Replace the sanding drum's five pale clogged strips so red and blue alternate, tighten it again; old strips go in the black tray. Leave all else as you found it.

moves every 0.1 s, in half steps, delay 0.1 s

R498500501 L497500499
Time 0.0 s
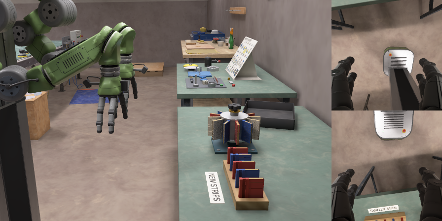C517 R455589518500600500519500598126t518426647i518574647m482574647r482426647e385554506 L459589587500600500481500402126t518574647i518426647m482426647r482574647e389554604

hold
hold
R499498498 L500498500
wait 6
R498494501 L497494499
R498482501e500484500 L497482499e498484501
R497466499e500468500 L498466501e500468500
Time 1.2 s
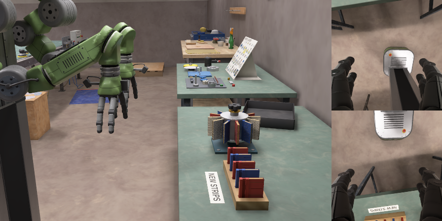C517 R455589518500600500519500598126t518426647i518574647m482574647r482426647e385554506 L459589587500600500481500402126t518574647i518426647m482426647r482574647e389554604

R497452499e500458500 L498452501e500458500
R497448499e497456499 L498448501e498456501
R498450501e500456500 L497450499e498456501
R498454501e500456500 L497452499e500456500
R497454499e500456500 L499454498e500456500
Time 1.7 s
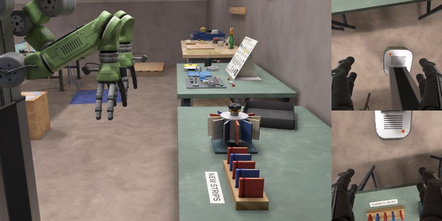C517 R455577518500600500519500598126t518426647i518574647m482574647r482426647e385543506 L459577587500600500481500402126t518574647i518426647m482426647r482574647e389543604

R499452498e500456500 L500452500e500454500
R499454498e500456500 L498454501e500456500
R498464501e500462500 L498464501e500460500
R498480501e500478500 L497480499e500478500
Le498492501
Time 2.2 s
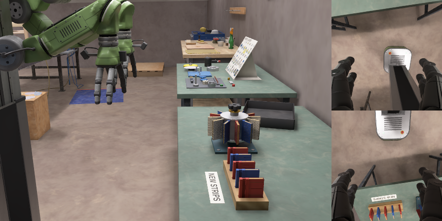C517 R455566518500600500519500598126t518426647i518574647m482574647r482426647e385531506 L459566587500600500481500402126t518574647i518426647m482426647r482574647e389531604

hold
hold
hold
R497498499 B502502499
B507507498
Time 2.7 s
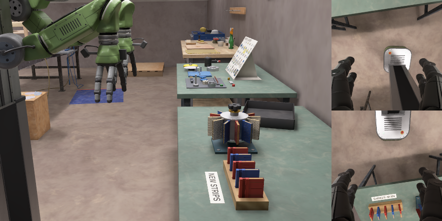C517 R455565518500600500519500598126t518426647i518574647m482574647r482426647e385530506 L459565587500600500481500402126t518574647i518426647m482426647r482574647e389530604

B514514496
B521521495
B527528493
B533534491
B539538489
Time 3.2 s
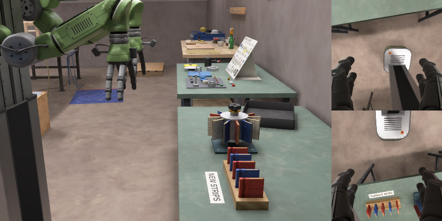C517 R465565524500600500520500598126t518426647i518574647m482574647r482426647e393530513 L470565593500600500480500402126t518574647i518426647m482426647r482574647e399530610

B543542488
B546546487
B548549487
B550550486
B551550486
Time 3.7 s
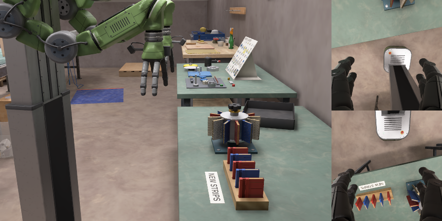C517 R492565538500600500525500597126t518426647i518574647m482574647r482426647e418530529 L500565606500600500475500403126t518574647i518426647m482426647r482574647e428530626

L501500502 B550550486
B549549487
B546545488
B543542488
B537538489
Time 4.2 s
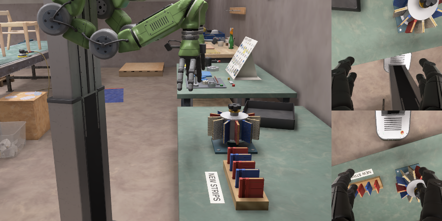C517 R522565552500600500529500596126t518426647i518574647m482574647r482426647e447530547 L533566620500600500470500404126t518574647i518426647m482426647r482574647e462530643

B532533491
B526526493
B520520495
B513513496
B507506498
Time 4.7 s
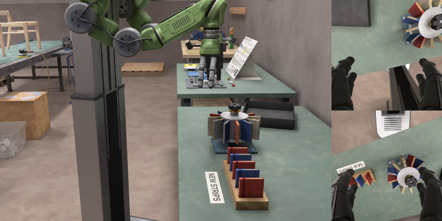C517 R539565559500600500532500595126t518426647i518574647m482574647r482426647e465530557 L552565627500600500468500405126t518574647i518426647m482426647r482574647e483530653

hold
hold
hold
hold
hold
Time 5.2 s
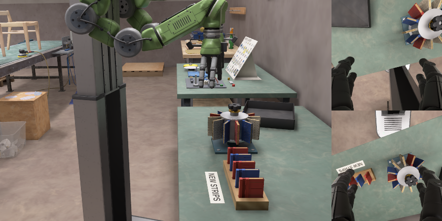C517 R538565559500600500532500595126t518426647i518574647m482574647r482426647e467530558 L552565626500600500468500405126t518574647i518426647m482426647r482574647e486530653

R514504500500516500500t500502500i500499500m500499500r500501500 L518506497500488500500t500498500i500502500m500502500r500498500
R525508495500538500500t500507500i500493500m500493500r500507500 L536512489500472500500t500493500i500507500m500507500r500493500
R538514488500566500500t500512500i500488500m500488500r500512500e536504499 L560518478500450500500t500488500i500512500m500512500r500488500e526512489
R548520491500590500500t500511500i500489500m500489500r500511500 L577524471500430500500t500489500i500511500m500511500r500489500
R544520504500604500500t500509499i500490499m500490499r500510499 L577526474500412500500t500491500i500511500m500511500r500489500
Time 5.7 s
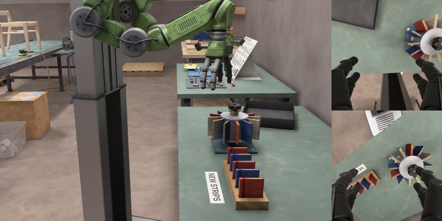C517 R545567558499600500563500578113t518436647i518564647m482564647r482436647e472530558 L561568624500600500493500400113t518565647i518435647m482435647r482565647e492531651

R535520519499612498500t500506500i500489500m500489500r500511500e529510504 L563524486499400498500t500494500i500511500m500511500r500489500e542520483
R526518533499616498500t500505500i500489500m500489500r500511500 L539522500501392497500t500495500i500511500m500511500r500489500
R517518539499616498500t500505500i500488500m500488500r500512500 L521518510501388497500t500495500i500511500m500511500r500489500
R514516541501616497500t500506500i500489500m500489500r500511500 L512516514501384497500t500494500i500511497m500511497r500489497e512520499
R516516540501616497500t500508500i500489500m500489500r500511500 L511518512499384498500t500492500i500511493m500511493r500489493e506506501
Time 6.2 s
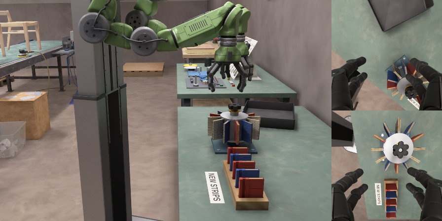C517 R554573564499600500599501487086t518446647i518548647m482548647r482452647e479529559 L574575622500600501576501435087t518554647i518451647m482451647r482549647e505536646

R518518541501616497500t500508500i500488500m500488500r500512500e506488505 L512518511499384498500t500491499i500512487m500512487r500488487e506502501
R519520538499612498500t500509500i500489500m500489500r500511500e506500505 L514518510500384500500t500491497i500512486m500512486r500488486e509508499
R517518535500604500500t500509500i500495500m500495500r500505500 L514518510500384500500t500491493i500504493m500504493r500496493e512514499
R514512531502590499500t500509500i500495500m500495500r500505500 L515516511500384500500t500491491i500504496m500504496r500496496e512516499
R508506521502562499500t500511500e505494504 L512518511500384500500t500489487e512522499
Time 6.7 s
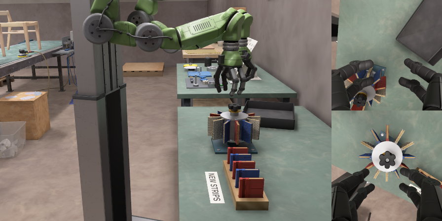C517 R558578574499600500543500410060t518459647i518535647m482535647r482465647e483526561 L578580625500600500594500534057t518540642i518468632m482468632r482532632e507538646

R502504513502534499500t500508499i500485497m500485497r500515497 L511518512500384500500t500490495i500505498m500505498r500495498
R499500506500514500500t500501500i500499500m500499500r500501500 L511516512502384499500t500489500i500515493m500515493r500485493e512520499
Rt500504499i500496499m500496499r500504499 L512516511502384499500t500504503i500500499m500500499r500500499
Rt500501500i500506501m500506501r500494501 L514518510500384500500t500502496i500497501m500497501r500503501
L514518510500386500500t500501495i500496502m500496502r500504502e513518501
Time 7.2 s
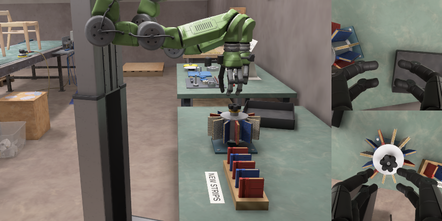C517 R559579577499600500521500402044t518468646i518528646m482528646r482472646e485525562 L582585628500600500517500599039t518530637i518476628m482476628r482524628e510544646

L512516511500388500500t500498495i500496501m500496501r500504501
L511516509500394500500
L508512509499414498500
L505508507501440497500
L501502502502468499500
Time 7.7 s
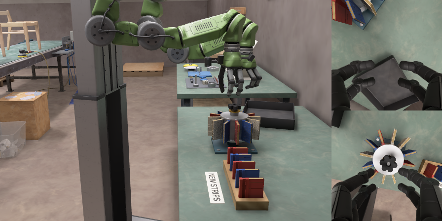C517 R560579577499600500521500402047t518468646i518531646m482531646r482469646e484525562 L585589631500600500433500575044t518530631i518470630m482470630r482530630e514549646

hold
L497498499
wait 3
R496498498 L497498499
L494498499
hold
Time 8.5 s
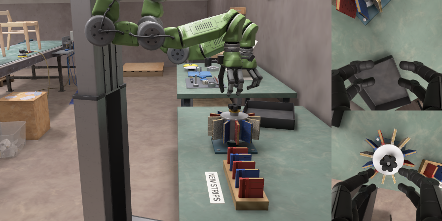C517 R559579577499600500521500402047t518468646i518531646m482531646r482469646e484525562 L586589631500600501427500568044t518530631i518470630m482470630r482530630e514550646

hold
hold
R510522500499522498500e511520502 Le502498499
R522546500499540498500t500502500i500497500m500497500r500503500
R523556498502540499500t500508500i500492500m500492500r500508500
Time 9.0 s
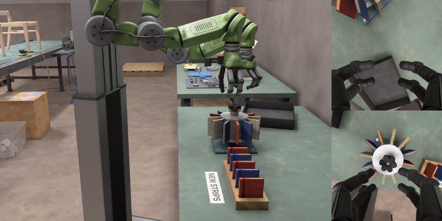C517 R560580577500600500516500401047t518468646i518531646m482531646r482469646e485526562 L585589631500600501427500569044t518530631i518470630m482470630r482530630e514550646

R518552497502528499500t500511500i500488500m500488500r500512500
R509544499499516498500t500511500i500489500m500489500r500511500
R500530500499506498500t500508498i500487497m500487497r500513497
R496518501t500512496i500481493m500480493r500519493
Rt500513495i500480492m500478491r500520492
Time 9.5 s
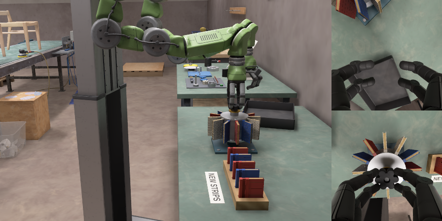C517 R565591576500600499493499400028t518478646i518522647m482523647r482478647e489531563 L585589631500600501427500569044t518530631i518470630m482470630r482530630e513550646

Rt500513495i500480492m500478491r500520492
Rt500514495i500479492m500477491r500521492
Rt500515495i500478491m500476491r500523491
Ri500477491m500475491r500524491
Rt500516494i500476490m500473490r500525490
Rt500517493i500474489m500472489r500526489
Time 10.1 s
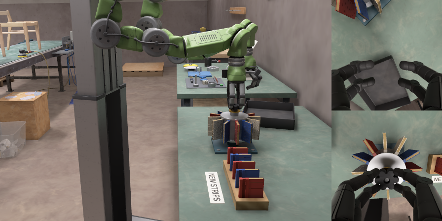C517 R565592576501600500493500400025t519479645i518521646m482522646r482479646e489531563 L585589631500600501427500569044t518530631i518470630m482470630r482530630e514550646

Rt499518493i500473488m500471488r500527488
R494512499501496502500t499519493i500472488m500470488r500528488
R494512499501478502500t499519492i500471487m500469486r500529487
R494512499500456500500t500520491i500470486m500468485r500531486
R494512499500424500500t500521491i500469485m500467485r500532485
R494510499498398501500t500522490i500468484m500466484r500533484
R494510499499384503500t499523490i500467483m500465483r500534483
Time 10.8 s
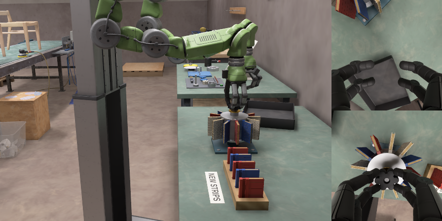C517 R565592577501600500524500403025t519480645i518520646m482522645r482479646e488532563 L585589631500600501427500569044t518530631i518470630m482470630r482530630e514550646

R494510499499380503500i500466483m500464483r500535483
R494510499500380500500t499524489i500465482m500463482r500536482
R496510498500380500500t500525489i500464482m500462481r500537481
R496510498498380501500t500526488i500463480m500461480r500538480
R496510498498380501500i500462480m500460479r500539479
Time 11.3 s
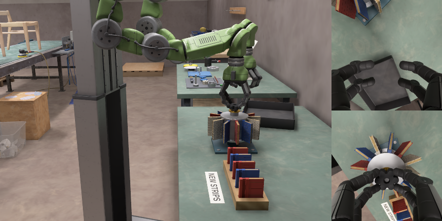C517 R564592577501600500596499471025t519480645i518520645m482521645r482479645e489536563 L585589631500600500427500569044t518530631i518470630m482470630r482530630e514550646

R498510497498380501500t499527487i500461479m500459478r500540478
R498510497498380501500t499528486i500460477m500458477r500541477
R498510497498380501500t499529485m500458476r500542475
R499510498501380502500t499530485i500458476m500457475r500543475
R499510498501380502500i500458475m500456474r500544474
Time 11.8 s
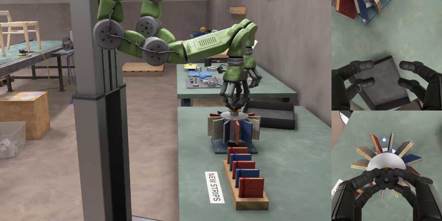C517 R564592577501600500571500570024t519480645i518520645m482521645r482479645e489539563 L585589631500600500427500569044t518530631i518470630m482470630r482530630e514550646

R499510498500380500500t499531484i500457474m500455473r500545473
R500510500498380501500t499531483i500456472m500454472r500546471
R500510500498380501500
R500510500500380500500t499532483i500455472m500453471
R500510500500380500500
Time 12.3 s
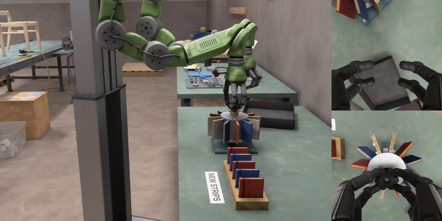C517 R564592576500600500473500596024t519480645i518520645m482521645r482479645e490543563 L585589631500600501427500569044t518530631i518470630m482470630r482530630e514550646

R501510502500382500500
R499510503498380501500
R499510503498380501500
R499510503500380500500
R498510504500380500500
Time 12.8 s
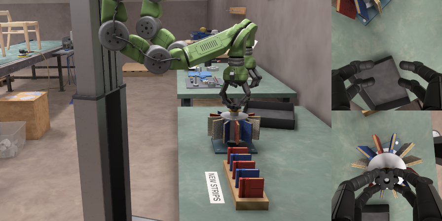C517 R564592576500600500403500523024t519480645i518520645m482521645r482479645e491546563 L585589631500600501427500569044t518530631i518470630m482470630r482530630e514550646

R498510504500380500500
R497510502498380501500
R495510503500384500500
R495510503500404500500
R495510503500428500500t499525488i501464481m501463481r501537480
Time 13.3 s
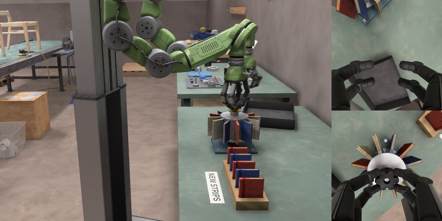C517 R565592576501600500432500427024t519480645i518520645m482521645r482479645e491550563 L585589631500600501427500569044t518530631i518470630m482470630r482530630e514550646

R494510502500462500500t500509497i500486496m500486496r500514496
Rt500499500i500500501m500500501r500500501e505528504
Rt500499500i500501500m500501500r500499500e506522501
Rt500499500i500501500m500501500r500499500e504518499
Rt500498500i500501500m500501500r500498500e504514499
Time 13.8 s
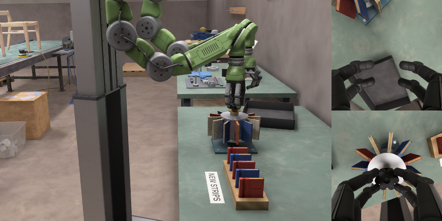C517 R565592576501600500458500409029t519478645i518522646m482523646r482477646e492553563 L585589631500600501427500569044t518530631i518470630m482470630r482530630e514550646

Rt500495500i500506500m500505500r500494500e506512501
Rt500492501i500508500m500507500r500492500
hold
R497498499500502500500m500503501
R500498500500520500500
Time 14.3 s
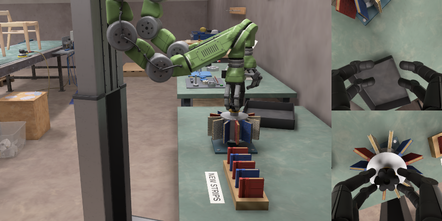C517 R564593577500600500458500409044t519470646i518530646m482530646r482470646e491553563 L585589631500600501427500569044t518530631i518470630m482470630r482530630e513550646

R500498500500544500500t499500500
R497500499500576500500
R496500498500604500500i500500501r500500501
R497500499500618500500 L497498499
R497498499500620500500
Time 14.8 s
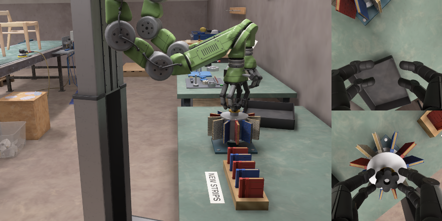C517 R564593576500600500419500441046t518469646i518532646m482531647r482469646e491551563 L585589631500600501427500569044t518530631i518470630m482470630r482530630e513550646

R497498499500620500500
R497500499500620500500
R497500499502620499500
R497500499502620499500
R497498499500620500500e500490500
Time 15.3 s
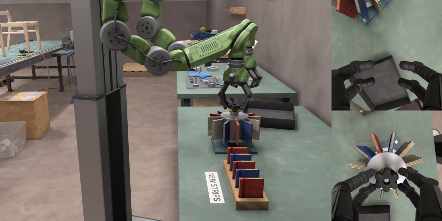C517 R564593577500600500411500545046t518469646i518531647m482531647r482469647e490547563 L585589631500600501427500569044t518530631i518470630m482470630r482530630e513550646

R498498501500622500500
R498498501500622500500
R497500499500622500500
R497500499500620500500
R497500499500622500500
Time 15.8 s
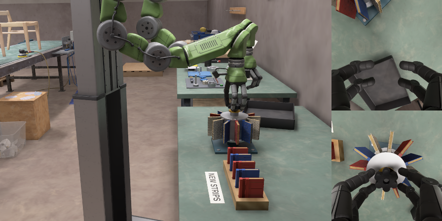C517 R564593577500600500499500600046t518469646i518531647m482531647r482469647e489543563 L585589631500600501427500569044t518530631i518470630m482470630r482530630e514550646

R499498498500622500500
R497498499502620499500e499488498
R497498499501620497500
R497498499500622500500
R497500499500620500500
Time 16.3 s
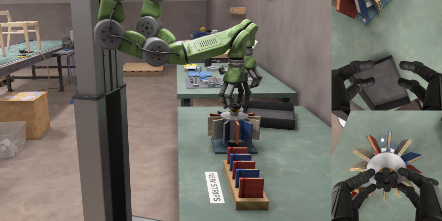C517 R564593577500600500588500547046t518469646i518531647m482531647r482469647e488539563 L585589631500600501427500569044t518530631i518470630m482470630r482530630e513550646

R499500498500620500500
R497500499500622500500
R497498499500618500500t500502501i500497500m500497500r500503500e500488500
R497498499501594497500t500508501i500491500m500491500r500509500
R497498499501566497500t500512501i500487500m500488500r500513500
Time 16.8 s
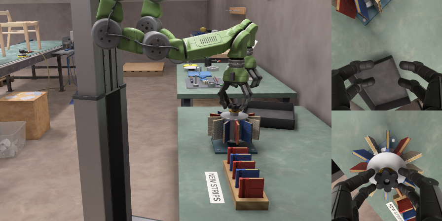C517 R564593576500600500582500443045t518470646i518531647m482530647r482469647e489534563 L585589631500600501427500569044t518530631i518470630m482470630r482530630e514550646

R497498499500518500500t500503499i500495499m500496499r500504499
R497500499500470500500t500506498i500490497m500490497r500510497
R497500499500426500500t500510496i500482494m500484494r500517494
R497498499500398500500t500513495i500479492m500480493r500521492
R498498501500384500500
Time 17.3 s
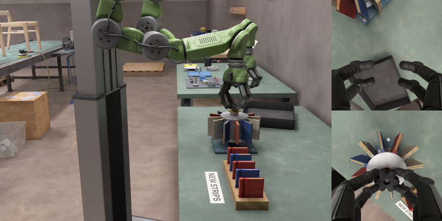C517 R564593576500600500581500442029t518479646i518523647m482521646r482477646e488534563 L585589631500600501427500569044t518530631i518470630m482470630r482530630e514550646

R498498501500378500500
R497496499500378500500
R497496499500378500500e506522501 Le502498499
R497496499500378500500
R497496499500378500500
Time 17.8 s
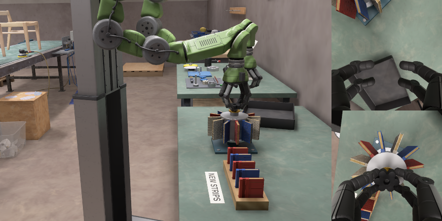C517 R564593576500600500590500544028t518479646i518523646m482520646r482477646e488538563 L585589631500600501427500569044t518530631i518470630m482470630r482530630e513550646

R497498499500378500500
R497496499500378500500
R497496499500378500500
R497498499499378498500
R497496499499378498500
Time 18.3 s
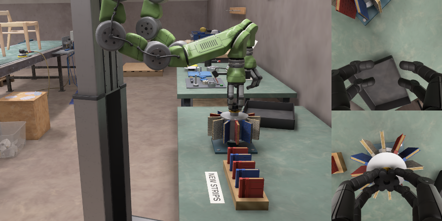C517 R564593576500600500501500600028t518479646i518523646m482520646r482477646e489543563 L585589631500600501427500569044t518530631i518470630m482470630r482530630e513550646

R497496499498378501500
R497498499498378501500
R497498499500380500500
R497496499500378500500
R497496499500378500500
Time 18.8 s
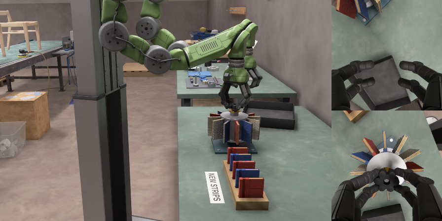C517 R564593577500600500411500546028t518479646i518523646m482520646r482477646e490546563 L585589631500600501427500569044t518530631i518470630m482470630r482530630e513550646

R497498499500378500500
R497498499500380500500
R497496499499378498500
R497496499500382500500
R497498499500404500500
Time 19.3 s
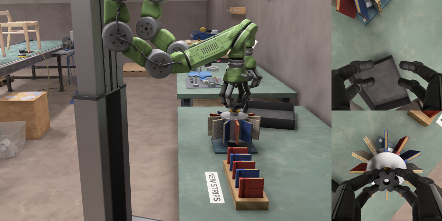C517 R564593576500600500418500442028t518479646i518523646m482520646r482477646e491550563 L585589631500600501427500569044t518530631i518470630m482470630r482530630e513550646

R497498499500430500500t500508497i500485495m500487495r500516495
R497496499500462500500t500503499i500495499m500495499r500505499
Rt500499500i500501500m500501500r500499500e504514499
Rt500499500i500501500m500501500r500499500
Rt500498500i500501500m500502500r500499500
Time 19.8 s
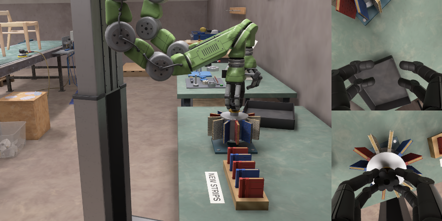C517 R564593576500600500460500408030t518478646i518524647m482521646r482476647e492552563 L585589631500600501427500569044t518530631i518470630m482470630r482530630e513550646

Rt500498500i500502500m500502500r500498500
Rt500494500i500505500m500507500r500495500
Rt500494500i500506500m500507500r500494500
Rt500495501i500504500m500506500r500496500
Rt500497501
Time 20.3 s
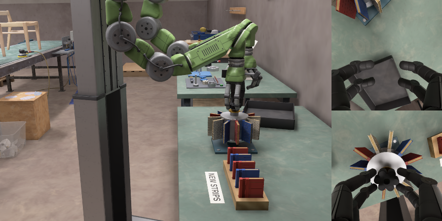C517 R564593576500600500459500409042t518472646i518530647m482528646r482470647e492553563 L585589631500600501427500569044t518530631i518470630m482470630r482530630e513550646

R498500501502510499500m500502500
R497500499502530499500
R497498499500558500500
R497498499500584500500
R497500499500602500500
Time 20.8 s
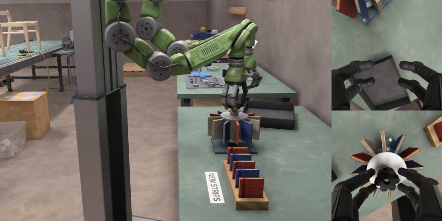C517 R564593577500600500434500424045t518470647i518530647m482531646r482469647e491552563 L585589631500600501427500569044t518530631i518470630m482470630r482530630e513550646

R497500499500612500500e500490500
R499498498500614500500
R499498498500614500500
R497498499500612500500
R496498501500612500500
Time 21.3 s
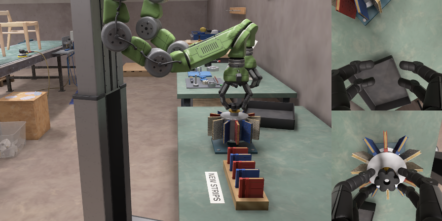C517 R564593576500600500401500515045t518469647i518530647m482531646r482469647e491549563 L585589631500600501427500569044t518530631i518470630m482470630r482530630e513550646

R497498499500612500500
R497500499500614500500e500490500
R497500499500614500500
R497500499500614500500
R499498498500614500500
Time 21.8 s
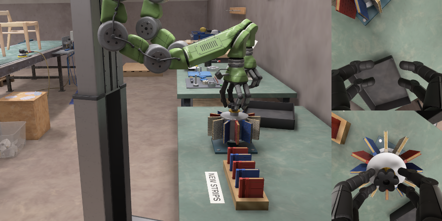C517 R564593576500600500462500592045t518469647i518530647m482531646r482469647e490545563 L585589631500600501427500569044t518530631i518470630m482470630r482530630e513550646

R498498501500612500500
R497498499500614500500
R497498499500614500500e500488500
R497500499500612500500
R499498498499612498500
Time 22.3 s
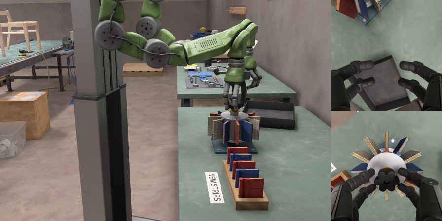C517 R564593576500600500559500580045t518469647i518530647m482531646r482469647e489541563 L585589631500600501427500569044t518530631i518470630m482470630r482530630e513550646

R497498499499614498500
R497498499502614499500
R497500499502614499500
R497498499500612500500e500488500
R497498499500614500500
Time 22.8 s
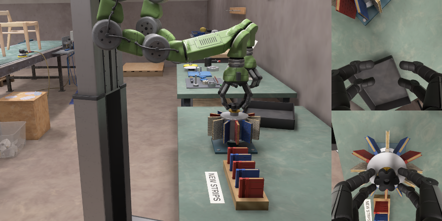C517 R564593576500600500600500491045t518469647i518530647m482531646r482469647e488536563 L585589631500600501427500569044t518530631i518470630m482470630r482530630e513550646

R500498500500614500500
R497500499500602500500t500506500i500495500m500495500r500505500
R497498499501582497500t500511500i500489500m500490500r500511500
R497498499499546498500t500511500i500488500m500488500r500512500
R497500499500498500500t500503499i500496499m500496499r500505499
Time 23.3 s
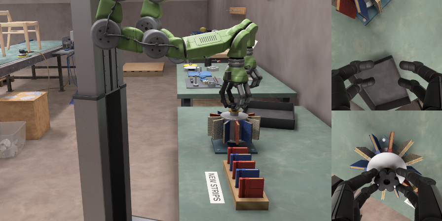C517 R564593576500600500557500418032t518477647i518525647m482525646r482475647e488532563 L585589631500600501427500569044t518530631i518470630m482470630r482530630e513550646

R497500499500452500500t500506498i500490497m500493498r500509497
R497500499500418500500t500511495i500482493m500486494r500516493
R497498499500396500500t500513495i500479492m500483494r500520493
R497498499500388500500r500519493
R497498499500384500500
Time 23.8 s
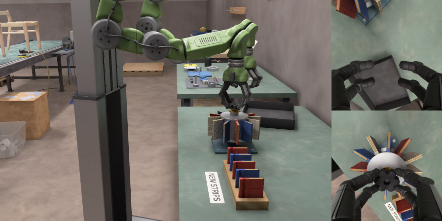C517 R564593576500600500593500464028t518480646i518523646m482521645r482478646e488534563 L585589631500600501427500569044t518530631i518470630m482470630r482530630e513550646

R498498501500384500500t500511496
R497498499500386500500
R498498501500386500500
R498498501500384500500
R498498501500386500500
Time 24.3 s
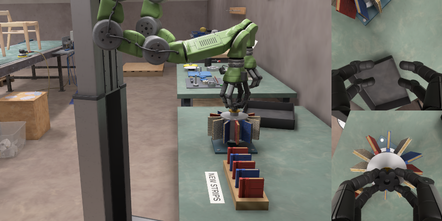C517 R564593576500600500579500562028t518480646i518523646m482521645r482478646e488538563 L585589631500600501427500569044t518530631i518470630m482470630r482530630e513550646

R498498501500386500500
R498498501500386500500
R497498499500386500500
R497498499500384500500
R498498501499386498500
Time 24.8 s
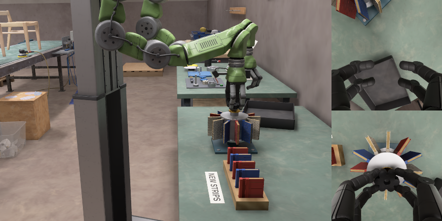C517 R564593576500600500487500599028t518480646i518523646m482521645r482478646e489541563 L585589631500600501427500569044t518530631i518470630m482470630r482530630e513550646

R498498501499386498500
R497498499500386500500
R497498499500384500500
R497498499500384500500
R497498499500384500500
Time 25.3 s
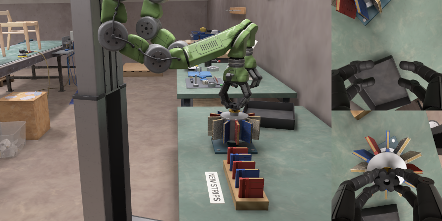C517 R564593576500600500408500539028t518480646i518523646m482521645r482478646e490545563 L585589631500600501427500569044t518530631i518470630m482470630r482530630e513550646

R497498499500386500500
R497498499499388498500
R497498499499386498500
R497498499500386500500
R497498499500396500500
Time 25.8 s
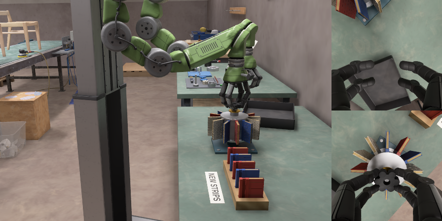C517 R564593576500600500420500440028t518480646i518523646m482521645r482478646e490549563 L585589631500600501427500569044t518530631i518470630m482470630r482530630e513550646

R497498499500416500500
R497498499500444500500t500506498i500489497m500491498r500511497
Rt500501500i500499500m500499500r500501500
Rt500499500i500501500m500501500r500499500
Rt500498500i500501500m500501500r500499500
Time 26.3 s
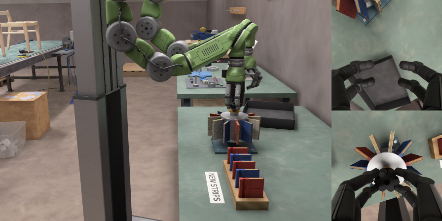C517 R564592576500600500461500408030t518478646i518524647m482522646r482476647e492553563 L585589631500600501427500569044t518530631i518470630m482470630r482530630e513550646

Rt500498500i500502500m500502500r500498500
Rt500498500i500502500m500502500r500498500
Rt500493500i500506500m500507500r500493500
Ri500505500r500495500
Rr500496500
Rt500498500
R497498499500512500500t500499500m500501500
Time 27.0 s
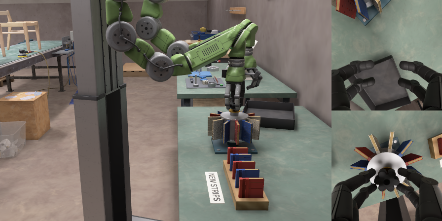C517 R564593576500600500461500408044t518470646i518530647m482529646r482470647e492553563 L585589631500600501427500569044t518530631i518470630m482470630r482530630e513550646

R497498499500532500500
R497498499500560500500e503500501 Le502498499
R497498499500592500500
R497498499500612500500
R497498499499620498500
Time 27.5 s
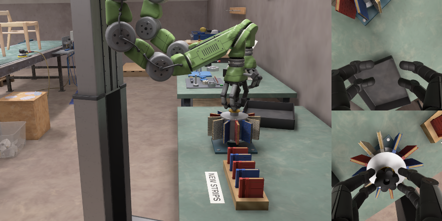C517 R564593576500600500427500432045t518469646i518531647m482530646r482469647e492552563 L585589631500600500427499569044t518530631i518470630m482470630r482530630e513549646

R497498499499622498500
R497500499500624500500
R500498500502622499500
R500498500502622499500e500488500
R497498499500622500500
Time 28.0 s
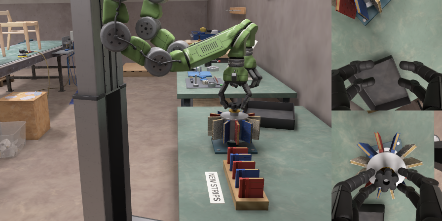C517 R564592577500600500406500535046t518469646i518531647m482530646r482469647e490548563 L585589631500600501427500569044t518530631i518470630m482470630r482530630e513549646

R496500498500624500500
R497500499500624500500
R497500499500624500500
R497498499500622500500
R497498499500622500500e500486500
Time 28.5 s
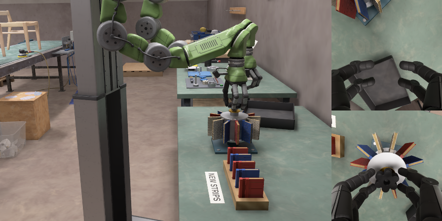C517 R564593576500600500490500600046t518469646i518531647m482530646r482469647e489543563 L585589631500600501427500569044t518530631i518470630m482470630r482530630e513549646

R498498501502624499500
R497498499502624499500
R497500499500624500500
R499498498500624500500
R497498499500622500500e500486500
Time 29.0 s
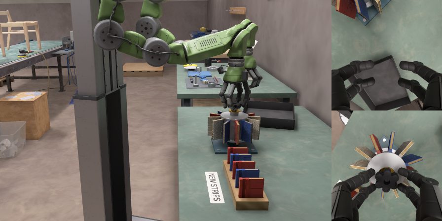C517 R564592577500600500585500553046t518469646i518531647m482530646r482469647e489539563 L585589631500600501427500569044t518530631i518470630m482470630r482530630e513549646

R497498499500622500500
R498498501499624498500
R497500499499622498500
R497500499502610499500t500505500i500494500m500495500r500506500
R497498499502584499500t500511500i500489500m500490500r500511500
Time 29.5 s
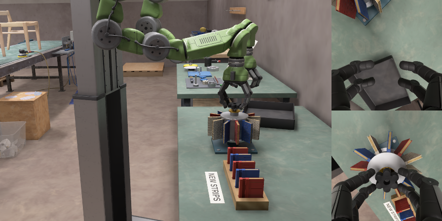C517 R564592577500600499585500447046t518469646i518531647m482530646r482469647e488534563 L585589631500600501427500569044t518530631i518470630m482470630r482530630e513549646

R497498499500542500500t500512500i500488500m500489500r500512500
R497498499500494500500t500502500i500496499m500497500r500504499
R497500499500446500500t500503499i500490497m500493498r500509497e503516501 Le502498499
R497500499500408500500t500508496i500482493m500486494r500517493
R497498499500388500500t500511496i500480493m500483494r500519493
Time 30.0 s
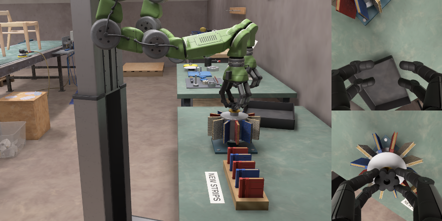C517 R564592577500600500572500430031t518478646i518524647m482523646r482476647e488533563 L585589631500600501427500569044t518530631i518470630m482470630r482530630e513549646

R497498499500378500500t500510496
R497498499500376500500
R497498499500376500500
R497498499500378500500
R497498499500378500500
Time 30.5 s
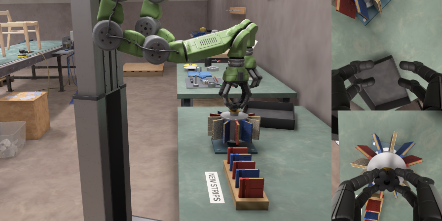C517 R564593576500600500595500530028t518479646i518523646m482521645r482477646e489538563 L585589631500600501427500569044t518530631i518470630m482470630r482530630e513549646

R498498501500376500500
R497498499500376500500
R497498499500376500500
R497498499500376500500
R497498499500376500500
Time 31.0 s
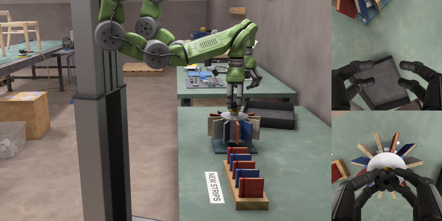C517 R564592576500600500516500599028t518479645i518523646m482521645r482477646e489542563 L585589631500600501427500569044t518530631i518470630m482470630r482530630e513549646

R498498501500378500500
R497498499499378498500
R497498499499376498500
R497498499500376500500
R497498499500376500500
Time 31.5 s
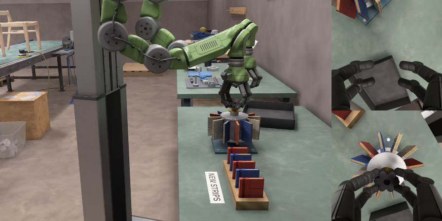C517 R564592576500600500418500557028t518479645i518523646m482521645r482477646e490546563 L585589631500600501427500569044t518530631i518470630m482470630r482530630e513549646

R497498499500376500500
R497498499500376500500
R497498499500378500500
R497498499499378498500
R497498499499392498500
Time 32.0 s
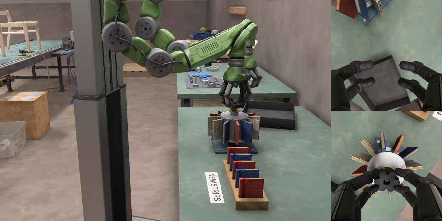C517 R564592576500600500412500452028t518479645i518523646m482521645r482477646e491549563 L585589631500600501427500569044t518530631i518470630m482470630r482530630e513549646

R497498499500416500500
R497498499500448500500t500505499i500490497m500492498r500510497
R497498499500478500500t500501500i500499500m500499500r500501500
Rt500499500i500501500m500501500r500499500
Rt500498500i500501500m500502500r500499500
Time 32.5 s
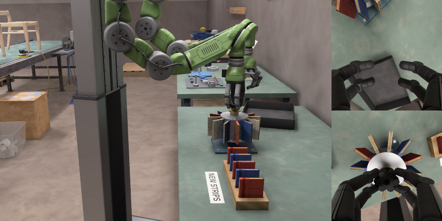C517 R564592576500600500459500409029t518479646i518524646m482521646r482476646e491551563 L585589631500600501427500569044t518530631i518470630m482470630r482530630e513549646

Rt500498500i500502500m500502500r500498500
Rt500497500i500502500m500503500r500498500
Rt500494500i500506500m500506500r500494500
Rt500494500m500506500r500495500
Rm500505501
R497498499500504500500t500498501
R497498499500520500500
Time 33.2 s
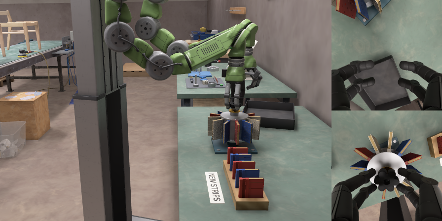C517 R564592576500600500459500409044t518471646i518531647m482529646r482470647e491551563 L585589631500600501427500569044t518530631i518470630m482470630r482530630e513549646

R497498499500544500500t500499500m500501500
R498500501500576500500
R498498501500602500500e500494500
R497498499500614500500
R497498499499618498500
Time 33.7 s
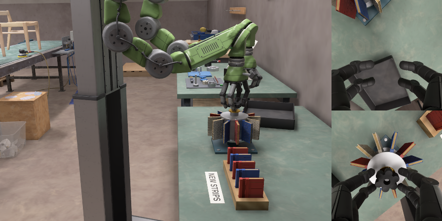C517 R564592577500600500419500441046t518469646i518531647m482531647r482469647e491550563 L585589631500600501427500569044t518530631i518470630m482470630r482530630e513549646

R497498499499618498500
R497500499502618499500
R499500498502620499500
R499498498500620500500
R497498499500618500500
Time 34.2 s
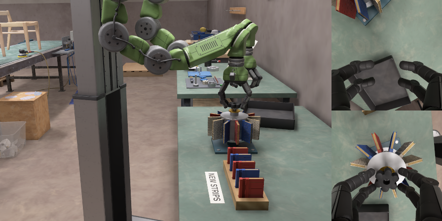C517 R564592577500600500410500543046t518469646i518531647m482531647r482469647e490546563 L585589631500600501427500569044t518530631i518470630m482470630r482530630e513549646

R497498499500618500500
R497500499500618500500
R497498499500620500500e500488500
R497500499502620499500
R497498499502618499500
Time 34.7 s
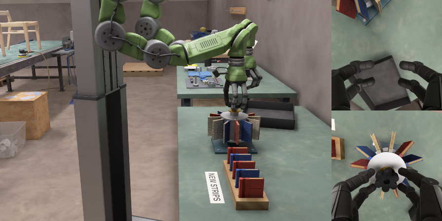C517 R564592577500600500495500600046t518469646i518531647m482531647r482469647e489541563 L585589631500600501427500569044t518530631i518470630m482470630r482530630e513549646

R497498499500618500500
R497498499500618500500
R497500499500618500500
R498498501500616500500t500502500i500497500m500497500r500503500
R497498499500596500500t500508500i500491500m500492500r500508500
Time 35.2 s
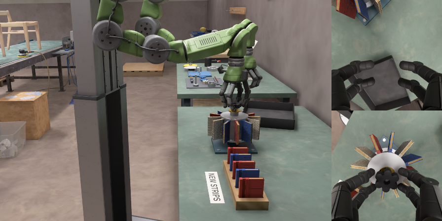C517 R564592576500600500585500553046t518469646i518531647m482531647r482469647e489536563 L585589631500600501427500569044t518530631i518470630m482470630r482530630e513549646

R497498499499566498500t500511500i500488500m500488500r500512500
R499500498499516498500t500505500i500495500m500496500r500504500e500506500 Le502498499
R497500499500470500500t500502499i500494498m500494498r500506498
R497500499500430500500t500506498i500488496m500489496r500512496
R499498498500404500500t500511496i500480493m500482493r500519493
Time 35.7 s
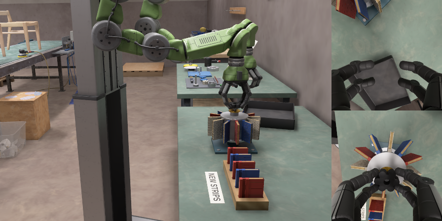C517 R564592577500600499599500517031t518477646i518524647m482523647r482476647e488535563 L585589631500600501427500569044t518530631i518470630m482470630r482530630e513549646

R497498499500392500500i500481493r500519493
R497498499500390500500
R497498499500390500500
R497498499500388500500
R497498499500388500500
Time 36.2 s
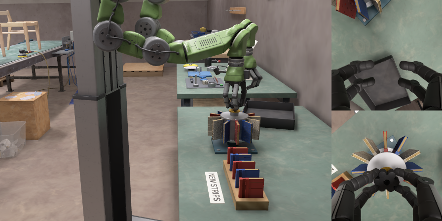C517 R564592577500600500546500589028t518479645i518522646m482521645r482477646e489539563 L585589631500600501427500569044t518530631i518470630m482470630r482530630e513549646

R497498499500390500500
R497496499500388500500
R497496499500388500500
R498498501500388500500
R498498501500390500500
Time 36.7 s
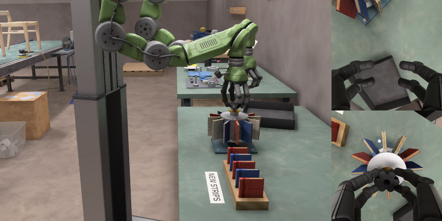C517 R564592576500600500448500586028t518479645i518522646m482521645r482477646e489543563 L585589631500600501427500569044t518530631i518470630m482470630r482530630e513549646

R498498501500390500500
R498498501500388500500
R498496501500388500500
R498496501500388500500
R497494499500388500500
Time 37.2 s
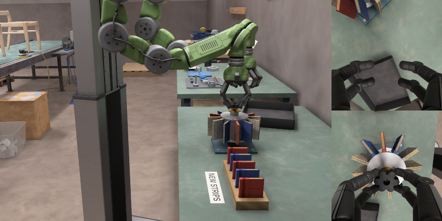C517 R564592576500600500400500503028t519479645i518522646m482521645r482477646e490546563 L585589631500600501427500569044t518530631i518470630m482470630r482530630e513549646

R498492501500392500500
R498492501499410498500
R497490499499432498500
R497496499500462500500
R497498499501486502500
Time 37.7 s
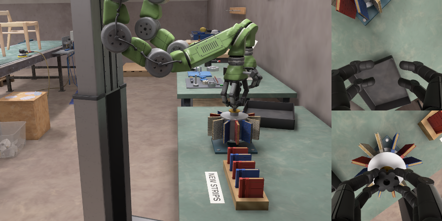C517 R564591577500600499433500426028t518479646i518522646m482521645r482477646e491549563 L585589631500600501427500569044t518530631i518470630m482470630r482530630e513549646

hold
hold
R497492499
R497482499
R496472498499504498500
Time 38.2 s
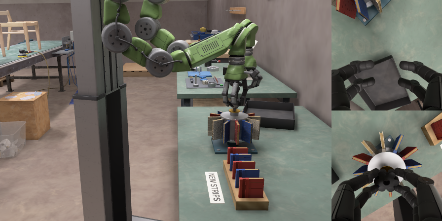C517 R564590576500600500438500422028t518479646i518522646m482521645r482477646e491549563 L585589631500600501427500569044t518530631i518470630m482470630r482530630e513549646

R492468496500510500500
R483476485500530500500
R472488473500552500500e476496490
R460496460500576500500e458492485 Le502502499
R451500451500594500500 L497498495
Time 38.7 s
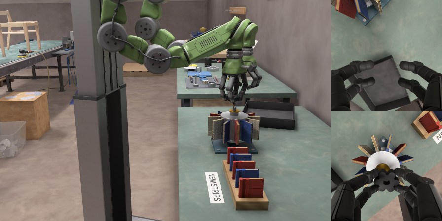C517 R561585574500600500423500437028t518479646i518522646m482521645r482477646e489546562 L585589631500600500427500569044t518530631i518470630m482470630r482530630e513549646

R446508447500602500500 L490498482
R446516447500604500500 L482498464
R446522447500604500500 L472498434
R446530447500604500500 L463500411
R449540448500602500500 L458500393
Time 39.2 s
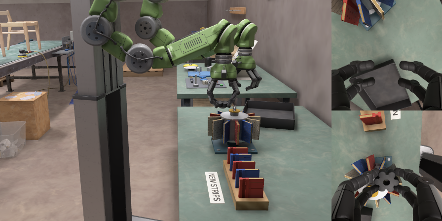C517 R549588560501600500402501521028t518479646i518522646m482521645r482477646e474544558 L582589624500600501427500568044t518530631i518470630m482470630r482530630e512550645

R451550451500600500500 L453498387
R454568454501592502500 L452498385
R456586458500584500500 L452498385
R459600462498578501500 L455500390
R463604465498572501500 L457500399
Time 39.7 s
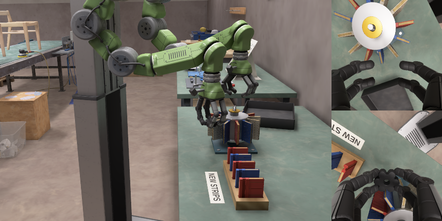C517 R537603547500600501453500588028t518479646i518522646m482521645r482477646e460547557 L571589594500600501427499568044t518530631i518470630m482470630r482530630e512551636

R469594470500560500500 L466500423496500501500
R474576477499546498500 L477498450
R484546487499530498500 L490498478
R492520496499514498500 L497498495
R498504501 Le498482501
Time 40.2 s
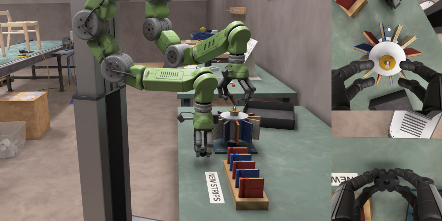C517 R529625540500600501501499600028t518479646i518522646m482521645r482477646e456552559 L564589576500600500427500568044t518530631i518470630m482470630r482530630e513551629

hold
hold
hold
L497498499
hold
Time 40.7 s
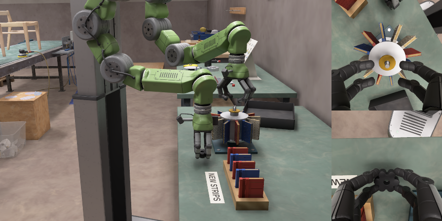C517 R529626540500600500503500600028t518479646i518522646m482521645r482477646e455552559 L565589576500600500427500568044t518530631i518470630m482470630r482530630e513550629

R499498503500502500500
hold
hold
Rt500510496i500483494m500485495
hold
hold
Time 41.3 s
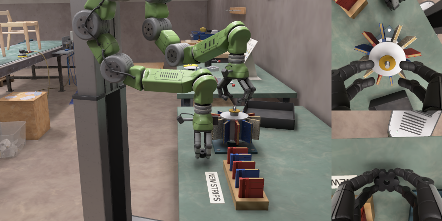C517 R530626540500600500504500600028t518479645i518522646m482521645r482477646e455552559 L564589576500600500427500568044t518530631i518470630m482470630r482530630e513550629

R498506501 L499508503
R498512501 L499518503
R498520501 L497534502
R500522500t500507498i500487496m500489497r500514496 L497546502500500500500
R498518501t500502499i500495499m500496499r500505499 L497552502
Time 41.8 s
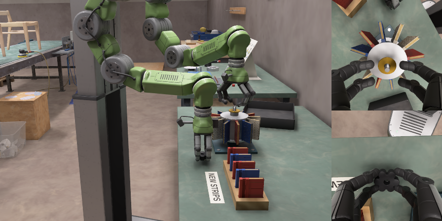C517 R530629540500600500503500600028t518479645i518522646m482521645r482477646e456553559 L564595576500600500427500568044t518530631i518470630m482470630r482530630e513552629

R498510501t500499500i500501500m500501500r500499500 L498548501
R498504501t500499500i500501500m500501500r500499500 L498534501
Rt500498500i500502500m500502500r500498500 L498522501
Rt500498500i500502500m500502500r500498500 L498510501
Rt500494500i500506500m500507500r500495500
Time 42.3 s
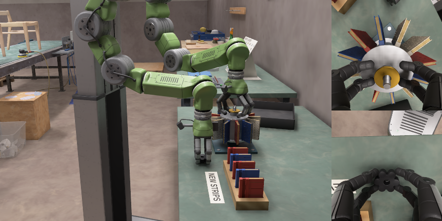C517 R530631540500600500503500600033t518477645i518525646m482523646r482475646e456554558 L564604576500600500427500568044t518530630i518470630m482470630r482530630e512556631

Rt500494501r500495500 Lm500500501r500500501
Rt500495501 Li500500501
Rt500497501m500503501
R498490501 L497496502
R498478501t500503500i500497500m500498500r500502500 L497490502t500497501i500503501m500502501r500498501
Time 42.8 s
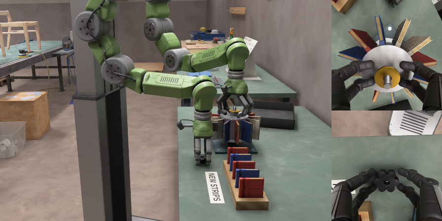C517 R530631540500600500503500600045t518470647i518530646m482530646r482470646e456554558 L564604576500600500427500568044t518530630i518470630m482470630r482530630e512556631

R499468503t500505500i500495500m500495500r500504500 L498482501t500494500i500505500m500505500r500495500
R499464503t500505500m500495500 L499478503t500495500i500505500m500505500r500495500
R498474501t500505500i500495500m500495500r500504500 Lt500496500i500506500m500505500r500495500
R498486501t500505500i500496500m500495500r500504500 L499494503t500498500i500505500m500505500r500495500
Ri500495500m500495500r500504500 L498496501i500505500m500505500r500495500
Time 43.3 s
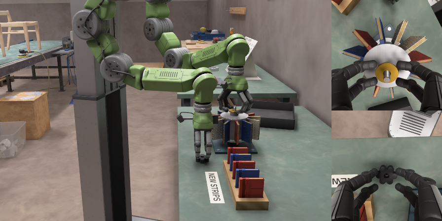C517 R530625540500600500503500600033t518476647i518525646m482525647r482474646e455552559 L564601576500600500427500568032t518524631i518476631m482476631r482525631e512555630

Rm500497500r500504500 Lt500498500i500505500m500505500r500495500
Rt500503499i500496499m500496499r500504499 Lt500497500i500505500m500505500r500495500
R498498501t500507498i500491498m500491497r500509498 Lt500497500i500505500m500500499r500500499
Rt500499500i500500501m500500501r500501500 Lt500500499i500503498m500503498r500497498
Rt500498501i500502501m500502501r500499501 Lt500498497i500506496m500507496r500493496
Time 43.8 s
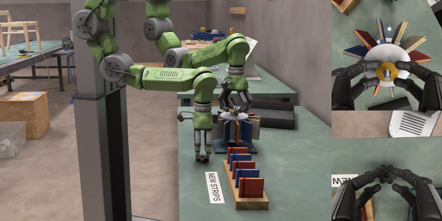C517 R530624540500600500503500600019t518483645i518517645m482517645r482482645e455552559 L564600576500600500427500568025t518522631i518481632m482479631r482522631e512555630

Lt500497498i500507496m500509497r500491497
L498500501t500498499i500504498m500505498r500494498
Rm500501500
hold
L498496501
L498492501
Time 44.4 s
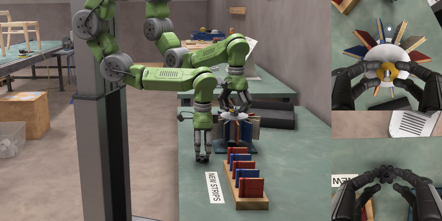C517 R530624540500600500503500600026t518479647i518521647m482521647r482479646e455552559 L564600576500600500427500568023t518521630i518483630m482481630r482520630e512555630

L498478501
R498494501 L498464501
R499476503 L498452501
R502452506 L499450506
R507422510 L496462522
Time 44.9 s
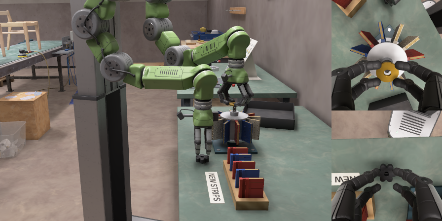C517 R530621540500600500504500600026t518479647i518521647m482521647r482479646e455551559 L564592576500600500427500568023t518521630i518483630m482481630r482520630e513553630

R513400515 L495478542
R525394529 L493492571
R540402543 L490502594
R555418559 L488514606
R567432573 L489524610
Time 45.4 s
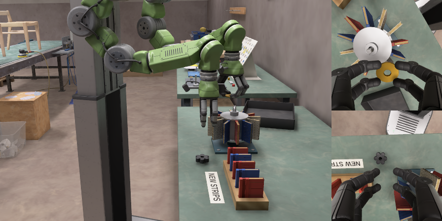C517 R537597547501600500504500600026t518479647i518521647m482521647r482479646e459544558 L562589593500600499427501568023t518521630i518483630m482481630r482520630e508552637

R575446580 L489536607
R579458582 L489548603
R579476582 L490558594
R575490580 L489568586
R559506564 L491582567
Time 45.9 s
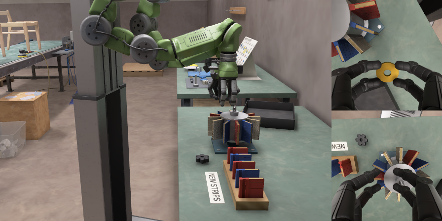C517 R556586568499600499503501600026t518479647i518521647m482521647r482479646e479536559 L560601619500600499427500568023t518521630i518483630m482481630r482520630e494557650

R542514546 L494594551
R522514524 L493598536
R507508507 L494596526
R499504498 L495576518
L496552512
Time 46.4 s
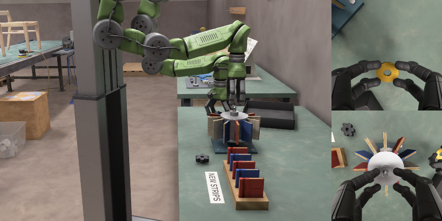C517 R565589577500600500504500600026t518479647i518521647m482521647r482479646e489535563 L558625630499600500427500568023t518521630i518483630m482481630r482520630e485563653

L497526507
hold
hold
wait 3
R496500498
hold
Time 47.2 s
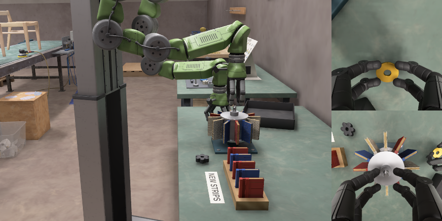C517 R565589577500600500503500600026t518479647i518521647m482521647r482479646e489535563 L558630632500600500427500568023t518521630i518483630m482481630r482520630e484563653

R496498498
hold
hold
R497510499 L497508499
R497520499t500503500i500497500m500497500r500502500 L498516501
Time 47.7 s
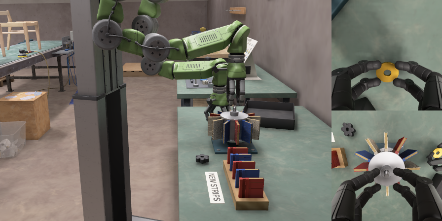C517 R564589576500600500504500600026t518479647i518521647m482521647r482479646e489535563 L558630632500600500427500568023t518521630i518483630m482481630r482520630e484563653

R496534498t500505500i500495500m500495500r500504500 L498524501
R496540498t500505500i500495500m500495500r500504500 L500526500r500495498
R497538499t500505500i500495500m500495500r500505500 L497522499t500501500i500500499m500501499r500498499
R498528501t500505500i500495500m500495500r500505500 L497512499t500504500i500494500m500495500r500504500
R496514501t500505500i500495500m500498500 L499504498t500507501i500490501m500491501r500508501
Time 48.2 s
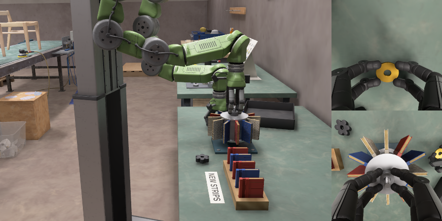C517 R564598576500600500503500600014t518486647i518515647m482515647r482484646e488539563 L558637632500600500427500568024t518522630i518482630m482481630r482520630e485564653

R496506501t500505500i500495500m500501500r500505500 Lt500507501i500489501m500490501r500509501
Rt500505500i500495500r500505500 L497498502t500506501i500491501m500491501r500508501
Rt500505500i500494500r500505500 L497492502i500493501m500493501r500507501
Rt500506500i500494500r500506500 L498474501t500503502
Ri500494500r500506500 L499452498t500502502i500504499m500504499r500497499
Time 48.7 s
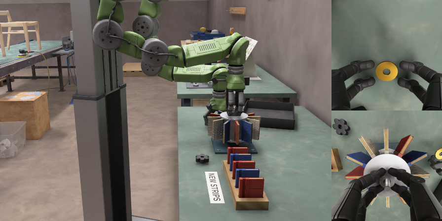C517 R564599576500600500503500600003t519492647i518510648m482516647r482488647e488540563 L558636632500600500427500568045t518530631i518470631m482470631r482530631e485564653

Ri500494499r500507499 L497440499t500498500i500510497m500510497r500490497
Rt500505498i500493497m500495499r500507497 L500438500i500502500m500502500r500498500
Rt500509496i500487494m500489496r500513494 L498456501t500498498i500502500m500502500r500498500
Rt499513493i500480490m500481493r500520490 L500476500t500499499i500496501m500496501r500504501
R497496499t499513493i500479489 Lr500502501
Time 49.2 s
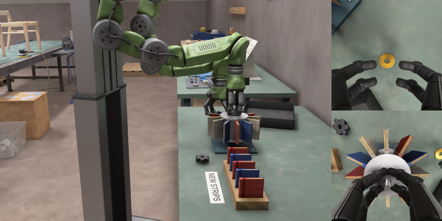C517 R564599576500600500504500600000t519496647i518508647m482513646r482491647e488540563 L558623632500600500427500568039t518529631i518474630m482474630r482526630e484563653

R497488499t499509495i500483492m500487494r500516492 Lm500498501r500502501
R497474499t499507496i500485493m500489495r500514493
R498458501t499507497i500487494m500490496r500514494
R498446501
R499440498i500486494m500489496
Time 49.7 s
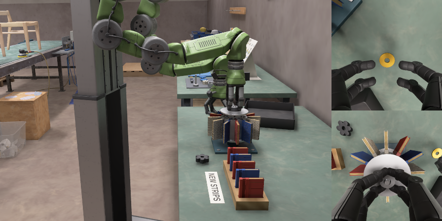C517 R564593576500600500503500600000t520497646i518507647m482512646r482491647e488538563 L558622632500600500427500568041t518528630i518472630m482472631r482528631e484562653

R499444496t499508496i500484493m500487495r500516493 L497498499
R505452489t499509495i500482491m500486494r500518491
R516470467t499510495m500485493r500519491
R532484441500504500500i500482491
R545496418500506500500
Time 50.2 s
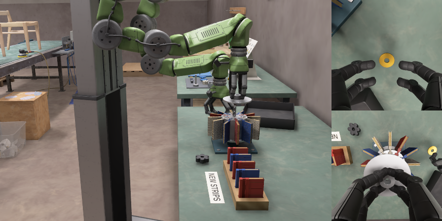C517 R566582572500600500504500600000t520498646i518506647m482511646r482491647e490532562 L558622632500600500427500568041t518528630i518472630m482472631r482528631e484562653

R556504402500506500500
R557518397500506500500
R556530398499506498500
R552544406
R546556415498504497500
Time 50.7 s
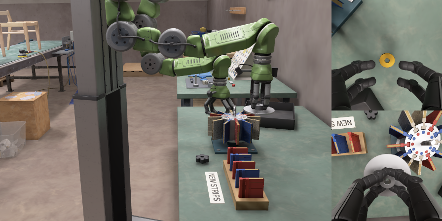C517 R582587547499600501509499600000t520498646i518506647m482511646r482491647e504531554 L558622632500600500427500568041t518529630i518472630m482472631r482528631e484562653

R535570432498504497500
R525578451499504498500
R513578474
R505574489
R500580500498500497500
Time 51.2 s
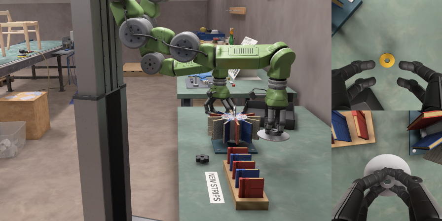C517 R590606533499600501512499599000t520498646i518506647m482511646r482491647e514533547 L558622632500600500427500568041t518528630i518472630m482472631r482528631e484562653

R497586502
R497578502
R498558501
R498532501
hold
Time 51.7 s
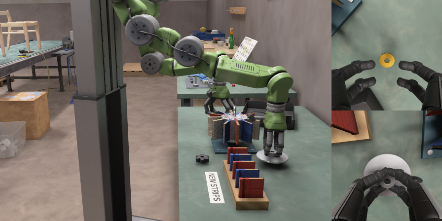C517 R590625533499600500512500599000t520498646i518506647m482511646r482491647e518537547 L558622632500600500427500568041t518528630i518472630m482472631r482528631e484562653

hold
hold
hold
hold
R499498503
hold
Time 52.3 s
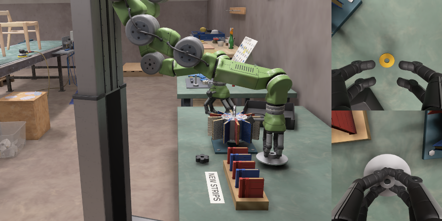C517 R590625533500600500512500599000t520498646i518506647m482511646r482491647e518538547 L558622632500600500427500568041t518529630i518472630m482472631r482528631e484562653

hold
hold
Lt500502502i500498503m500498502r500502502
Lt500508509i500488511m500488510r500512510
Lt500522515i500472516m500472516r500528516
Lt500537514i500466514m500466514r500535514
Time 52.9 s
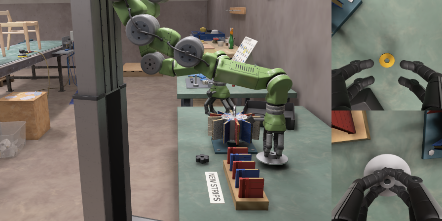C517 R590626533500600500512500599000t520498646i518506647m482511646r482491647e518538547 L558622632500600500427500568053t518534636i518465637m482465637r482535637e484562653

Lt500536507i500471507m500471507r500529507
Lt500519502
Rt499509495i500483491 Lt500509499i500490499m500490499r500510499
Rt499508495i500484491
Rt499507495 Lt500503499
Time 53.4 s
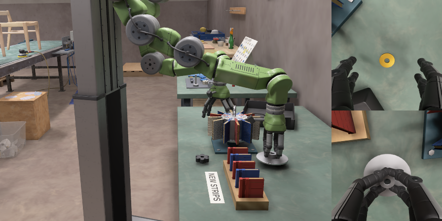C517 R590626533500600500512500599000t520498646i518506647m482511646r482491647e518538547 L558622632500600500427500568126t519572647i518428647m482428647r482572647e484562653

hold
R497502499t499508495 Lt500492500i500505500m500505500r500494500
R497508499i500484492 Lt500487500i500511500m500511500r500488500
R497514499i500483492 Li500511500m500511500r500489500
R498520501 Lt500492499i500510499m500510499r500489499
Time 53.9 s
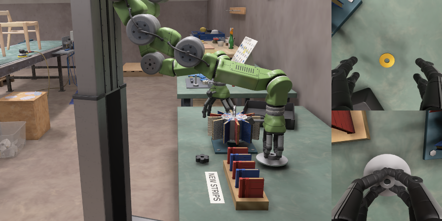C517 R590627533500600500512500599000t520498645i518506646m482511645r482491647e518538547 L558622632500600500427500568113t518564647i518435647m482435647r482565647e484562653

R498520501t499506497i500486493m500488495r500516492 L500498500t500495499i500510499m500510499r500489499
R498512501t499497500i500496497m500496498r500506496 L503494498500502500500t500495500i500511500m500511500r500489500
R497504499t499487501i500509499m500505500r500494499 L513480491500506500500t500495500i500512500m500512500r500488500
Rt499484502i500513500m500508501r500490500 L529460482497514499500t500493500i500512500m500512500r500487500
Rt498484501i500514500m500509501r500490500 L547438473497522499500t500492500i500512500m500512500r500488500
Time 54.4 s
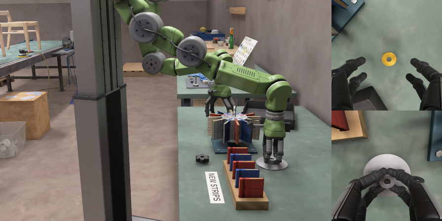C517 R590631533500600500512500599003t519491645i518509646m482513645r482489646e520537546 L560619630500600500429500571088t518555646i518451647m482451647r482549647e486562653

R498494501t499492501i500511501m500508502r500491501 L564420466497526499500t500492500i500512500m500512500r500488500
R498484501t500498500i500505501m500503501r500497500 L569416459497532499500t500492500i500512500m500512500r500488500
R498466501t500501500i500500501 L570422457496538501500t500491500i500512500m500512500r500488500
R489450498i500498499m500497499r500502499 L554440458494550499500t500491500i500512500m500512500r500488500
R479438495500498500500t500505498i500492497m500491497r500508497 L530462459492564496500t500489500i500512500m500512500r500488500
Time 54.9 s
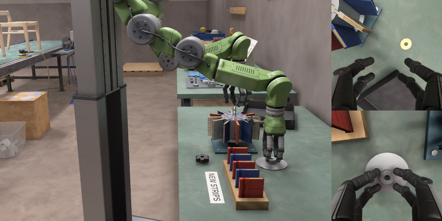C517 R590626533500600500512500599025t518480647i518521647m482520647r482480647e518538547 L578600621499600496453503588057t518542646i518468647m482468647r482531647e505558647

R462432487499496503500t500502499i500497499m500497499r500502499 L501480460490580492500t500488500i500512500m500512500r500488500
R443424481499492506500t500505498i500493498m500493497r500507498e450512498 L479490463489594491500t500488500i500505500m500505500r500495500
R423430473500490507500t500508498i500489497m500489497r500510497 L468494464488602489500t500488500i500505500m500505500r500495500
R408448466501488509500t500509497i500487495m500488495r500512496 L465494463486604487500t500488500i500503500m500503500
R406470466501490509500t500495502i500506503m500507503r500494503 L466496465487602485500t500499499i500507498m500507498r500494498
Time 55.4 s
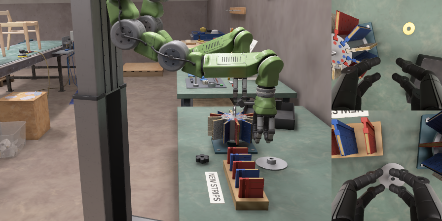C517 R577609529498600499506501600006t518488644i518510643m482509643r482490643e505541547 L576596610500599487530512594028t518524646i518480647m482480647r482519647e507554645

R418486469501490509500 L468496464487602482500t500499500i500502500m500502500r500499500
R438498477500492507500t500492503 L468496464488602479500t500499500i500502500m500502500r500499500
R465502488501496504500i500505501 L467498467488600479500t500493499i500506498m500506498r500494498
R485502496 L469500470488592479500t500499500i500499500m500499500r500501500
Rr500499500 L475502474490576482500t500499500i500501500m500501500r500499500
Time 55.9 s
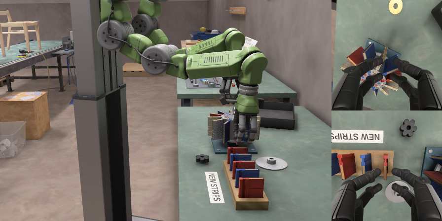C517 R561606522493600500499500600020t518482646i518518647m482518647r482482647e492544547 L568595600500597477595508531016t518518646i518486645m482486645r482514645e501554647

L482504481494552487500t500500501i500496501m500496501r500504501
L489502491495526493500r500503501
L494502499498510497500
L498500501
hold
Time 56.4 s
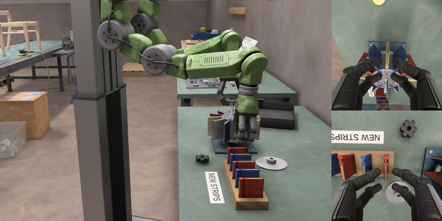C517 R561606522493600500499500600021t518482647i518518647m482518647r482482647e492544547 L565596597499596473600500498019t518517647i518483646m482483646r482517646e498554648

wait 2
R494508499500502500500 L498508501
R493518497500504500500t500503500i500497500m500497500r500503500 L498518501t500497500i500502500m500502500r500497500
R493530497500506500500t500505500i500495500m500495500r500505500 L498532501t500495500i500504500m500504500r500495500
R493534497500506500500t500505500m500495500r500505500 L498540501t500495500
R494532499500504500500t500505500i500495500m500495500r500506500 L498538501t500495500i500504500m500504500r500495500
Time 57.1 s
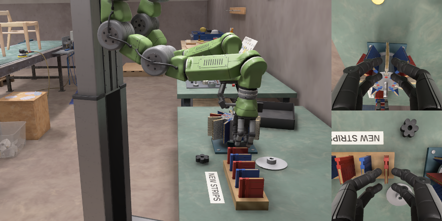C517 R560610522493600500502500600017t518484647i518516647m482516647r482484647e492545547 L565600597499596473600500499015t518515647i518484646m482484646r482515647e498555648

R497520499t500505500i500495500m500495500r500506500 L498526501t500495500i500504500m500504500r500495500
R498510501t500505500i500495500m500495500r500506500 L497512502t500495500i500504500m500504500r500495500
Rt500499500i500499500m500494500r500506500 L497504502t500497500i500504500m500505500r500500499
Rt500506497i500490496m500490496r500510496 Lt500493497i500509496m500509496r500490496
R498498501t500520490i500472484m500472484r500527484 Lt500481489i500527485m500527485r500471484
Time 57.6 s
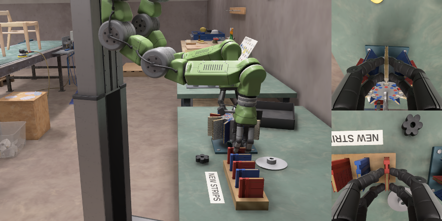C517 R559615521492600500504500600007t518489647i518512647m482511648r482490648e492546547 L565606597500596473600500499005t518509647i518488647m482488647r482512647e497557648

R498488501t500531481i500458470m500459469r500541468 L498498501t500470479i500540470m500540470r500457469
R498474501t500533478i500456466m500456465r500544464 L498490501t500468478i500543467m500543467r500455465
R498452501 L498474501i500543467
R498434504t500531479r500543466 L498458501t500470479
R497420514499494498500 L498440501
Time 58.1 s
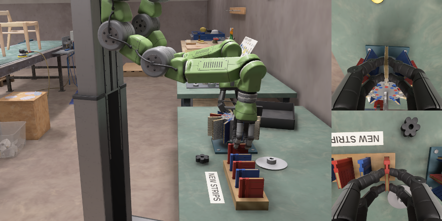C517 R560610521492600500504500600003t518492646i518510646m482509646r482492646e491545547 L565605597499596473600501499001t518507646i518490646m482490646r482509646e497556648

R497416527500486500500 L497432502
R500416549502472499500 L498420504
R503418571502458499500 L498422504
R504420587502448499500 L499428506
R505422599500442500500 L501438509498498501500
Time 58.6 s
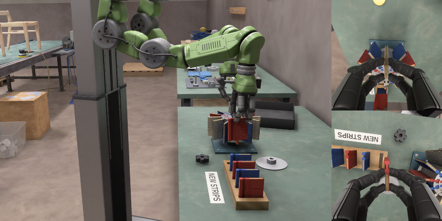C517 R560589530494600499485500599003t518492645i518510646m482509646r482492646e489538550 L565590596500596473600500499001t518507645i518490646m482490646r482509646e499553647

R505430606500438500500 L512450521501492502500
R508438609500434500500 L527472535502484503500
R509450611501432502500 L548492555505472504500
R509458615501430502500 L565508572507460503500
R509474618501428502500 L573518584507454503500
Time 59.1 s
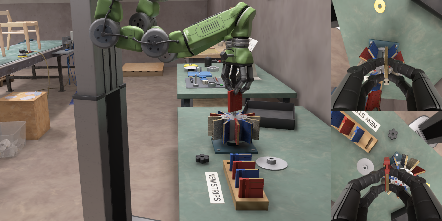C517 R562572557497600495434501575003t518492645i518510646m482509646r482492646e490530558 L570579604501597474599501511001t518507645i518490645m482490645r482509646e503548646

R508488621500426500500 L576520588507452503500
R507496619500426500500e518492541 L572522594506450501500
R505500613498432501500e518486541 L566524598507450500500e530510511
R504510590498446501500e517492535 L555524603506448498500e520508515
R501524560500462500500e509498516 L545524607506448498500e515508519
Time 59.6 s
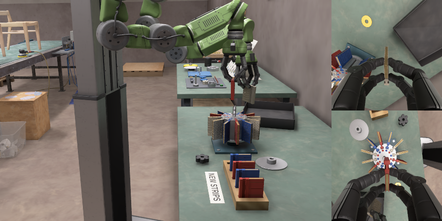C517 R564569588499600492402500519003t518492645i518510646m482509646r482492646e494527569 L590585628509598481586502552001t518507645i518490645m482490645r482509646e512550648

R499544530503480501500e500498507 L539524609505446497500e514510520
R498558508e497496499 L536524609502446496500e515512521
R498556497502500499500e495496496 L536524609502448496500e516510523
R498544497e495496496 L536524611501448494500e520508525
R497522499 L536524611501446494500
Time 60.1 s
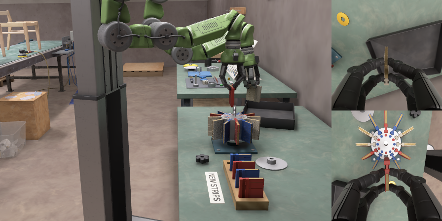C517 R565580597499600492400499502003t518492645i518510646m482509646r482492646e494526572 L601592657517598490552500585001t518507645i518490645m482490645r482509646e517552654

L536524611500446493500
R497498499 L535524610500450493500
L532526602499452491500
L526526579500462493500
L518524553500474493500
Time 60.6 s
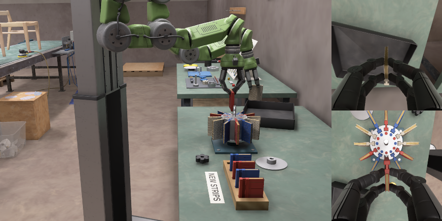C517 R565583597500600493400500502003t518492645i518510646m482509646r482492646e493526572 L611599687525597498509500600001t518507645i518490645m482490645r482509646e524553662

L508514526499486496500
L499504506
hold
L496496498502500499500
hold
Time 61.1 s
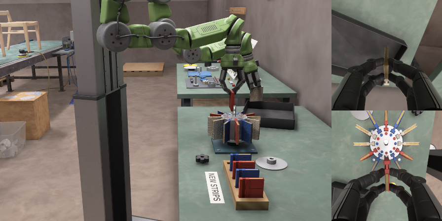C517 R565583597500600493400500502003t518492645i518510646m482509646r482492646e493526571 L613602694527596500496501600001t518507645i518490645m482490645r482509646e525553665

hold
hold
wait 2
R496500498497500499500 L498508497
R496504498 L498520497
R496506498496500501500t500530480i500456466m500456464 L498538497
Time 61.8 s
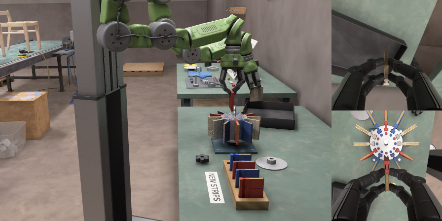C517 R565584597500600492400500502003t518492645i518510646m482509646r482492646e493526572 L613603694528596501496500600001t518507645i518490645m482490645r482509646e525553665

R499506498494500499500 L498548497500498500500
R499506498494500499500 L495550496
R497504499 L498552497t500477486i500535477m500534477r500465477
R496502498 L498536497t500492496i500514494m500513494r500487494
L496516498t500501500i500500501m500500501r500500501
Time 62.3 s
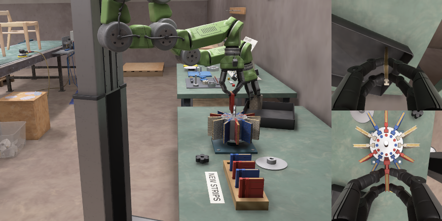C517 R565585596500599488400500502003t518492646i518510646m482509646r482492646e494527573 L613616694527596501495500600001t518507645i518490646m482490646r482509646e524555664

L494508499t500501500i500499500m500499500r500501500
Lt500501500i500498500m500499500r500501500
Lt500501499i500498499m500498499r500501499
Lt500503499i500497499m500497499r500503499
R497498499 Li500497500m500497500
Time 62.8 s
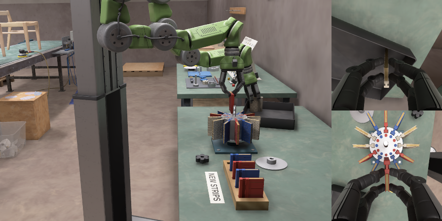C517 R565586596500599488400500502003t518492645i518510646m482509646r482492646e494527573 L613618694527596501495500600007t518510646i518487646m482488646r482512646e524556664

Lt500503500i500498500r500503500
Lt500503501i500499501
L499494498
L499486498t500502501m500499501r500501501
R498502501 L497474499
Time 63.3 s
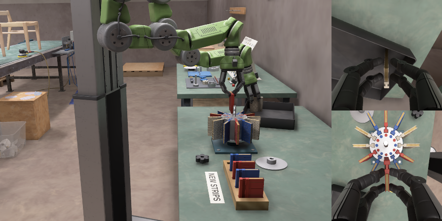C517 R565586596500599488400500502003t518492645i518510646m482509646r482492646e494527573 L613618693527596501495500600014t518514646i518484646m482485646r482515646e524556664

L497462499
R497502499 L497454499
R498502497 L497462499t500501500
L496476498
L499488498
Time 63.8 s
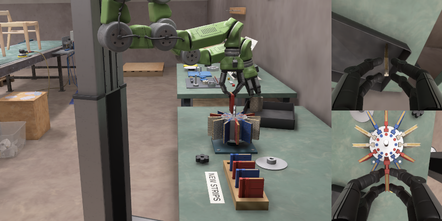C517 R565586596500599488400500502003t518492646i518510646m482509646r482492646e494527573 L613609694527596501495500600015t518515646i518484646m482484647r482516647e524554664

L499494498
hold
hold
R497510499
R497524499
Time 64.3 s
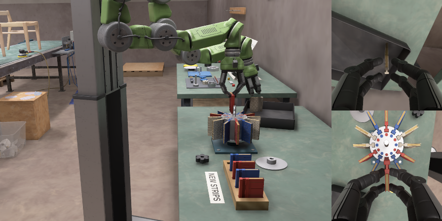C517 R565587596500599488400500502003t518492646i518510646m482509646r482492646e494527573 L613608694527596501495500600016t518516646i518484646m482484647r482516647e525554664

R497542499
R497556499
R497560499
R497554499500500500500t500523487i500464477m500464476r500535477 L498498497502502499500t500502500i500498500m500499500r500502500
R496546501t500508496i500486494m500486494r500513494 L494494485504512502500
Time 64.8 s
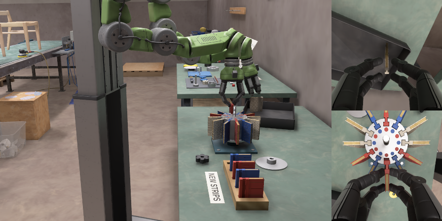C517 R565598596500599488400500502003t518492645i518510646m482509646r482492646e494532573 L613608693527596501495500600016t518516646i518484646m482484647r482516647e525554664

R496532501t500499500i500500501m500500501r500500501 L489490466506526505500
R497516502t500499500i500501500m500501500r500499500 L483486437511548509500m500499500
Rt500499500i500502500m500502500r500499500 L476486409516568513500
R496490501t500499499i500502499m500502499r500499499 L471486388517584515500
R497476499i500501499 L470486382516590516500
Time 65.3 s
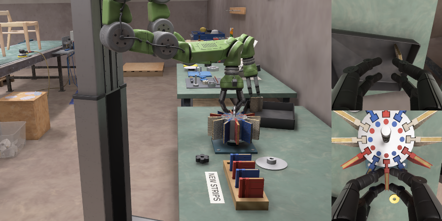C517 R565605596499599488400499502008t519489646i518513647m482511647r482489647e495534573 L610606681522598501528493596019t518518646i518482646m482483647r482518647e523554660

R498458497t500494500i500505500m500507500r500493500 L468484381514592517500
R496444491500504500500m500506500r500493500 L470484380511594516500
R495436472501514497500 L469486378508594519500
R494436449502526499500 L468488381505594518500
R491446421503540498500e486486469 L467486379503594518500e509486482
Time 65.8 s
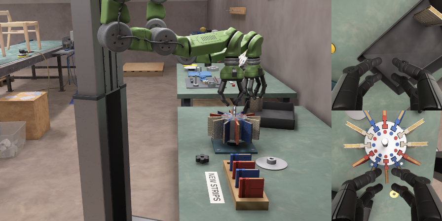C517 R565594594500599488400501506019t519482646i518518647m482517646r482483646e493530572 L603602650507600501591493542020t518518646i518482646m482483647r482518647e522551650

R491460399503550498500e484506463 L468486381500594517500
R489480386503556498500 L470486380497594517500
R489496379502560499500e488518462 L470486380494596516500
R489514379502562499500e491524462 L468488381490594517500
R488526381502562499500 L468486381488594518500
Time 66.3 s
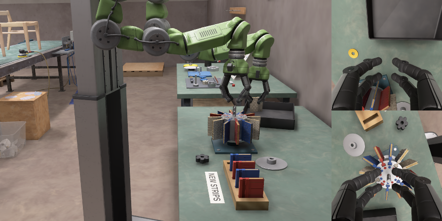C517 R563585568498600492413502549020t519482646i518518647m482518646r482482646e488531562 L595599618492600502591508458020t518518646i518482646m482483647r482518647e526545640

R490536383502560499500 L471486381485594517500
R488542384500558500500 L471488384483592517500
R490544383500558500500 L471490388480586516500
R491542385500558500500 L474492399479578515500e532460444
R489542386500558500500 L480496426482558510500e524468457
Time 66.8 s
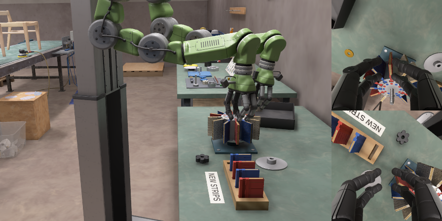C517 R561595537495600497451500587020t519482646i518518647m482518646r482482646e488535553 L587597587477597502528508404020t518518646i518482646m482483647r482518647e535535626

R490542390498558501500 L486498456489536505500
R490536405498550501500 L492498481494516502500
R494526424497540499500
R495516455497526499500
R497508478497512499500
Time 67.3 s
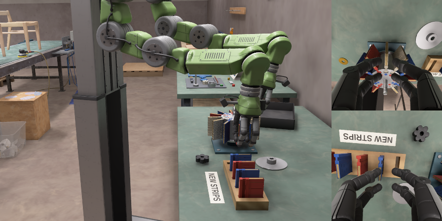C517 R559605511493600501497499600020t519482646i518518647m482518646r482482646e493536542 L585596576473596501498501400020t518518646i518482646m482483647r482518647e538531619

hold
hold
hold
hold
hold
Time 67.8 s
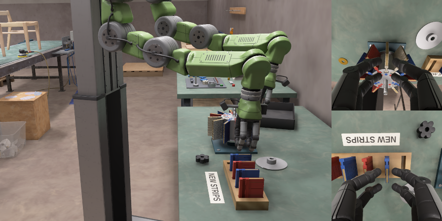C517 R559607508493600500502500600020t519482646i518518647m482518646r482482646e494536541 L585596576473596501498500400020t518518646i518482646m482483647r482518647e538531619

hold
R499498503 L499498503
hold
R499498503
L498500504
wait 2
L498506501
L497518502t500498500i500503500m500503500r500497500
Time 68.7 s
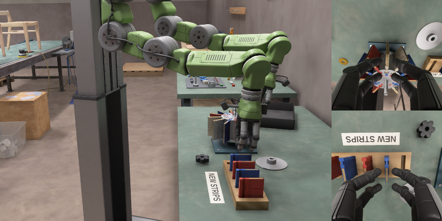C517 R559606508493600500502500600020t519482646i518518647m482518646r482482646e494536541 L585596576473596501498500400020t518518646i518482646m482483647r482518647e538531619

R497506502 L497532502500502500500t500496500i500505500m500506500r500495500
R497516502t500502500i500497500m500498500r500503500 L497540502r500495500
R497530502t500504500i500495500m500496500r500505500 L498536501t500496500i500505500m500506500r500495500
R498536501m500496500 L498526501t500496501i500505500m500506500r500494500
R498532501t500504500i500495500m500496500r500505500 L498512501t500496501i500505500m500506500r500499500
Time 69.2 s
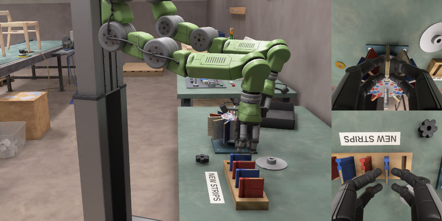C517 R559610508493600500502500600016t519484646i518516647m482517646r482484647e494538541 L585604576472596501497501400011t518514646i518487647m482488647r482513647e538534619

R498520501t500504500i500495500m500496500r500505500 Lt500495500i500505500m500501499
Rt500504500i500495500m500496500r500505500 Lt500494497i500508496m500511495r500490495
Rt500504500i500499500m500496500r500505500 Lt500481490i500526485m500529483r500470484
R497500502t500499500m500495500r500501500 L497498502t500470481i500540470m500543469r500457470
R497498502t500506497i500489495m500491496r500509496 L499490503t500467477i500543465m500546463r500454464
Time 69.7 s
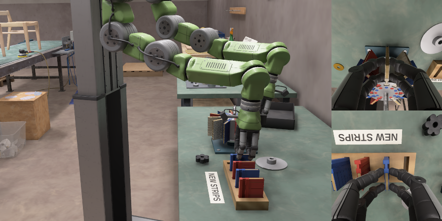C517 R559615508493600500502500600007t519489647i518512647m482512647r482490647e495539541 L585606576473596501497500400003t518510647i518491646m482490647r482511646e539534619

R497486502t500519490i500470484m500473485r500527484 L499476503t500468478i500543466r500455465
R497472502t500530482i500458470m500460471r500541470 L498458501t500469479m500545464
R499448503t500533479i500456466m500458467r500544465 L498440501
R496432505 L499432503
R503424518t500531479i500456466r500543466 L499428503498500501500
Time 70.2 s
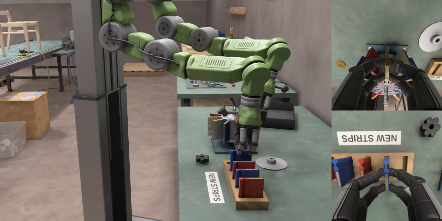C517 R559610508493600500502500600003t519490646i518509646m482509645r482492646e494538541 L584601576473596501497501400001t518509646i518492646m482491646r482510646e537533620

R508430533 L501420502
R522438560 L503422501
R529446584501502502500 L503430505500496500500
R536454601 L506446520506484498500
R541456608 L508468543509466496500
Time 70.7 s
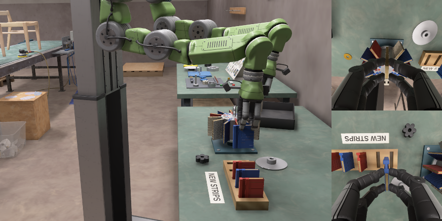C517 R563593519493600500502500600003t519491645i518510646m482509645r482492646e494530545 L585583576473596500498499400001t518509646i518492646m482491646r482510646e537525620

R541458612 L514488573516442491500
R540460611 L518500597518420487500
R540470611 L521508612519406485500
R540480614 L522514616517402483500
R541490615 L525518617515400483500
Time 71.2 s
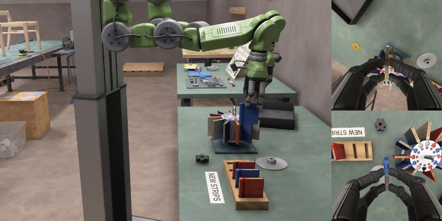C517 R574583548492600500503501600003t519491645i518510646m482509645r482492646e502523554 L589580596483598500553509416001t518509646i518492646m482491646r482510646e532529631

R542498610e545498540 L525522617513398484500e488528528
R534504591 L525526617510398483500
R525506568 L524528615506398481500
R513506540 L522528616502398482500
R503504515 L523528613499398481500
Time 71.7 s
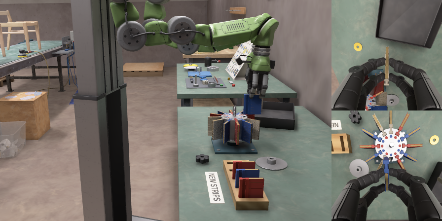C517 R584583574492600500503501600003t519491645i518510646m482509645r482492646e512520564 L597586627498600500600502493001t518509646i518492646m482491646r482510646e524541643

R497502502 L523528613496398481500
L523528613492396481500
L524528612487398482500
Re502508499 L524528612486400483500e497516517
L523530611483402483500
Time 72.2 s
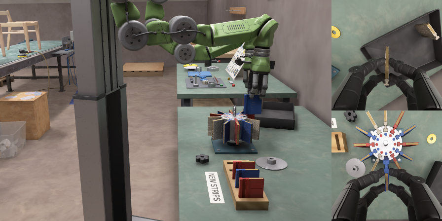C517 R584583576492600500503500600003t519491645i518510646m482509645r482492646e512521565 L603594657515599500564491576001t518509646i518492646m482491646r482510646e520552653

L520530603483410483500
L516528579485430486500
L511524551489452491500
L504514524494476495500
hold
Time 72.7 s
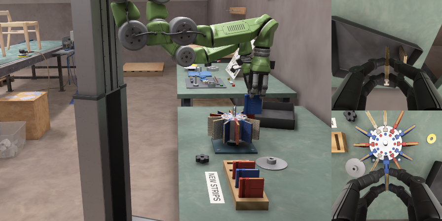C517 R584583576492600500503500600003t519491645i518510646m482509645r482492646e512522565 L609602681526596501499500600001t518509646i518492646m482491646r482510646e519555659

hold
L496498498502500499500
L497498499
Le508514502
hold
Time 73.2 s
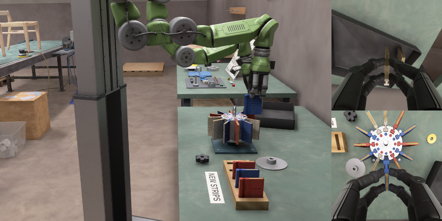C517 R584583576492600500503500600003t519491645i518510646m482509645r482492646e512522565 L609603681528596501495500600001t518509646i518492646m482491646r482510646e518556659

Lt501469479i500543465r500456466
hold
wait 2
R496498498
R495498496
hold
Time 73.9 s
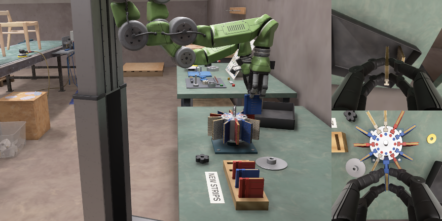C517 R584583576492600500503500600003t519491645i518510646m482509645r482492646e512522565 L609603681528596501495500600001t519509646i518492646m482491646r482510646e519557659

hold
hold
R497500499 L497508499
R497502499 L497520499
R499504498 L498536501500498500500
R499506498499500503500 L500558500t500476485i500535476m500537475r500464477
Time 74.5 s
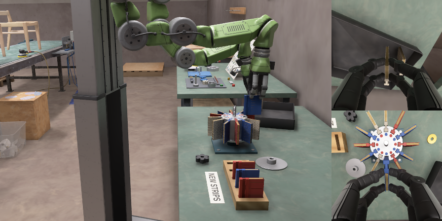C517 R584584576492600500503500600003t519491645i518510646m482509645r482492646e512522565 L609606682528596501495500600001t519509646i518492646m482491646r482510646e518557659

L498558501t500491496i500514494m500514494r500486494
R497504499 L497544499t500501500i500500501m500500501r500500501
L497524499t500501500i500499500m500499500r500501500
L496512498t500501499i500498499m500499499r500501499
L496506498t500501499i500498499m500499499r500501499
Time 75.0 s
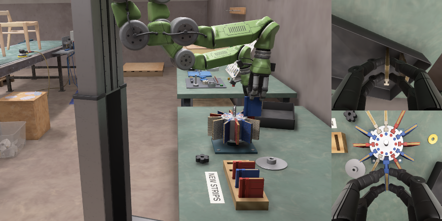C517 R584585576491600500503500600003t519491645i518510646m482509645r482492646e513522565 L609617682528596502494500600006t518511646i518490647m482489647r482512647e518559659

Lt500503499i500497499m500497499r500503499
Lt500503500i500497500
Lt500502500i500498500
Lt500501501i500498501m500497501
Lt500501501i500498501m500498500r500501501
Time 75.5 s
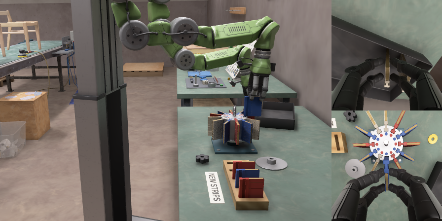C517 R584585576491600500503500600003t519491645i518510646m482509645r482492646e513522565 L609618682527596501494500600012t518514645i518486646m482486646r482515646e518559659

L495496496t500501501
Lm500499500
Li500499500
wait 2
L497496499
L496492498
R494500499 L496482498
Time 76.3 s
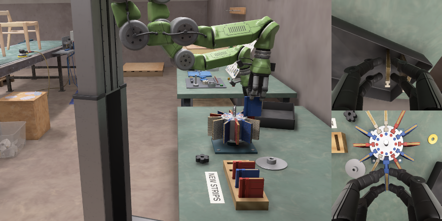C517 R584585576491600500503500600003t519491645i518510646m482509645r482492646e513522565 L609617682527596501494500600015t518515646i518484646m482484647r482516647e518559659

R494502499 L499470498
R497506499 L499460498
R497506499 L497456499
L497464499
R497500499 L497480499
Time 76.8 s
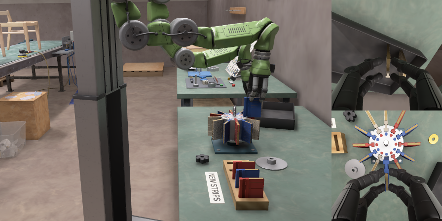C517 R584586576491600500503500600003t519491645i518510646m482509645r482492646e513523565 L609610681528596501494500600015t518515646i518484646m482484647r482516647e518558659

L497492499
hold
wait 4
L499498498
L499500498
hold
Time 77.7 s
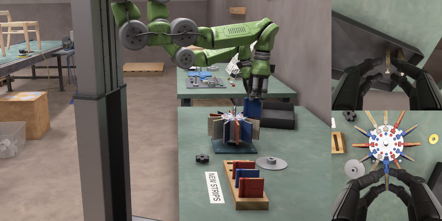C517 R584587576491600500503500600003t519491645i518510646m482509645r482492646e513523565 L609607682528596501494500600015t518515646i518484646m482484647r482516647e518558659

hold
hold
R496510498
R496524498
R496544498
R499556498 L497496495500502500500t500502500i500498500m500498500r500501500
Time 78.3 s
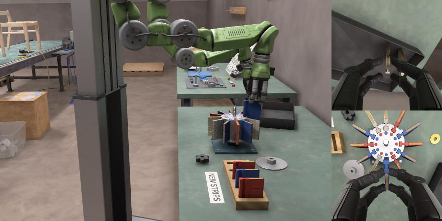C517 R584590576491600500503500600003t519491645i518510646m482509645r482492646e513524565 L609608682528596501494500600015t518515646i518484646m482484647r482516647e518558659

R498560497 L494494485504512502500
R498554497t500524486i500464477m500466477r500534477 L490490468511528505500m500499500
R496540498t500509496i500486494m500487494r500513494 L482488439516554509500r500501500
R497524499t500499500i500500501m500500501r500500501 L478484413521576512500
R497512499t500499500i500501500m500501500r500499500 L474484396523590516500
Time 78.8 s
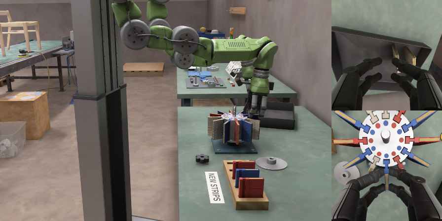C517 R584604576491600500503500600005t519490646i518510646m482510646r482491646e514530565 L607606673523597502523492597019t518517646i518483646m482483647r482517647e517557657

R499502498t500499500i500501500m500501500r500499500 L472484390523598516500
R497490499t500499499i500502499m500502499r500499499 L470486390520600518500
R496476498i500501499m500501499 L471484391518602519500
R495462493t500494500i500506499m500506500r500493499 L472484390516602520500
R491456484i500505500r500493500 L471484388512602521500
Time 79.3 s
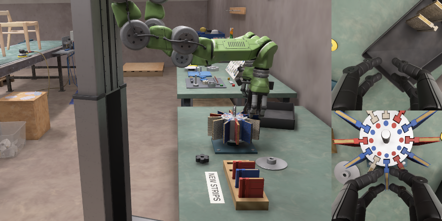C517 R584602575491600500503500600010t519487645i518513646m482512646r482489646e513530565 L600602644511599506591487540019t518517646i518482646m482483647r482517647e517554649

R484466460t500496501 L471484388509602520500
R475482432 L471484388508604521500
R466496405t500499501 L471484388503604522500
R461502388m500501500 L471484388502602523500
R458508380500500500500 L472484390499602523500
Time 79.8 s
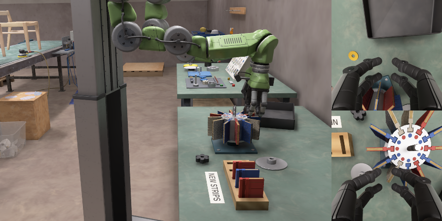C517 R579596559491600500503500600020t519482647i518518646m482518646r482482646e508529559 L593599615498600509587506450019t518517646i518482646m482483647r482517647e522547639

R460510382 L472486390495602525500
R461514384 L472490390494602526500
R461518384 L472492390491602526500
R459520385 L471496391487602526500
R460520386499500498500 L473496395484598526500
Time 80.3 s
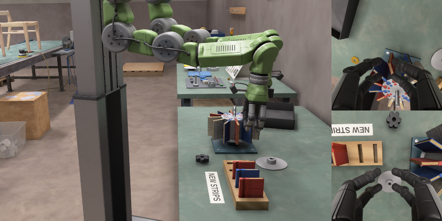C517 R569600528491600501503499600021t519481647i518518646m482518646r482482646e500533548 L586596586485598513509515402019t518517646i518482646m482483647r482517647e532536624

R460520386 L475498408484586523500
R461518388 L480498426486568519500
R465516400 L487498453489544512500
R471514420497500499500 L495498479493522505500
R481508448e500512478 L496500498497508502500e504496495
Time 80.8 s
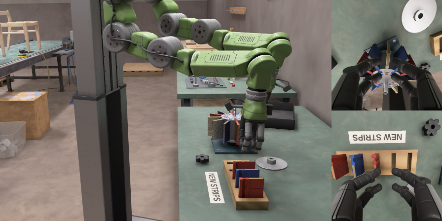C517 R560606499492600501503499600021t519481647i518518646m482518646r482482646e498536537 L582596566477596515449501414019t518517646i518482646m482483647r482517647e539525609

R488500476
R494498495 L499498506
hold
hold
hold
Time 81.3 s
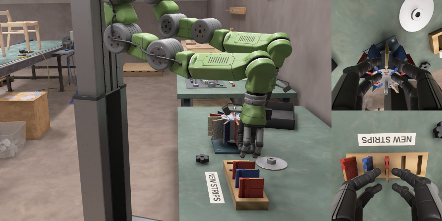C517 R558606494492600500503500600021t519481647i518518646m482518646r482482646e497538534 L582596566476596515448500415019t518517646i518482646m482483647r482517647e539524608

hold
hold
R500498507 L497498507
hold
L499500506
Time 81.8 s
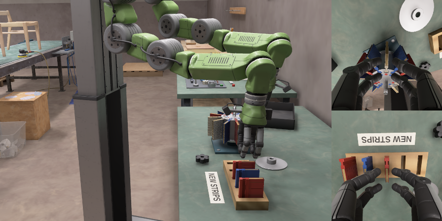C517 R559606494492600500503500600021t519481647i518518646m482518646r482482646e497538535 L582596566476596515448500415019t518517646i518482646m482483647r482517647e539524608

R499498503
hold
hold
L497504502
L497514502t500499500i500501500m500501500r500498500
L498526501t500495500i500505500m500505500r500495500
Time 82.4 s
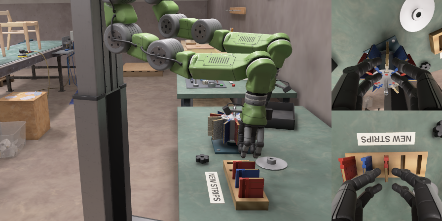C517 R559606494492600500503500600021t519481647i518518646m482518646r482482646e498538535 L582597566476596515448500415019t518517646i518482646m482483647r482517647e539525608

L499538503r500495500
R499504503 L499538503t500495500i500505500m500505500r500494500
R498514501t500502499 L497530502t500495500i500505500m500505500r500494500
R498526501t500506499i500496500m500496500r500504500 L497516502i500505500m500505500r500494500
R497534502t500505500 Lt500495500i500505500m500501500r500500499
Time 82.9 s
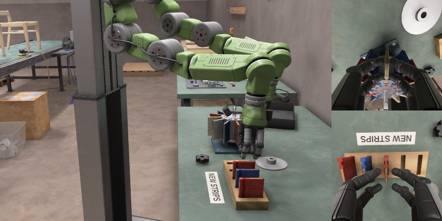C517 R559608494492600500503500600020t519482647i518518646m482518646r482482646e498538535 L582605566476596515448500415007t518511646i518488647m482488647r482512647e540528607

R497532502t500504500i500496500m500496500 Lt500492496i500513494m500514493r500486493
R497524502t500504500i500496500m500496500r500504500 Lt500480488i500530482m500532481r500468481
R498512501t500504500i500496500m500496500r500504500 L498498504t500469478i500543466m500544466r500456466
Rt500504500i500496500m500496500 L499492503i500543466m500544466r500455465
Rt500499500i500501500m500496500r500504500 L499478503t500470479
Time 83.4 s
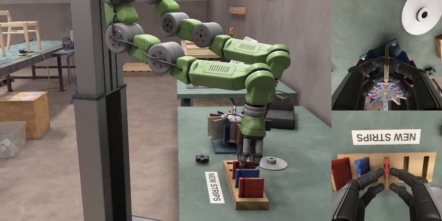C517 R559615494492600500503500600008t519489646i518513647m482513646r482487646e498540534 L582606566476596515448500415001t518508646i518491646m482490646r482509646e540528607

Ri500501500m500495500r500504500 L499462503
R498490504m500501500r500501500 L499446503
R498476504t500511496i500485494m500487494r500513494 L499434503m500544466
R498454504t500524488i500467482m500469481r500530482 L498430501
R498436504t500533479i500456467m500456466r500542467 L500420500
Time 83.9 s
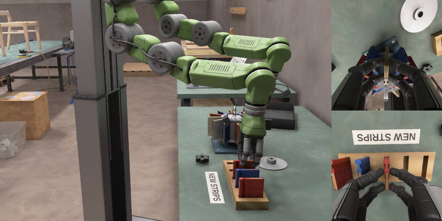C517 R559613494492600500503500600007t519489646i518512646m482511647r482490646e498540534 L581598566476596514448500415001t518508645i518491646m482490646r482509646e539526609

R501428512t500532479i500456466m500457466r500542467 L503420501
R505430525500504500500 L503428501
R515438553500510500500m500458467 L506440513502488496500
R524448581500518500500r500541468 L506456530507472493500
R529458602500522500500 L508480558511448488500e487518538
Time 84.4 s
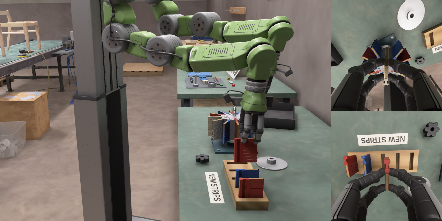C517 R560597499493600500506500600003t519492645i518511646m482509645r482492645e497534537 L582581566478597514450501413001t518508645i518491646m482490646r482509646e538518610

R534460613500524500500 L514494580514426481500
R535462617503524501500 L517504595513410476500
R535464617503524501500 L519506601512402475500
R535466614503524501500 L519506601510398476500e472546561
R535470614502524499500 L521508600509398474500t501471480i500543466r500457467e471542557
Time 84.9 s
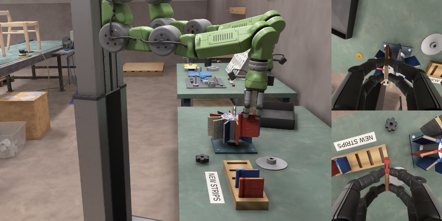C517 R569586528493600501527501596003t519492645i518511646m482509645r482492645e498527547 L586579586487598511517513402001t518508645i518491646m482490646r482509646e532527623

R534478615502524499500 L521510597507398475500e472538551
R535486614500526500500 L520514598504398478500
R531496605501524502500 L520518598500398478500
R527502591503520501500 L521526600497398478500
R517506563502512499500 L521528600495398479500
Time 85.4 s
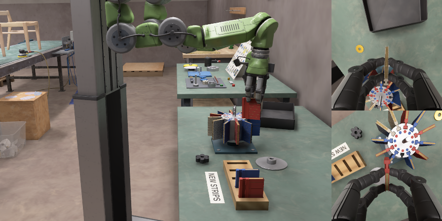C517 R578582557493600502547501588003t519492645i518511646m482509645r482492645e505521557 L592583612499600508590504457001t519508645i518491646m482490646r482509646e524539637

R508506533502506499500 L520528598494398480500
R501504512 L517528595491398480500
R498500501502502499500 L518528597488398479500
L518528597485398481500
L520528598482398481500
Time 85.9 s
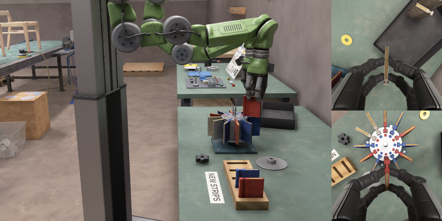C517 R581583567494600504553500585003t519492645i518511646m482509645r482492645e507521560 L598591638512599505587487547001t519508645i518491646m482490646r482509646e518552647

L521528597479400483500
L520528596476400483500
L518528585478412486500
L511528568482428488500
L506522544487454492500
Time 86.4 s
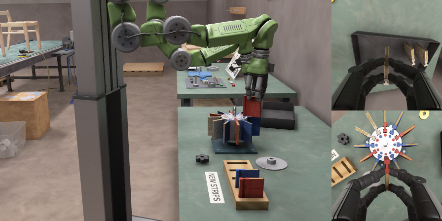C517 R581583567494600504553500585003t519492645i518511646m482509645r482492645e507521560 L604599663524597501517494598001t519508645i518491646m482490646r482509646e515559654

Rt500531479i500456466m500458468r500541470 L501514519494476495500
L499504506
hold
hold
hold
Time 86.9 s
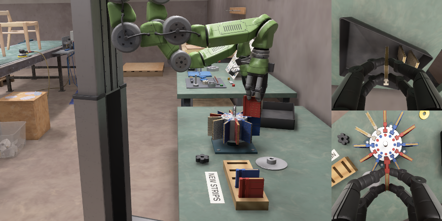C517 R581583566494600504553500585003t519492645i518511646m482509645r482492645e507521560 L605602670528596501494500600001t519508645i518491646m482490646r482509646e514560655

L497498499500500500500
R496500498
R495500496
hold
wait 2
R498500497e506510498 L499508498e503498501
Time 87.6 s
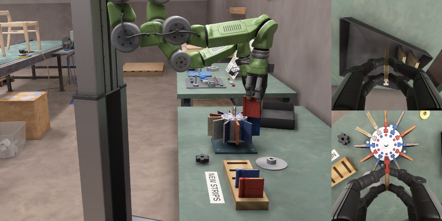C517 R581583566494600504553500585003t519492645i518511646m482509645r482492645e507521560 L605602670527596501494500600001t519508645i518491646m482490646r482509646e514560655

R499502496501500502500e509512496 L499520498e502496499
R499506496505500504500e508504497 L498538501e494506499
R501506494506500505500e517504493 L498548501e497506499
R501508494506500505500 L497550502
L498550501t500477487i500535476m500536477r500465478
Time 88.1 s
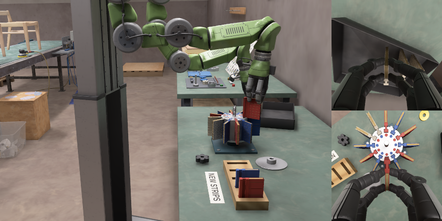C517 R581585565491599507553499585003t519492645i518511646m482509645r482492645e509523559 L605611670527596501494500600001t519508645i518491646m482490646r482509646e513561655

R496502498503500501500 L498536501t500492496i500514494m500514494r500487494
R496500498 L497516499t500501500i500500501m500500501r500500501
Ri500455465 Lt500501500i500499500m500499500r500501500
Lt500501500i500498500m500498500r500501500
L497508499t500501499i500498499m500498499r500501499
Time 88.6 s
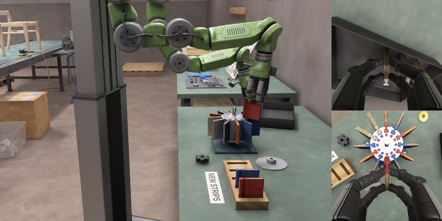C517 R581585565490599509553498585003t519492645i518511646m482509645r482492645e510523558 L605617670528596501494500600006t518510646i518489647m482488647r482511647e512562655

Lt500503499i500497499m500497499r500502499
L497498499r500503499
Li500498500m500499500
Lt500502501m500499501r500503501
L497496499i500499501
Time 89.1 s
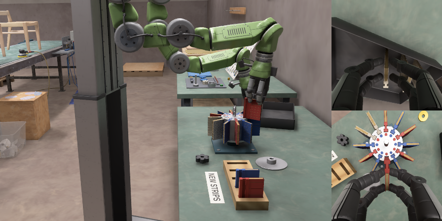C517 R582586565490599508553498585003t519492645i518511646m482509645r482492645e510523558 L605618670527596501494500600012t518513645i518486646m482485646r482514646e512562655

R496500501 L499488498t500502502
R497502502 L499476498i500499501
R498504501 L497462499
R497504499 L497454499t500501500
L497460499
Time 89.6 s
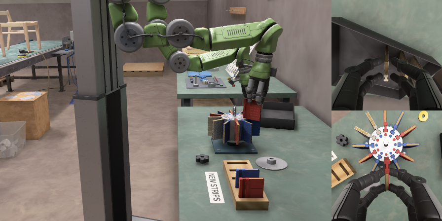C517 R581586566490599508553498585003t519492645i518511646m482509645r482492645e510523559 L605612670528596501494500600015t518515647i518484647m482484647r482515647e512561655

L499474498
L497488499
hold
Rt499531478i500455464m500458469r500540471
hold
hold
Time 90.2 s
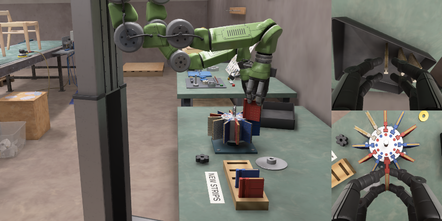C517 R581587565490599508553498585003t519492645i518511646m482509645r482492645e510523559 L605608670527596501494500600016t518516647i518484647m482484647r482515647e513561655

hold
hold
L497496495
hold
L498498497
hold
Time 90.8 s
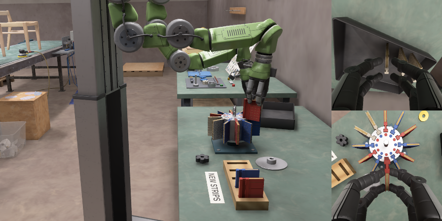C517 R581587565490599508553498585003t518492645i518511646m482509645r482492645e510523559 L605608670527596501494500600016t518516647i518484647m482484647r482515647e513561655

hold
R497510499
R497524499 L498496497t500501500i500498500m500498500r500502500
R496542498 L496492483
R498556497500500500500 L492488464500502500500
R497560499 L488482433
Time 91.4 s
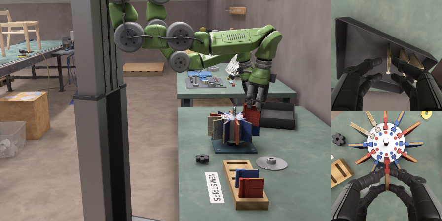C517 R581593565490599508553498585003t518492645i518511646m482509645r482492645e510526559 L605607668527596501494500600018t518517647i518483647m482483647r482517647e513560655

R496558498t500525485i500463476m500466479r500531481 L485476408500502500500
R498552497t500509496i500486494m500487495r500512495 L481478389500502500500
R501530497t500499500i500500501m500500501r500499500 L480476383500502500500
R498516497t500499500i500501500m500501500r500499500 L463478387500504500500
R498506497t500499500i500502500m500501500r500499500 L449476394
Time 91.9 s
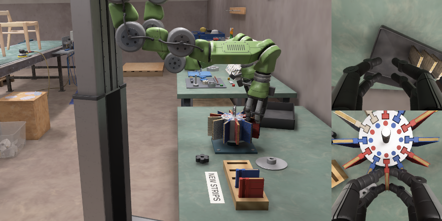C517 R581604566490599508553498585007t518489646i518512647m482510647r482490646e511531559 L601601642528596502496499600019t518517647i518482647m482482647r482517647e510561650

R499490498t500499499i500502499m500501499r500499499 L431476404
R499476498m500501499 L420476409498502501500
R497464495t500495500i500504500m500506499r500494500 L412478412498504501500
R493458486500498500500t500494501m500506500r500494501 L411478413
R487468463499492498500m500505501r500494502 L411478413498504501500
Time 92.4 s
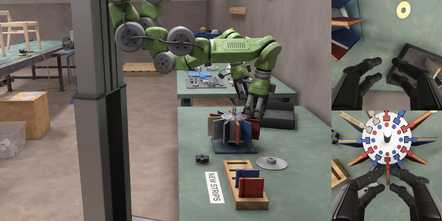C517 R581600565490599508553498585014t518486645i518515646m482514646r482487645e511530558 L582596617528596501499499600019t518517647i518482647m482482647r482517647e500561648

R480486436499488498500i500502500 L412480412
R472500407499484498500 L414480411
R467506389499480498500r500499500 L414482411498502501500
R465512383499478498500 L414494414498504501500
R464514381498478497500 L415506416
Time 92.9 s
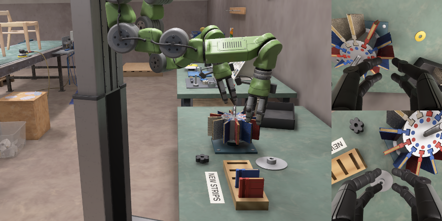C517 R575598543491599507541498591020t518482646i518518646m482518647r482482647e506531552 L560591594528596500501500600019t518517647i518482647m482482647r482517647e495560647

R465514383496478498500t500499500 L423520424499502503500
R465516386497478499500 L437526437499502503500
R468514384496480498500 L457524459
R465516383496480498500 L477514477498502501500
R466514385496478498500 L490506492
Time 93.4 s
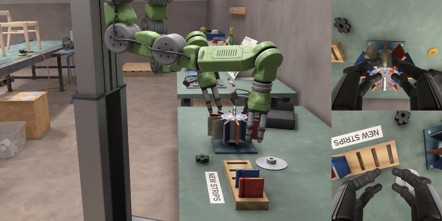C517 R567602512492600504522498597021t518481646i518518646m482518647r482482647e502535541 L544596578528596500502499600019t518517647i518482647m482482647r482517647e496561643

R467514386496478498500
R469512392496480498500
R471510406496482498500
R480506433497488499500
R488504462497492499500
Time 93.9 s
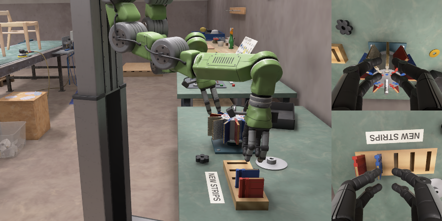C517 R560606484493600501504499600021t518481646i518518646m482518647r482482647e501536529 L544596577528596499503500600019t518517647i518482647m482482647r482517647e495561643

R497500485
hold
hold
hold
hold
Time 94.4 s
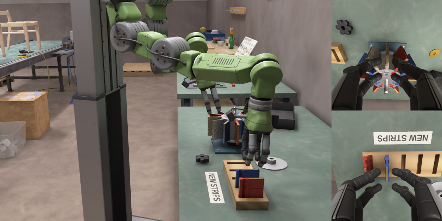C517 R559606480493600500502500600021t518481646i518518646m482518647r482482647e502536526 L544596577528596499503500600019t518517647i518482647m482482647r482517647e495561643

hold
R499498503 L499500503
R501498504 L501500504
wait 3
R497506502 L499508503
R495516503t500502500i500498500m500497500r500503500 L499520503t500497500i500504500m500503500r500497500
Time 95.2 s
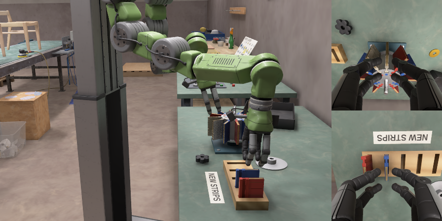C517 R559606481493600500502500600021t518481646i518518646m482518647r482482647e502536526 L544596577528596499503500600019t518517647i518482647m482482647r482517647e495561643

R492528503t500504500i500496500m500495500r500505500 L499532503t500495500i500506500m500505500r500495500
R492536503m500495500r500505500 L497540502t500495500m500505500r500495500
R496530501t500504500i500496500m500495500r500505500 L498536501t500495500i500506500m500505500r500495500
R498520501t500504500i500496500m500495500r500505500 L498526501t500495500i500506500m500505500r500495500
Ri500496500m500495500r500505500 L499512503t500495500i500506500m500505500r500495500
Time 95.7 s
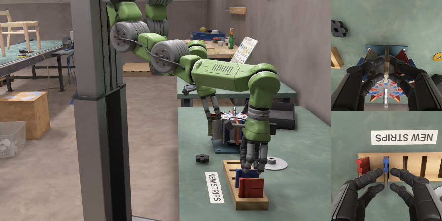C517 R558614481493600500502500600013t518486646i518514646m482513647r482487647e502538526 L544604577527596500503500600008t518512647i518488647m482487647r482513647e495563645

R498502504t500504500i500496500m500495500r500505500 Lt500494497i500509496m500509496r500491496
Rt500499500i500499500m500498499r500502499 Lt500482490i500528484m500527485r500473485
R499498503t500512494i500482491m500481490r500520490 Lt500471480i500542468m500541470r500459470
R499488503t500524486i500465478m500464476r500536476 L499498503t500468478i500545463m500544465r500456465
R499470503t500532479i500457466m500456464r500545464 L498490504i500544464
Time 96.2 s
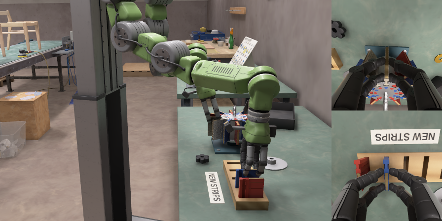C517 R558615481493600500502500600006t518489646i518511646m482510647r482490647e502539526 L544606577528596499503500600002t518509646i518491647m482490646r482510646e494564645

R497448502i500458468m500457465r500544465 L497476502m500543466r500457467
R496432505500502500500m500457466r500543466 L497460502
R495428518500512500500t500529481e494486509 L497444502
R494430533499528498500 L496434501e507486483
R489444561496554498500 L496422501499500498500
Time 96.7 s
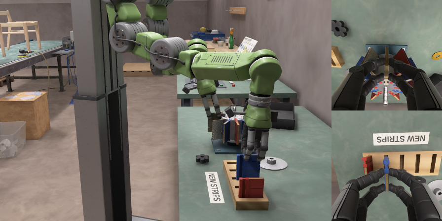C517 R558602482493600500506500600003t518491645i518509645m482508645r482491646e500536528 L544601578527596500503500600001t518508646i518491646m482490646r482509646e495562645

R484456586496578498500 L496424501
R482464605497594495500 L496428501
R484468613497602495500 L498432504
R483470616498606497500 L509442513
R485470615499606496500e458500548 L526460531e505480504
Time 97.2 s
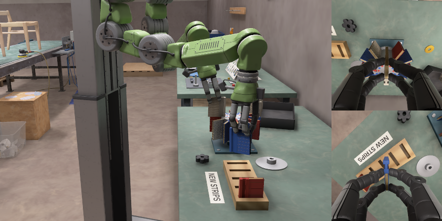C517 R555591503497600499568503573003t518490645i518509645m482508645r482491646e489534541 L544584578527596499503500600001t518508646i518491646m482490646r482509646e497557641

R485472615501608494500e458516544 L553484551500498500500e503492515
R487474614502606496500e461522539 L574498568e500500522
R487476614502606496500e462514533 L585506580502496499500e500504522
R485480612502606496500e462506529 L585508584
R484488613505606497500e467510526 L586512586501496497500e505502507
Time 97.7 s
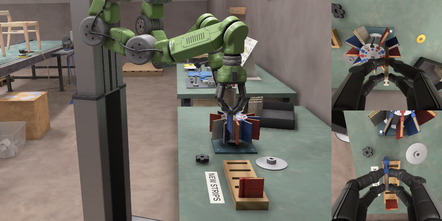C517 R551583532501600499599499488003t518491645i518509645m482508645r482491646e478536553 L559580592527596499502500600001t518508645i518491646m482491645r482508645e498555644

R482494615507606495500 L586516586
R484498613507606495500e473510517 L585520584502496499500e508502504
R483500612507604495500 L584526583
R484504606507600495500 L587530583502496499500m500542467r500459468
R487506597507590495500 L585532584
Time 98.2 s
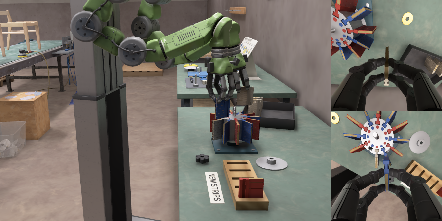C517 R547581561505600499548497412003t518491645i518509645m482508645r482492646e469537558 L581585614527596500499500600001t518508645i518491646m482491645r482508645e502556646

R490508573505566497500 L579534586501498497500
R492508545506542498500 L570534587501498497500
R495504521504520499500 L549532595501496497500
L529532602
L509534601
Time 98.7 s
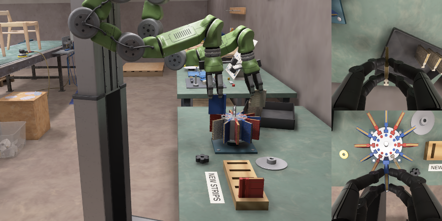C517 R545583577507600500497500400003t518491645i518509645m482508645r482492646e467534559 L600594638527596501497500600001t518508645i518491646m482491645r482508645e511557648

L498532592502498499500
R497500499 L493528563
L495520535502498499500
L497510514
L499502503
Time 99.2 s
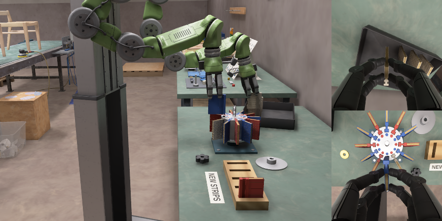C517 R545583578507600500497500400003t518491645i518509645m482508645r482492646e467534559 L601602657527596501495500600001t518508645i518491646m482491645r482508645e509559652

hold
hold
hold
Li500545463r499459469
R496500498
hold
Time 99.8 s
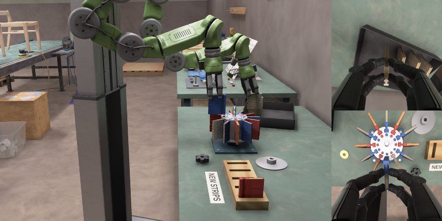C517 R545583577507600500497500400003t518491645i518509645m482508645r482492646e467534559 L601603658527596502495500600001t518508646i518491646m482491645r482508645e509559652

hold
R496498498
L497498499
hold
R497500499 L497504499
R497502499499500498500 L497514499
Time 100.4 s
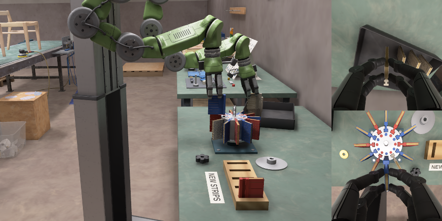C517 R545583577507600500497500400003t518491645i518509645m482508645r482492646e466534559 L601603658527596502495500600001t518508646i518491646m482491645r482508645e509559652

R497504499e497514499 L497528499e496502501
R494506499501500497500e500510500 L499544498e493510500
R496506498499500496500e492518498 L499556498t501483491i500526485m500524487r500477487e497508499
R496506498 L499552498t501500500i500501500m500501500r500499500
R497502499501500497500 L497534499t500501500i500499500m500499500r500501500
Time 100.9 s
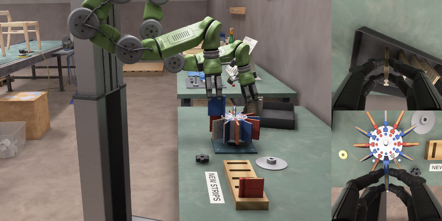C517 R544585577509600499497500400003t518491645i518509645m482508645r482492646e465537559 L601612658527596502495500600001t518508646i518491646m482491645r482508645e508561652

L498518501t500501500i500499500m500499500r500501500
L497508499t500501499i500499499m500499499r500501499
L497504499t500502499i500498499m500498499r500502499
Lt500503500i500497500m500497500r500503500
Lt500503500i500497500m500497500
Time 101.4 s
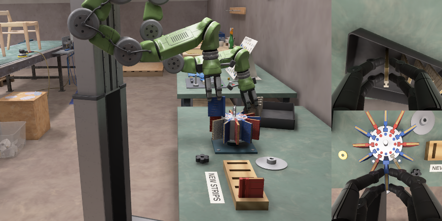C517 R544585577510599500497500400003t518491645i518509645m482508645r482492646e465538559 L601617658527596501495500600007t518511646i518488646m482488646r482511645e507561652

Li500497500
Lt500502501m500499501r500502501
Lm500499501
L496496498m500499501r500502501
Lt500501500
hold
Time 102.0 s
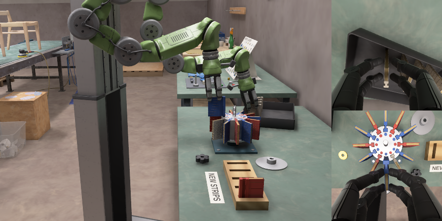C517 R544585577510599500497500400003t518491645i518509645m482508645r482492646e465538559 L601617658527596502495500600015t518515647i518484646m482485646r482515646e507561652

hold
Re503510501 Le500498500
L498494501
R498500501 L497482499
R498502501 L499470498
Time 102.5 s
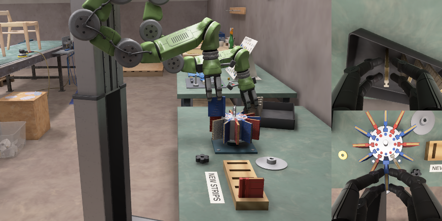C517 R544585577510599500497500400003t518491645i518509645m482508645r482492646e465539559 L601617658527596502495500600016t518516646i518484646m482485647r482515647e507561652

R497506499 L499460498
R497506499 L497458499
R497504499 L497466499
L497480499
L500490500
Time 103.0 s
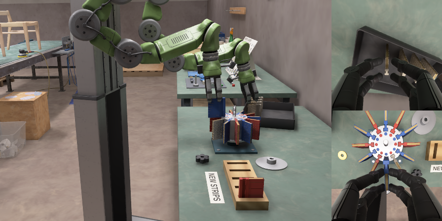C517 R544587577510599500497500400003t518491645i518509645m482508645r482492646e465540559 L601608657527596502495500600016t518516646i518484646m482485647r482515647e508560652

hold
hold
hold
hold
R497510499
R497524499 L497498499
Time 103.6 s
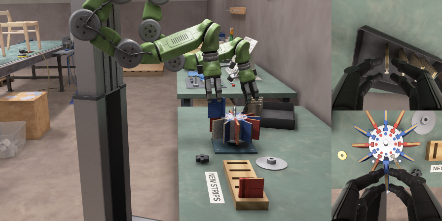C517 R544587577510599500497500400003t518491645i518509645m482508645r482492646e465540559 L601607657527596502495500600016t518516646i518484646m482485647r482515647e508559652

R497544499
R497556499
R497560499
R497556499t500523487i500466478m500465477r500535476
R497542499t500508496i500487494m500487494r500513494
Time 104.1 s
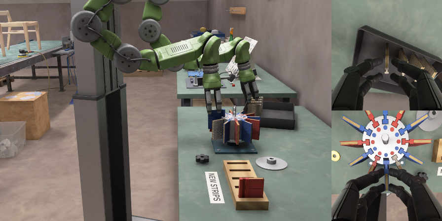C517 R544599577510600500497500400003t519491645i518510645m482508645r482491646e464544559 L601607657527596502495500600016t518516646i518484646m482485647r482515647e508559652

R496528501t500499500i500500501m500500501r500500501 L496496498t500501500i500498500m500498500r500502500
R496514501t500499500i500501500m500501500r500499500 L496492483500498500500
Rt500499500i500501500m500501500r500499500 L495484465500496500500
R496492498t500499499i500501499m500501499r500499499 L492476435500492500500
R496478498 L486468410500490500500
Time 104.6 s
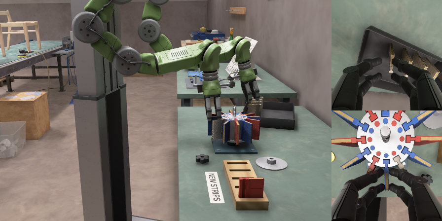C517 R544605577510600499497500400009t519488645i518512646m482511646r482489647e463546558 L601605653527596502493500600018t518517646i518483646m482483647r482517647e508559651

R498464494500496500500t500495500i500505499m500507499r500494499 L476464395500488500500
R499460484498488501500t500494501i500505500m500507500r500494500 L460466394498486501500
R503468459497468502500t500495502i500505501m500506501 L444468398498486501500
R507484432495444503500t500498501r500497501 L433466403498486501500
R512496404493422505500t500500501 L427466405498486501500
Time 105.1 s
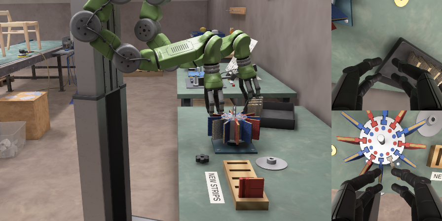C517 R545597571509600500513498401020t519482646i518517646m482518646r482483646e464544558 L592597626527596506481500598019t518517646i518483646m482483647r482517647e506558647

R513500386493406505500 L424468404498486501500
R513504379493398505500 L425468406498486501500
R512508377492398506500 L425468406499486503500
R514510376492398506500 L425468406501486502500
R513510379495398506500 L425470406500486500500
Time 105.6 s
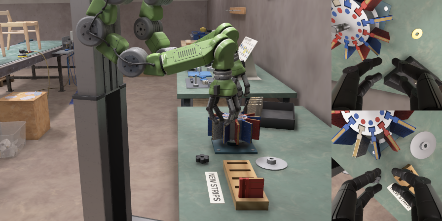C517 R549598541504600500584497445020t519482647i518518646m482518647r482482647e470547556 L573588601526596509468500595019t518517646i518483646m482483647r482517647e502556643

R513512379496398505500 L422480405498486501500
R513512379496398505500 L422492405498488501500
R513512379498398504500 L426514410498488501500
R515512378498396504500e532500468 L432534416498488501500e499500457
R515512378498396504500 L444548434499490503500
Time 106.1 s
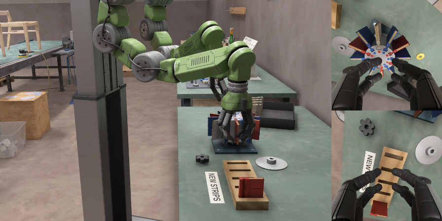C517 R553602509499600501594500533020t519482647i518518646m482518647r482482647e484549545 L554587577525596512457500590019t518517646i518483646m482483647r482517647e502553633

R516512379500398507500 L460548452498492501500
R516510379502398506500 L476534473
R515510385502400503500 L489518488
R513508399502410503500 L497506499
R511506417501426502500
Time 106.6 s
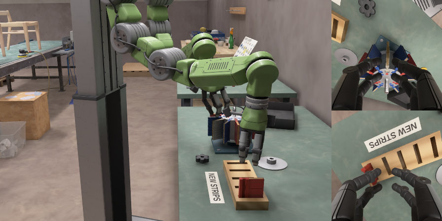C517 R557605477494600501531501595020t519482647i518518646m482518647r482482647e499544527 L547596567524596513452500588019t518517646i518483646m482483647r482517647e502555627

R507502447500452500500 L498498504500500500500
R503500473498474501500 L498498504
hold
hold
R499498506499500498500
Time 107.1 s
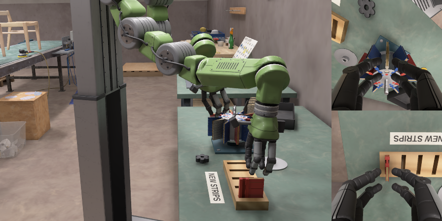C517 R558606466492600500501500600020t519482647i518518646m482518647r482482647e505539517 L546596567524596513452500588019t518517646i518483646m482483647r482517647e502555627

hold
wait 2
R499498503
R501498504
R502498506 L499500506
hold
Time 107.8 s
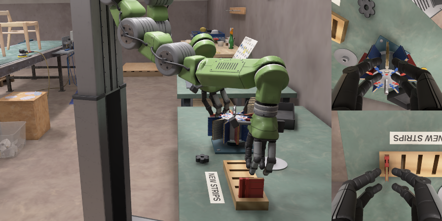C517 R559606467493600500500500600020t519482647i518518646m482518647r482482647e505539518 L547596567524596513452500588019t518517646i518483646m482483647r482517647e502555627

hold
hold
L499508503
L499520503t500498500i500502500m500503500r500497500
R497506502500502500500 L499532503t500495500i500504500m500505500r500495500
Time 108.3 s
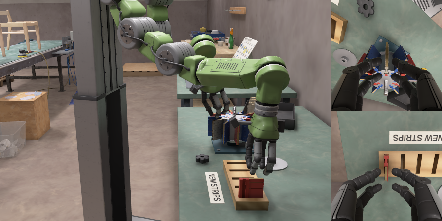C517 R559606467493600500501500600020t519482647i518518646m482518647r482482647e505539518 L547598567524596513453500588019t518517646i518483646m482483647r482517647e502556628

R494516502500504500500t500503500i500498500m500497500r500503500 L498540501m500505500r500495500
R491528501500504500500t500505500i500496500m500495500r500505500 L498536501t500495500i500504500m500505500r500494500
R493534500500504500500t500505500m500495500r500505500 L498526504t500495500i500504500m500505500r500494500
R494530502t500505500i500496500m500495500r500505500 L499512503t500495500i500504500m500505500r500494500
R497518502t500505500i500496500m500495500r500505500 Lt500495500i500504500m500500499r500500499
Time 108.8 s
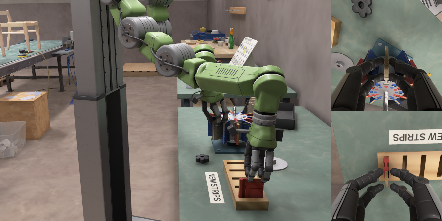C517 R558613467492600501504499600012t519487647i518515646m482514647r482486647e505540517 L547606567524596513453500588006t518510647i518488646m482488647r482511647e501559629

R498508504t500505500i500496500m500495500r500505500 Lt500494497i500509496m500511495r500489495
R499502503t500501500i500498500m500495500r500505500 Lt500482489i500527484m500529483r500470482
Rt500502499m500498499r500502499 L499498503t500471480i500541470m500543469r500457468
R499498503t500514493i500480491m500480490r500519490 L498490501t500469478i500543466m500546464r500455464
R498488504t500527484i500464477m500464476r500535476 L498476501i500543467m500545465r500456465
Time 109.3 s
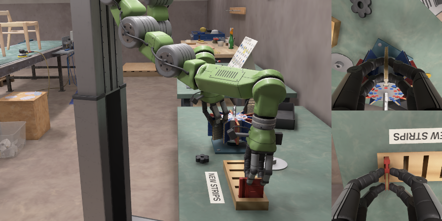C517 R558615467493600501504500600007t519490647i518513647m482511647r482490647e505540517 L547606567524596513453500588001t518507645i518490645m482489646r482509646e501559629

R497472502t500533477i500455465m500455464r500544464 L498458501r500456466
R497448502i500456466m500456465r500543466 L497442499t501471480
R496432505499502498500t500531479m500457466 L496436501
R496428519497512499500r500542467 L496434501
R493432536497524499500 L496426501
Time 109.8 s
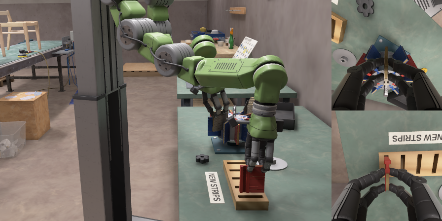C517 R558604467493600500505500600003t519492645i518511646m482509646r482492645e504540518 L547596567524596513453500588001t518507645i518490645m482490646r482509646e502556628

R491444565499546498500 L496424501
R489458593499568498500 L496426498
R487468614498582497500 L496422501
R487472621498588497500 L502422510
R487476626501590497500 L518430526500504500500
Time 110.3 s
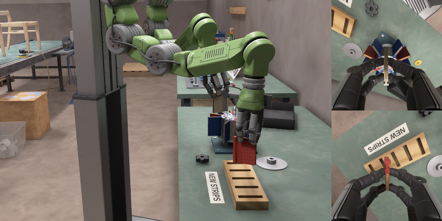C517 R555592488496600500555502583003t519492645i518511646m482509646r482492645e497541530 L547577567524596513453500588001t519507645i518490645m482490646r482509646e503546626

R490476626501590497500 L538444544500508500500
R490476626502592496500 L560466565501512502500
R489476624503592498500e473490531 L576488581501514502500e505490545
R488476623503592498500e484500523 L582506589500514500500e503504547
R487476626503592498500 L582518589499514498500e504518541
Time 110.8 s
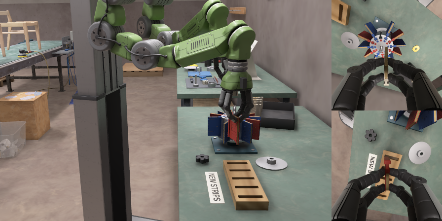C517 R552585519500600501599500517003t519492645i518511646m482509646r482492645e484539547 L560567582524597510461500592001t519507645i518490645m482490646r482509646e504537632

R486480627505592497500 L580528588501516497500e507532531
R487484626505592497500e460494533 L580532588502516499500e505526528
R486492624506592498500 L579538586502514499500e509526523
R488498623508592497500 L579540586502514499500
R490504609508582497500 L578542585501516497500
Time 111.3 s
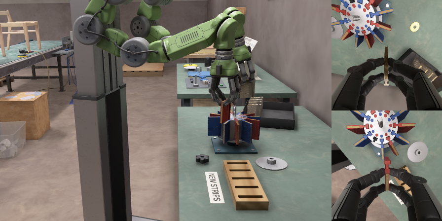C517 R549581551505600502579497439003t519492645i518511646m482509646r482492645e473538556 L581576605525597507474500597001t519507645i518490645m482490646r482509646e506543641

R490510587506564498500 L577548583501516497500
R493508556504540499500 L570552583501514497500
R493506529504520499500 L561552584501514497500
R497504509503508501500 L536554587501512497500
L512554591501512497500
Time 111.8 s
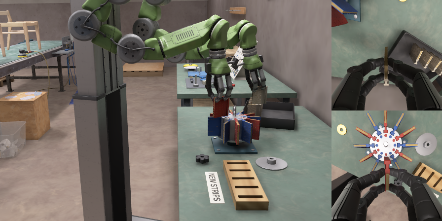C517 R548583567507600503547499412003t519492645i518511646m482509646r482492645e468536558 L600589627526596503487500599001t519507645i518490645m482490646r482509646e511548645

L489554586501510497500
L477552572502508499500
L478540545502506499500
L489526522
L496514508
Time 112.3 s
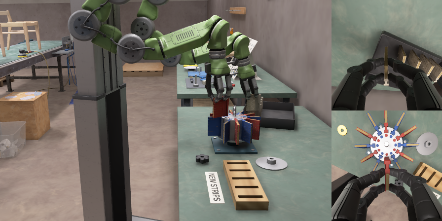C517 R547583568506600503547500412003t519492645i518511646m482509646r482492645e468535558 L597601645527596501495501600001t519507645i518490645m482490646r482509646e504554650

Re507542500
hold
hold
hold
Ri500456465r500542468
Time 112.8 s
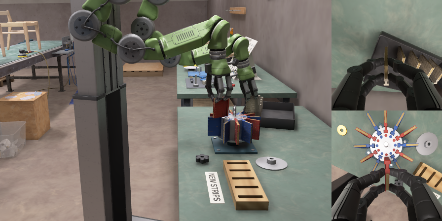C517 R548583568506600503547500412003t519492645i518511646m482509646r482492645e468535558 L597603646527596501495500600001t519507645i518490645m482490646r482509646e504554650

R497498499
R496498498
hold
Re506542501
L497498499
hold
R497500499 L497504499
R496502501499500498500 L497514499
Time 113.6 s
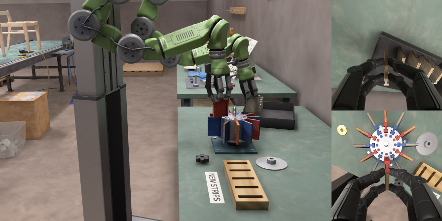C517 R547583567506600503547500412003t519492645i518511646m482509646r482492645e468535558 L597603646527596501495500600001t519507645i518490645m482490646r482509646e504554650

R496506501498500497500 L499528498
R494508502497500495500 L499544498
R494506502497500495500 L499558498t500484492i500525487m500526486r500474486
R494506502 L497552499t500501500i500501500m500501500r500499500
R496502501499500498500 L497536499i500499500m500499500r500501500
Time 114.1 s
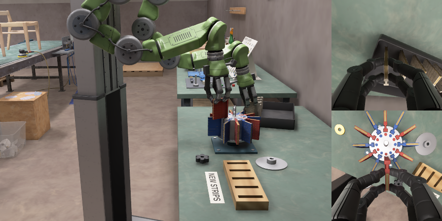C517 R547585568509600501547497412003t519492645i518511646m482509646r482492645e466537558 L597612645527596501495500600001t519507645i518490645m482490646r482509646e503557650

Re500526500 L497520499t500501500i500499500m500499500r500501500
Lt500501499i500499499m500499499r500501499
L497504499t500502500i500498500m500498500r500502500
Lt500503499i500497499m500497499r500503499
Re500512500 Li500497500
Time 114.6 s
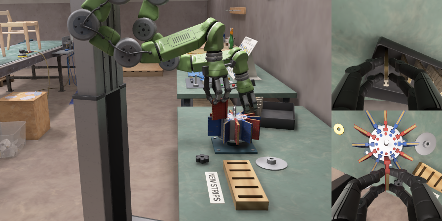C517 R546585568510600501547496412003t519492645i518511646m482509646r482492645e465539558 L597617645527596501495500600007t518510645i518487646m482487646r482512646e503558650

Lt500503500i500499500m500499500r500503500
Lt500503501i500500501
R497500499 Li500500501m500500501
Rt499530481r500541469 Lt500502501
Li500499500
L498498497
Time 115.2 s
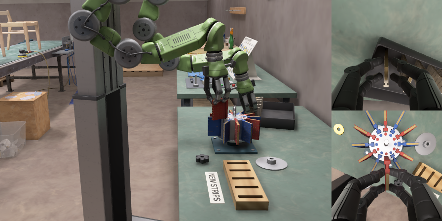C517 R546585568510600501547496412003t518492645i518511646m482509646r482492645e466539558 L597618645527596501495500600015t518515646i518485646m482484647r482515646e503558650

R499500498
hold
R497500499
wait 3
R498500501 L498494501
L498482501
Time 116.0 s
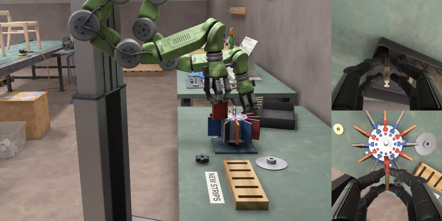C517 R546586567510600501547496412003t518492646i518511646m482509646r482492645e466540558 L597617645527596501495500600016t518516646i518484646m482484647r482515646e503558650

R498502501 L497470499
R498504501 L497460499
R498504501 L497456499
L498466501
R497500499 L497482499
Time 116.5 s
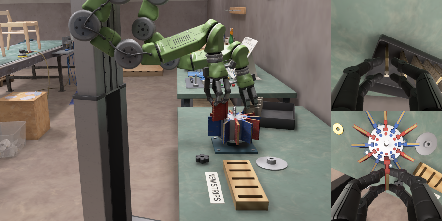C517 R547587568509600501547496412003t518492646i518511646m482509646r482492645e466540558 L597610645528596501495500600016t518516646i518484646m482484647r482515646e503556650

L500490500
hold
hold
L497500499
hold
hold
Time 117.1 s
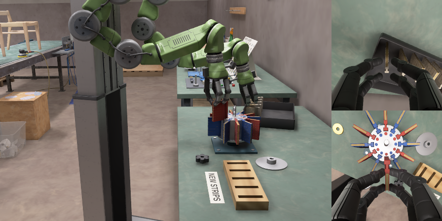C517 R547587568510600501547496412003t518492646i518511646m482509646r482492645e465540558 L597607645527596501495500600016t518516646i518484646m482484647r482515646e503556650

hold
R498498501
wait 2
R497498499
hold
R497504499 L491498494499500503500
R497516499 L478498486499500506500
R497532499 L457504476501500512500
R497550499 L430514469500500517500
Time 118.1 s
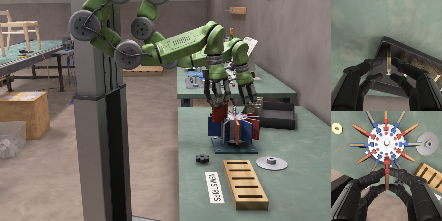C517 R547589568510600501547496412003t518492646i518511646m482509646r482492645e465541558 L594608643525597501495500600016t518516646i518484646m482484647r482515646e503556650

R497560499 L409526463499500520500
R497560499 L397540467499500523500
R497548499t500516492i500474486m500475486r500523488 L397548474499500520500
R497534499t500499500i500499500m500499500r500501500 L398552479498500518500
R496520501i500501500m500501500r500499500 L415544483499500516500
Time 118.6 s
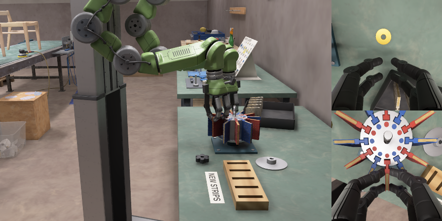C517 R547603568510600501547496412004t518491646i518511646m482509646r482491646e464546558 L569617635507600501495500600016t518516646i518484646m482484647r482515646e491556651

Rt500499500i500501500m500501500r500499500 L440530488499500513500
R497498499t500499499i500501499m500501499r500499499 L464518493
R497486499t500498499i500501499m500501499r500498499 L483508497
R501470497t500495500i500504500m500505500r500495500
R507456495t500491500i500508500m500509500r500491500
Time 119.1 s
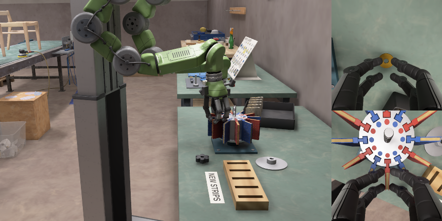C517 R546603568510600501547496412010t518488645i518515646m482512646r482488645e464546558 L558623632500600500495500600016t518516646i518484646m482484647r482515646e484557653

R520458484t500492501i500507501r500492501
R541468464499500503500i500504501r500494501
R566480447501500504500t500498501m500502501
R584490432499500506500
R591498425499500506500
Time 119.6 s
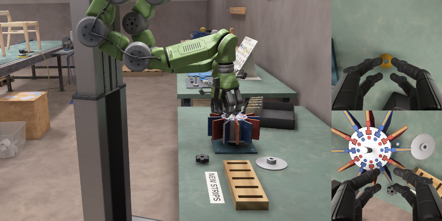C517 R557595559507600501547497412026t518480646i518521647m482521646r482480647e474542558 L558623632500600500495500600016t518516646i518484646m482484647r482515646e484557653

R596504421499500506500
R593514423499500506500
R590524426498500504500
R576538435498500501500
R561548448498500501500
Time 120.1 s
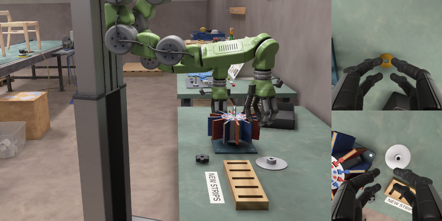C517 R582599540501600501547500412026t518479647i518521647m482521647r482479647e503537552 L558623632500600500495500600016t518516646i518484646m482484647r482515646e484557653

R539558465
R521566481
R505572494
R500570500
R497554502
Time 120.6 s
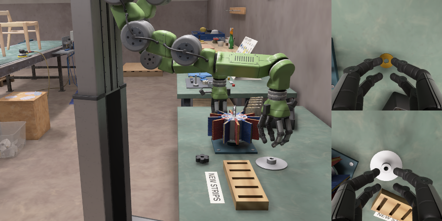C517 R590615533499600501547501412026t518479647i518521647m482521647r482479647e515536547 L558623632500600500495500600016t518516646i518484646m482484647r482515646e484557653

R497528502499500498500
hold
hold
hold
Lt500503501i500497501m500497501r500504501
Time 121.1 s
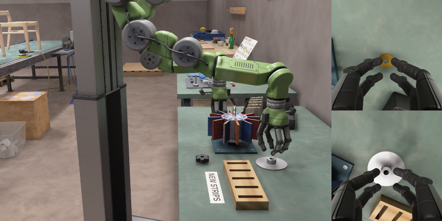C517 R590621533500600500547500412026t518479647i518521647m482521647r482479647e516538547 L558623632500600500495500600016t518516646i518484646m482484647r482515646e484557653

Lt500517505i500483505m500483504r500517505
Lt500537505i500463505m500462504r500538505
Lt500547501i500451500m500450500r500550500
Lt500542496i500457496m500457496r500543496
Lt500525495i500474495
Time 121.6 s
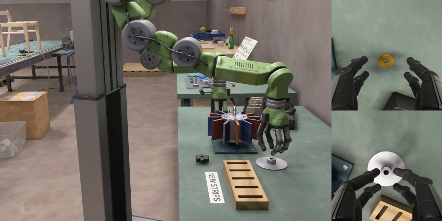C517 R590621533500600500547500412026t518479647i518521647m482521647r482479647e516538547 L558623632500600500495500600097t518557651i518444651m482444651r482556651e484557653

Lt500511496r500511496
hold
Lr500501499
R498504501 L497502499t500489500i500505500m500505500r500495500
R499512503 L497508499t500485500i500511499m500511499r500489500
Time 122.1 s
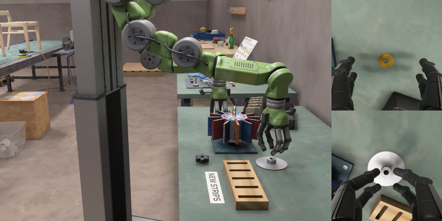C517 R590621533500600500547500412026t518479647i518521647m482521647r482479647e516538547 L558623632500600500495500600126t518574646i518427647m482427647r482574647e484557653

R499524503t500505500i500494500m500494500r500505500 L499514498m500511500r500488500
R499536503 L499516498t500492499i500510499m500510499r500489499
R499538503t500505500i500494500m500494500r500505500 L499514498t500495500i500511500m500511500r500489500
R499530503t500505500i500494500m500494500r500505500 Lt500496500i500512500m500511500r500489500
R498518501t500505500i500494500m500494500r500505500 Lt500496500i500512500m500512500r500488500
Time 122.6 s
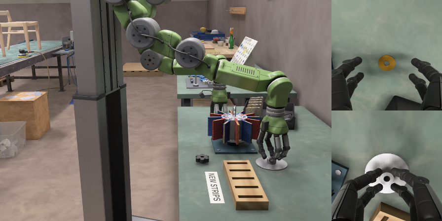C517 R590629534500600500547500412015t518485647i518516647m482515647r482484647e519539547 L558627632500600500495500600097t518557646i518444647m482444647r482556647e484558653

Rt500505500i500494500m500499500r500501500 L497498499t500494500i500512498m500512498r500488498
R497502499t500505500i500499500r500499500 Lt500493500i500512493m500512494r500488493
Rt500501500i500497499m500496499r500503499 Lt500492500i500513488m500513488r500487487
Rt500504498i500491496m500489496r500511496 Lt500492498i500512486m500512486r500488486
Rt500508496i500484493m500483493r500517493 Lt500491494i500504493m500506492r500497493
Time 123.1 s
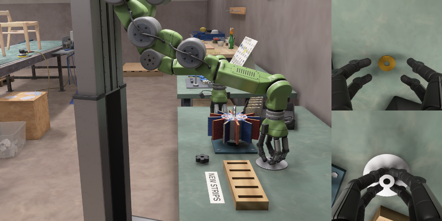C517 R590630534500600500547500412006t518490647i518512647m482512647r482486647e520539547 L558627632500600500495500600067t518547646i518464638m482464638r482535638e484558653

R498498501t500509495 Lt500491491i500503495m500503495r500497496
Rt500506497i500491496m500488495r500512495 Lt500490488i500502498m500502498r500498498
Rt499506497i500490496r500510496 Lt500491494i500502499m500501499r500498499
Rm500490496 Lt500496502i500506498m500505498r500494498
R497494499 Lt500502501i500501500m500500499r500499500
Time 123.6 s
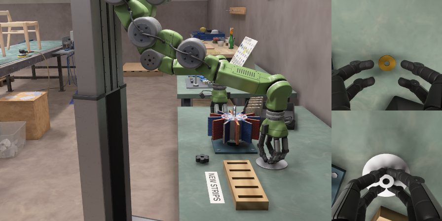C517 R590631534500600500547500412000t519492645i518507646m482507646r482490645e520539547 L558627632500600500495500600047t518532635i518469631m482470631r482530631e484558653

R497488499 Lt500499495
R497472499 Lt500498494i500499500m500499500r500501500
R498446501 Lt500498498i500504498m500504499r500496498
R498418501 Lt500501500i500499500m500500501r500501500
R497394502t499507497i500489495m500488495r500512495 L498502501t500500499i500501500m500502500r500499500
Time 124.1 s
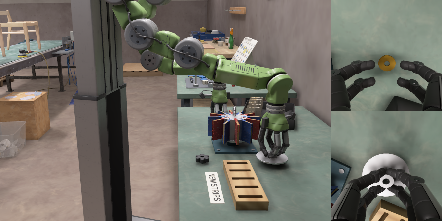C517 R590623534500600500547500412000t519492645i518507646m482507646r482490645e517538547 L558627632500600500495500600043t518531632i518473630m482472630r482527630e484558653

R491384508t499508497i500487494m500487494r500514495 L498510501t500499498i500497501m500498501r500503501
R486382519t499509496i500486493m500485493r500515494 L497522499
R477392538t499510496 L497532499
R467406557i500485493r500515493 L498540501
R453426576 L498536501m500499500
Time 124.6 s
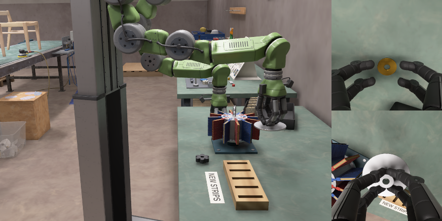C517 R587595539501600500547499412000t519492646i518507645m482507646r482491646e511532550 L558632631500600500495500600044t518530631i518470630m482471631r482530631e484559653

R445442589 L497526499
R439456598 L497514499t500494500i500505500m500505500r500495500
R438470604
R440488600
R446506591 Li500504500m500505500r500495500
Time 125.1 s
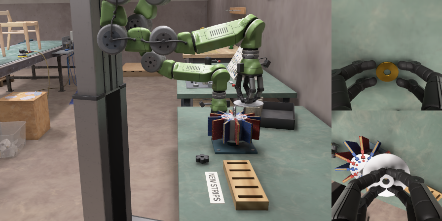C517 R572583563501600499547499412000t519492646i518507646m482506646r482491646e496529559 L558637631501600500495500600036t518525630i518474630m482474630r482526630e485560653

R457516571 Lt500498500i500504500m500505500r500495500
R471522547 Li500504501
R487518524 Lt500498501i500504501m500504501r500496501
R494510509 Lt500497501i500504501m500504501r500496501
Lt500497501i500504501m500504501r500496501
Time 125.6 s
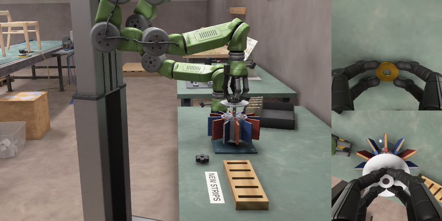C517 R564587576500600500547500412000t519492646i518507646m482506646r482491646e489530563 L558637631500600500495500600028t518523630i518479630m482480630r482521630e485560653

Lt500501500i500505500m500502500r500495500
Lt500499499i500503498m500504498r500496498
Lt500496497i500507496m500507496r500492496
L497506502t500493497i500510495m500511495r500489495
L497504502
L497500502t500494498
R497502499 L496494501
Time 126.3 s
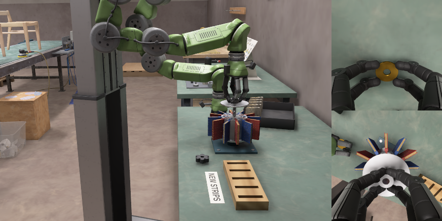C517 R564587576500600500547500412000t519492646i518507646m482506646r482491646e489530563 L558637631501600500495500600026t519522630i518480630m482481630r482520630e485560653

R497506499 L496486501
R497508499 L498478501
R497508499 L498472501
R496506498 L497474499
R496504498 L499482498
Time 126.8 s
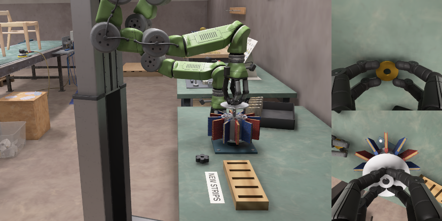C517 R564589576500600500547500412000t519492646i518507646m482506646r482491646e488531563 L558633632500600500495500600026t519522631i518480630m482482630r482519631e484559653

R497502499 L497492499
hold
hold
hold
R497506499
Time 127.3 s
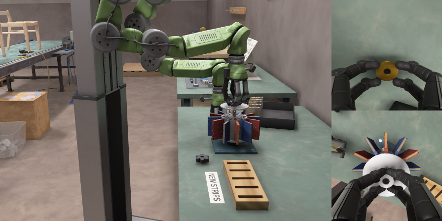C517 R564590576500600500547500412000t519492646i518507646m482506646r482491646e488532563 L558631632500600500495500600026t519522631i518480630m482482630r482519631e484559653

R497516499
R497530499
R497538499
R497536499t499505497i500491496m500492496r500509496
R497526499t499496499i500503499m500504499r500498499
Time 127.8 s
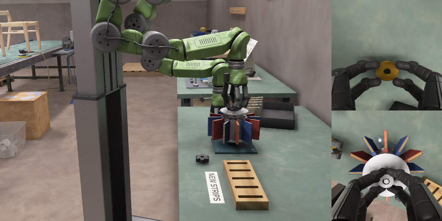C517 R564596576500600500547500412000t519492646i518507646m482506646r482491646e488534563 L558631632500600500495500600026t519522631i518480630m482482630r482519631e484559653

R497514499t499489501i500511501m500512501r500491501
Rt499489501i500512501m500513501r500490501
Rt499490502i500512502m500512502r500490502
Rt500496501i500506501m500506501r500494501 L499496498
R498494501t500499500i500501500m500501500r500498500 L504482495
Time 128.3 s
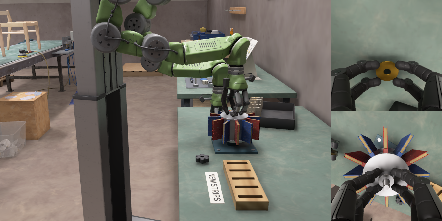C517 R564600576500600500547500412021t518481647i518518647m482518647r482482646e488536563 L558631632500600500495500600026t519522631i518480630m482482630r482519631e484559653

R498484501t500498500i500502500m500502500r500497500 L509464492
R497460499t500493500i500508500m500507500r500492500e503502501 L516438484
R495442496500498500500t500489500i500512500m500512500r500488500 L521416478t500493496i500510496m500508496
R489438491500488500500 L531406471
R478446479500474500500e485496493 L537406465
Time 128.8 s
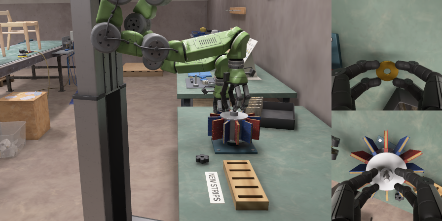C517 R564592576500600500548500412037t518473647i518526647m482526647r482474647e488535563 L561619629501600500495500600026t519522631i518480630m482482630r482519631e487557652

R458468456500448500500r500498500e465516485 L540418453
R439492437498424501500t500499500 L538432439
R425512423498406501500 L522442424
R419524418498398501500 L503446410498502501500
R416536417499396503500 L488452401
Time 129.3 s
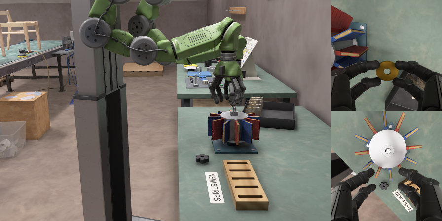C517 R553586564501600500585499448048t518468647i518532647m482532647r482468647e476538559 L571599615500600500495500600026t519522630i518480630m482482630r482519631e502551646

R417544419499396503500 L478456398
R423554424498404501500 L474468396
R434562436498418501500 L475480398
R453566453498440501500 L479496407
R471568472498462501500 L482506425
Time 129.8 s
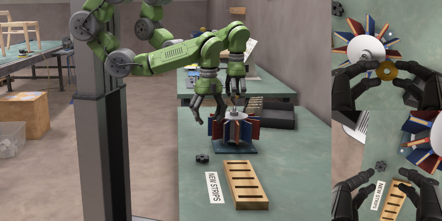C517 R533598544501600501595499531048t518468647i518532647m482532647r482468647e459549558 L567589588500600500495500600026t519522630i518480631m482482630r482519631e510547636

R486570487498482501500 L487510453
R494572499 L492508479
R497564502 L497504495
R497550502
R498526501
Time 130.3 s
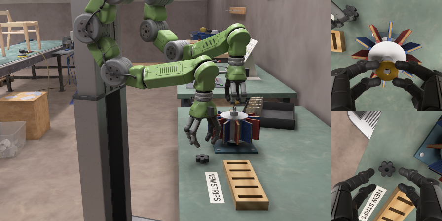C517 R530616540499600500588500548048t518468647i518532647m482532647r482468647e455556559 L564591576500600500495500600026t519522630i518480631m482482630r482519631e512548630

R499508503499500498500
hold
hold
R498498501
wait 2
R499498503 L498500504
hold
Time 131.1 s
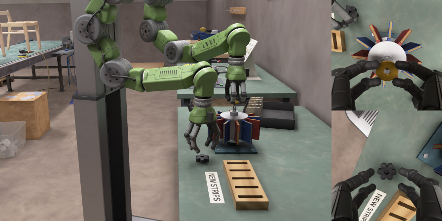C517 R530620540500600500588500548048t518468647i518532647m482532647r482468647e455557559 L564591577500600500495500600026t519522630i518480631m482482630r482519631e512548630

hold
hold
R498510501500504500500 L500502500
R498522501500508500500 L500504500
R498534501500510500500 L500510500
R498542501500508500500t500503500i500497500m500497500r500503500 L500514500
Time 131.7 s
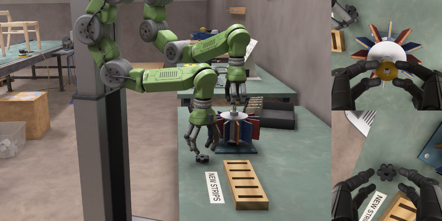C517 R530622540500600500589500545048t518468647i518532647m482532647r482468647e455557559 L565592577500600500495500600026t519522630i518480631m482482630r482519631e512548630

R498540501500506500500t500509500i500491500m500491500r500509500 L498516501
R498532501t500513500i500488500m500488500r500512500 L498518501
R498518501t500506500i500495500m500495500r500505500 L498520501
R498508501t500505498i500493498m500493498r500507498 L498524501t500495497i501508496m501506497r501492496
Rt500508497i500487496m500488496r500512496 L498518501t500498499i500503499m500502499r500497499
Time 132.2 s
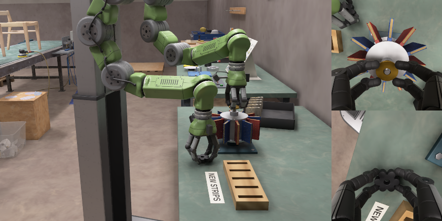C517 R530631540499600500591500541030t518478647i518524647m482524647r482476647e456559559 L565597577500600500495500600026t519522630i518480631m482482630r482519631e512550630

Rt500511496i500482494m500483494r500517494 L498512501t500501500i500499500m500499500r500501500
L498506501t500502500
Ri500484495m500485495 Lt500503500i500498500m500498500r500503500
R498498501e500502500 L498498501t500503500i500497500m500497500r500503500e500490500
R498492501e496506501 L498490501t500505500i500494500m500492500r500507500e502488499
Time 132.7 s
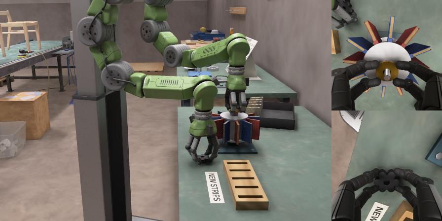C517 R530631540500600500591500541027t518479646i518522646m482522646r482478646e456559559 L565600576500600500495500600029t519523630i518479631m482481630r482520631e512552631

R498474501 L499472503t500505500i500494500m500491500r500507500
R499454503500498500500 L498454504t500500501i500499500m500497500r500502500
R501424504500494500500 L500438507t499503501i500496500m500495500r500505500
R502402506500488500500 L504438517t499507504i500491505m500491505r500509505
R507394510500472500500 L513456540t500511510i500485513m500485513r500515513
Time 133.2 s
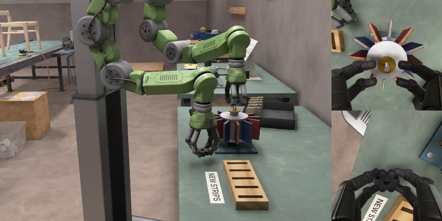C517 R530622540500600500590500543028t518479646i518522646m482522646r482478646e455558559 L565592577500600499495501600038t519527631i518473631m482474630r482526631e512547631

R513400515500454500500 L524480566t500512513i500489512m500489512r500510512
R522416524500430500500 L535498593i500492509m500492509r500508509
R529434531498408501500 L544508608
R533452538499392503500 L545514615m500498502
R536462538501386502500 L544514616
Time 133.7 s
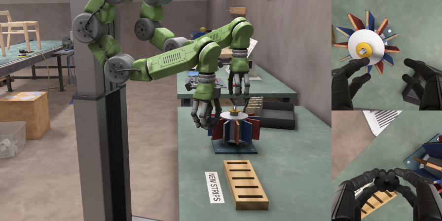C517 R534599545501600500559500581028t518479646i518522646m482522646r482478646e459552558 L572587595500600499495501600068t518542645i518457645m482458644r482542645e511545638

R535470537500386500500 L544516616t500501500
R533472538500386500500 L543516611e503496525
R532474539500386500500 L536516597
R533474538500386500500 L528512578
R533474538500384500500 L518506551
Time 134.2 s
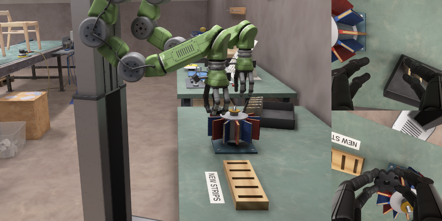C517 R544591555500600500460500592028t518479646i518522646m482522646r482478646e470551557 L583591624499600499496501600070t518543645i518457645m482457645r482543645e511545646

R535474537500384500500 L509502523
R535478537500384500500 L502502506
R532482536500386500500 L498500501
R532486536502386499500
R532492536502386499500
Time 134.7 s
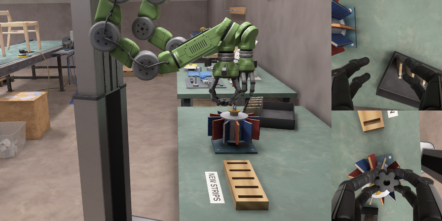C517 R553585565500600499401500511028t518479646i518522646m482522646r482478646e481550559 L586592631500600499495501600070t518543645i518457645m482457645r482543645e512545647

R532496536500386500500
R532500536500386500500
R530506533502396499500
R524512527502414499500
R514514517501444497500
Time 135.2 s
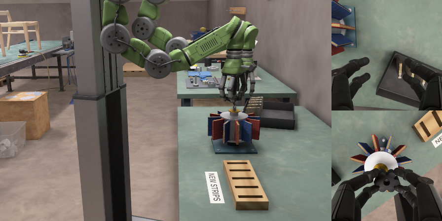C517 R562585574499600500438500421028t518479646i518522646m482522646r482478646e491550563 L586592631500600500495500600070t518543645i518457645m482457645r482543645e512545647

R506512508501470497500
R499506503500488500500
hold
Re489472498
Re488472496
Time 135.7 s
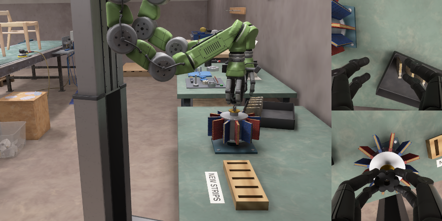C517 R564588577500600500463500407028t518479646i518522646m482522646r482478646e494553564 L586592631500600499495501600070t518543645i518457645m482457645r482543645e512545647

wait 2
R498498497
Re488472496 L496498498
hold
R497500499
hold
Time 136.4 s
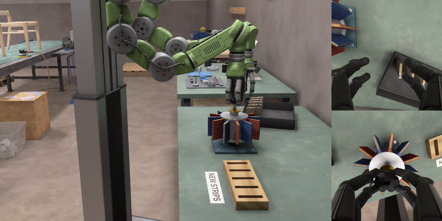C517 R564588576500600500463500407028t518479646i518522646m482522646r482478646e494553564 L586592631500600499495500600070t518543645i518457645m482457645r482543645e512545647

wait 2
R499500498
R499504498
R499508498
R497510499
R497510499
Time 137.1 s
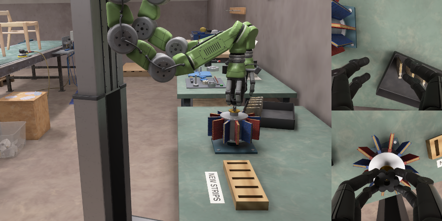C517 R565589576500600500463500407028t518479646i518522646m482522646r482478646e494554564 L586592631500600499495501600070t518543645i518457645m482457645r482543645e512545647

R497506499
R497502499
R497500499
hold
hold
R497502499t500511496i500482493m500484494r500517494
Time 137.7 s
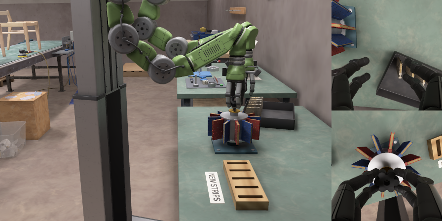C517 R565591576500600500463500407028t518479646i518522646m482522646r482478646e493555564 L586592631500600499495501600070t518543645i518457645m482457645r482543645e512545647

R497504499t500512496i500481493m500482494r500519494
R497506499
R496506501499502498500
R496502501499520498500
R497502499500544500500
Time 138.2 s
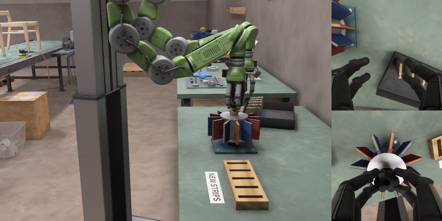C517 R565592576500600500462500407027t518479646i518522646m482522646r482478646e493556564 L586592631500600499495501600070t518543645i518457645m482457645r482543645e512545647

R497502499503578501500
R496502501502604499500
R497502499500618500500 L499498498
R497502499500622500500
R497502499500624500500
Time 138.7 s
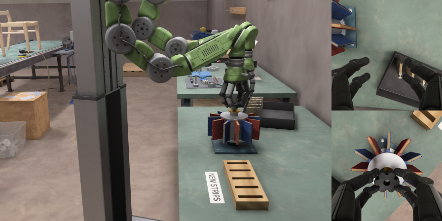C517 R564592576500600500410500456027t518479646i518522646m482522646r482478646e492553563 L586592631500600500495500600070t518543645i518457645m482457645r482543645e512545647

R498502501500624500500
R498502501501624502500
R498502501500624500500
R498502501500624500500
R498502501500624500500
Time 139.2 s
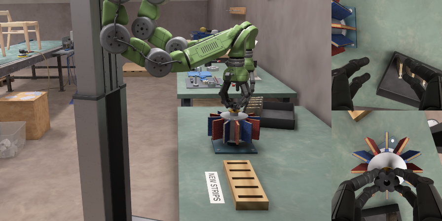C517 R564592576500600500420500560027t518479646i518522646m482522646r482478646e491548563 L586592631500600500495500600070t518543645i518457645m482457645r482543645e512545647

R500502500502624499500
R500502500502622499500
R500502500500624500500
R500502500500624500500
R499502498500624500500
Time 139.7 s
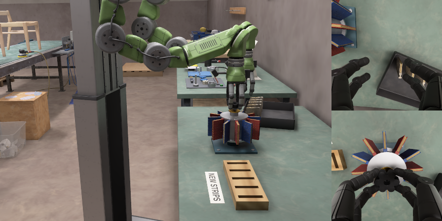C517 R564592576500600500518500598027t519479646i518522646m482522646r482478646e490543563 L585592631500600499495501600070t518543645i518457645m482457645r482543645e512545647

R499502498502624499500e497488499
R499502498502624499500
R499502498500624500500
R499502498500624500500
R499502498500624500500
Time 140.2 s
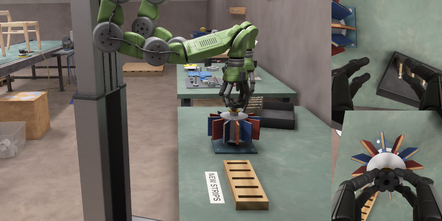C517 R564592577500600500596500527027t519479646i518522646m482522646r482478646e489538563 L586592631500600499495501600070t518543645i518457645m482457645r482543645e512545647

R498502497502624499500
R498502497500624500500e497492499
R498502497500624500500
R496502498499624498500
R496502498499624498500e497488499
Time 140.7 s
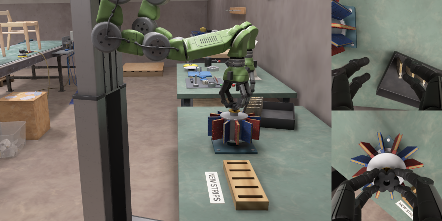C517 R564593577500600500567500426027t519479646i518522646m482522646r482478646e489534563 L586592631500600499495501600070t518543645i518457645m482457645r482543645e512545647

R496502498500620500500
R496502498500596500500e502494499
R497502499500568500500t500509497i500486495m500486496r500515495
R497502499500536500500t500503499i500495499m500495499r500505499
Rt500499500i500501500m500501500r500499500
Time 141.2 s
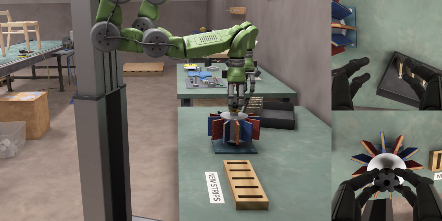C517 R565593576500600500481500402027t519479646i518522646m482522646r482478646e488531563 L586592631500600499495501600070t518543645i518457645m482457645r482543645e512545647

Rt500499500i500501500m500501500r500499500
Rt500498500i500502500m500502500r500498500
Rt500498500i500502500m500502500r500498500
Rt500494500i500506500m500506500r500494500
Rt500493500i500506500m500506500r500494500
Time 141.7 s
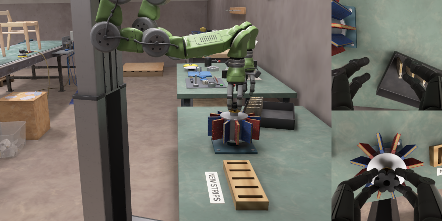C517 R565593576500600500476500403033t519476646i518525646m482525646r482475646e488531563 L586592631500600499495501600070t518543645i518457645m482457645r482543645e512545647

hold
hold
R497498499500484500500
R497498499500464500500i500501500m500501500
R497498499500434500500
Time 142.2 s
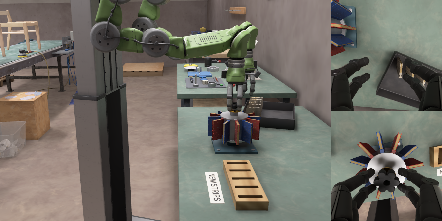C517 R564593576500600500480500402045t519469646i518530646m482530646r482469647e488531563 L586592631500600499495501600070t518543645i518457645m482457645r482543645e512545647

R497498499500404500500
R497498499500386500500
R497500499500380500500
R497500499500380500500
R497500499500378500500
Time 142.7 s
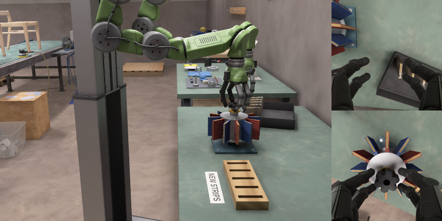C517 R564593576500600500560500420046t519469646i518531646m482531646r482469646e488534563 L586592631500600499495500600070t518543645i518457645m482457645r482543645e512545647

R499498498500378500500
R500498500500378500500
R498498501500380500500
R497498499500380500500
R496498498500380500500
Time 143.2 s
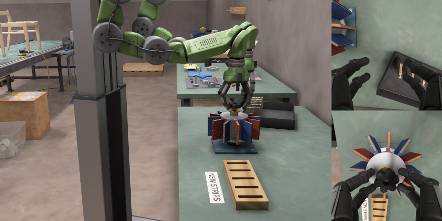C517 R564593577500600500599500517046t519469646i518531646m482531646r482469647e489538563 L586592631500600499495500600070t518543645i518457645m482457645r482543645e512545647

R497498499500380500500
R497498499500378500500
R498500501500378500500
R499500498500380500500
R499498498500380500500
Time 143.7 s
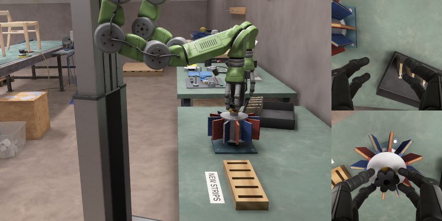C517 R564593576500600500529500596046t519469646i518531646m482531646r482469646e489542563 L586592631500600499495501600070t518543645i518457645m482457645r482543645e512545647

R497498499500378500500
R497500499499380498500
R497498499499380498500
R497498499500380500500
R497498499498378501500
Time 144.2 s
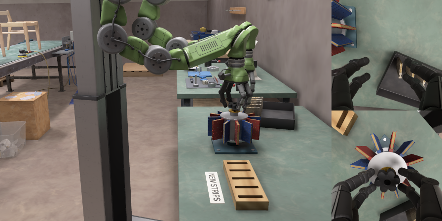C517 R564593576501600500429500571046t519469646i518531646m482531646r482469646e490546563 L586592631500600499495501600070t518543645i518457645m482457645r482543645e512545647

R497500499498380501500i500499500m500499500r500501500
R498500501500398500500t500506500i500494500m500494500r500507500
R498498501502422499500t500511500i500488500m500488500r500512500
R497498499500468500500t500511500i500488500m500488500r500511500
R497498499500516500500t500502499i500496499m500496499r500504499
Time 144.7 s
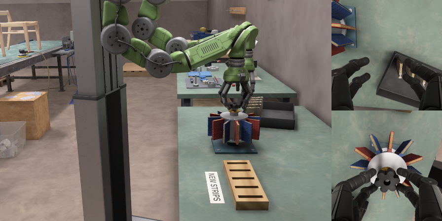C517 R564593576500600500402500483036t519474646i518526646m482526647r482474647e491550563 L586592631500600499495501600070t518543645i518457645m482457645r482543645e512545647

R497500499500562500500t500505498i500493497m500491497r500507497
R497500499500596500500t500510496i500486494m500483493r500515494
R497498499500614500500t500513496i500484494m500481493r500517494
R499498498499620498500
R497498499499622498500
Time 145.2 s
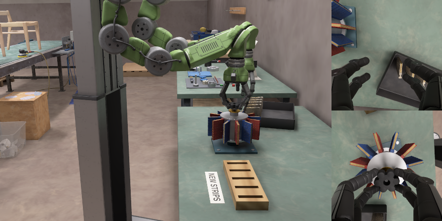C517 R564593576500600500408500539028t519477646i518521645m482523646r482479646e490547563 L586592631500600499495500600070t518543645i518457645m482457645r482543645e512545647

R497498499500622500500t500511496
R497498499502622499500
R497498499502622499500
R497498499500622500500
R497498499500622500500
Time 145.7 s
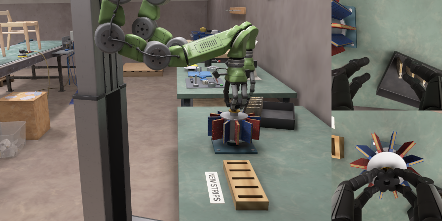C517 R564593576500600500493500600028t519477646i518521645m482523646r482479646e489542563 L586592631500600499495500600070t518543645i518457645m482457645r482543645e512545647

R497498499500620500500
R497498499502622499500
R497498499502622499500
R497498499500622500500
R497498499500622500500
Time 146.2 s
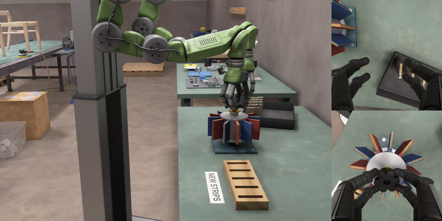C517 R564593576500600500586500552028t519477646i518521645m482523646r482479646e488536563 L586592631500600499495500600070t518543645i518457645m482457645r482543645e512545647

R497498499500620500500
R497498499502622499500
R499498498499622498500
R499498498500622500500
R499498498500622500500
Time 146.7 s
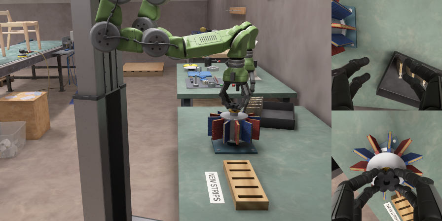C517 R564593576500600500585500447028t519477646i518521645m482523646r482479646e488530563 L586592631500600499495501600070t518543645i518457645m482457645r482543645e512545647

R499498498500622500500
R497498499499620498500
R497498499499602498500
R499498498500578500500t500511496i500487496m500484494r500514495
R499498498500546500500t500505498i500494498m500492498r500506498
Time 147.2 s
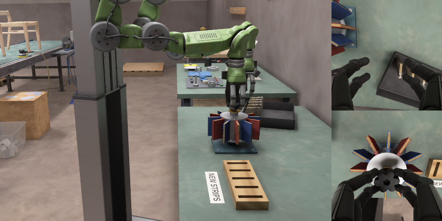C517 R564593576500600500496500400028t519477646i518521645m482523646r482479646e488525563 L586592631500600499495501600070t518543645i518457645m482457645r482543645e512545647

Rt500499500i500501500m500501500r500500501
Rt500499500r500499500
Rt500499500i500502500m500502500r500499500e497550499
Rt500498500i500502500m500502500r500498500
R497498499t500496500i500504500m500504500r500497500
Rt500495500i500506500m500505500r500492500
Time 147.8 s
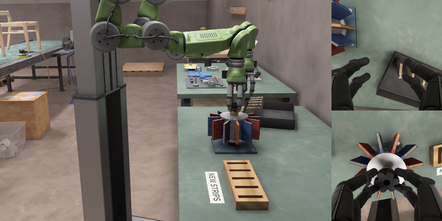C517 R564593576500600500476500403033t519474646i518523646m482525646r482477646e489525563 L586592631500600499495501600070t518543645i518457645m482457645r482543645e512545647

Ri500506501r500493500
Rm500503500r500495500
R497500499500484500500e500518500 Le502498499
R497500499500464500500i500502500
R497498499500436500500
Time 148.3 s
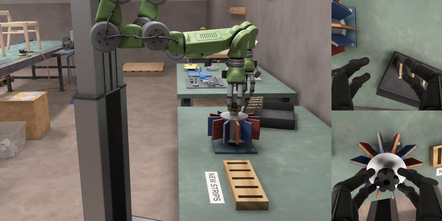C517 R564593576500600500480500402044t519470646i518530646m482530646r482469646e488526563 L586592631500600500495500600070t518543645i518457645m482457645r482543645e512545647

R497498499500408500500i500501500
R498500501500392500500
R497500499500388500500
R499498498500388500500
R497498499500388500500
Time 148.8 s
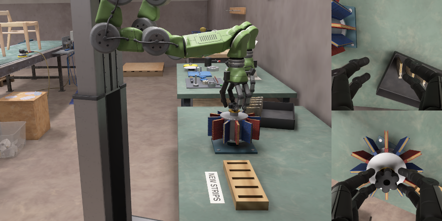C517 R564593576500600500557500418045t519470646i518531646m482531646r482469646e488530563 L586592631500600500495500600070t518543645i518457645m482457645r482543645e512545647

R497498499500388500500
R497500499500388500500
R499500498500386500500
R500498500500386500500
R497498499500386500500
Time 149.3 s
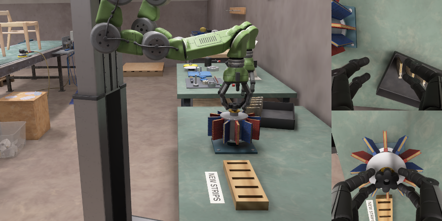C517 R564593576500600500600500506046t519470646i518531646m482531646r482469646e488534563 L586592631500600499495501600070t518543645i518457645m482457645r482543645e512545647

R496500501500388500500
R497500499500388500500
R498498501500388500500
R497498499498386501500
R497498499498386501500
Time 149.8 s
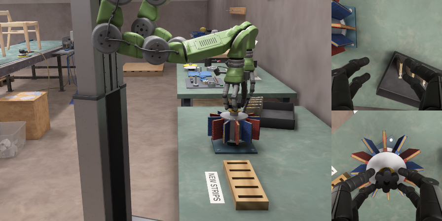C517 R564593576500600500547500588046t519470646i518531646m482531646r482469646e488538563 L586592631500600499495501600070t518543645i518457645m482457645r482543645e512545647

R497500499500386500500
R499498498500388500500
R499498498500388500500
R497498499500388500500
R497500499500386500500
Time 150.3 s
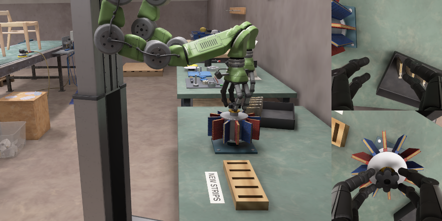C517 R564593576500600500449500586046t519470646i518531646m482531646r482469646e489542563 L586592631500600499495501600070t518543645i518457645m482457645r482543645e512545647

R498500501500388500500
R497500499500388500500
R497498499500388500500i500499500m500499500r500501500
R497498499499402498500t500505500i500494500m500494500r500506500
R497500499500424500500t500511500i500488500m500489500r500512500
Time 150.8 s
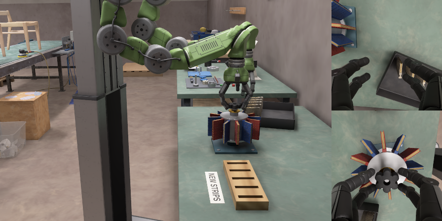C517 R564593576500600500400500502045t519470646i518531646m482531646r482469646e490546563 L586592631500600499495500600070t518543645i518457645m482457645r482543645e512545647

R497498499500468500500i500488500m500488500r500512500
R499498498500516500500t500501500i500497499m500497499r500503499
R497498499500560500500t500504498i500493497m500491497r500507497
R497500499500592500500t500510496i500486494m500483494r500514494
R497498499501608497500t500513496i500483494m500480493r500517494
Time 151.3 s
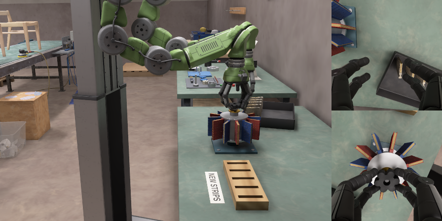C517 R564593576500600500401500488030t519476646i518522646m482524646r482478646e490546563 L586592631500600499495501600070t518543645i518457645m482457645r482543645e512545647

R497498499499612498500i500485495
R500498500500612500500
R500498500500614500500r500515495
R499498498502616499500
R499498498502614499500
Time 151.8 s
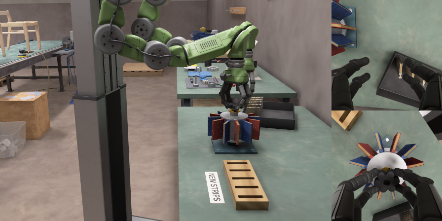C517 R564593576500600500437500577028t519477646i518521645m482523646r482479645e489542563 L586592631500600499495501600070t518543645i518457645m482457645r482543645e512545647

R499498498500612500500
R499498498500612500500
R499498498500614500500
R499498498500616500500
R499498498500614500500
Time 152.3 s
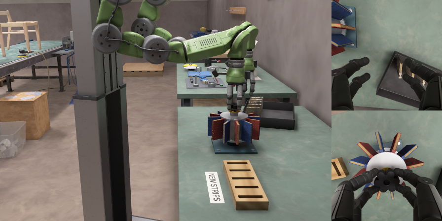C517 R564593576500600500533500594028t519477646i518521645m482523646r482479645e489536563 L586592631500600499495501600070t518543645i518457645m482457645r482543645e512545647

R499498498499612498500
R497498499499614498500
R499498498502614499500
R499498498502614499500
R497498499500614500500
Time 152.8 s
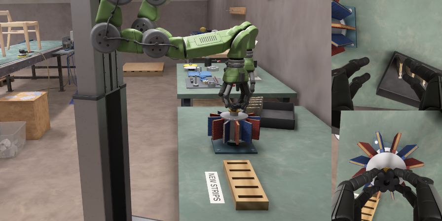C517 R564593576500600500598500520028t519477646i518521645m482523646r482479645e488531563 L586592631500600499495501600070t518543645i518457645m482457645r482543645e512545647

R497498499500614500500
R497498499500612500500
R497498499500612500500
R497498499499614498500
R497498499499614498500
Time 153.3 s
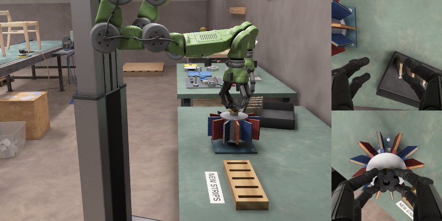C517 R564593576500600500568500426028t519477646i518520645m482523646r482479646e489526563 L586592631500600500495500600070t518543645i518457645m482457645r482543645e512545647

R497498499500614500500
R497498499500598500500
R497498499500576500500t499511496i500488496m500483494r500514496
R497498499500544500500t500505499i500494499m500492498r500506499
Rt500499500i500501500m500501500r500499500
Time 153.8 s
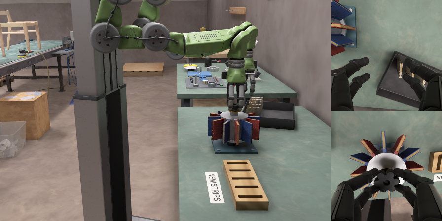C517 R564593576500600500483500401028t519477646i518520645m482523646r482479646e488526563 L586592631500600499495500600070t518543645i518457645m482457645r482543645e512545647

hold
Rt500498500i500502500m500501500r500498500
Rt500498500i500502500m500502500r500498500
Rt500496500i500504500m500504500r500496500
Rt500495500i500507500m500506500r500494500
Rr500494500
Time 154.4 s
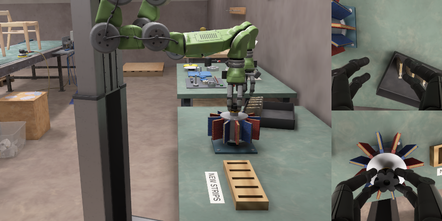C517 R564593576500600500476500403035t519473646i518524646m482526646r482476646e489526563 L586592631500600499495500600070t518543645i518457645m482457645r482543645e512545647

hold
R497498499500490500500i500503500m500501500
R497498499500472500500
R497498499500444500500
R497498499500416500500
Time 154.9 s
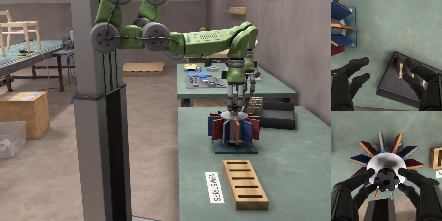C517 R564593576500600500485500401045t519469646i518531646m482531646r482470646e489526563 L586592631500600499495500600070t518543645i518457645m482457645r482543645e512545647

R497500499500396500500
R499500498500390500500
R500498500502388499500
R498498501502386499500
R497500499500386500500
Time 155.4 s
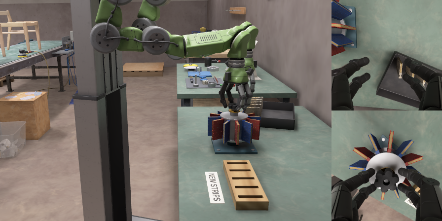C517 R565593576500600500568500426046t519469646i518531646m482531646r482470646e488529563 L586592631500600499495501600070t518543645i518457645m482457645r482543645e512545647

R497500499500388500500
R497498499500386500500
R497498499500386500500
R497500499500386500500
R497500499500388500500
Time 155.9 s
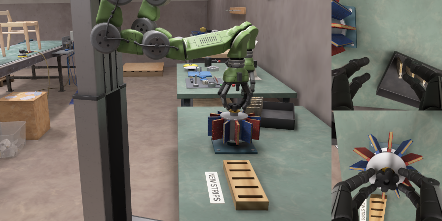C517 R564593576500600500598500521046t519469646i518531646m482531646r482470646e488533563 L586592631500600499495500600070t518543645i518457645m482457645r482543645e512545647

R497498499500388500500
R497498499500388500500
R497500499500386500500
R499498498500386500500
R499498498499388498500
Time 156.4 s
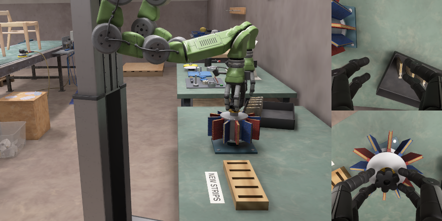C517 R564593576500600500533500594046t519469646i518531646m482531646r482470646e489538563 L586592631500600499495500600070t518543645i518457645m482457645r482543645e512545647

R497500499499388498500
R497500502500386500500
R497498499500386500500
R499498498500388500500
R497500499500386500500
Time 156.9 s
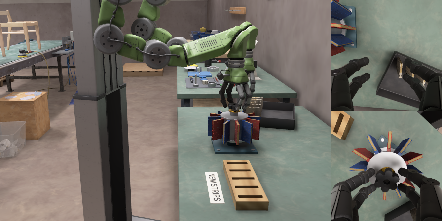C517 R564593576500600500436500577046t519469646i518531646m482531646r482470646e489542563 L586592631500600499495501600070t518543645i518457645m482457645r482543645e512545647

R497500499500386500500
R498498501500386500500
R497498499499398498500t500504500i500496500m500495500r500504500
R497498499499418498500t500510500i500490500m500490500r500510500
R497500499500454500500t500511500i500489500m500488500r500511500
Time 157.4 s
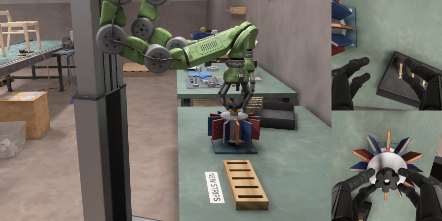C517 R564593576500600500401500488045t519470646i518531646m482530646r482470646e490546563 L586592631500600499495500600070t518543645i518457645m482457645r482543645e512545647

R497500499500502500500t500504500i500496501m500499500r500503500
R497498499500548500500t499502499i500497499m500494498r500504499
R497500499500584500500t499508497i500490496m500486495r500510496
R497500499500604500500t500513495i500483494m500480493r500517494
R497498499500610500500
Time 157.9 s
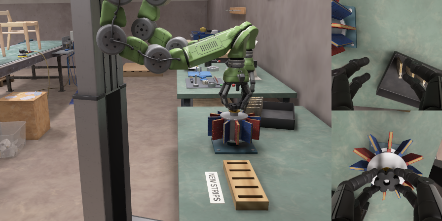C517 R564593576500600500400500500029t518477646i518522646m482524646r482479646e490545563 L586592631500600499495500600070t518543645i518457645m482457645r482543645e512545647

R497498499500612500500i500486496
R497498499500614500500
R497498499500614500500
R497498499502614499500i500486495
R499498498502614499500
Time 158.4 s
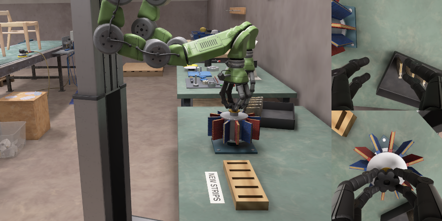C517 R564594576500600500447500585028t519477646i518521645m482523646r482479645e489540563 L586592631500600499495501600070t518543645i518457645m482457645r482543645e512545647

R499498498500614500500
R497498499500614500500
R497498499500614500500
R499498498500612500500
R499498498500614500500
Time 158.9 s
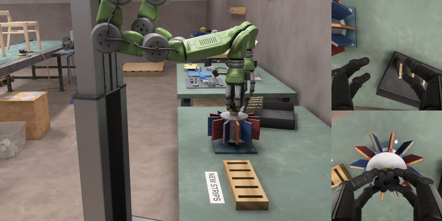C517 R564594576500600500546500589028t519477646i518521645m482523646r482479645e488535563 L586592631500600499495501600070t518543645i518457645m482457645r482543645e512545647

R497498499500614500500
R499498498500614500500
R499498498500612500500
R499498498499612498500
R497498499499614498500
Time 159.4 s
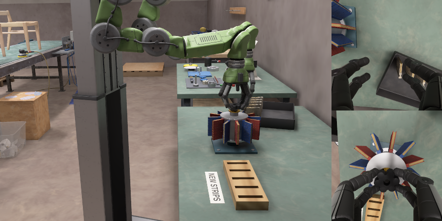C517 R564594576500600500600500507028t519477646i518521645m482523646r482479645e488530563 L586592631500600499495501600070t518543645i518457645m482457645r482543645e512545647

R497498499500614500500
R499498498502614499500
R499498498502614499500
R497498499500612500500
R497498499500614500500
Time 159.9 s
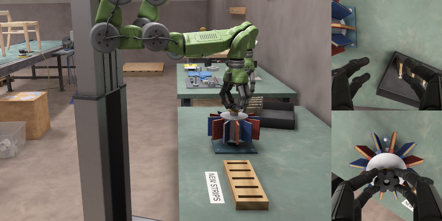C517 R564594576500600500558500418028t519477646i518521645m482523646r482479645e488526563 L586592631500600499495501600070t518543645i518457645m482457645r482543645e512545647

R497498499500604500500
R497498499500584500500
R497498499500554500500t500507498i500493498m500489497r500508498
R497498499499524498500t500501500i500499500m500499500r500501500
Rt500499500i500501500m500501500r500499500
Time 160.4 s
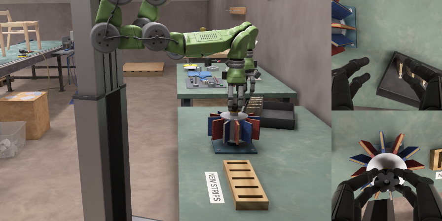C517 R564594576500600500481500402028t519477646i518521645m482523646r482479646e488526563 L586592631500600499495500600070t518543645i518457645m482457645r482543645e512545647

R497498499500500500500t500499500i500501500m500501500r500499500
Rt500498500i500502500m500502500r500498500
Rt500498500i500502500m500502500r500498500
Rt500494500i500506500m500505500r500493500
Rt500495500i500507500
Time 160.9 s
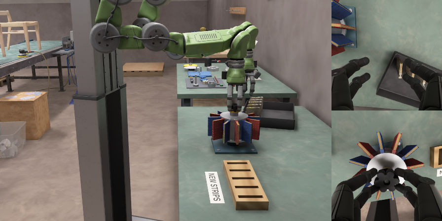C517 R564594576500600500478500402033t519474646i518523646m482526647r482476646e488526563 L586592631500600499495500600070t518543645i518457645m482457645r482543645e512545647

Ri500506501m500504500
R497500499500498500500r500497501
R497500499500480500500
R499498498500458500500
R499498498500428500500
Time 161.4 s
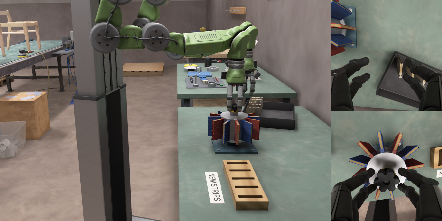C517 R564594576500600500483500401045t519469646i518531647m482531647r482469647e488526563 L586592631500600499495501600070t518543645i518457645m482457645r482543645e512545647

R497498499500406500500
R497500499500392500500
R497500499500388500500
R497498499500386500500
R498498501500386500500
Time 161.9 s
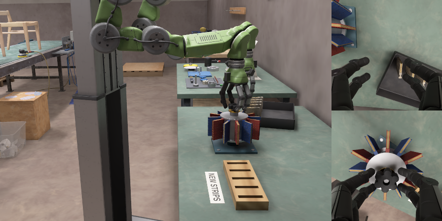C517 R564594576500600500562500421046t519469646i518531647m482531647r482469647e488529563 L586592631500600499495501600070t518543645i518457645m482457645r482543645e512545647

R497500499500386500500
R497498499500386500500
R497498499500386500500
R498498501500388500500
R499500498500388500500
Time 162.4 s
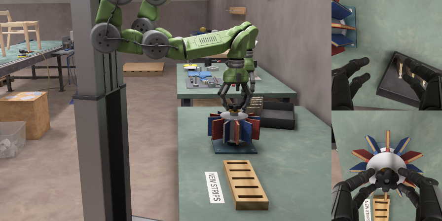C517 R564594576500600500599500513046t519469646i518531647m482531647r482469647e488533563 L586592631500600499495501600070t518543645i518457645m482457645r482543645e512545647

R497500499500386500500
R497500499500386500500
R497498499500386500500
R497498499500386500500
R497498499500386500500
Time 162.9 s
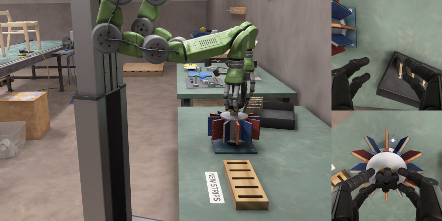C517 R564594576500600500541500591046t519469646i518531647m482531647r482469647e488537563 L586592631500600499495500600070t518543645i518457645m482457645r482543645e512545647

R499500498500386500500
R499500498500386500500
R498498501500388500500
R498498501499386498500
R497500499499388498500
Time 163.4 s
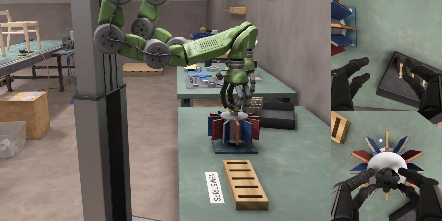C517 R564594576500600500442500582046t519469646i518531647m482531647r482469647e489541563 L586592631500600499495500600070t518543645i518457645m482457645r482543645e512545647

R497500499500386500500
R497498499500386500500
R497498499500390500500t499502500i500497500m500498500r500503500
R497500499499408498500t499507500i500492500m500492500r500508500
R497498499500432500500t500512500i500488500m500488500r500512500
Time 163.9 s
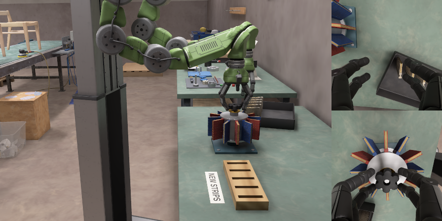C517 R564594576500600500400500494045t519469646i518530647m482531647r482470647e490545563 L586592631500600499495500600070t518543645i518457645m482457645r482543645e512545647

R497498499500478500500t500504500i500496499m500496499r500504499
R497498499500526500500t500513496i500480493m500480493r500520493
R497500499500570500500t500525488i500464481m500463481r500536481
R497500499500600500500t500535481i500454471m500452470r500546471
R497498499500616500500
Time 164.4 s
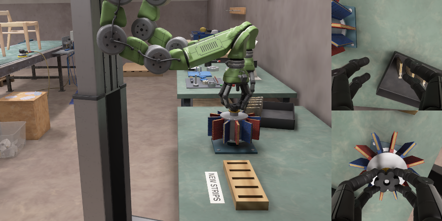C517 R564594576500600500401500489027t518477646i518520646m482523646r482480646e490545563 L586592631500600499495501600070t518543645i518457645m482457645r482543645e512545647

R497498499500620500500i500456472
R497498499500622500500
R497496499500622500500
R497496499500622500500
R497496499500622500500
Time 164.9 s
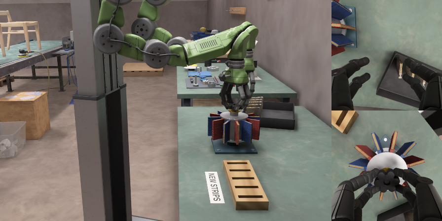C517 R564594576500600500443500582026t519478645i518520645m482522645r482480645e489540563 L586592631500600499495500600070t518543645i518457645m482457645r482543645e512545647

R497496499499620498500
R497496499499620498500
R497496499500622500500
R499498498502622499500
R499496498500622500500
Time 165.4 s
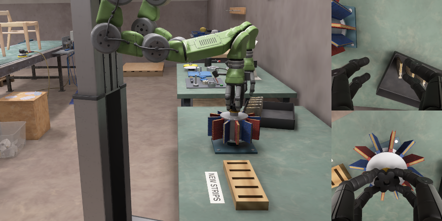C517 R564594576500600500547500588026t519479645i518520645m482522645r482481645e488535563 L586592631500600499495501600070t518543645i518457645m482457645r482543645e512545647

R499496498500622500500
R500498500500622500500
R499496498502622499500
R499496498502622499500
R499498498500622500500
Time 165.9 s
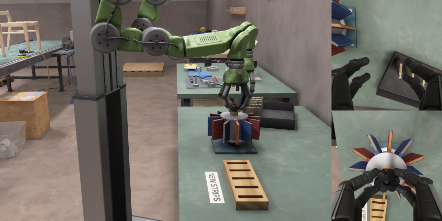C517 R564594576500600500600500498026t519479645i518520645m482522646r482481645e488530563 L586592631500600499495501600070t518543645i518457645m482457645r482543645e512545647

R499498498500622500500i500457473r500543473
R499496498500622500500
R499496498500622500500
R499498498500620500500
R497496499499602498500
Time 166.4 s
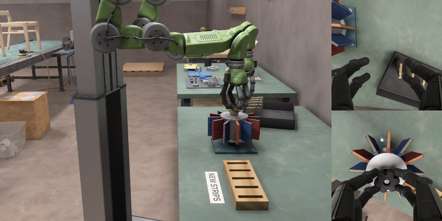C517 R564594577500600500544500410025t519478645i518519645m482523646r482481645e489526563 L586592631500600499495501600070t518543645i518457645m482457645r482543645e512545647

R497496499499578498500
R497498499500546500500i501459474r501541474
Rt500535481i501460475r501539475e499550498
hold
Re497552499
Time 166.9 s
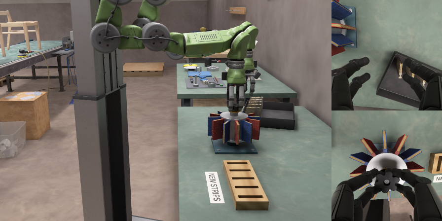C517 R564594576500600500491500400024t518476646i518517645m482524646r482484645e489526563 L586592631500600499495500600070t518543645i518457645m482457645r482543645e512545647

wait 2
R499496498502504499500t500530486i500468482m500458478r500532482
R499496498502498499500t500512496i500486495m500482494r500513495
R497496499500492500500t500499500i500500501m500500501r500500501
R497496499500488500500t500499500i500501500m500501500r500499500
R497496499500488500500t500499500i500501500m500501500
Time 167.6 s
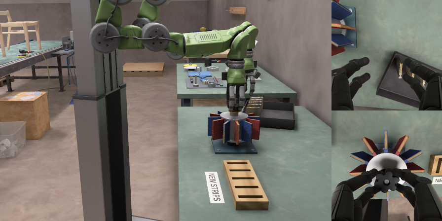C517 R564594576500600500496500400027t518475646i518518646m482525646r482482646e488526563 L586592631500600499495501600070t518543645i518457645m482457645r482543645e512545647

R497494499500492500500t500499500i500501499m500502500r500499499
R497478499500494500500t500495500i500505499m500505500r500496499
R495460496500494500500t500488500i500516500m500511500r500484500
R481448484500490500500t500484500i500523500m500515500r500476500
R464448466500482500500t500484501i500521501m500515500r500478501
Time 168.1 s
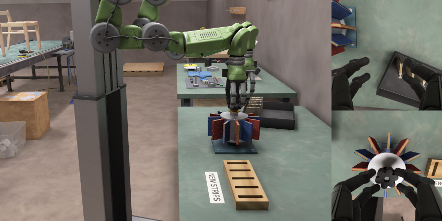C517 R564590576500600500505500400040t518469646i518525645m482530646r482475646e488526563 L586592631500600499495501600070t518543645i518457645m482457645r482543645e512545647

R442460445500470500500t500491500r500487500
R424476426500460500500t500497500r500495500
R412486415498456501500r500499500
R410488412499454503500
R412490415499454503500
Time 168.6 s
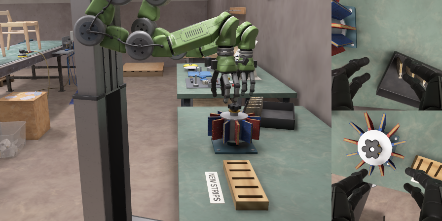C517 R550580561501600500532500405075t518454646i518545646m482545646r482455646e473534558 L586592631500600499495501600070t518543645i518457645m482457645r482543645e512545647

R418492420499456503500
R435494438497464502500
R456496458497476502500
R475498478499488503500
hold
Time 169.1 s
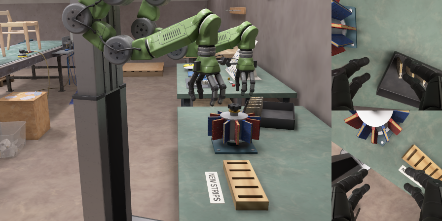C517 R532578543501600500562499421075t518455646i518546646m482545646r482454646e459536558 L586592631500600499495501600070t518543645i518457645m482457645r482543645e512545647

hold
hold
hold
hold
hold
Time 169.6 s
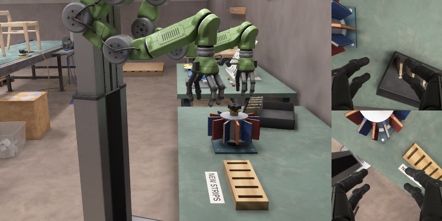C517 R531578542500600500563500422075t518455646i518546646m482545646r482454646e458536558 L586592631500600500495500600070t518543645i518457645m482457645r482543645e512545647

hold
hold
hold
hold
hold
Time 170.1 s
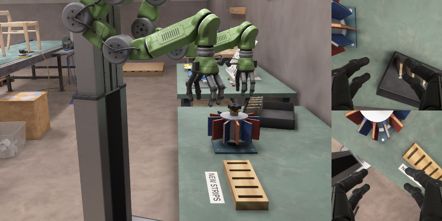C517 R531578542500600500563500422075t518455646i518546646m482545646r482454646e458536558 L586592631500600500495500600070t518543645i518457645m482457645r482543645e512545647

done
